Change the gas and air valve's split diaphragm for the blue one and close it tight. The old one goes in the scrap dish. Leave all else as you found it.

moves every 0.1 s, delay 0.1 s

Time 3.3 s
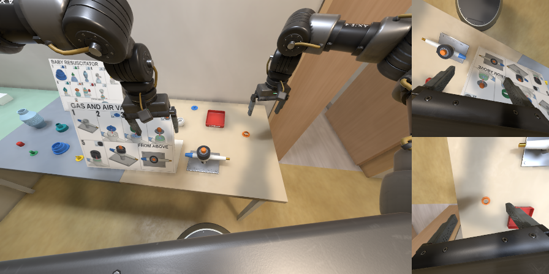C551 R562602365500600500401500490110e605524323 L460587325500600500401500489110e402512308

hold
R500498500 L500498500
R500493500e500494500 L500493500e500494500
R500487499e500487500 L500487500e500487500
R500481499e500481500 L500481499e500481500
R500476499e500478500 L500476499e500477499
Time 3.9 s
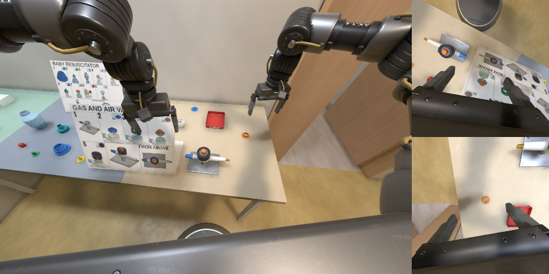C551 R562601364500600500401500490110e605525323 L460587325500600500401500489110e402513308

R500473500e500476499 L500473500e500475499
R500475500e500476500 L500475500e500477499
R500478500e500478500 L500478500e500478500
R500478500e500478500 L500479500e500478500
R500479500e500479500 L500479500e500479500
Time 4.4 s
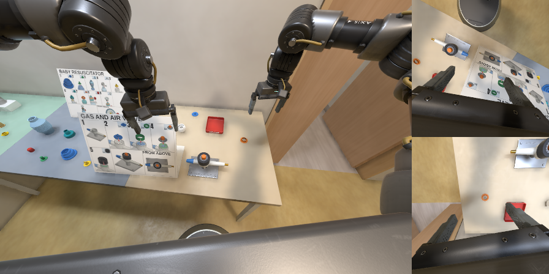C551 R562600364500600500401500490110e605524323 L460586325500600500401500489110e402512308

R500480500e500480500 L500480499e500480500
R500480500e500479500 L500479499e500480500
R500480500e500479500 L500480500e500480500
R500479500e500480500 L500480500e500480500
R500480500e500481500 L500481500e500480500
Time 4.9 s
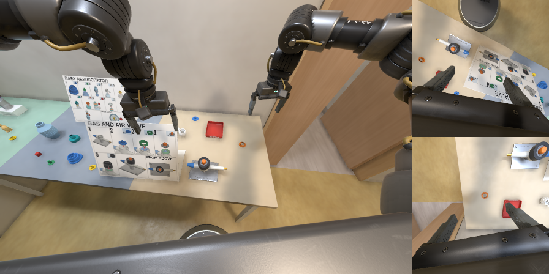C551 R562600365500600500401500490110e605524323 L460586325500600500401500489110e402512308

R500481500e500481500 L500481500e500480500
R500481499e500480500 L500480500e500480500
R500480499e500480500 L500480499e500481500
R500482500e500482501 L500483499e500483501
R500488500e500485501 L500488500e499486502
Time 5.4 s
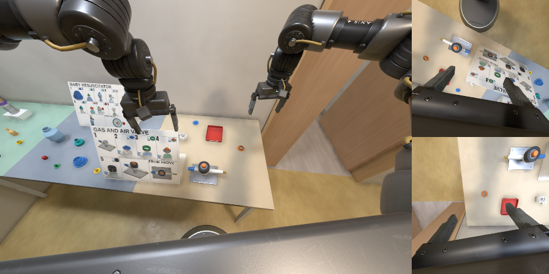C551 R562600364500600500401500490110e605524323 L460586325500600500401500489110e402512308

R500495500
R500499500
hold
hold
hold
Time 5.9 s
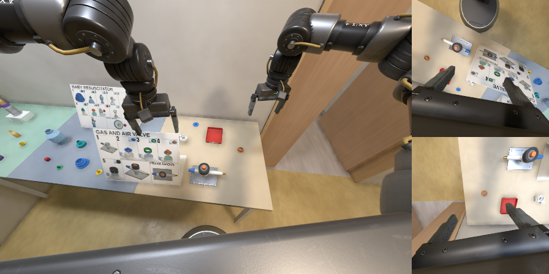C551 R562601364500600500401500490110e605524323 L460587325500600500401500489110e402512308

L499499499
B500500494
B501500482
B503500468
R503501500 L503499501 B504500457
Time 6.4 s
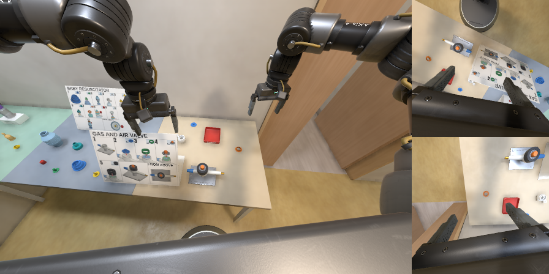C551 R562601365500600500401500490110e604524325 L460587325500600500401500489110e402512307

R504501500 L504499501e502495499 B504500446
Le502495499 B504500437
L502500499 B505500429
R501499498 B506500425
B506500423
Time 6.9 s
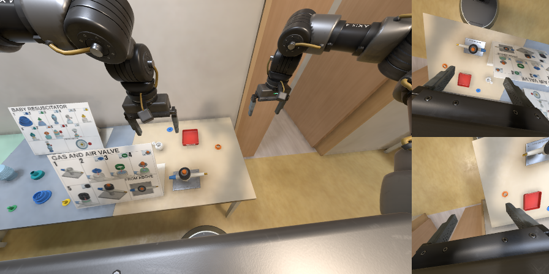C551 R562602364500600500401500490110e602524326 L461588325500600500401500489110e400511305

B506500422
R500500500 B506500422
B505500427
B505500432
B504500441
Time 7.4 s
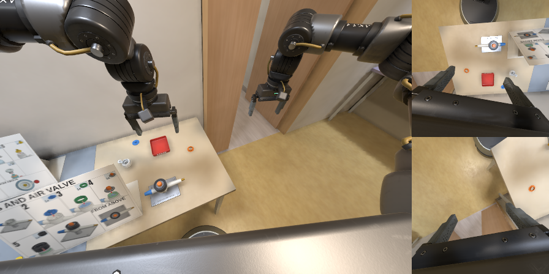C551 R562602364500600500401500490110e603524325 L461588325500600500401500489110e400511305

R498499499 B504500451
B503500462
R497499500 B502500475
L497500500 B501500488
R497499500 L497499499e498504501
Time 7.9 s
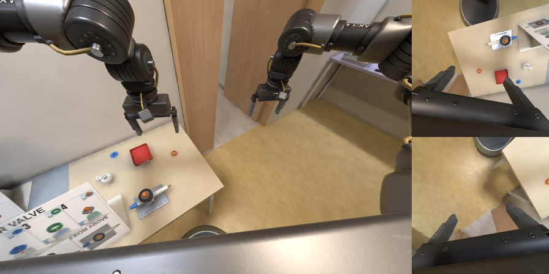C551 R562602364500600500401500490110e604524323 L461588325500600500401500489110e402511307

hold
hold
hold
hold
L498507497500499500474e497499498
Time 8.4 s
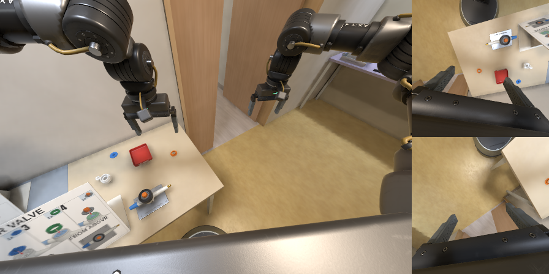C551 R562601364500600500401500490110e605524323 L460587325500600500401500489110e402512308

L493515493e493498496
L486526488500498500500e490497494
L482536484500497500500e488498494
L479543480500496500500e484510498
L478545479500495499500e481524502
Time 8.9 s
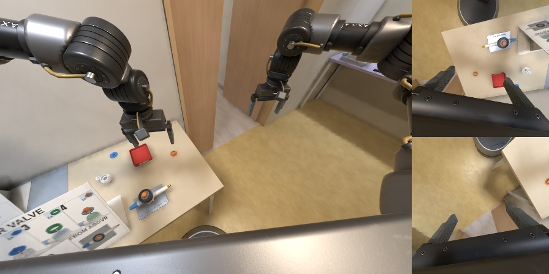C551 R562601365500600500401500490110e605524323 L454600319500600500401500486103e399511307

L478547479500495499500
L478547479500496500500
L478546479500496500500
L478546479500496500500
L478546479500495500500
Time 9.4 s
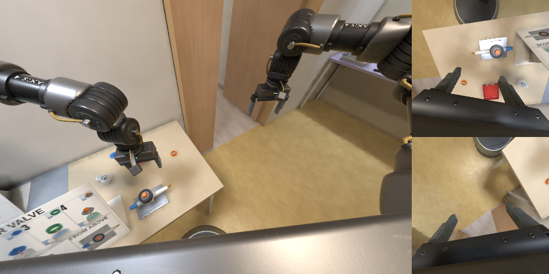C551 R562602364500600500401500490110e605524323 L443625308500600500403500478084e389528308

L478546479500495500500e482540496
L479544481500496500500e484537494
L481541482500497500500e484537492
L486530486500497500500e484534490
L490521490
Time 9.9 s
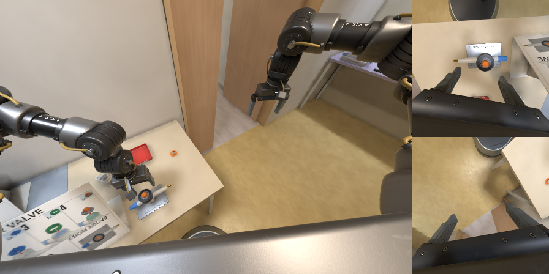C551 R562601364500600500401500490110e605523323 L432647298500600500404500471084e380548306

L495509496
hold
L501500500
L501500500
hold
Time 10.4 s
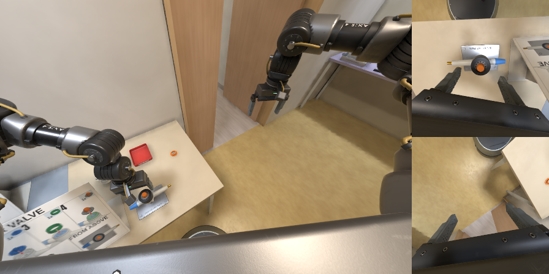C551 R562602364500600500401500490110e605524323 L430652296500600500405500470084e376556303

hold
L499505500
L499512500
L499522500
L499529500
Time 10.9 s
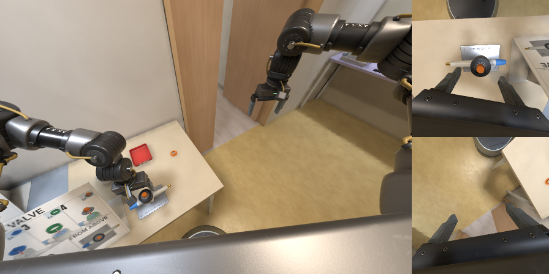C551 R562601365500600500401500490110e605524323 L430655297500600500405500470084e376558303

L499532500
L500529500e503521498
L501523499e507508504
L501514499e510496508
L500506500e506493506
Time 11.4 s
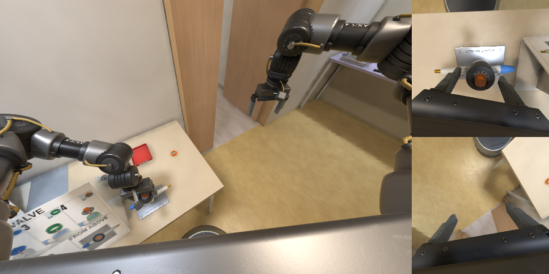C551 R562601364500600500401500490110e605524323 L430669297500600500405500469084e378568303

hold
hold
L499500499500500500460
L499500499500500500460
L500500500500500500460
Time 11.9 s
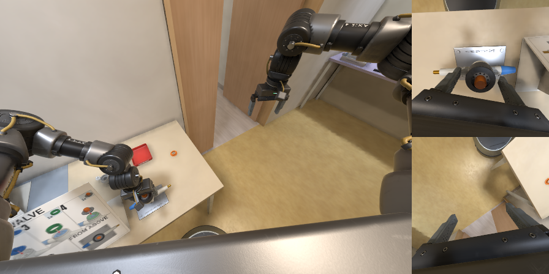C551 R562601364500600500401500490110e605524323 L430670297500600500405500470084e379566304

L501500500500500500460
L501500500500500500460
L500500500500500500490
L500500500500500500490
L500500500500500500490
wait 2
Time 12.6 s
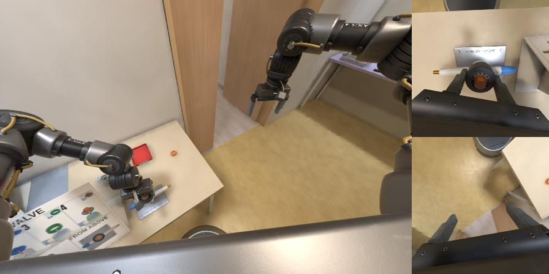C551 R562602364500600500401500490110e605524323 L430670297500600500405500469058e379566304

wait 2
L500500500500486500500
L500499500500471500500
L500499500500457500500
L500499500500448500500e496509494
L500499500500443500500
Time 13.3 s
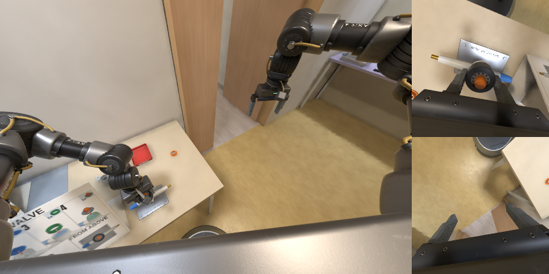C551 R562602364500600500401500490110e605524323 L430670297500600500428500431058e378567303

L500499500500443500500
L500499500500443500500
L501499500500443500500
L501499500500444500500
L501499500500443500500
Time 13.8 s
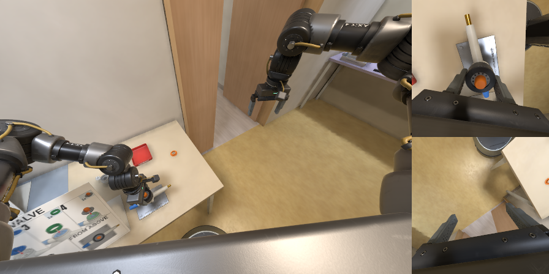C551 R562601365500600500401500490110e605524323 L430670296500600500522500403058e376571301

L500499500500442500500e501500500
L500499501500443500500
L500499501500443500500
L500499501500444500500
L500499501500453500500
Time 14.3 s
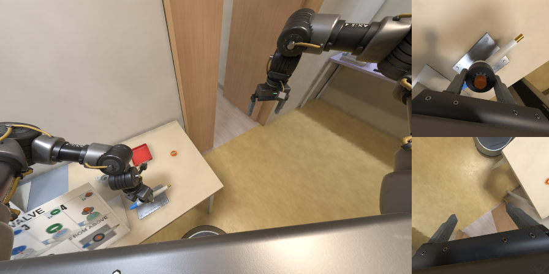C551 R562602365500600500401500490110e605524323 L430670296500600500595500470058e376573300

L500500501500463500500e500499501
L500500501500479500500
hold
hold
hold
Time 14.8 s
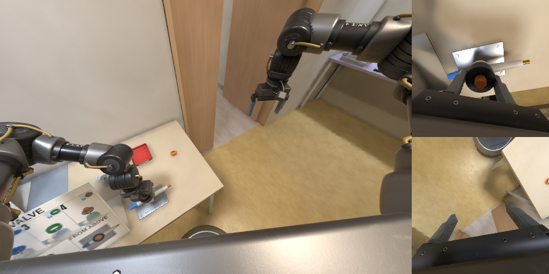C551 R562601365500600500401500490110e605524323 L430670296500600500599500514058e376573301

L500500501500500500514
L500500501500500500512
hold
hold
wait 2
L500499499500510500500
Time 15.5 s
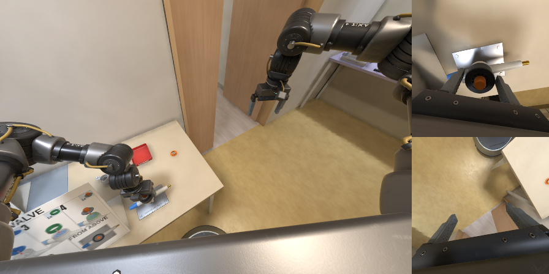C551 R562601364500600500401500490110e605524323 L430670297500600500599500514070e376573300

L500499499500527500500
L500500500500542500500
L500500500500551500500
L500500500500556500500e501496502
L500499500500558500500
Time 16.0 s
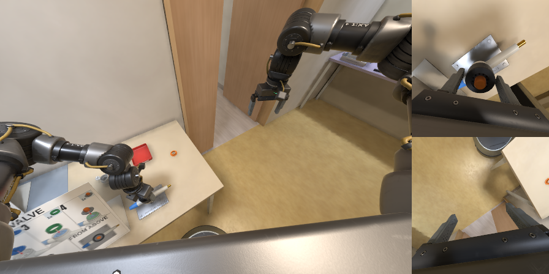C551 R562601364500600500401500490110e605524323 L430670297500600500592500462070e376572300

L500499500500557500500
L500499499500557500500
L500500500500557500500e501496502
L500500500500557500500
L500500500500557500500
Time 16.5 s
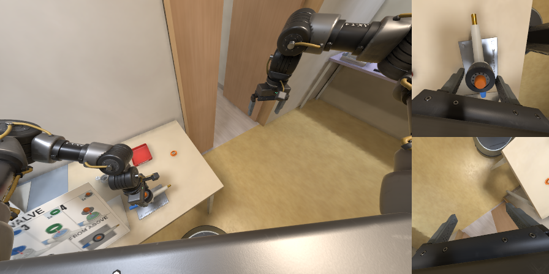C551 R562601364500600500401500490110e605524323 L430670297500600500513500401070e377571301

L500499500500557500500
L500499500500555500500e502496502
L500500499500550500500
L500500500500536500500
L500500500500517500500
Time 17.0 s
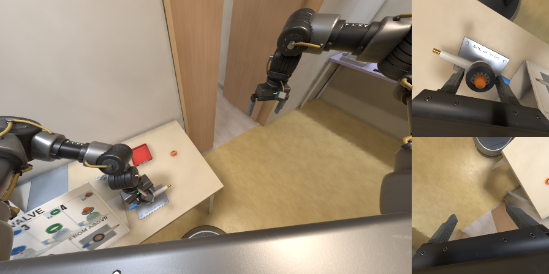C551 R562601364500600500401500490110e605524323 L430670297500600500424500435070e377569302

hold
hold
L500499500500499500460
L500499500500500500460
L500500500500500500460
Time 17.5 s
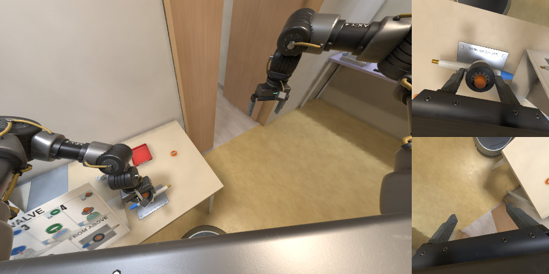C551 R562601364500600500401500490110e605524323 L430669297500600500415500447070e377569302

L500500500500500500460
L500500500500500500490
L500500500500500500490
L500500500500490500490
L500500500500472500500
L500500500500457500500e501501500
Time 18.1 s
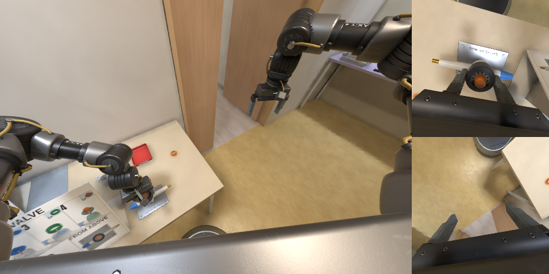C551 R562601364500600500401500490110e605524323 L430669297500600500418500443058e377569302

L500500500500448500500
L500500500500444500500
L500500500500443500500
L500500500500442500500e500501500
L500500500500443500500
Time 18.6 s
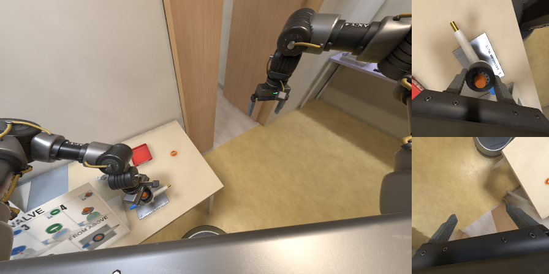C551 R562601364500600500401500490110e605524323 L430669297500600500495500400058e376571301

L500500500500443500500
L500500500500443500500
L500500500500443500500e499501499
L500500500500443500500
L500500501500443500500
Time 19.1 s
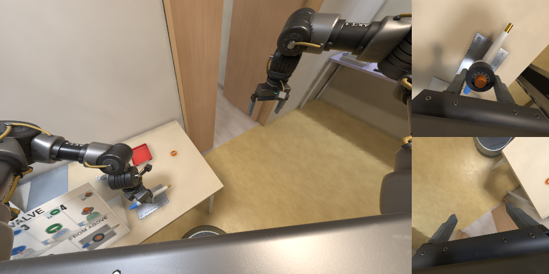C551 R562601365500600500401500490110e605524323 L430669296500600500584500445058e376572301

L500500501500442500500e498501499
L500500501500442500500
L500500501500442500500
L500500501500442500500
L500500501500443500500e499501499
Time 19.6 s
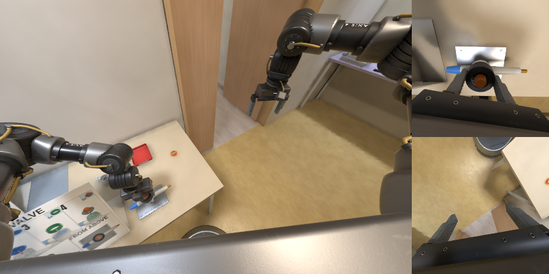C551 R562602365500600500401500490110e605524323 L430669297500600500589500545058e376573300

L500500501501443500500
L500500500500442500500
L499500500500442500500e499500499
L499500500500443500500
L499500500500443500500
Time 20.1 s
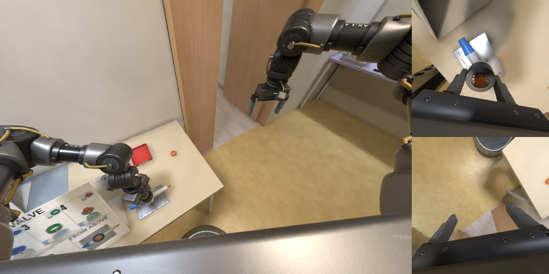C551 R562602364500600500401500490110e605524323 L430669296500600500506500600058e375574299

L499500500500443500500
L499500500500442500500
L500500500500442500500e501501500
L500500500500445501500
L500500500500450500500
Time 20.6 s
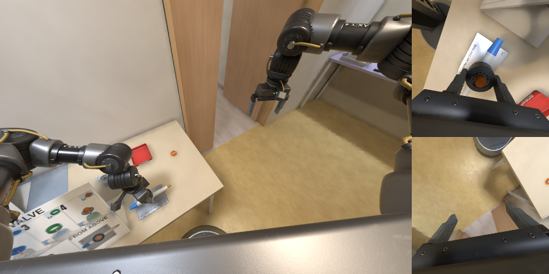C551 R562601365500600500401500490110e605524323 L430669297500600500417500555058e374575298

L500500500500463500500
L500500500500482501500
hold
hold
hold
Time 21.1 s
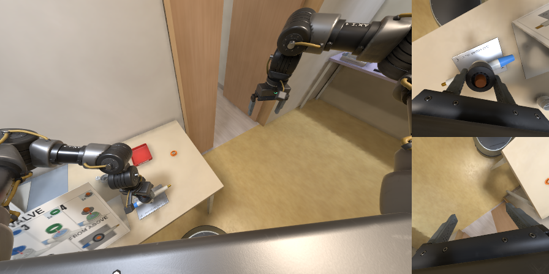C551 R562601365500600500401500490110e605524323 L430669297500600500400500506058e374576298

L500500500500500500514
L500500500500500500512
hold
hold
hold
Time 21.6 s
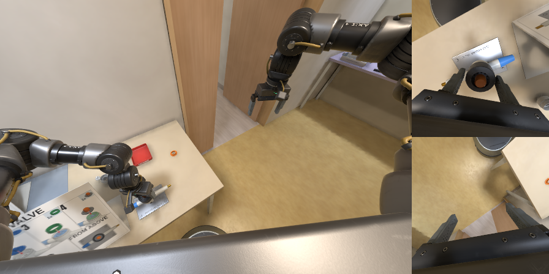C551 R562601364500600500401500490110e605524323 L430669297500600500400500506070e374576298

hold
L500500500500510500500
L500500500500527500500
L500500499500543500500e502495503
L500500499500551500500
L500500500500556500500
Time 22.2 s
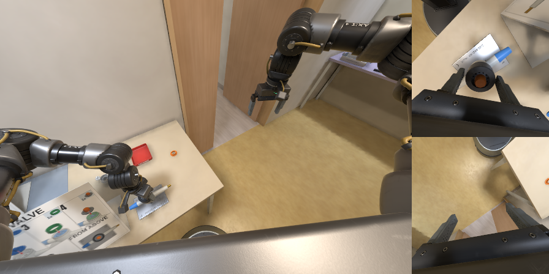C551 R562601364500600500401500490110e605524323 L430669297500600500408500539070e374575298

L500500500500557500500
L500500500500558500500
L500500500500557500500e501498502
L500500500500557500500
L500500500500557500500e502496503
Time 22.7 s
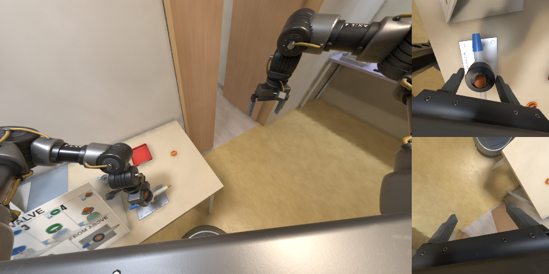C551 R562601364500600500401500490110e605524323 L430669297500600499487501599070e375574299

L500500499500557500500
L500499500500557500500
L499499500500557500500
L499500500500557500500e500496502
L500500500500558499500
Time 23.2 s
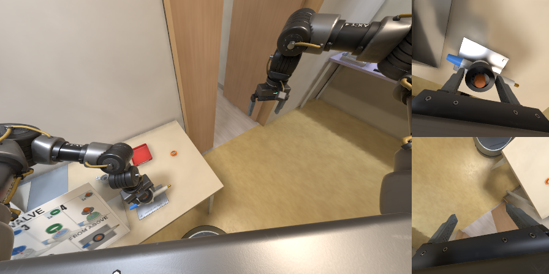C551 R562601364500600500401500490110e605524323 L430669297500600500579501562070e376573300

L500500500500557499500
L500500500500557500500e501497502
L500500500500557500500
L500500500500558500500
L500500500500557500500
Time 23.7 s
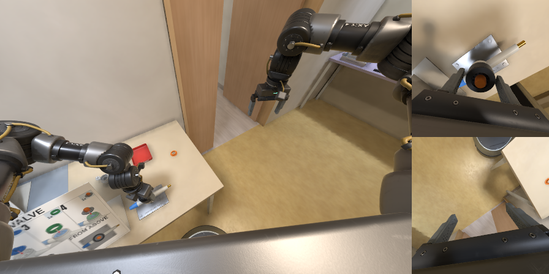C551 R562601364500600500401500490110e605524323 L430669297500600500593500463070e376572301

L500500499500558500500e500497502
L500500500500557500500
L500500500500557499500
L500500500500557499500e501495501
L500500499500557500500
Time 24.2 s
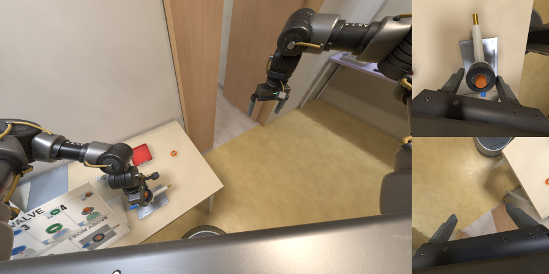C551 R562601364500600500401500490110e605524323 L430669297500600500514500401070e376571301

L500499500500557500500
L500499500500555500500
L500500500500550500500
L500500500500537500500
L500500500500518500500
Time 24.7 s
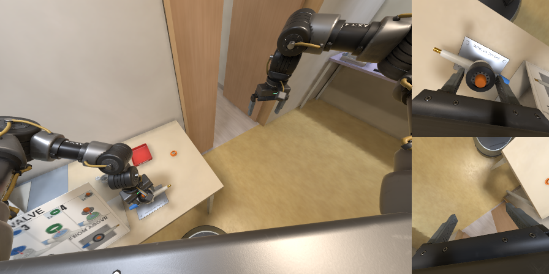C551 R562601364500600500401500490110e605524323 L430669297500600500425500434070e377569302

hold
hold
L500500499500500500460
L500500499500500500460
L500500500500500500460
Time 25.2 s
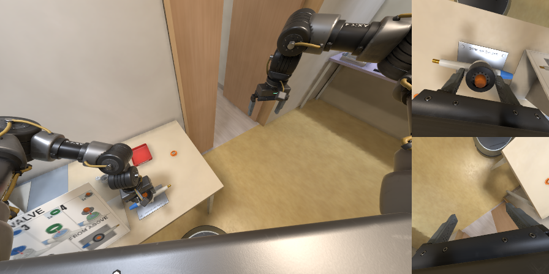C551 R562602364500600500401500490110e605524323 L430669296500600500415500447063e377569302

L500500500500500500460
L500500500500500500490
L500500500500500500490
L500500500500490500490
L500500500500472500500e501499501
L500500500500457500500
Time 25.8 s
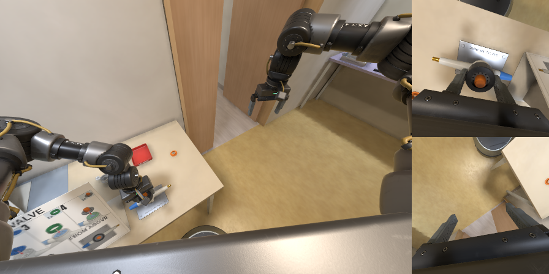C551 R562601364500600500401500490110e605524323 L430669296500600500421500438058e377570302

L500500500500448500500
L500500500500444500500
L500500500500443500500e500502499
L500500500500442500500
L500500500500442500500
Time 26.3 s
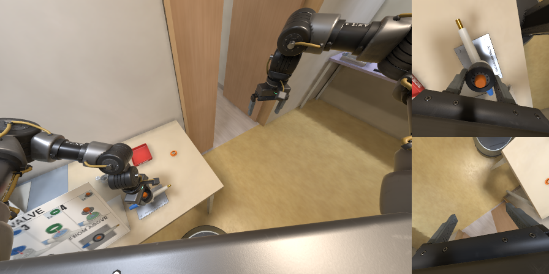C551 R562601365500600500401500490110e605524323 L430669297500600500506500400058e377570302

L500500500500443500500e500502499
L500500500500443500500
L500500500500443500500
L500500500500442500500e499502499
L500500500500443500500
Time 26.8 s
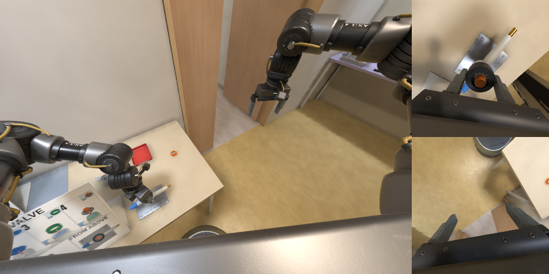C551 R562602364500600500401500490110e605524323 L430669296500600500589500455058e376572301

L500500500500443500500
L500500500500443500500e499501499
L500500500500442500500
L500500500500442500500
L500500500500442500500e499501499
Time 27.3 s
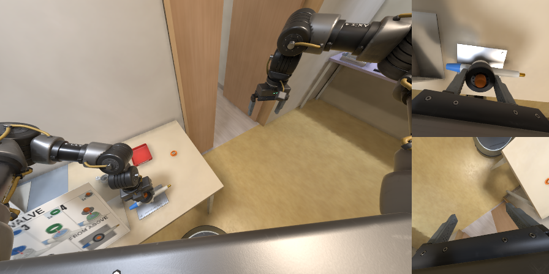C551 R562601365500600500401500490110e605524323 L430669297500600500584500555058e376572300

L500500500500443500500
L500500500500443500500
L500500500500443500500
L500500500500443500500e499501499
L500500500500442500500
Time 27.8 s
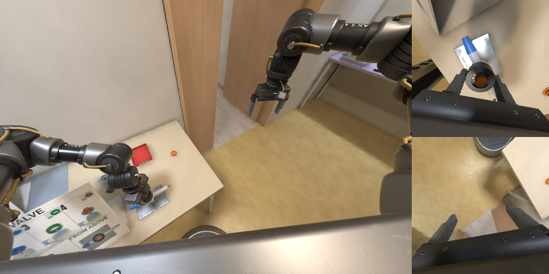C551 R562602364500600500401500490110e605524323 L430669296500600500496500600058e375574299

L500500500500442500500
L500500500500443500500e499502499
L500500500500443500500
L500500500500446500500
L500500500500450500500
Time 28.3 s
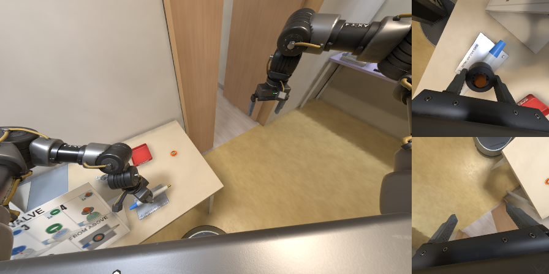C551 R562601364500600500401500490110e605524323 L430669296500600500412500547058e374575299

L500500500500462500500e500498501
L500500500500481500500
hold
hold
hold
L500500500500500500515
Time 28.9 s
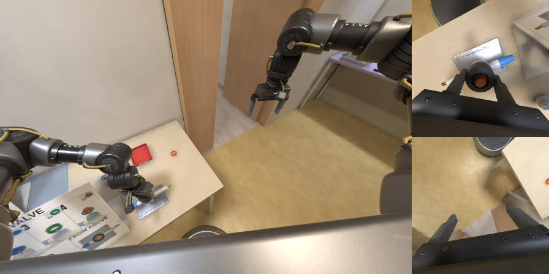C551 R562601364500600500401500490110e605524323 L430669296500600500400500505058e374575299

L500500500500500500512
hold
hold
L500500500500509500500
L500500500500525500500
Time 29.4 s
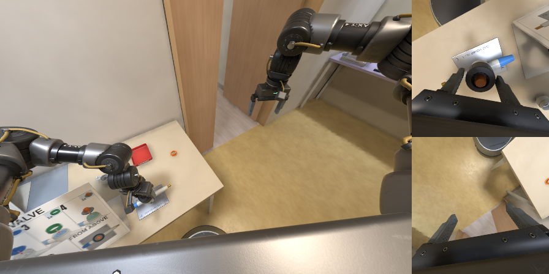C551 R562601364500600500401500490110e605524323 L430669297500600500400500506070e374575299

L500500500500540500500
L500500500500550500500
L500499500500555500500
L500499500500557500500e501496502
L500500500500557500500
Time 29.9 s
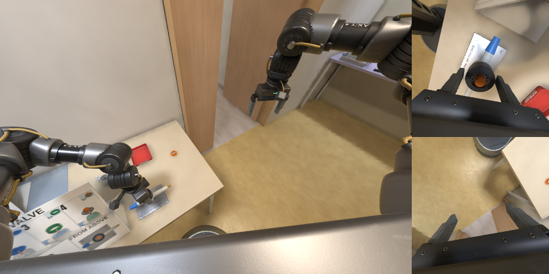C551 R562601364500600500401500490110e605524323 L430669297500600500436500577070e374575299

L500500500500558500500
L500500499500557500500e501498502
L500500499500557500500
L500500500500558500500
L500500500500558500500e502496503
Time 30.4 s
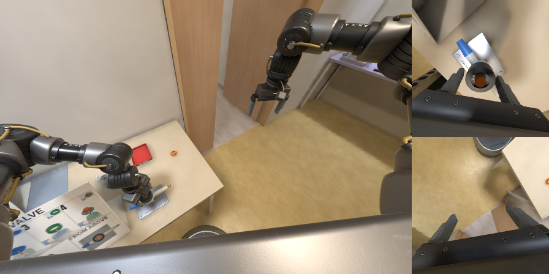C551 R562601364500600500401500490110e605524323 L430669296500600499535501594070e375573300

L500500500501556500500
L500500500500557500500
L500500500500557500500
L500499500500557500500e500496502
L499500500500557500500
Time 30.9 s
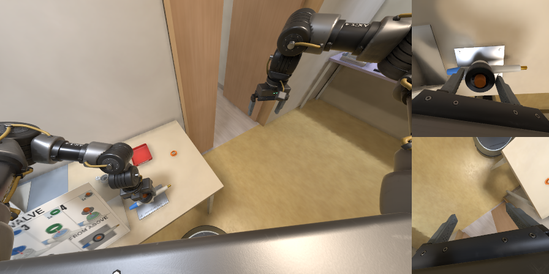C551 R562601364500600500401500490110e605524323 L430669297500600500598500518070e376572300

L500500500500558500500
L500500500500558500500
L500499500500558500500e499497501
L500500500500557500500
L500500500500557500500e501496502
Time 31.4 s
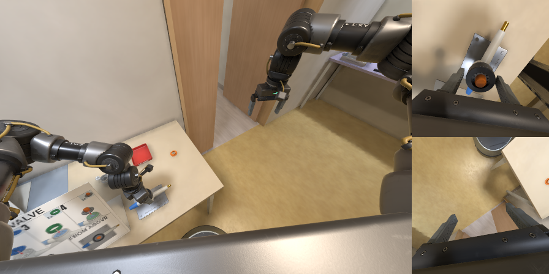C551 R562601364500600500401500490110e605524323 L430668297500600500565500424070e376571301

L500500499500558500500
L500500500500558500500
L500500499499553500500e501498501
L500500500499547500500
L500500500500533500500
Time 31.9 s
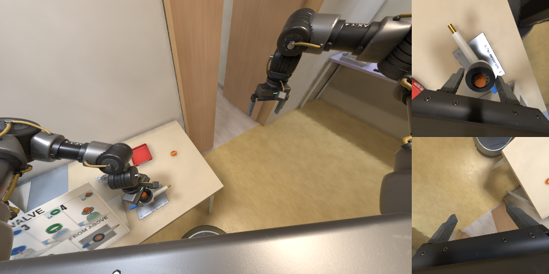C551 R562601364500600500401500490110e605524323 L430669296500600500470500404070e377570302

L500500500500516500500
hold
hold
L500500500500499500460
L500500500500499500460
L500500500500500500460
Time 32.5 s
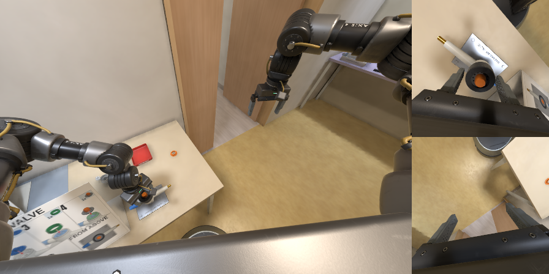C551 R562602364500600500401500490110e605524323 L430669297500600500451500413070e377570302

L500499500500500500460
L500499500500500500490
L500499500500500500490
L500499500500493500490
L500499500500480500500
L500499500500465500500e500499500
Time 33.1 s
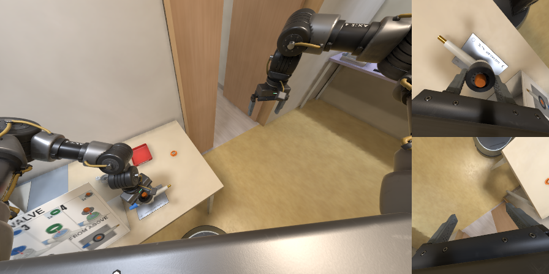C551 R562602364500600500401500490110e605524323 L430669297500600500454500411058e377570302

L500499500500453500500
L500499500500445500500
L500499500501443500500e498501499
L500499500501443500500
L500498500500443500500
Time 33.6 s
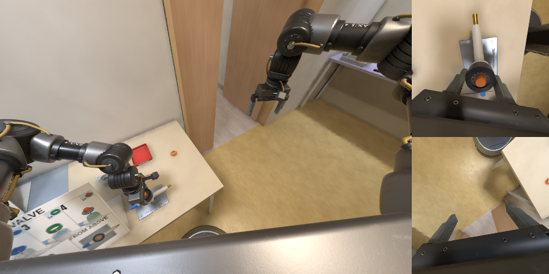C551 R562602364500600500401500490110e605524323 L430669296500600500535500406058e376571301

L500498501500443500500e501499500
L500498501500442500500
L500498501500443500500
L500498501500442501500
L500498501500443501500
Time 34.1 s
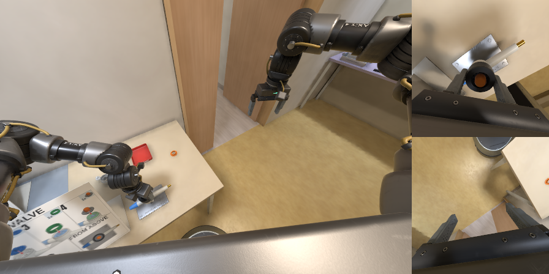C551 R562601365500600500401500490110e605524323 L430669296500600500599500483058e376571301

L500498501500443500500e500499500
L500498501500442500500
L499497501500442501500
L499497501500443501500
L499497501500443500500e500497500
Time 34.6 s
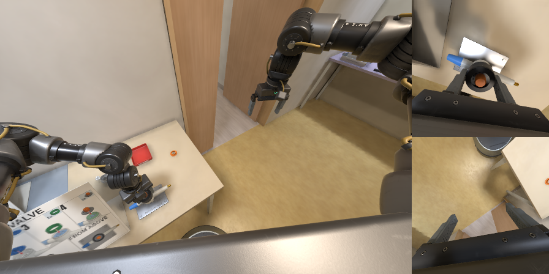C551 R562601364500600500401500490110e605524323 L430668296500600500565500576058e375572300

L499497500500443500500
L499497500500443501500
L499497500500443500500
L499497500500443500500
L499497500500442500500e500497501
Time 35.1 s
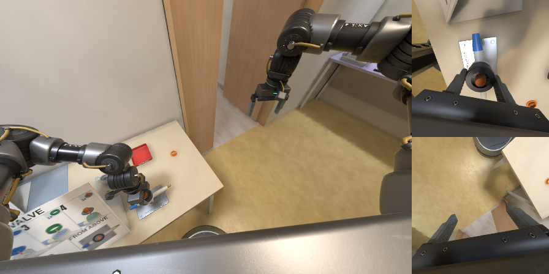C551 R562602364500600500401500490110e605524323 L430668296500600500467500595058e375574299

L499497500500443500500
L499496500499448500500
L500497499500457500500
L500500500500471500500
L500500500500487500500
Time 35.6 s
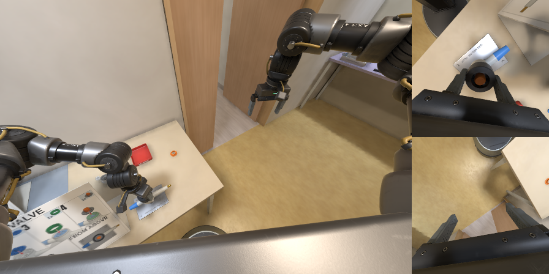C551 R562602365500600500401500490110e605524323 L430667297500600500404500528058e374574299

L500500500
hold
hold
L500493499
L500486499
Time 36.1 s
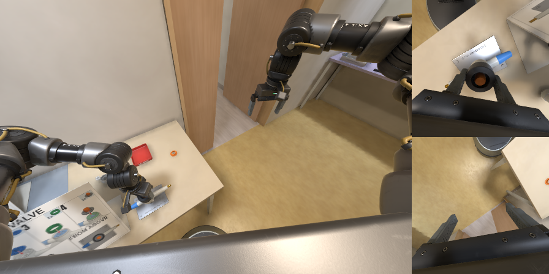C551 R562602364500600500401500490110e605524323 L430667297500600500401500517058e374574299

L500476500e501477507
L499470501e503464510
L496475508e499468505
L491485517e493479497
L484500528
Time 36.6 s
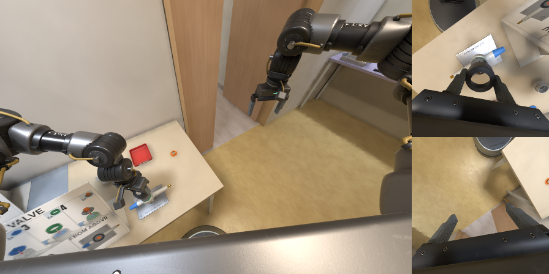C551 R562601365500600500401500490110e604524323 L429656299500600500401500517058e374562301

L478510537
L475520541
L476525540
L479531537
L482537532
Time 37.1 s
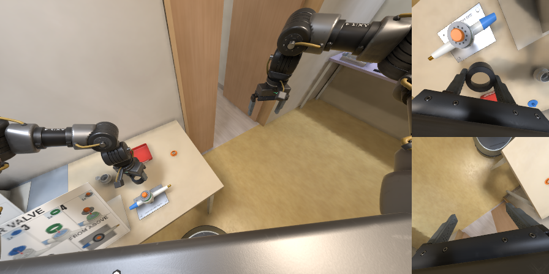C551 R562601364500600500401500490110e605524323 L418664318500600499401500517058e370563297

L487541523
L491541514
L495534507
L499523502
L501512499
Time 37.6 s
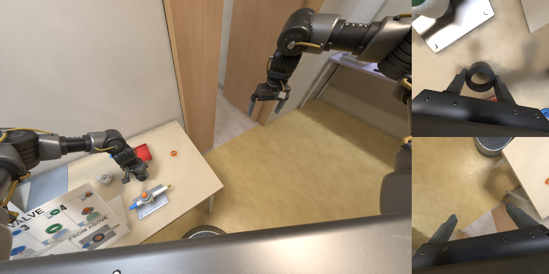C551 R562601364500600500401500490110e605524323 L412683327500600500401500517058e374575298

hold
hold
hold
L500505500
L500509500500500500515
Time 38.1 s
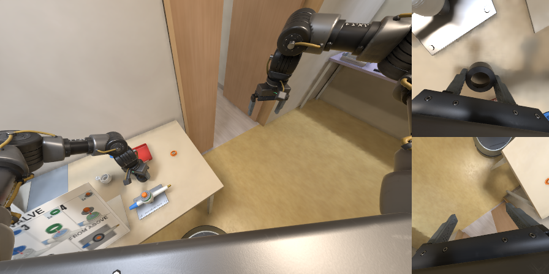C551 R562601364500600500401500490110e605524323 L412685327500600500401500517058e374577298

L500508499500500500512
hold
L500500500
hold
hold
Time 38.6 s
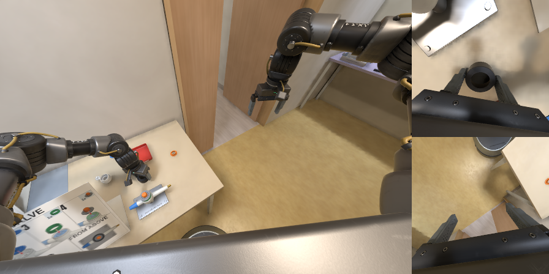C551 R562601365500600500401500490110e605524323 L412687327500600500401500517070e375579298

hold
hold
L500493500
L500484500
L501471499
L503461496500501500500e491474500
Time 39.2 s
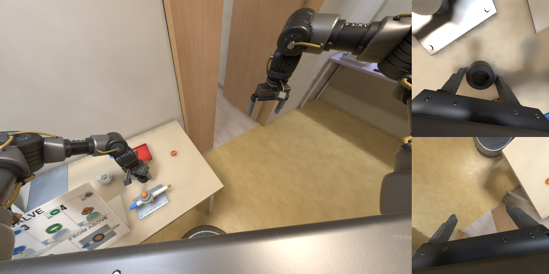C551 R562601364500600500401500490110e605524323 L412684327500600500401500517070e374577297

L506456488e490470499
L511458479499502500468
L517464471
L521470464500502500500
L523477459
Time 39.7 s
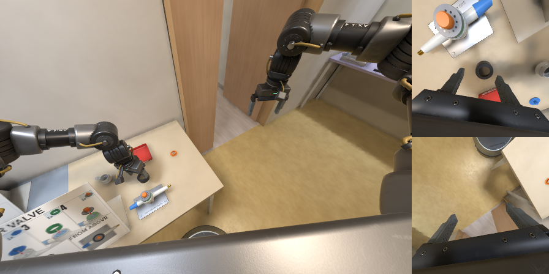C551 R562602365500600500401500490110e605524323 L417664319500600500402500519069e369565296

L524484458499501500500
L523491461499502500500e512499512
L520498468
L513510479499501500500
L506519489
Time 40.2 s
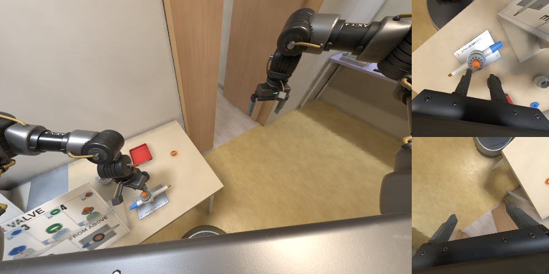C551 R562601365500600500401500490110e605524323 L428656299500600501402500522038e373563300

L501520496
L499515499500501500500
L500508499
hold
hold
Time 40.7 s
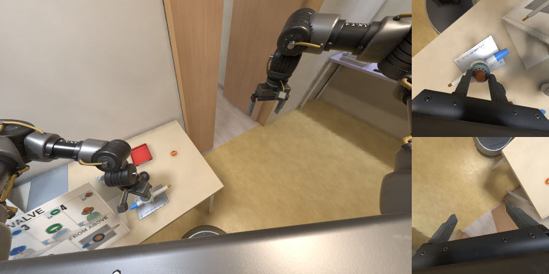C551 R562601364500600500401500490110e605524323 L430664296500600500403500523038e375570300

hold
L499500500500500500462
L499500500
hold
hold
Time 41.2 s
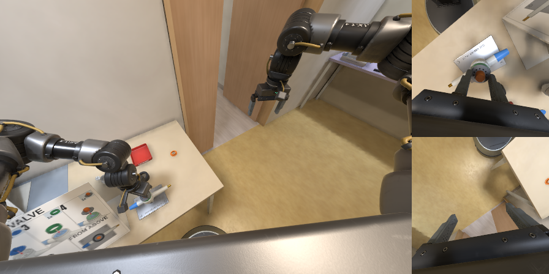C551 R562601364500600500401500490110e605524323 L430664296500600500403500523036e375570300

hold
hold
L500499500
L500494500
L500488501
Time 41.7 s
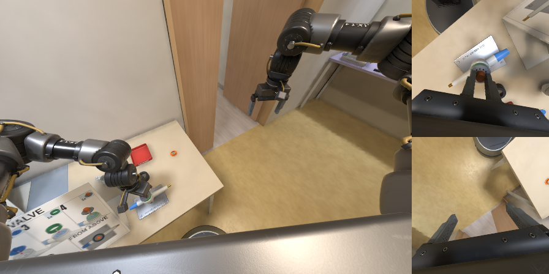C551 R562601364500600500401500490110e605524323 L430664296500600500403500523021e375570300

L501485506
L502485514
L504493527
L506503539
L506513545e513501510
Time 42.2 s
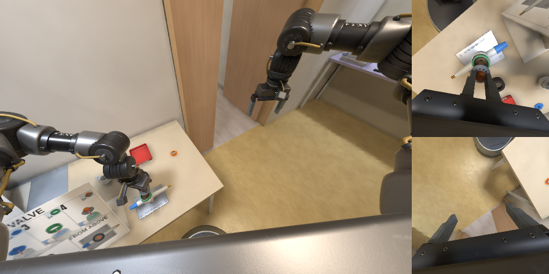C551 R562601365500600500401500490110e605524324 L431658303500600500403500523021e376565302

L507519546
L506525543
L506531538
L504536528
L502538518
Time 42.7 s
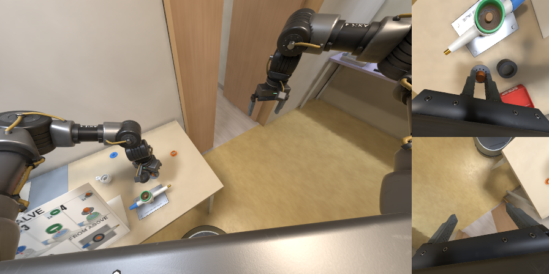C551 R562602364500600500401500490110e605524323 L434669325500600499403500523021e385570307

L500531508
L500521503e506511500
L500510500
hold
hold
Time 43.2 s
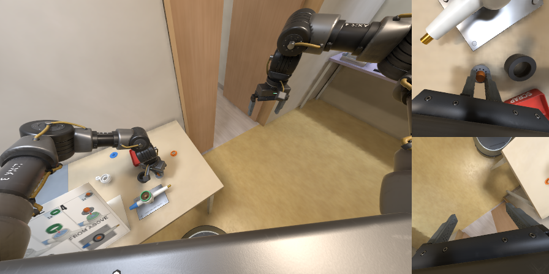C551 R562602364500600500401500490110e605524323 L435683330500600500403500523021e390578308

hold
L500506500
L500510500500500500515
L500508499500500500511
hold
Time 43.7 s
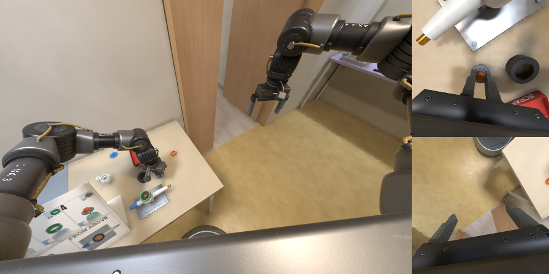C551 R562602364500600500401500490110e605524323 L435685330500600500403500523021e390580308

hold
hold
hold
L500492500
L500483499500500500531
L500470496
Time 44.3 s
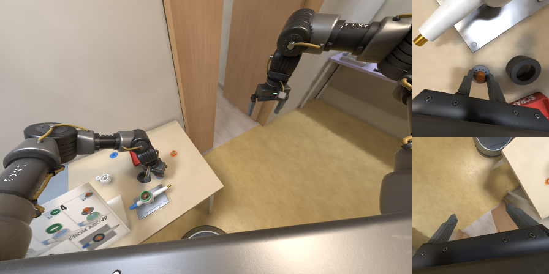C551 R562602364500600500401500490110e605524323 L435685330500600500403500523032e390580308

L499462489
L497460478e482474496
L495465465e480476493
L493472455
L493480451
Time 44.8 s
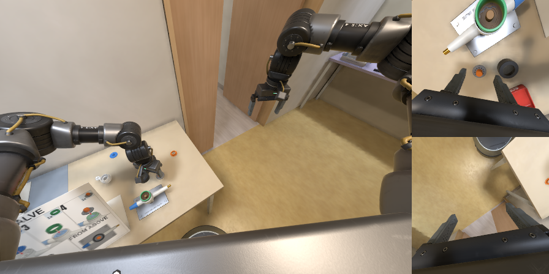C551 R562602364500600500401500490110e605524323 L433667321500600501403500523063e382569306

L493488450
L494495455
L496507467
L497516481
L498518492
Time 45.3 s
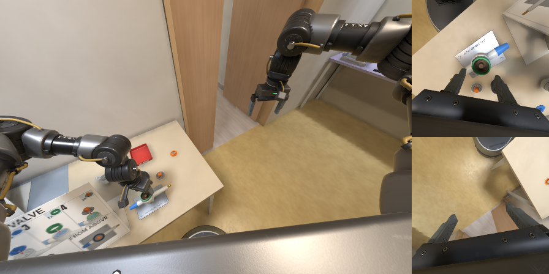C551 R562602365500600500401500490110e605524324 L431662299500600501403500523063e375569301

L500515498e500508499
L500509499
L500503500
hold
hold
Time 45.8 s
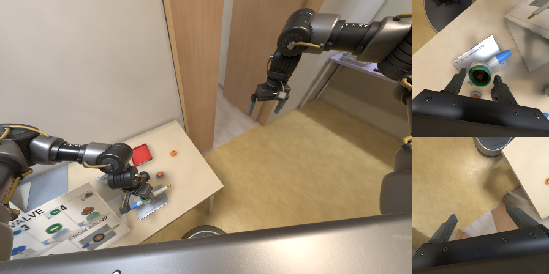C551 R562602364500600500401500490110e605524323 L430668296500600500403500523063e375573300

L500499500500500500460
L500499500500500500460
L500500500500500500460
L500500500500500500460
L500499500500500500490
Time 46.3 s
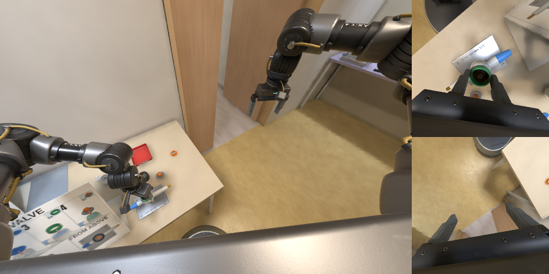C551 R562601364500600500401500490110e605524323 L430668296500600500403500523046e375573300

L500494500500500500490
L501488500500500500490
L502481503
L505479507
L514486518
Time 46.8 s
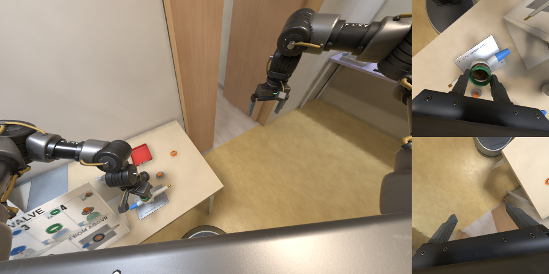C551 R562601364500600500401500490110e605524323 L431664297500600500403500523045e375570301

L522496529
L528504537
L530509540
L531513541
L529516540e533508516
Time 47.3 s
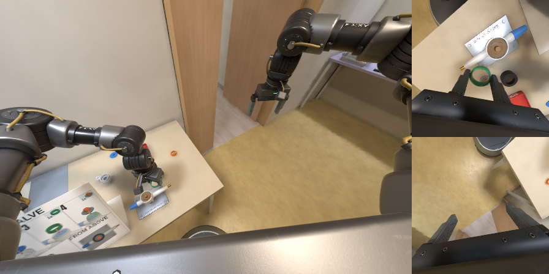C551 R562602364500600500401500490110e605524323 L442662312500600499403500523045e387568309

L528522538501500499500e535511514
L525528534
L519534526
L513537517
L506531508
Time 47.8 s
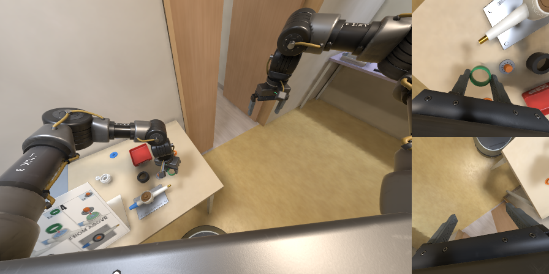C551 R562601364500600500401500490110e605524323 L455675331500600499403500523045e404575316

L501522502
L499511500
hold
hold
hold
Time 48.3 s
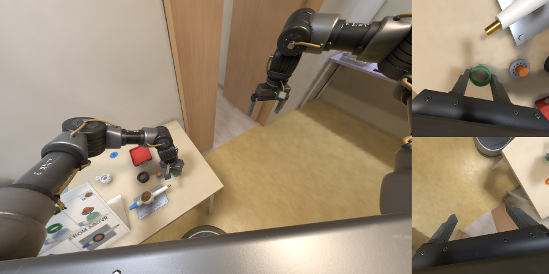C551 R562601365500600500401500490110e605524323 L457685333500600500403500523045e409582315

L500505500
L500510500500500500514
L500508499500500500511
hold
hold
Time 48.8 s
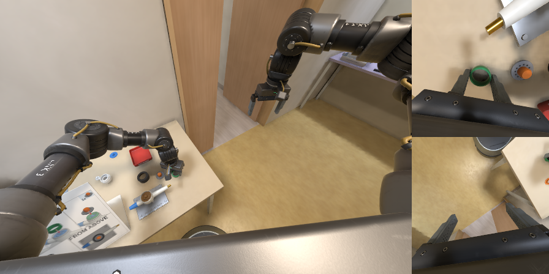C551 R562601364500600500401500490110e605524323 L457687333500600500403500523054e409584315

L500500500
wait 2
L500493500
L499484499
L496471496e490479504
L492463490500500500468e484473503
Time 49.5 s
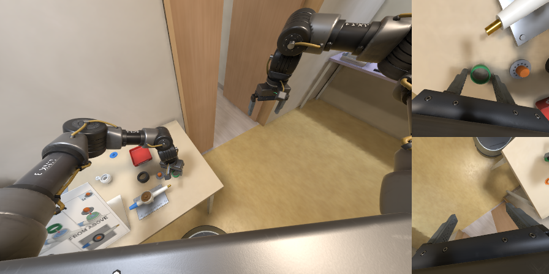C551 R562601364500600500401500490110e605524323 L457684333500600500403500523056e408582315

L485462480
L479467470
L473474463
L470480460
L469485459
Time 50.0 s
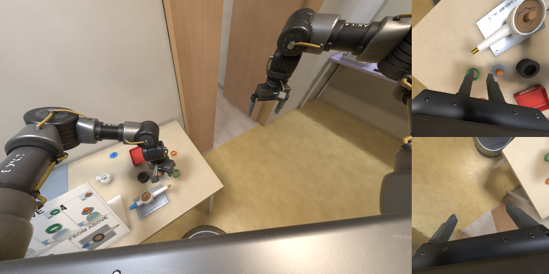C551 R562601364500600500401500490110e605524323 L448667321500600501403500523024e394571313

L469487458e468491482
L471492460e470493482
L474498464
L481508473
L488516484
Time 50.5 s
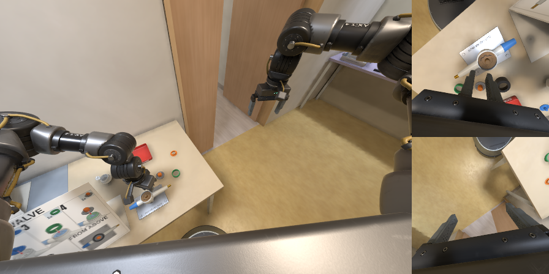C551 R562601364500600500401500490110e605524323 L433661301500600501403500523024e378567303

L495518494
L498515499
L501508500
hold
hold
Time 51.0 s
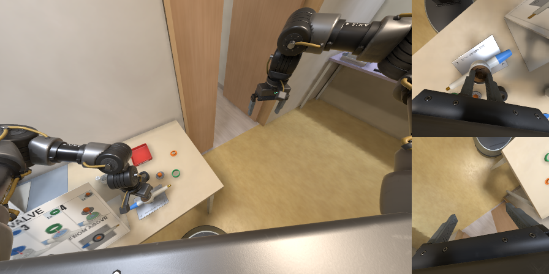C551 R562601364500600500401500490110e605524323 L430668296500600500403500523024e375573299

hold
L499500500500500500476
hold
L500500500
hold
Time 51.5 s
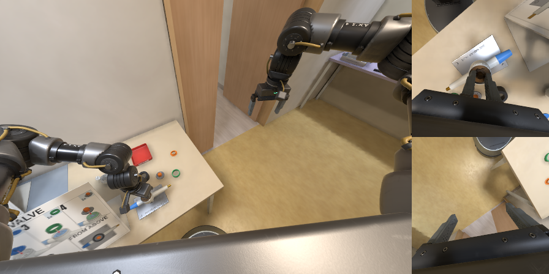C551 R562601364500600500401500490110e605524323 L430668296500600500403500523014e375573299

L500498500
L500493500
L500486501
L497481508
L492480516
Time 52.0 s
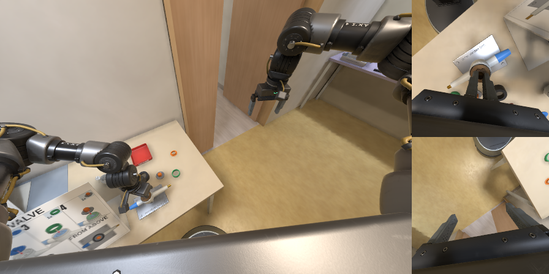C551 R562601364500600500401500490110e605524323 L430665297500600500403500523011e375571300

L485488530
L479497543
L475503550e493491495
L474505551e498493499
L474506551e503497503
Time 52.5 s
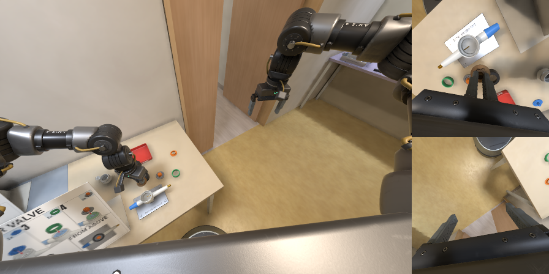C551 R562601365500600500401500490110e605524323 L422661314500600499403500523011e370564297

L475506551e506498506
L476505551
L475506551
L475507551
L475509549
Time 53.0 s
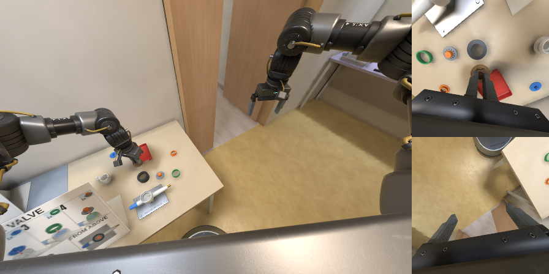C551 R562601365500600500401500490110e605524323 L408664340501600499403501523011e374563301

L478515545
L481521539
L488522524
L495519511
L498512503
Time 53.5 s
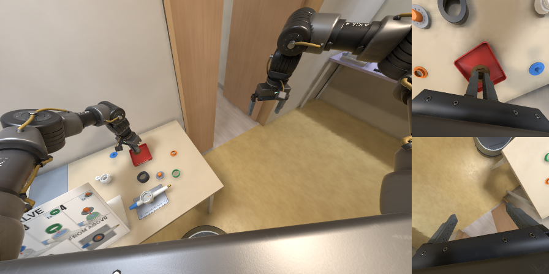C551 R562601364500600500401500490110e605524323 L398672361501600499403501523011e389571309

hold
hold
hold
hold
hold
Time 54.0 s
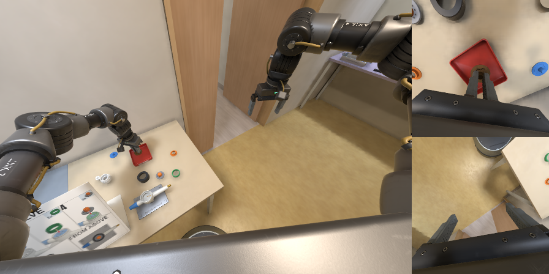C551 R562601365500600500401500490110e605524323 L397675363500600500403500523011e391573310

L501500500
hold
hold
hold
L499506500
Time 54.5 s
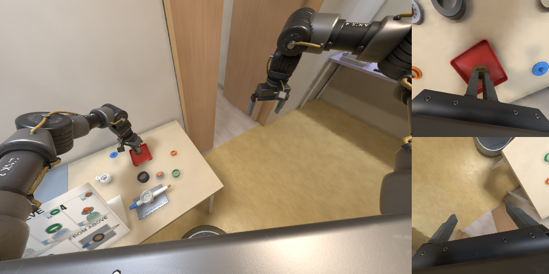C551 R562601364500600500401500490110e605524323 L397675363500600500403500523011e391573310

L499512500
L500518499
L500521500
L499518500
L500512500500500500514
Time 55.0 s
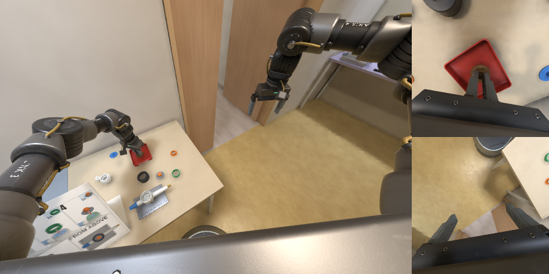C551 R562601364500600500401500490110e605524323 L397683362500600500403500523011e395578311

L500506500500500500511
hold
hold
hold
hold
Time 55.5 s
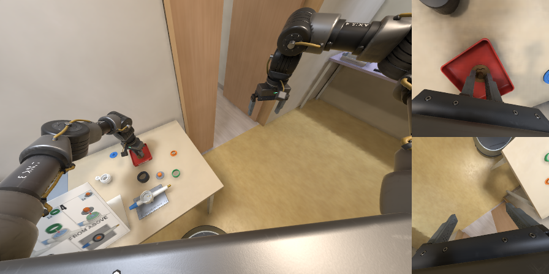C551 R562601364500600500401500490110e605524323 L397685363500600500403500523022e397581311

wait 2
L500491499e493489500
L498483500501500500506
L487478501504499500500
L474478500506498499500
L458484501509497498500
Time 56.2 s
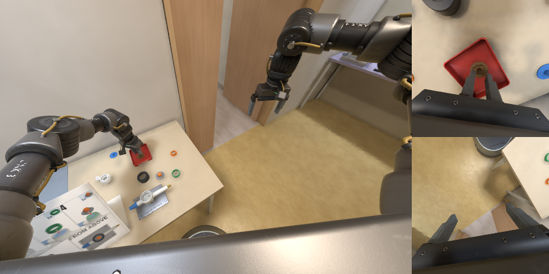C551 R562601364500600500401500490110e605524323 L395680363500600502403500522028e391576310

L448493501510497498500
L442498502510497498500
L442500502510497498500
L447502502510497498500e480505481
L452505502510498498500e486508485
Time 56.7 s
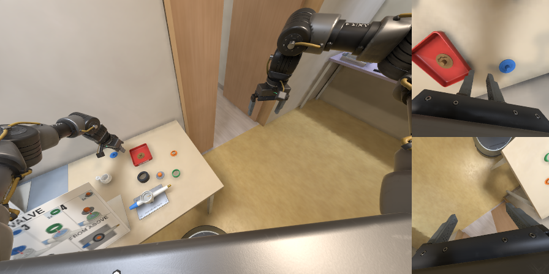C551 R562601364500600500401500490110e605524323 L369676364503598519401500517028e374574298

L465510502508498498500
L479513501505499499500
L493509501503499500500
hold
hold
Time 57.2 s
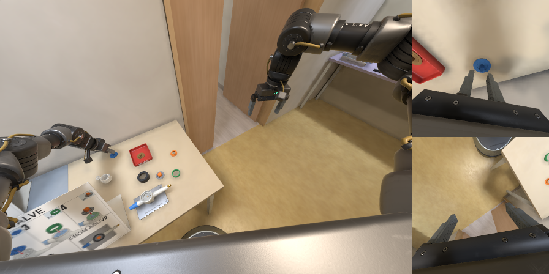C551 R562601364500600500401500490110e605524323 L354680364505595530401500514028e371579294

hold
L500506500
L499513500
L499516500
L500514500
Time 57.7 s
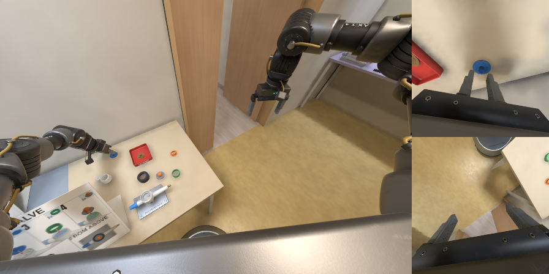C551 R562601365500600500401500490110e605524324 L353683364504595531401500514028e373582294

L501508500
hold
hold
L500499500500500500472
hold
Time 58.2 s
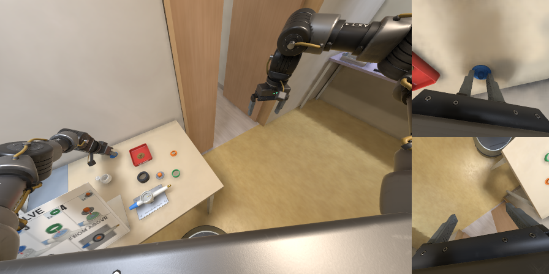C551 R562601364500600500401500490110e605524323 L353686364504595531401500514028e376585295

L500500500
hold
hold
hold
hold
L500493500
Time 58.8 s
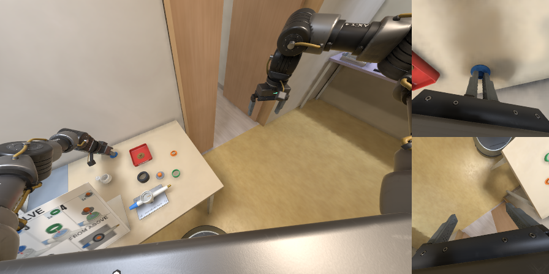C551 R562601364500600500401500490110e605524323 L353686364504595531401500514011e376585295

L502484500500501500500
L510472498
L520465495500502500500
L533466492
L543473488499503499500e482475487
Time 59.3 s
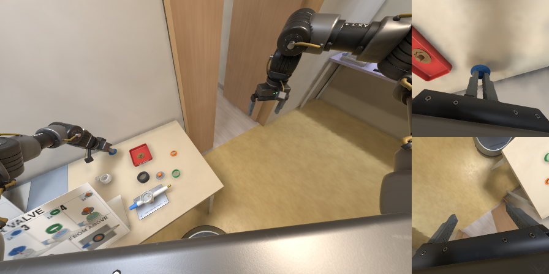C551 R562601364500600500401500490110e605524323 L359674363504595531401499516011e367575291

L549482485499503499500e488481491
L551489482499503500500e492488493
L552493479500503500500e494494494
L549495476500503499500e495497494
L547496472500503499500e498498498
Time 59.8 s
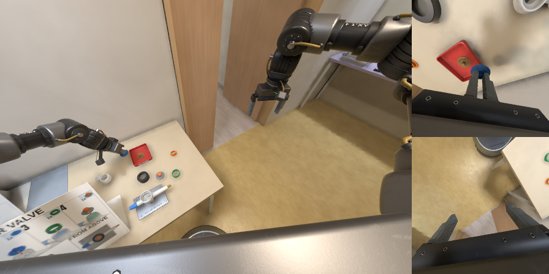C551 R562601364500600500401500490110e605524323 L384667354506595531402499520011e360567285

L546496469
L544495467499502500500
L541495464499503500500
L538495462500503500500
L536495459500503499500
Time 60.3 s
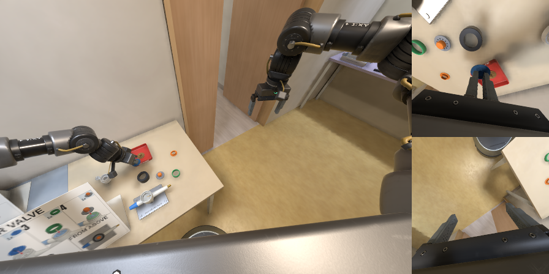C551 R562601364500600500401500490110e605524323 L407664337507595530403499525011e359566284

L533495456e502501502
L530496455500503500500
L527496453499503500500
L525496451499503500500
L521498452
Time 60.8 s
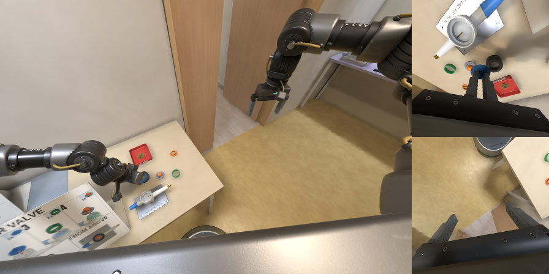C551 R562601364500600500401500490110e605524323 L423662314509595530404500529011e360569285

L518501456500502500500
L512505469500502500500
L506508481e504510502
L502506491e501505500
L501503497e500502500
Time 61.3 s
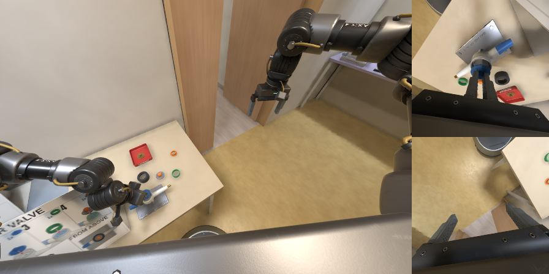C551 R562602365500600500401500490110e605524323 L430664297510595530405500532011e364575288

Le499501500
hold
L500500500
L500503500
L500507500
L500508500
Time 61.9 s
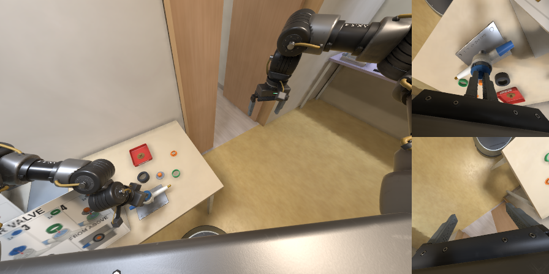C551 R562602364500600500401500490110e605524323 L430664297510595530405500532011e364576288

L499507500
L500506500
L500507500
hold
L501505501
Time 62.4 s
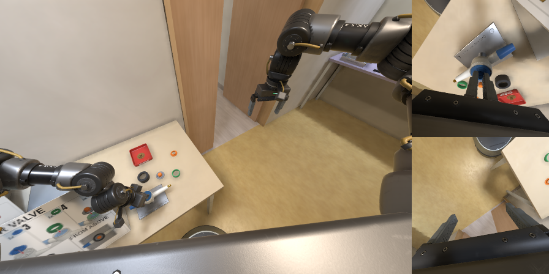C551 R562602365500600500401500490110e605524324 L430667297510595530405500532012e363579285

hold
hold
L501500501
L501496501
L501492501
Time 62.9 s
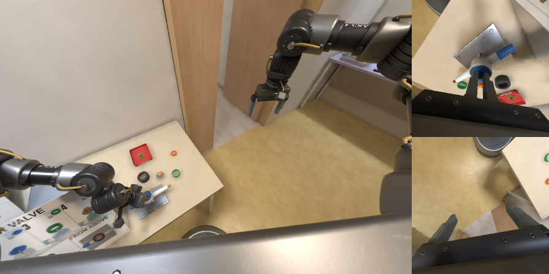C551 R562602365500600500401500490110e605524324 L430667297510595530405500532011e363579286

L501490500
L500493500
hold
hold
hold
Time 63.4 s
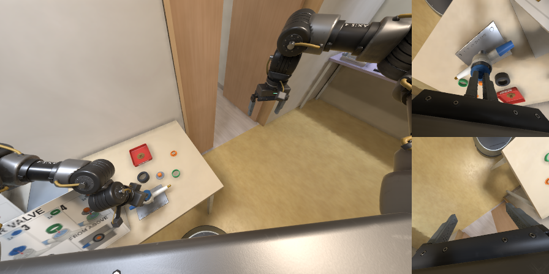C551 R562602365500600500401500490110e605524323 L430664297510595530405500532011e364576287

L500503499
L500506499
L500507499
L500507499
L500507500
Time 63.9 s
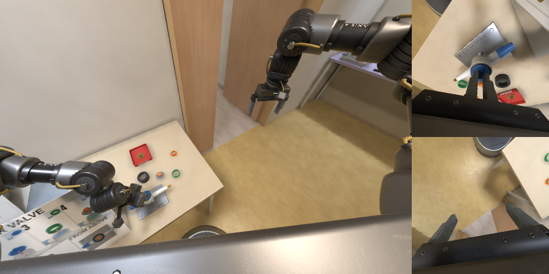C551 R562602364500600500401500490110e605524323 L430666296510595529405500532011e363578286

L500506500
L500506500
hold
hold
hold
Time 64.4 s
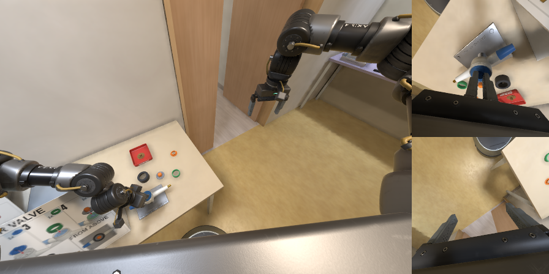C551 R562602365500600500401500490110e605524324 L430668297510595530405500532011e362579284

L500501500
L500496500
L500492500
L500490500
L500493500
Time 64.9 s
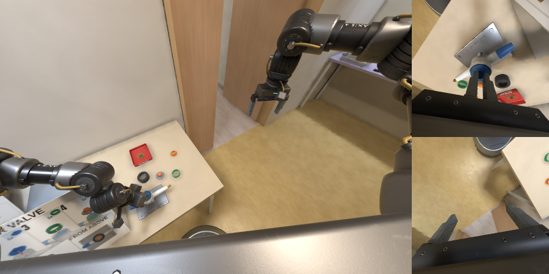C551 R562602364500600500401500490110e605524323 L430666296510595530405500532011e363578285

hold
hold
hold
L500502499499500500500
L500503499498500500500
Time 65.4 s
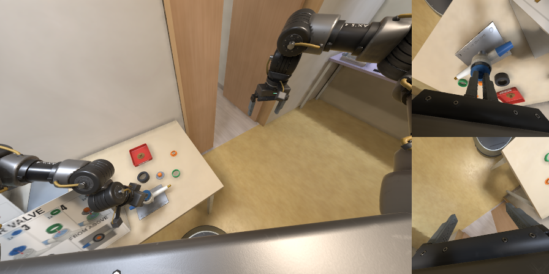C551 R562602364500600500401500490110e605524323 L430664297510595530405500532011e364576287

L500504499497500501500
L500505500
L500504500497500501500
L500502499496500501500
L500502499495500502500e509494514
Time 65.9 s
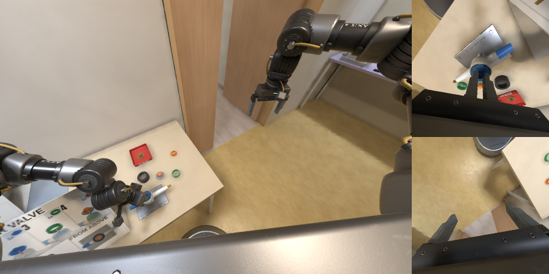C551 R562602364500600500401500490110e605524323 L430666296509596525405500532011e365576288

L500502500494500502500
L501502501493500502500
L501503501494500502500
L500504500496500502500
L500506500498500501500
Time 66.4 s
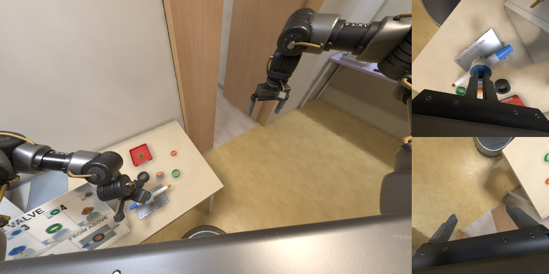C551 R562601364500600500401500490110e605524323 L430667296506599515405500532011e370573295

hold
L500502500
hold
hold
L500502500500500500515
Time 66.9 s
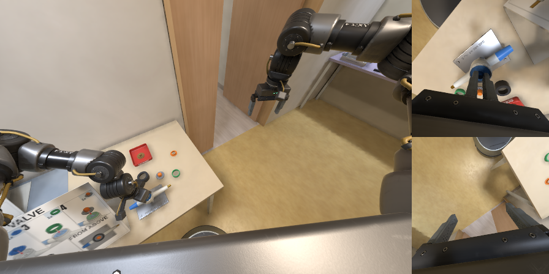C551 R562601365500600500401500490110e605524323 L430668297504599513405500532011e371574296

L500502500500500500508
hold
hold
hold
hold
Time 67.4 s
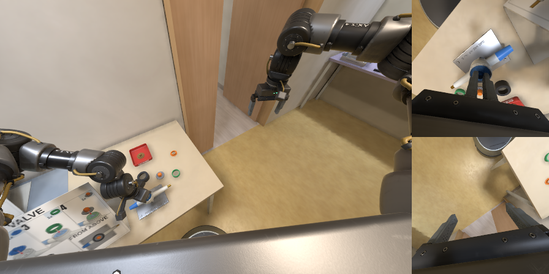C551 R562601365500600500401500490110e605524323 L430668297504599513405500532011e371574296

hold
hold
L500495499
L500487499
L503483504499500500540
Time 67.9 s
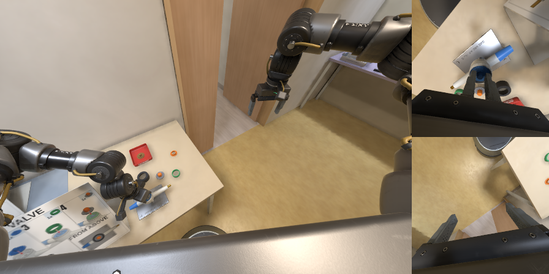C551 R562601364500600500401500490110e605524323 L430668296504599513405500532019e371574296

L509483512498500500540
L517489523497500501539
L525499534497500501500e532489527
L530507541497500502500e537497528
L532511543496500502500e539503525
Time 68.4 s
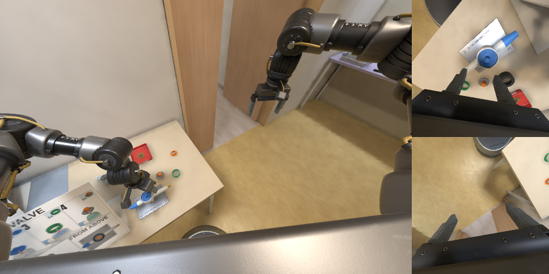C551 R562601365500600500401500490110e605524324 L437662305504599510405500532062e379567304

L532513542496500501500e538506521
L531516542497500501500
L527521537497500501500
L523528531497500501500
L516529522498500501500
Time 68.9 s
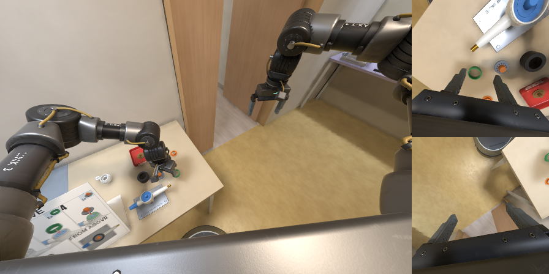C551 R562601364500600500401500490110e605524323 L452670327501600503405500532062e400571315

L509526512
L503517504500501500500
hold
L499501499500500500500
hold
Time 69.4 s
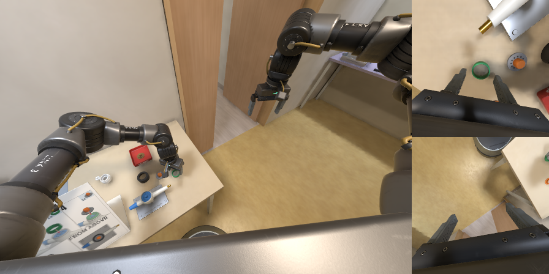C551 R562601364500600500401500490110e605524323 L457681333500600500406500533062e409578316

hold
L500506500
L498512499
L498514499e503506499
L499513500
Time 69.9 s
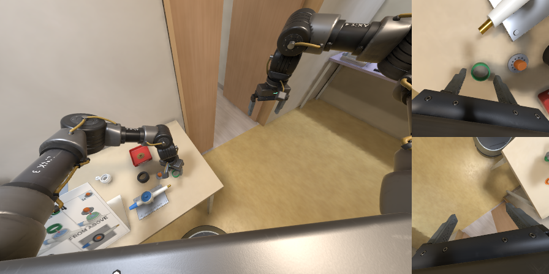C551 R562601364500600500401500490110e605524323 L457683333500600500405500532062e409580316

L500508500
L500503499
hold
L499500499500500500460
L499500500500500500460
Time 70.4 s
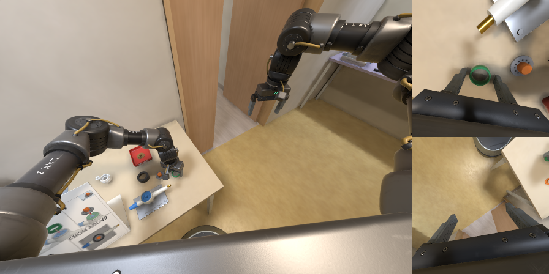C551 R562601364500600500401500490110e605524323 L457687333500600500405500532062e410582316

L500500500500500500460
L500500500500500500460
L500500500500500500490
L500500500500500500490
L500500500500500500490
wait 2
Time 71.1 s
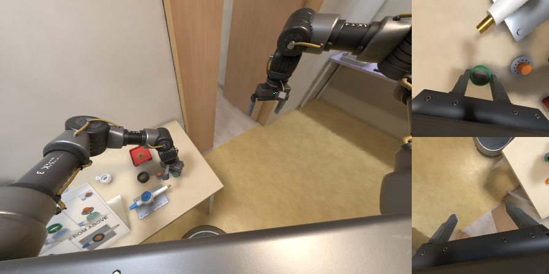C551 R562601364500600500401500490110e605524323 L457687333500600500405500532045e410582316

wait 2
L500492499
L499484499
L496472495
L493465489
L485463479
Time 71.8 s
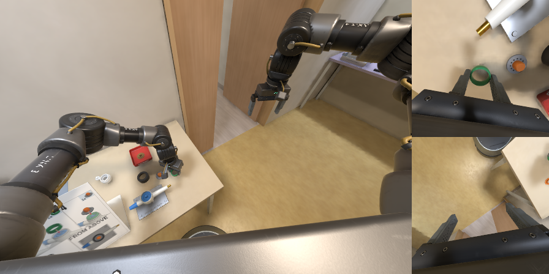C551 R562601364500600500401500490110e605524323 L456681332500600500405500532045e407578316

L479466471e470476494
L474474464e466480490
L471480460e467485487
L470485458
L470487459
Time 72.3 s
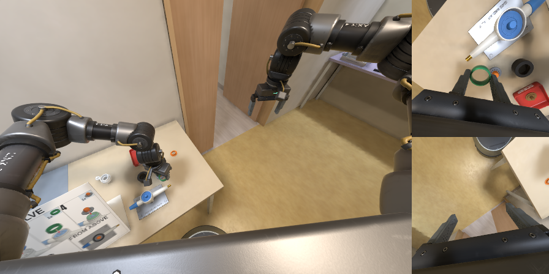C551 R562601364500600500401500490110e605524323 L445665317500600501405500532045e392567312

L471491461
L474495465
L482501474
L489506484
L495505493
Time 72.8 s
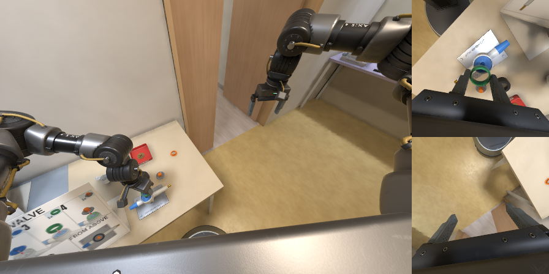C551 R562601365500600500401500490110e605524324 L432661299500600500405500532045e377566303

L499502498
hold
hold
L500505499
L499511498
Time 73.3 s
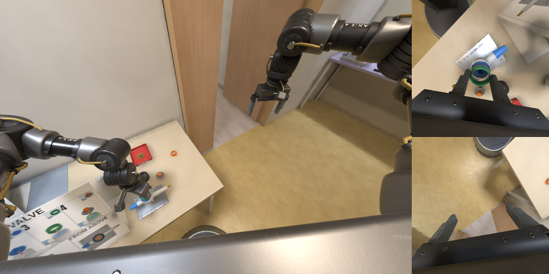C551 R562602364500600500401500490110e605524323 L430663297500600500405500533045e375567301

L499512499
L499509500
L500507500
L501506500
hold
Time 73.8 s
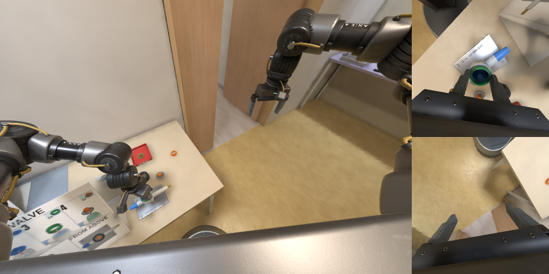C551 R562602364500600500401500490110e605524323 L430668296500600500405500532045e376571300

L500501500
hold
hold
L500501500500500500514
L500501500500500500511
hold
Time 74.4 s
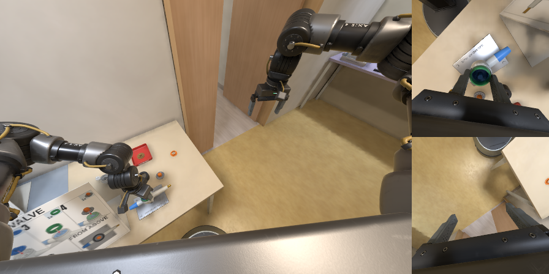C551 R562602365500600500401500490110e605524323 L430669296500600500405500532053e375572300

hold
L500495500
L500488500
L501483505e501484505
L502484513e503482507
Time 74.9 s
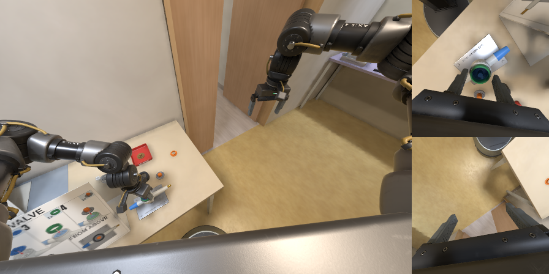C551 R562602364500600500401500490110e605524323 L430666297500600500405500532056e375571300

L504491526500500500483
L505500540
L506510548
L507516551
L507522546e520509512
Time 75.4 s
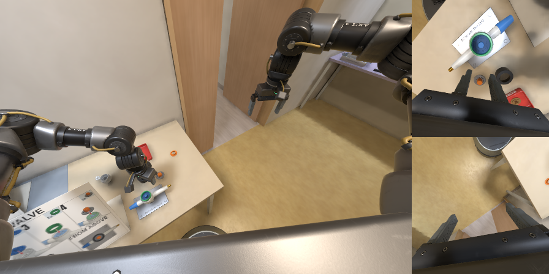C551 R562601364500600500401500490110e605524323 L433665315500600500405500532039e379566305

L506527539
L504528528
L501524514
L500516505
hold
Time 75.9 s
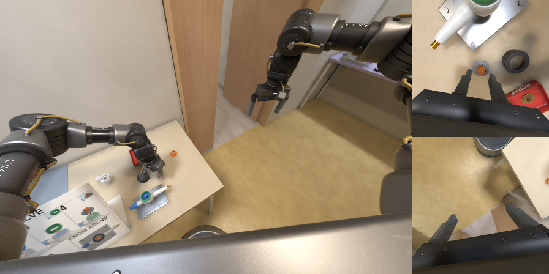C551 R562602364500600500401500490110e605524323 L435678330500600499405500532039e388573309

hold
hold
L500500500
L500504500
L500511500
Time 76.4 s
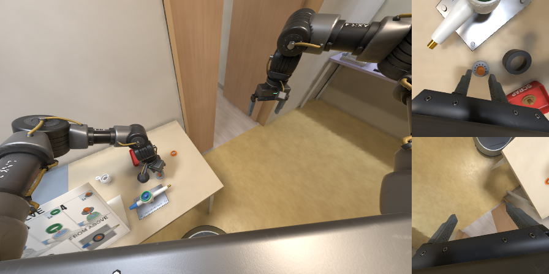C551 R562602364500600500401500490110e605524323 L435678330500600500405500532039e389574309

L500516500
L500517500
L500513500
hold
hold
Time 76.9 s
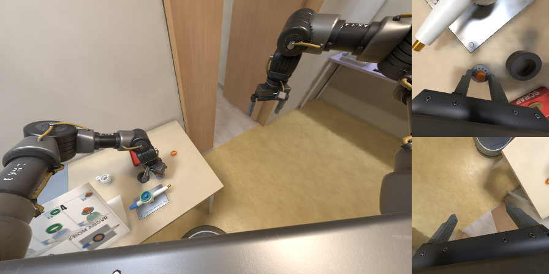C551 R562602364500600500401500490110e605524323 L435686330500600500405500532039e391579308

hold
L500500499500500500461
hold
hold
hold
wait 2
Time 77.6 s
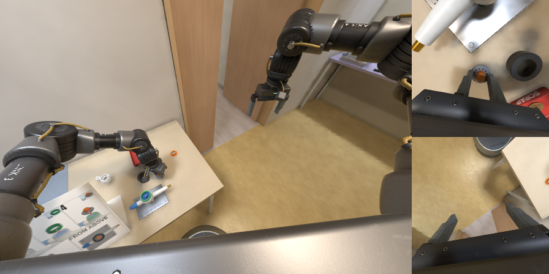C551 R562602364500600500401500490110e605524323 L435686330500600500405500532026e391579308

hold
hold
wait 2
L500492500
L500482499500499500500e496487502
L499469495500498500500e491477502
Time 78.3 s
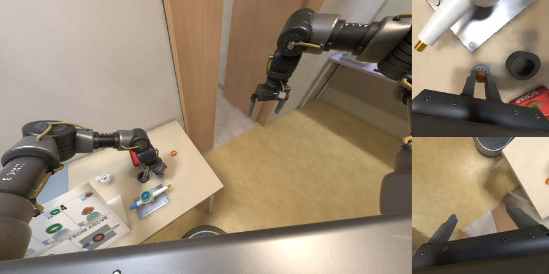C551 R562602364500600500401500490110e605524323 L435683330500600500405500532020e390579308

L498460488500498500500
L497457477500497500500
L495460466499497500500
L494469457499497500500
L493477452499497500500e484487490
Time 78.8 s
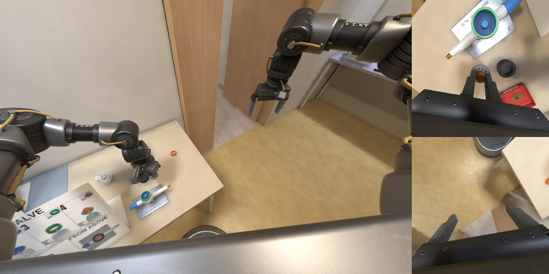C551 R562601364500600500401500490110e605524323 L433663319500600501404500528020e382566306

L493485450499497500500
L494492455500497500500
L496502467
L497508481499498500500
L499507492499499500500
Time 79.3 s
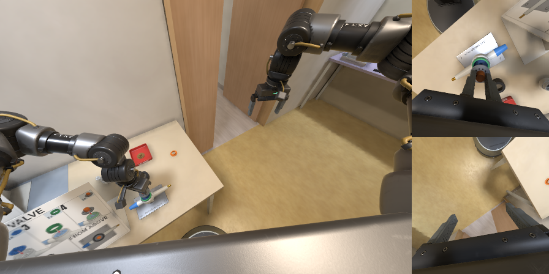C551 R562601365500600500401500490110e605524324 L430659298500600501403500523020e375565302

L500503498
hold
hold
L500503499
L500507499
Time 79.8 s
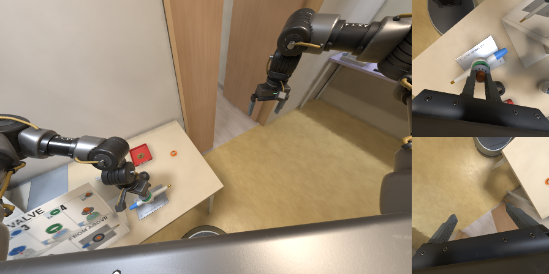C551 R562601364500600500401500490110e605524323 L430661297500600500403500523020e375566301

L500507500
L500506500
L500505500
L500505500
L500503500
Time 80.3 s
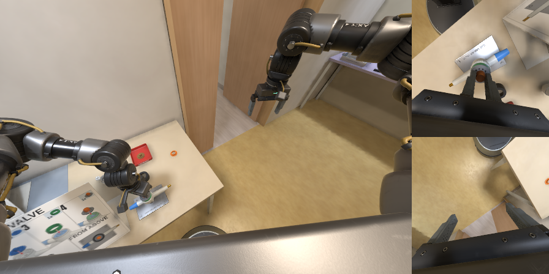C551 R562601364500600500401500490110e605524323 L430664296500600500403500523020e375569301

hold
hold
L500501500500500500515
L500501500500500500512
hold
hold
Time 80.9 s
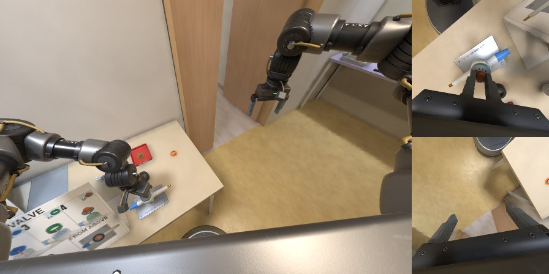C551 R562601365500600500401500490110e605524323 L430664297500600500403500523024e375570301

hold
hold
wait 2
L500493500
L500485500500500500540
L498479504500500500540
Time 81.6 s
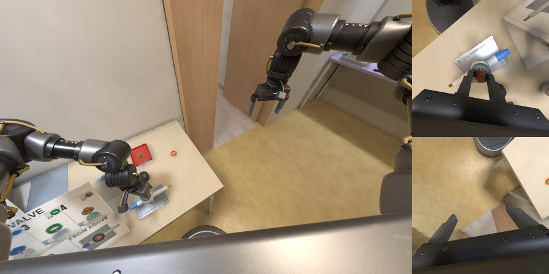C551 R562601364500600500401500490110e605524323 L430664296500600500403500523032e375569301

L494479510500500500540
L488488521500500500540e490483494
L481499531500500500527e489489491
L477509539
L476516541
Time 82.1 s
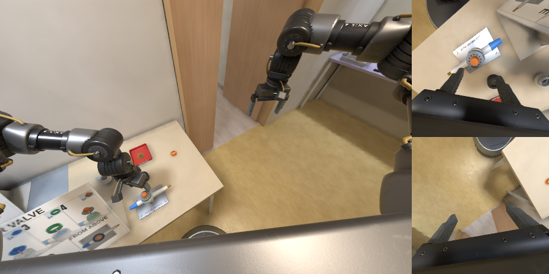C551 R562602365500600500401500490110e605524324 L425657305500600500403500523078e371561299

L477522539
L479527535
L483532529
L488534521e510519505
L494529512e509514505
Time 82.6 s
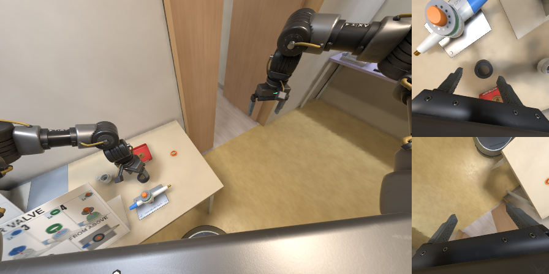C551 R562601364500600500401500490110e605524323 L414669324500600500403501523078e370567297

L498520505e506510503
L500510500e502507500
hold
hold
hold
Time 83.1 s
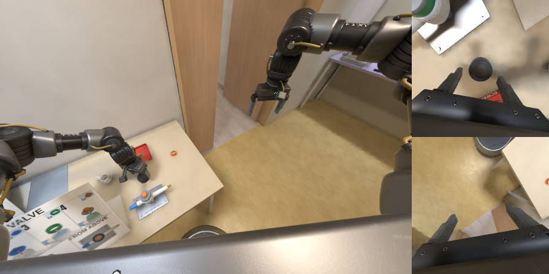C551 R562601364500600500401500490110e605524323 L412678327500600500403500523078e373571298

L500505500
L500511500
L500517499
L500519499
L500517500
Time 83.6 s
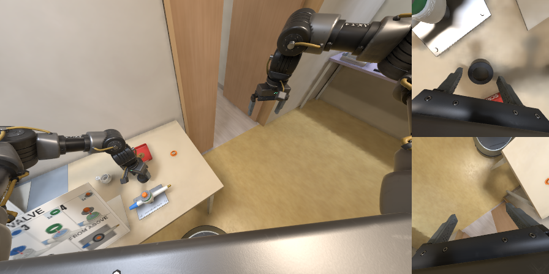C551 R562601364500600500401500490110e605524323 L412682327500600500403500523078e374574298

L500512500
L500506500
L500502500
hold
L500500500500500500460
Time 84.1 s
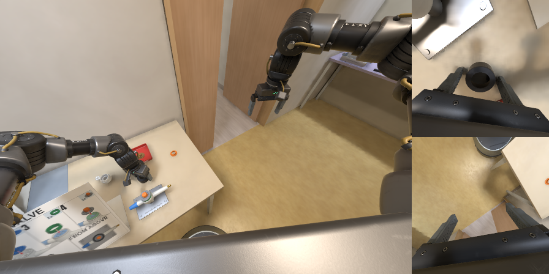C551 R562601364500600500401500490110e605524323 L412687327500600500403500523078e375578298

L500500500500500500460
L500500500500500500460
hold
L500499499500500500460
L500499499500500500490
L500500500500500500490
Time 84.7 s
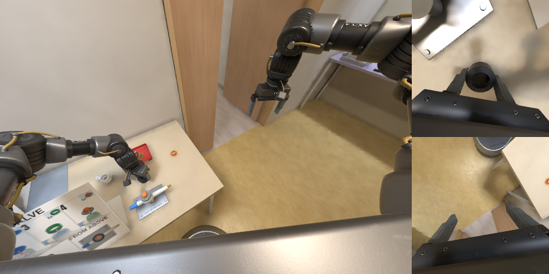C551 R562601364500600500401500490110e605524323 L412687327500600500403500523058e375578298

L500500500500500500490
L500500500
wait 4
L500492500
L500484500
L502472498500501500500
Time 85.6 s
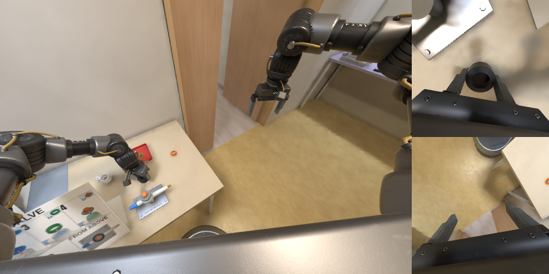C551 R562601364500600500401500490110e605524323 L412686327500600500403500523058e375577298

L504462493e492475500
L507456488500501500500e491472499
L511456481499502500500e491473498
L515462473499502500500e494477499
L519467466499502500500e499483501
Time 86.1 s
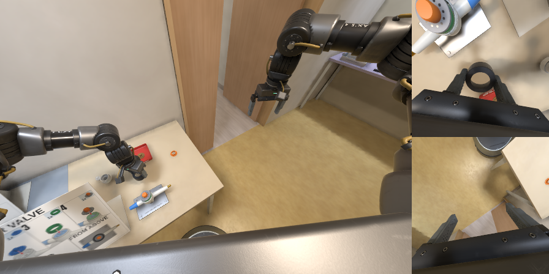C551 R562602364500600500401500490110e605524323 L415667322500600501403500525058e370566297

L522474461499502500500e504489504
L524480459
L523489461499501500500
L521497466499502500500
L513505477
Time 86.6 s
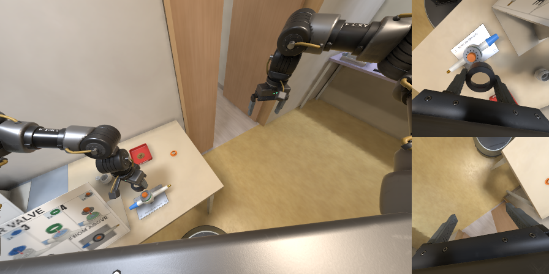C551 R562601365500600500401500490110e605524323 L426655303500600501404500527058e372560299

L507510488
L502509495
hold
hold
hold
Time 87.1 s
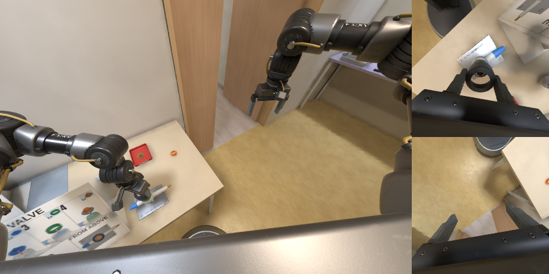C551 R562601364500600500401500490110e605524323 L430658297500600500404500529058e375564301

L501505500
L501511500
L500518500
L500521500
L500518500
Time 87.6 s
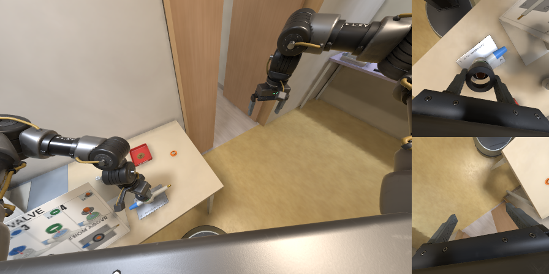C551 R562601364500600500401500490110e605524323 L430662297500600500404500529058e375568301

L500511500
L500507500
L500506500
hold
hold
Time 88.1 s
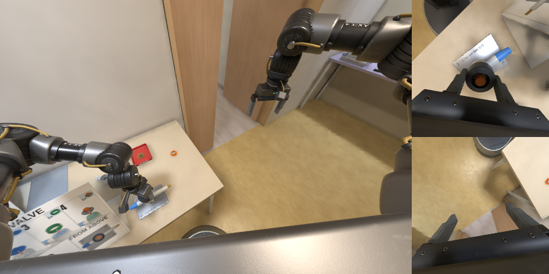C551 R562601365500600500401500490110e605524323 L430668297500600500404500529058e375573300

hold
hold
L501501500500516500500e502498502
L501501500500533500500
L501501500500546500500
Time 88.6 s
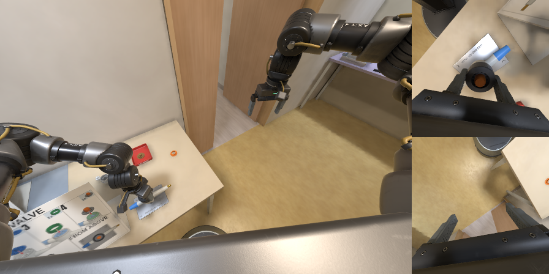C551 R562601365500600500401500490110e605524323 L430669297500600500410500543058e375573300

L500501500500553500500e502498502
L500501500500558500500
L500501500500558500500
L500501500500558500500
L500501500500558500500e502498502
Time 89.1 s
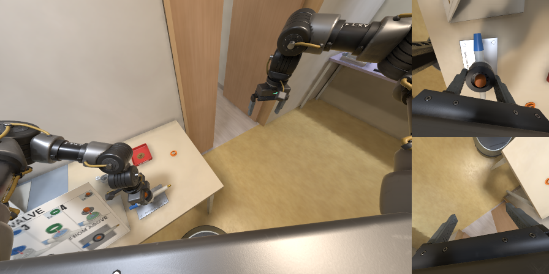C551 R562601365500600500401500490110e605524323 L430669297500600500484500599058e376572301

L500501501500558500500
L500501501500558500500e503496503
L500501501500557500500
L500501501500558500500
L500501501500557500500
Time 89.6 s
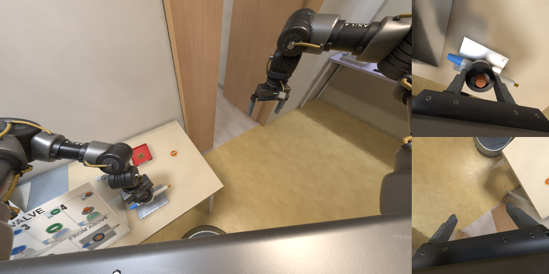C551 R562601365500600500401500490110e605524324 L430669297500600500578500563058e377570302

L500501501500557500500e502497502
L501501501500557500500
L501501501500557500500
L501501501500557500500
L501501501500557500500e502497503
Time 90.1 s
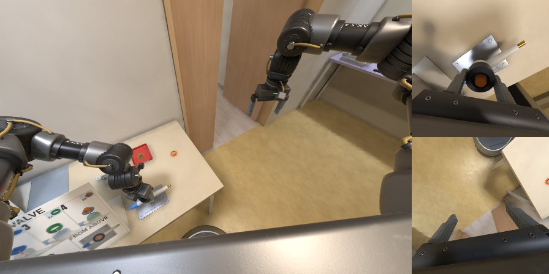C551 R562602365500600500401500490110e605524324 L430669297500600500594500465058e377570302

L501501501500557500500
L501501501500558500500
L501501501500558500500e504498502
L501501501500557500500
L501501501500557500500
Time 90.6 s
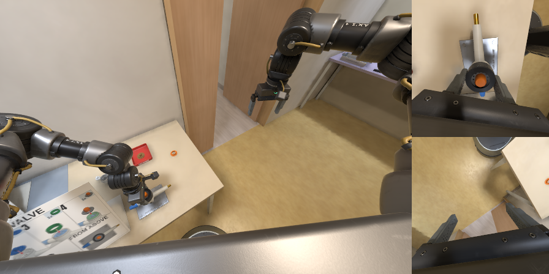C551 R562601365500600500401500490110e605524323 L430669297500600500516500401058e378568303

L501501501500557500500
L501501500500557500500e502496503
L501501500500556500500
L501501500500550500500
L501501500500541500500
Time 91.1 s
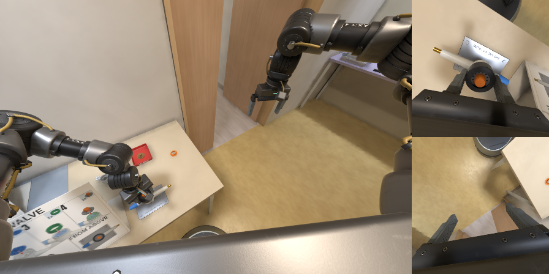C551 R562601365500600500401500490110e605524323 L430669297500600500424500435058e379566304

L501501500500524500500
hold
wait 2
L501501500500500500514
L501501500500500500512
hold
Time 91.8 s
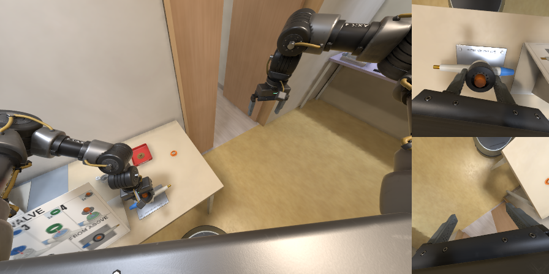C551 R562601365500600500401500490110e605524323 L430669297500600500409500460058e379566304

hold
hold
hold
L500499499500489500500
L500499500500471500500
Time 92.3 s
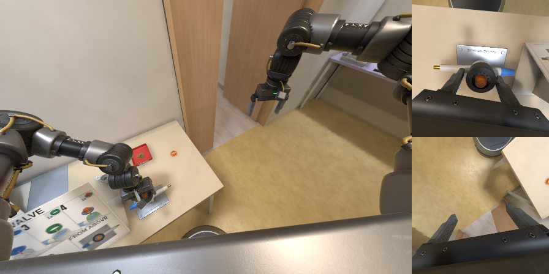C551 R562601364500600500401500490110e605524323 L430669297500600500409500458070e379567304

L500500500500456500500e500500500
L500500500500448500500
L500500500500445500500
L500500499500443500500
L500500500500443500500e499500500
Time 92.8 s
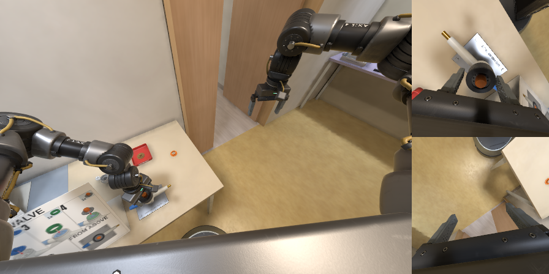C551 R562602364500600500401500490110e605524323 L430669297500600500473500404070e378567303

L500500500500443500500
L500500500500442500500
L500499500500443500500
L499500500500443500500
L500500499500443500500e499500500
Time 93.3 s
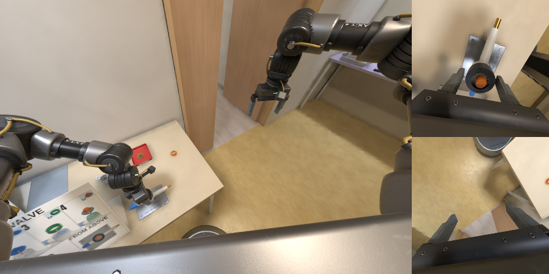C551 R562601364500600500401500490110e605524323 L430669297500600500569500428070e377569302

L500500499500443501500
L500499500500443501500
L500500500500443500500
L500500500500443500500
L500500500500443500500e500500500
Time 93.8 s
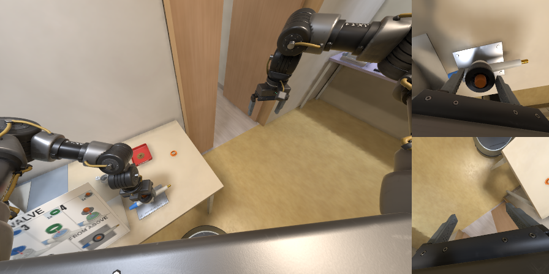C551 R562601364500600500401500490110e605524323 L430669296500600500597500523070e377570302

L500500500500442500500
L500500500500443500500
L500500500500443500500
L500500499500442500500e500500500
L500499500500442500500
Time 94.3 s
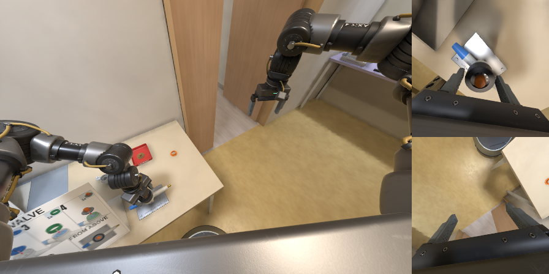C551 R562602364500600500401500490110e605524323 L430669297500600500529500596070e376571301

L500499500500443500500
L500500499500443500500
L500500500500442500500
L500500500500443500500e500501500
L500500500500445500500
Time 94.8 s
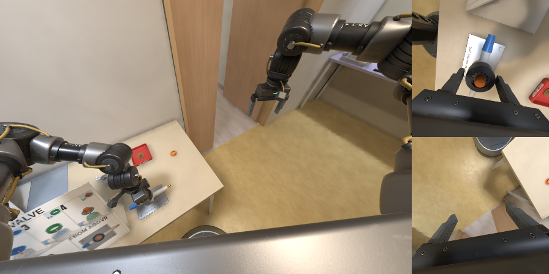C551 R562601364500600500401500490110e605524323 L430669297500600500432500573070e375572300

L500500500500449500500
L500500500500462500500
L500500499500481500500
hold
hold
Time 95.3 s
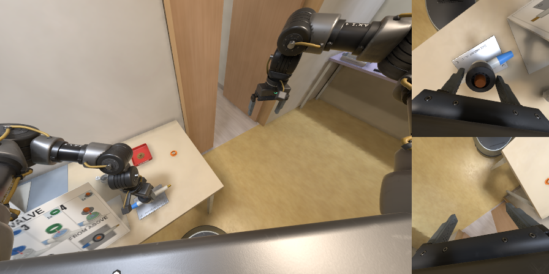C551 R562601364500600500401500490110e605524323 L430669296500600500401500517070e375573300

L500500500500500500460
L500500500500500500460
L500500500500500500460
L501500500500501500460
L501500500500501500490
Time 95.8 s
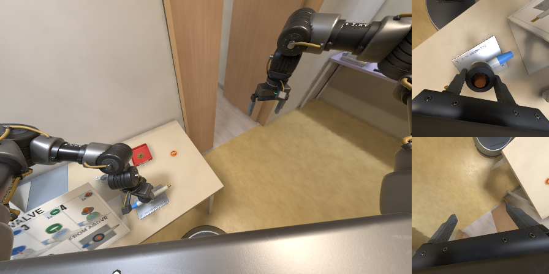C551 R562601364500600500401500490110e605524323 L430669297500600500401500517058e375573300

L501500500500500500490
L501500500500510500490
L501500500500528500500
L501500500500544500500e501496502
L500500500500553500500
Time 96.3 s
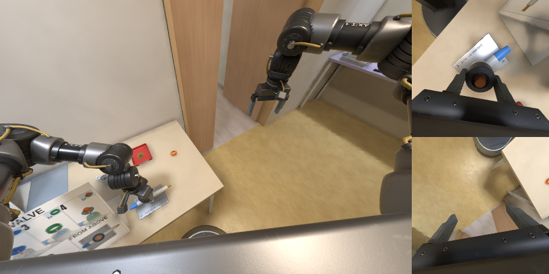C551 R562601364500600500401500490110e605524323 L430669297500600500409500542058e375573300

L500500500500556500500
L500500500500557500500
L500500500500557500500e503496503
L500500500500557500500
L500500500500558500500
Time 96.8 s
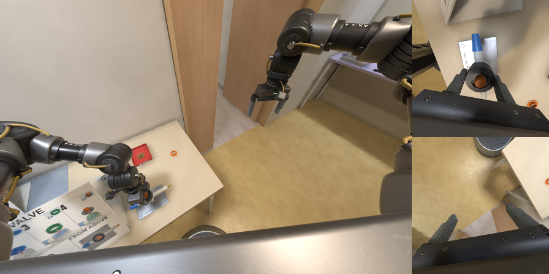C551 R562601364500600500401500490110e605524323 L430669297500600500489500599058e376572300

L500500500500558500500
L500500500500558500500e502497502
L500500500500557500500
L500500500500557500500
L500500500500558500500e503496503
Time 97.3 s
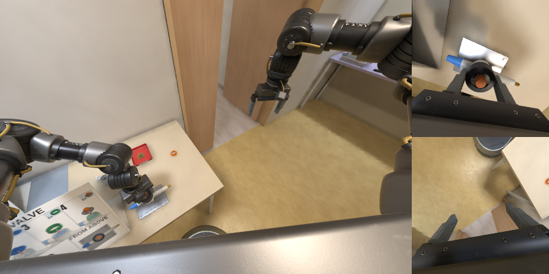C551 R562601365500600500401500490110e605524323 L430669297500600500580500560058e376570301

L500500500500558500500
L500500500500557500500
L500500500500557500500
L501500500500557500500
L501500500500557500500e503497503
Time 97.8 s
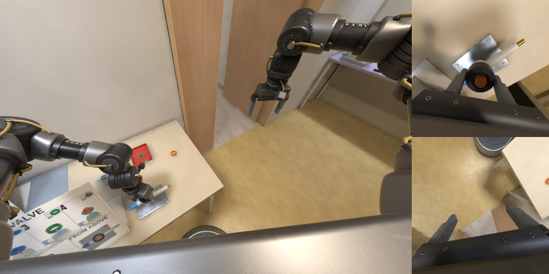C551 R562601364500600500401500490110e605524323 L430669296500600500592500461058e377569302

L501500500500558500500
L501500500500558500500
L501500500500557500500e501496503
L501500500500558500500
L501500500500557500500
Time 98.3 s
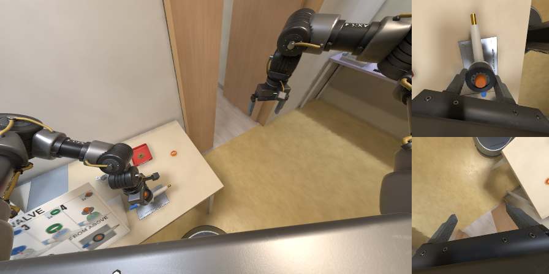C551 R562601364500600500401500490110e605524323 L430669297500600500512500401058e378568303

L501500500500557500500
L501500500500557500500e501497502
L501500500500555500500
L501500500500551500500
L501500500500538500500
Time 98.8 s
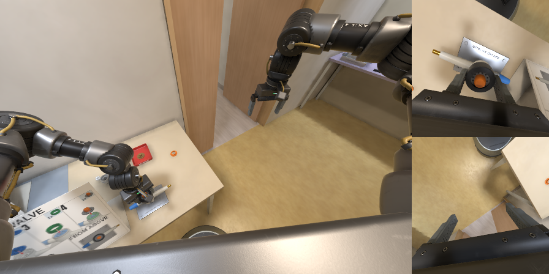C551 R562602365500600500401500490110e605524323 L430669297500600500422500438058e379567304

L501500500500519500500
hold
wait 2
L501500500500499500514
L501500500500499500512
hold
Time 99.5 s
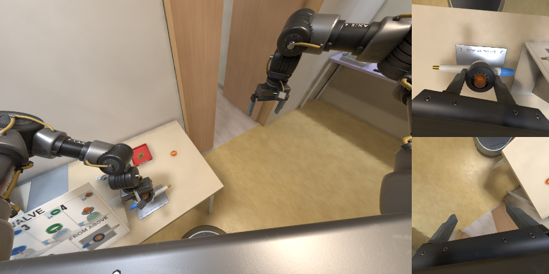C551 R562602364500600500401500490110e605524323 L430669297500600500409500460058e379567304

hold
L500499500500500500500
hold
L499500500500490500500e499497501
L499500499500472500500
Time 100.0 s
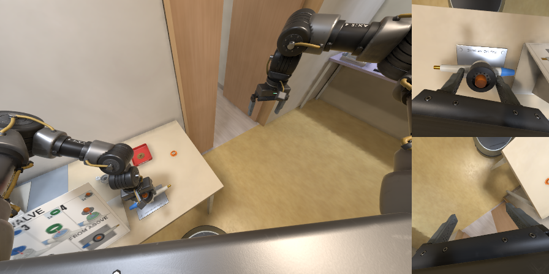C551 R562602364500600500401500490110e605524323 L430669297500600500409500459070e379567304

L500500500500456500500
L500500500500447500500
L500500500500444500500e499502499
L500500500500443500500
L500500500500443500500
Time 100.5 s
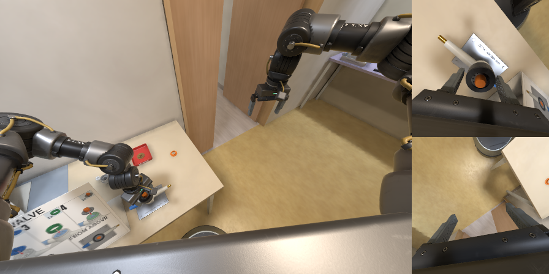C551 R562602364500600500401500490110e605524323 L430669297500600500462500407070e378568304

L500500499500443500500e499501499
L500500499500443500500
L500500500500443500500
L500500500500443500500
L500500500500443500500e499501499
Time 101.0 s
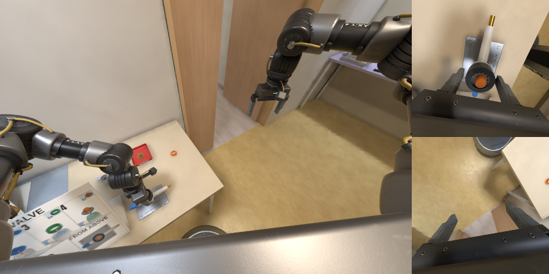C551 R562601364500600500401500490110e605524323 L430669297500600500561500421070e377569303

L500500500500443500500
L500500500500442501500
L500500499500443501500
L500500500500443500500e500501499
L500500500500443500500
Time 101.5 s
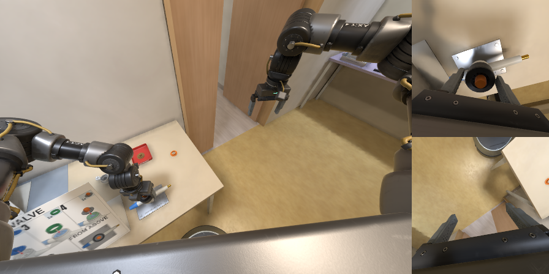C551 R562601364500600500401500490110e605524323 L430669296500600500599500513070e377570302

L500500500500443500500
L500500500500443500500
L500500500500443500500e501500500
L500499500500442501500
L500499500500442501500
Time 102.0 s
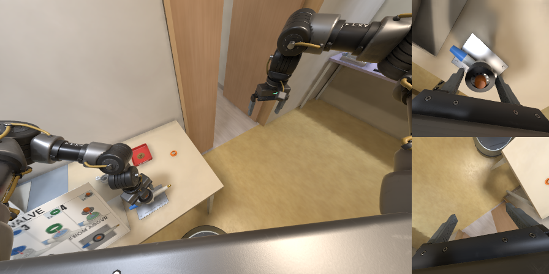C551 R562601364500600500401500490110e605524323 L430669297500600500540500592070e376571301

L500500499500442500500
L500500500500443500500
L500500500500443500500e499502499
L500500500500443500500
L500500500500445500500
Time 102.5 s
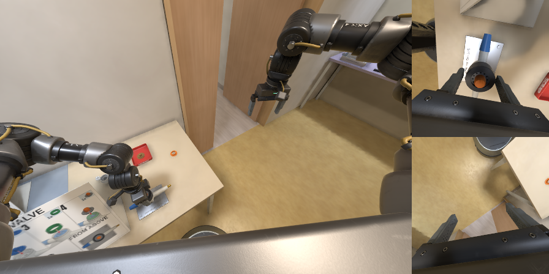C551 R562601364500600500401500490110e605524323 L430669297500600500440500580070e376573300

L500500499500449500500e500501499
L500500500500462500500
L500500500500481500500
hold
hold
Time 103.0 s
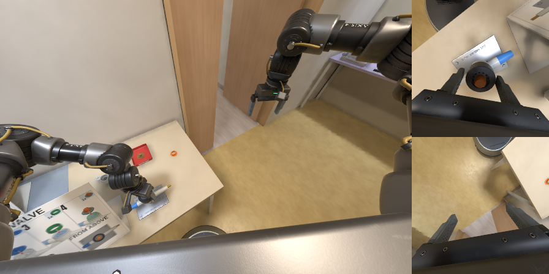C551 R562602364500600500401500490110e605524323 L430670297500600500402500518070e375574300

L500500500500500500460
L500499500500500500460
L500499500500500500460
L500500500500500500460
L501500500500500500490
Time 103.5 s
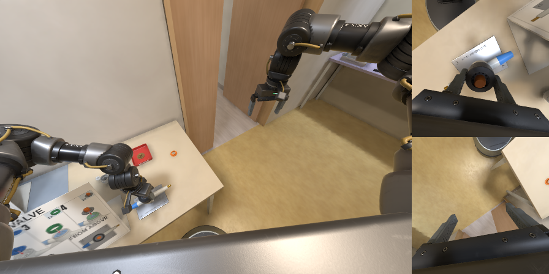C551 R562602364500600500401500490110e605524323 L430669296500600500402500518058e375573300

L501500500500500500490
L501500500500511500490
L501500500500529500500
L501500500500544500500
L500500500500553500500e501497502
L500500500500556500500
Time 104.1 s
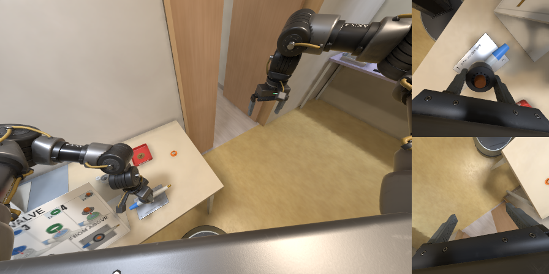C551 R562602364500600500401500490110e605524323 L430669297500600500414500551058e376574300

L500500500500557500500
L500500500500557500500e501497502
L500500500500558500500
L500500500500558500500
L500500500500558500500e501496502
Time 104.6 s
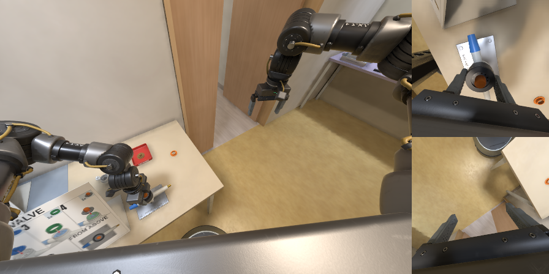C551 R562601365500600500401500490110e605524323 L430669297500600500500500600058e376572301

L500500500500557500500
L500500500500557500500
L500500500500557500500
L500500500500557500500e502497502
L500500500500557500500
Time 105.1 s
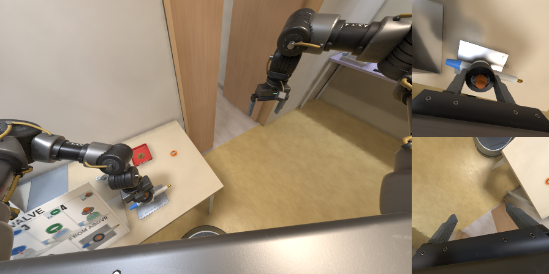C551 R562601364500600500401500490110e605524323 L430669296500600500586500550058e377571301

L501500500500558500500
L501500500500558500500e503496503
L501500500500557500500
L501500500500557500500
L501500500500557500500
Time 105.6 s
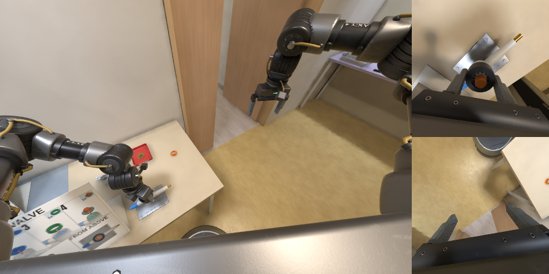C551 R562601365500600500401500490110e605524323 L430670297500600500587500450058e378569303

L501500500500557500500e503498502
L501500500500557500500
L501500500500557500500
L501500500500557500500e503496503
L501500500500557500500
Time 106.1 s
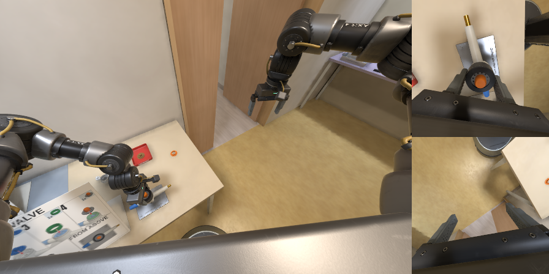C551 R562601364500600500401500490110e605524323 L430670297500600500501500400058e378568303

L501500500500557500500
L501500500500555500500
L501500500500551500500e504497503
L501500500500538500500
L501500500500519500500
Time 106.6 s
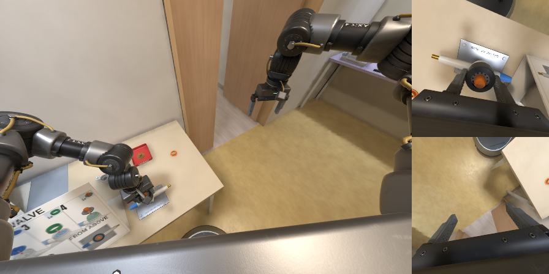C551 R562601364500600500401500490110e605524323 L430670297500600500417500445058e379567304

L501500500500505500500
hold
hold
L501500500500499500514
L501500500500499500512
hold
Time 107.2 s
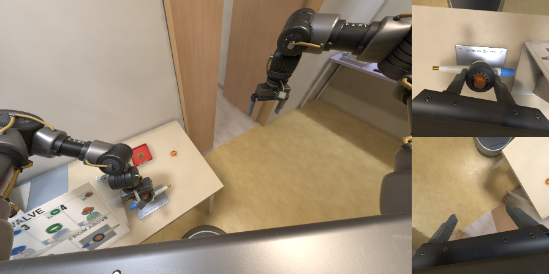C551 R562601365500600500401500490110e605524323 L430670297500600500408500460058e379566304

hold
hold
hold
L499500500500493500500
L499500500500479500500
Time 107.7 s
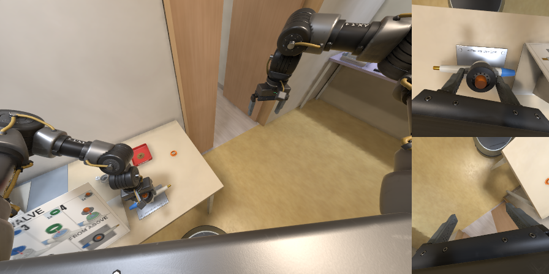C551 R562601364500600500401500490110e605524323 L430670297500600500408500460070e379566304

L500500500500464500500
L500500500500452500500
L500500500500445500500e501500500
L500500500500443500500
L500499500500443500500
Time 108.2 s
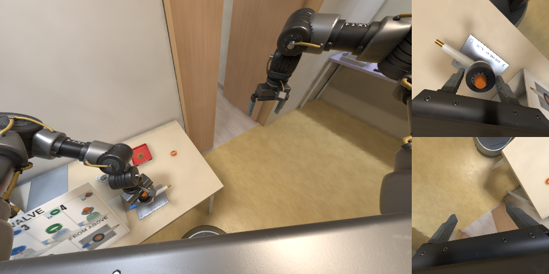C551 R562601364500600500401500490110e605524323 L430670297500600500454500411070e378567304

L500500499500443500500
L500500500500443500500
L500500500500442500500e500502499
L500500499500442501500
L500500500500442501500
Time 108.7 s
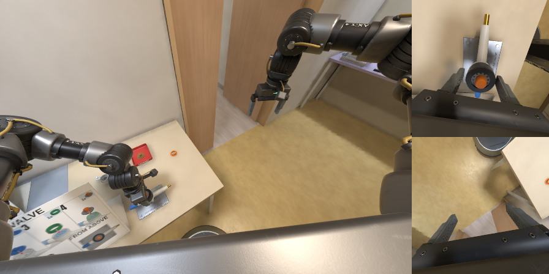C551 R562601364500600500401500490110e605524323 L430670297500600500553500415070e377569303

L500500500500442500500
L500500500500443500500e498502498
L500500499500443500500
L500500500500442500500
L500500500500443500500e500501499
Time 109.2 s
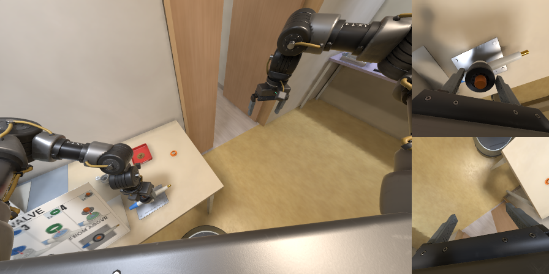C551 R562601365500600500401500490110e605524323 L430670297500600500600500504070e377570302

L500500500500443501500
L500499500500443501500
L501500500500443500500
L500500500500443500500e499501499
L500500500500443500500
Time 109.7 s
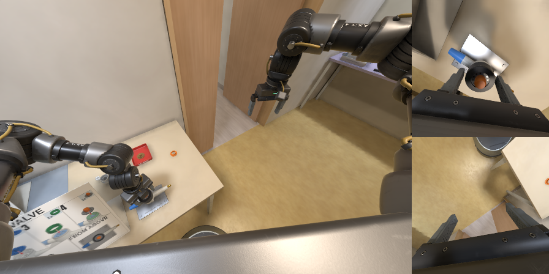C551 R562602364500600500401500490110e605524323 L430670296500600500547500588070e376572301

L500500500500443500500
L500500500500442500500
L500500499500442500500e500501499
L500500499500442500500
L500500500500448500500
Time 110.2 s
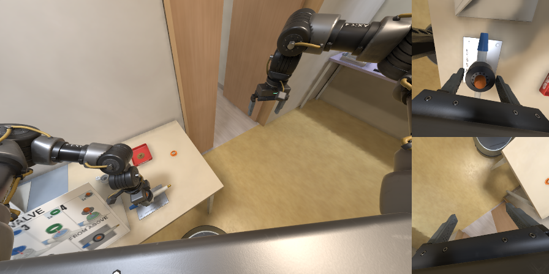C551 R562602364500600500401500490110e605524323 L430670296500600500448500585070e376573300

L500500500500457500500
L500499500500471500500
L500500500500486500500
L500500500
hold
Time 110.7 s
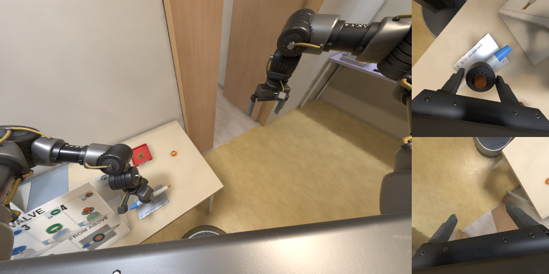C551 R562602364500600500401500490110e605524323 L430670297500600500406500535070e375574299

L500500500500501500460
L500500500500501500460
L500500499500500500460
L500500499500500500460
L500500499500500500490
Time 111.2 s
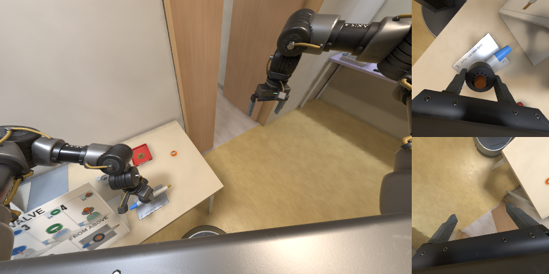C551 R562602364500600500401500490110e605524323 L430670297500600500407500536058e375574299

L500500499500500500490
L500500499500507500490
L500500499500520500500e502496503
L500500499500535500500
L500500499500548500500
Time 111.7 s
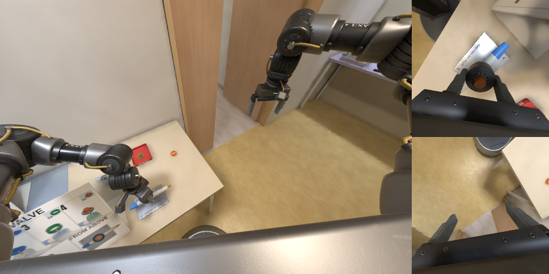C551 R562602364500600500401500490110e605524323 L430670297500600500415500553058e375574300

L500500500500554500500
L500500500500557500500
L500500500500557500500e502495503
L500500500500556500500
L500500500500557500500
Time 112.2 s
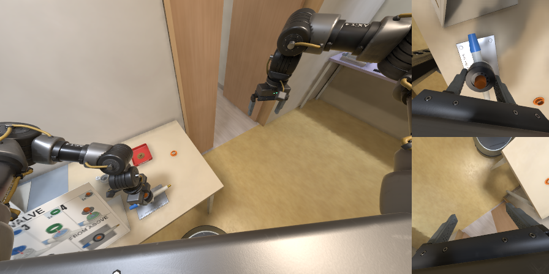C551 R562601365500600500401500490110e605524323 L430670297500600500498500600058e376573300

L500500500500557500500
L500500500500552500500
L500500500500543500500e503496503
L500500501500534500500
L500500501500528500500
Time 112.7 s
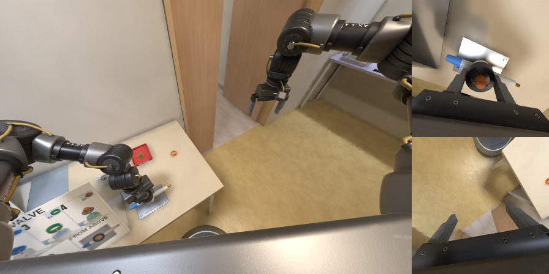C551 R562602365500600500401500490110e605524323 L430670296500600500577500564058e376571301

L500500501500523500500
L500500501500519500500
L500500501500514500500
hold
hold
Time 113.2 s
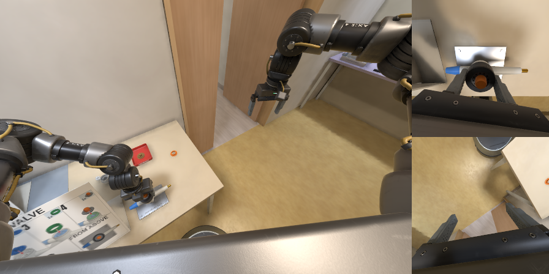C551 R562602365500600500401500490110e605524323 L430670296500600500594500533058e377571301

hold
L500500501500508500500
L500500501500517500500
L500500501500521500500
L500500501500521500500
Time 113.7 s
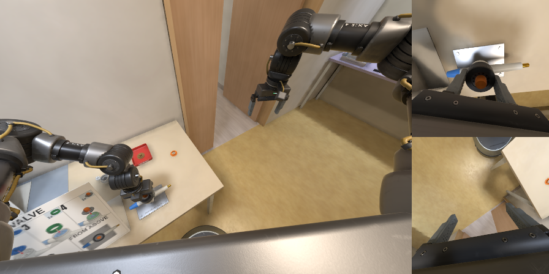C551 R562602365500600500401500490110e605524324 L430670296500600500598500518058e376571301

L500500501500520500500
L500500501500521500500
L501500501500521500500e503497503
L501500501500519500500
L501500501500512500500
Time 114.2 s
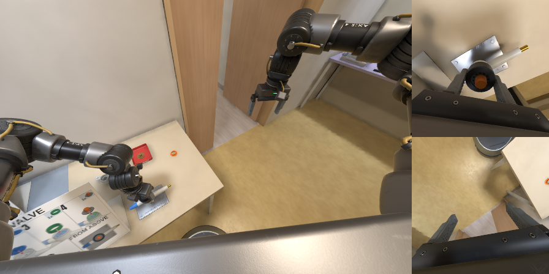C551 R562601365500600500401500490110e605524324 L430670296500600500598500480058e377570302

hold
hold
L501500501501487500500
L501500501501472500500
L501500501500459500500
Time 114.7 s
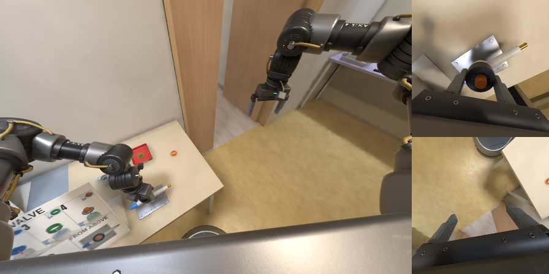C551 R562601365500600500401500490110e605524323 L430670296500600500599500484058e377570302

L501499501500450500500e500500500
L500499501500445500500
L500499501500444500500
L500499501500443500500
L500499501500446500500e501500500
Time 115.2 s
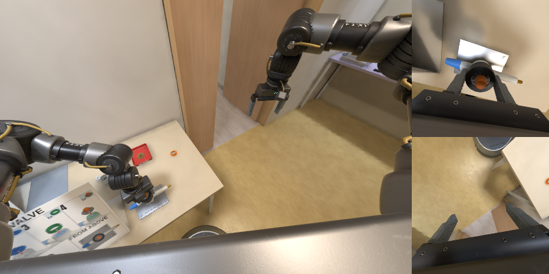C551 R562601364500600500401500490110e605524323 L430670296500600500573500568058e376571301

L500499501500454501500
L500500501500464500500
L500500500500479500500
hold
hold
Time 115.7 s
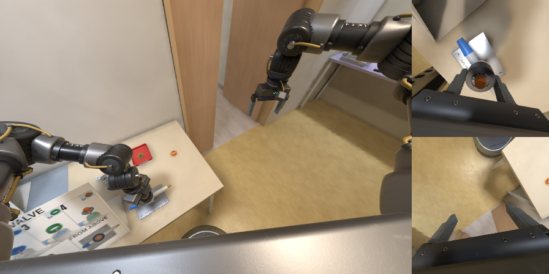C551 R562601365500600500401500490110e605524323 L430670297500600500519500598058e376572301

hold
L500500500500500500514
L500500500500500500512
hold
hold
L500500500500493500500
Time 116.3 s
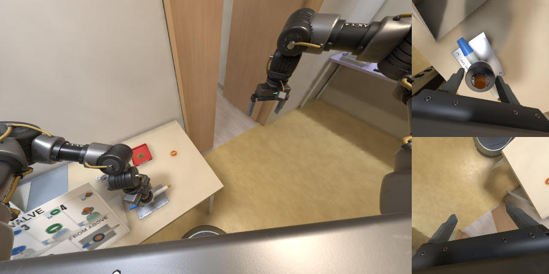C551 R562601364500600500401500490110e605524323 L430670297500600500519500598070e376572301

L500499500500482500500
L500500500500469500500
L500500499500458500500
L500500499500452500500e500500500
L500500500500450500500
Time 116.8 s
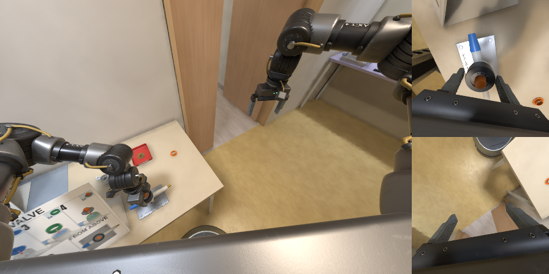C551 R562601364500600500401500490110e605524323 L430670297500600500478500598070e376573300

L500500501500450500500
L500500500499449500500
L500499500500454500500e499500500
L500500499500462500500
L500497500500475500500
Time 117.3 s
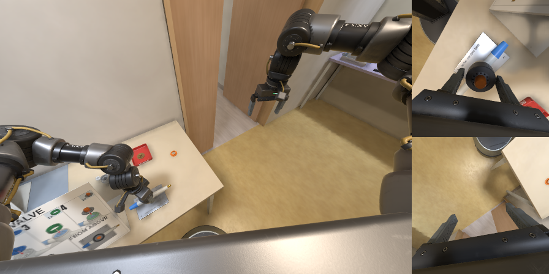C551 R562602364500600500401500490110e605524323 L430670297500600500410500544070e375574300

L500491500500488500500
L500485500
L500484500
L500488500
hold
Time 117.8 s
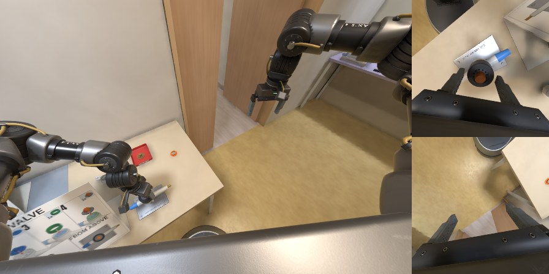C551 R562602364500600500401500490110e605524323 L430665297500600500402500522070e375571300

hold
hold
L500500499500500500460
L500500499500500500460
L500500500500500500460
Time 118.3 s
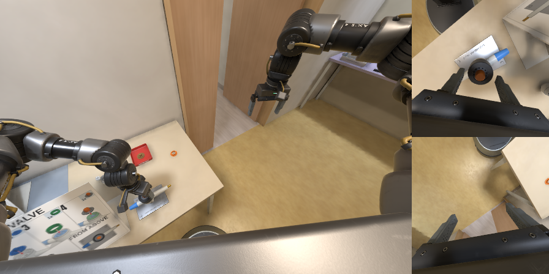C551 R562602364500600500401500490110e605524323 L430664296500600500403500522066e375570300

L500500500500500500460
L500499500500500500460
L500499500500500500470
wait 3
L500501500
hold
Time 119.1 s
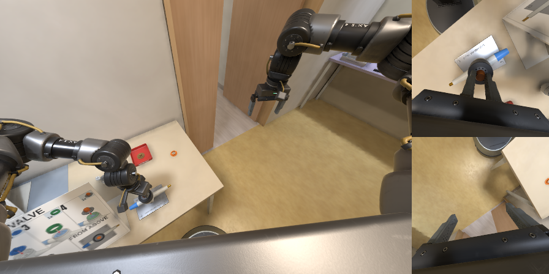C551 R562602364500600500401500490110e605524323 L430664297500600500403500522020e375569300

hold
hold
hold
L500499499
hold
hold
L500501500
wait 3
L500499500
hold
hold
L500501499
hold
hold
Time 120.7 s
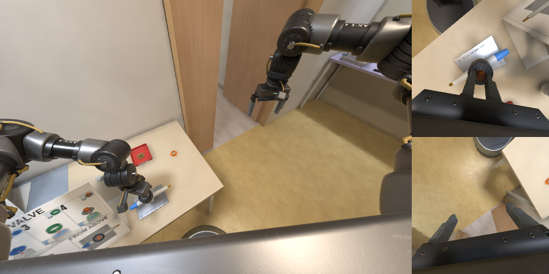C551 R562602364500600500401500490110e605524323 L430664296500600500403500522020e375570300

L500500500
hold
hold
L500499500
hold
L500500500
L500501500
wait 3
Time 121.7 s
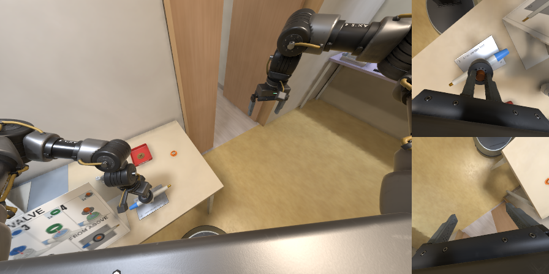C551 R562602365500600500401500490110e605524323 L430664296500600500403500522020e375570300

hold
hold
L500500500500500500514
L500500500500500500512
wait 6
L500500500500500500540
L500500500500500500540
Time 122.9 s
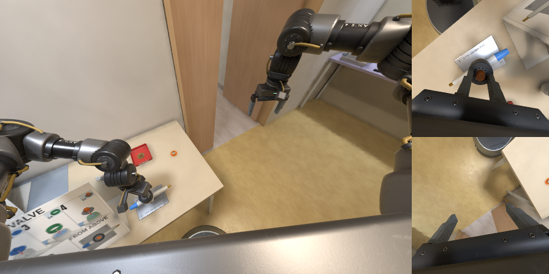C551 R562602364500600500401500490110e605524323 L430664296500600500403500522032e375570300

L500500500500500500540
L500500500500500500535
hold
hold
hold
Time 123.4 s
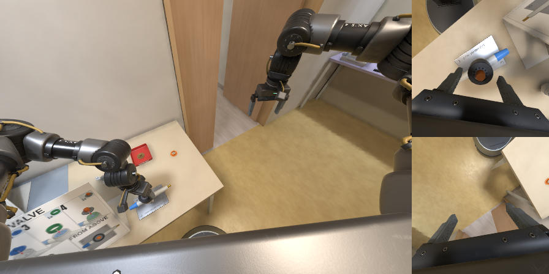C551 R562602364500600500401500490110e605524323 L430664297500600500403500522078e375570300

hold
L500503499
L500509500
L500513500
L500515500
L500512500
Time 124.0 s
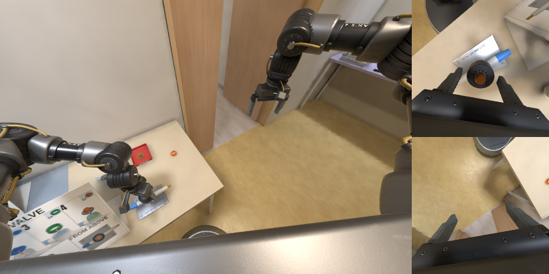C551 R562602364500600500401500490110e605524323 L430668297500600500403500522079e375572300

hold
hold
hold
L500500499500500500460
L500500499500500500460
L500500500500500500460
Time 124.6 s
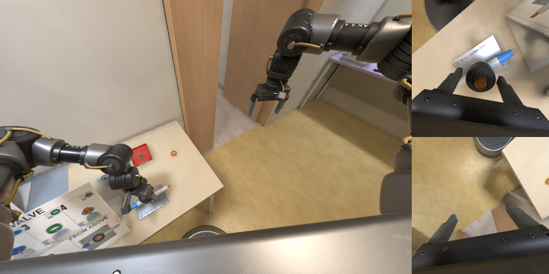C551 R562602364500600500401500490110e605524323 L430670296500600500403500522072e375575299

L500500500500500500460
L500500500500500500490
L500500500500500500490
L501500500500506500490e501498502
L501500500500516500500
L501500500500527500500
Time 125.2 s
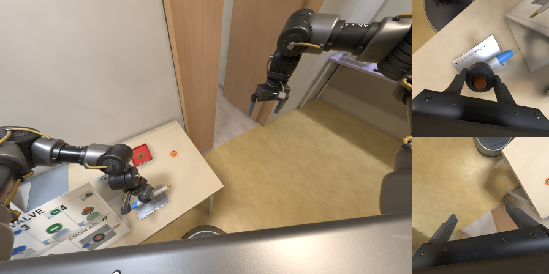C551 R562602364500600500401500490110e605524323 L430670296500600500403500525058e375574299

L501500500500536500500
L501500500500540500500e501497502
L501500500500538500500
L501500500500534500500
L501500500500531500500
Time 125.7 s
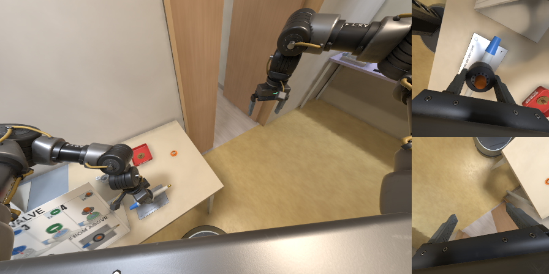C551 R562601365500600500401500490110e605524323 L430670297500600500433500574059e376573300

L500500500500527500500
L500499500500523500500
L500499500500516500500
L499499500500510500500
hold
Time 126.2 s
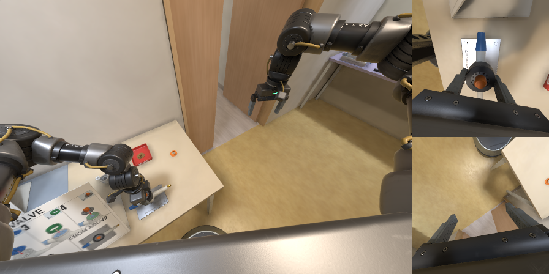C551 R562601364500600500401500490110e605524323 L430670297500600500466500594058e375573300

hold
L500500500500513500500e502496503
L500500500500521500500
L500500500500525500500
L500499500500523500500
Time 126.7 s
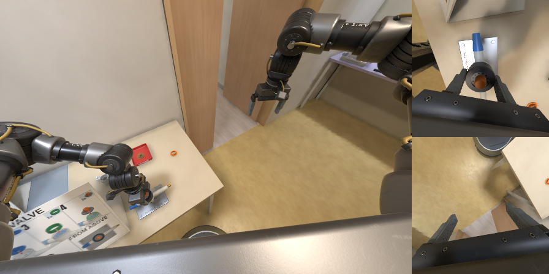C551 R562601365500600500401500490110e605524323 L430670297500600500480500598059e376572301

L500499500500516500500
hold
hold
L499500500500503500514
L499500500500503500512
hold
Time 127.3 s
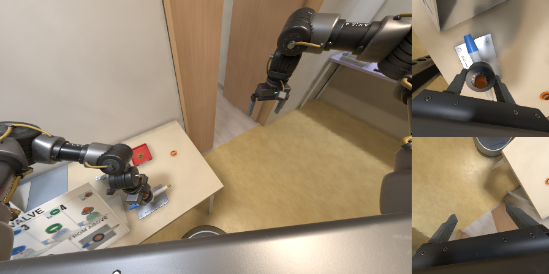C551 R562601365500600500401500490110e605524323 L430670297500600500499500600058e376572301

hold
hold
hold
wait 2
L500498500
L501492500
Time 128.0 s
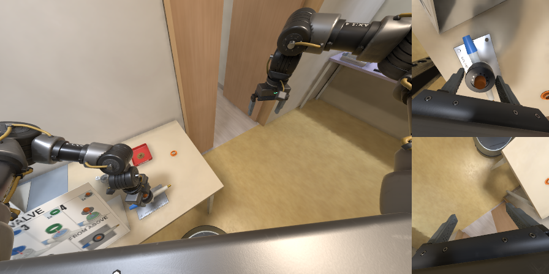C551 R562601364500600500401500490110e605524323 L430670297500600500501500600070e376572300

L501483500500501500540
L501470500
L503460500
L512456504
L523459508e524465521
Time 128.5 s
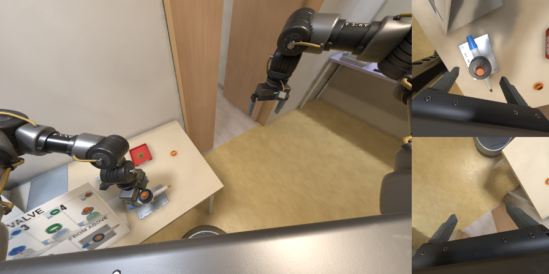C551 R562601364500600500401500490110e605524323 L431656297500600500502500600099e376564302

L534472512e538470527
L540484513e547472528
L533493511e540482521
L522496508
L510498503
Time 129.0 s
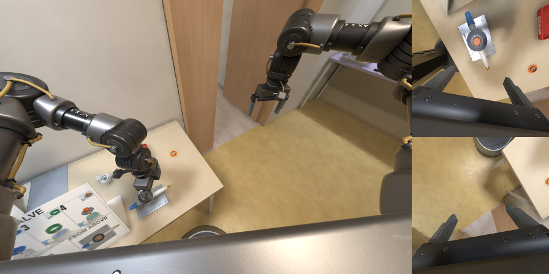C551 R561602364500600500401500490110e604524323 L447645302500600500502500600110e393549314

hold
hold
hold
hold
hold
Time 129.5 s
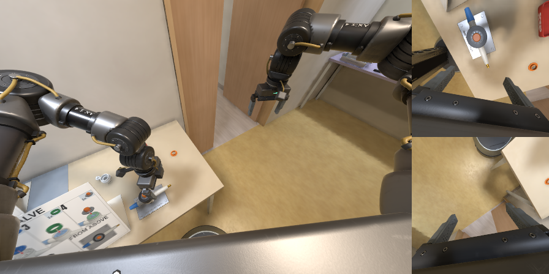C551 R562601365500600500401500490110e605524323 L449645303500600500502500600110e397548316

hold
hold
hold
L500500500
hold
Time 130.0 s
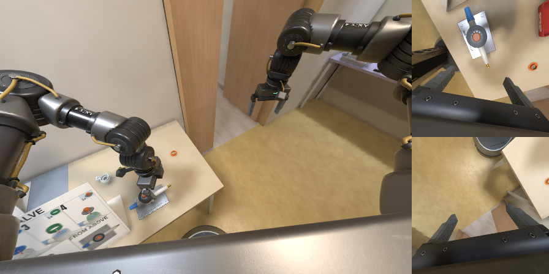C551 R562601365500600500401500490110e605524323 L449645303500600500502500600110e397548316

hold
hold
hold
hold
hold
hold
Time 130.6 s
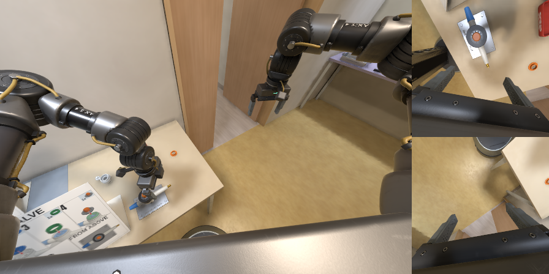C551 R562601364500600500401500490110e605524323 L449645303500600500502500600110e397549316

done
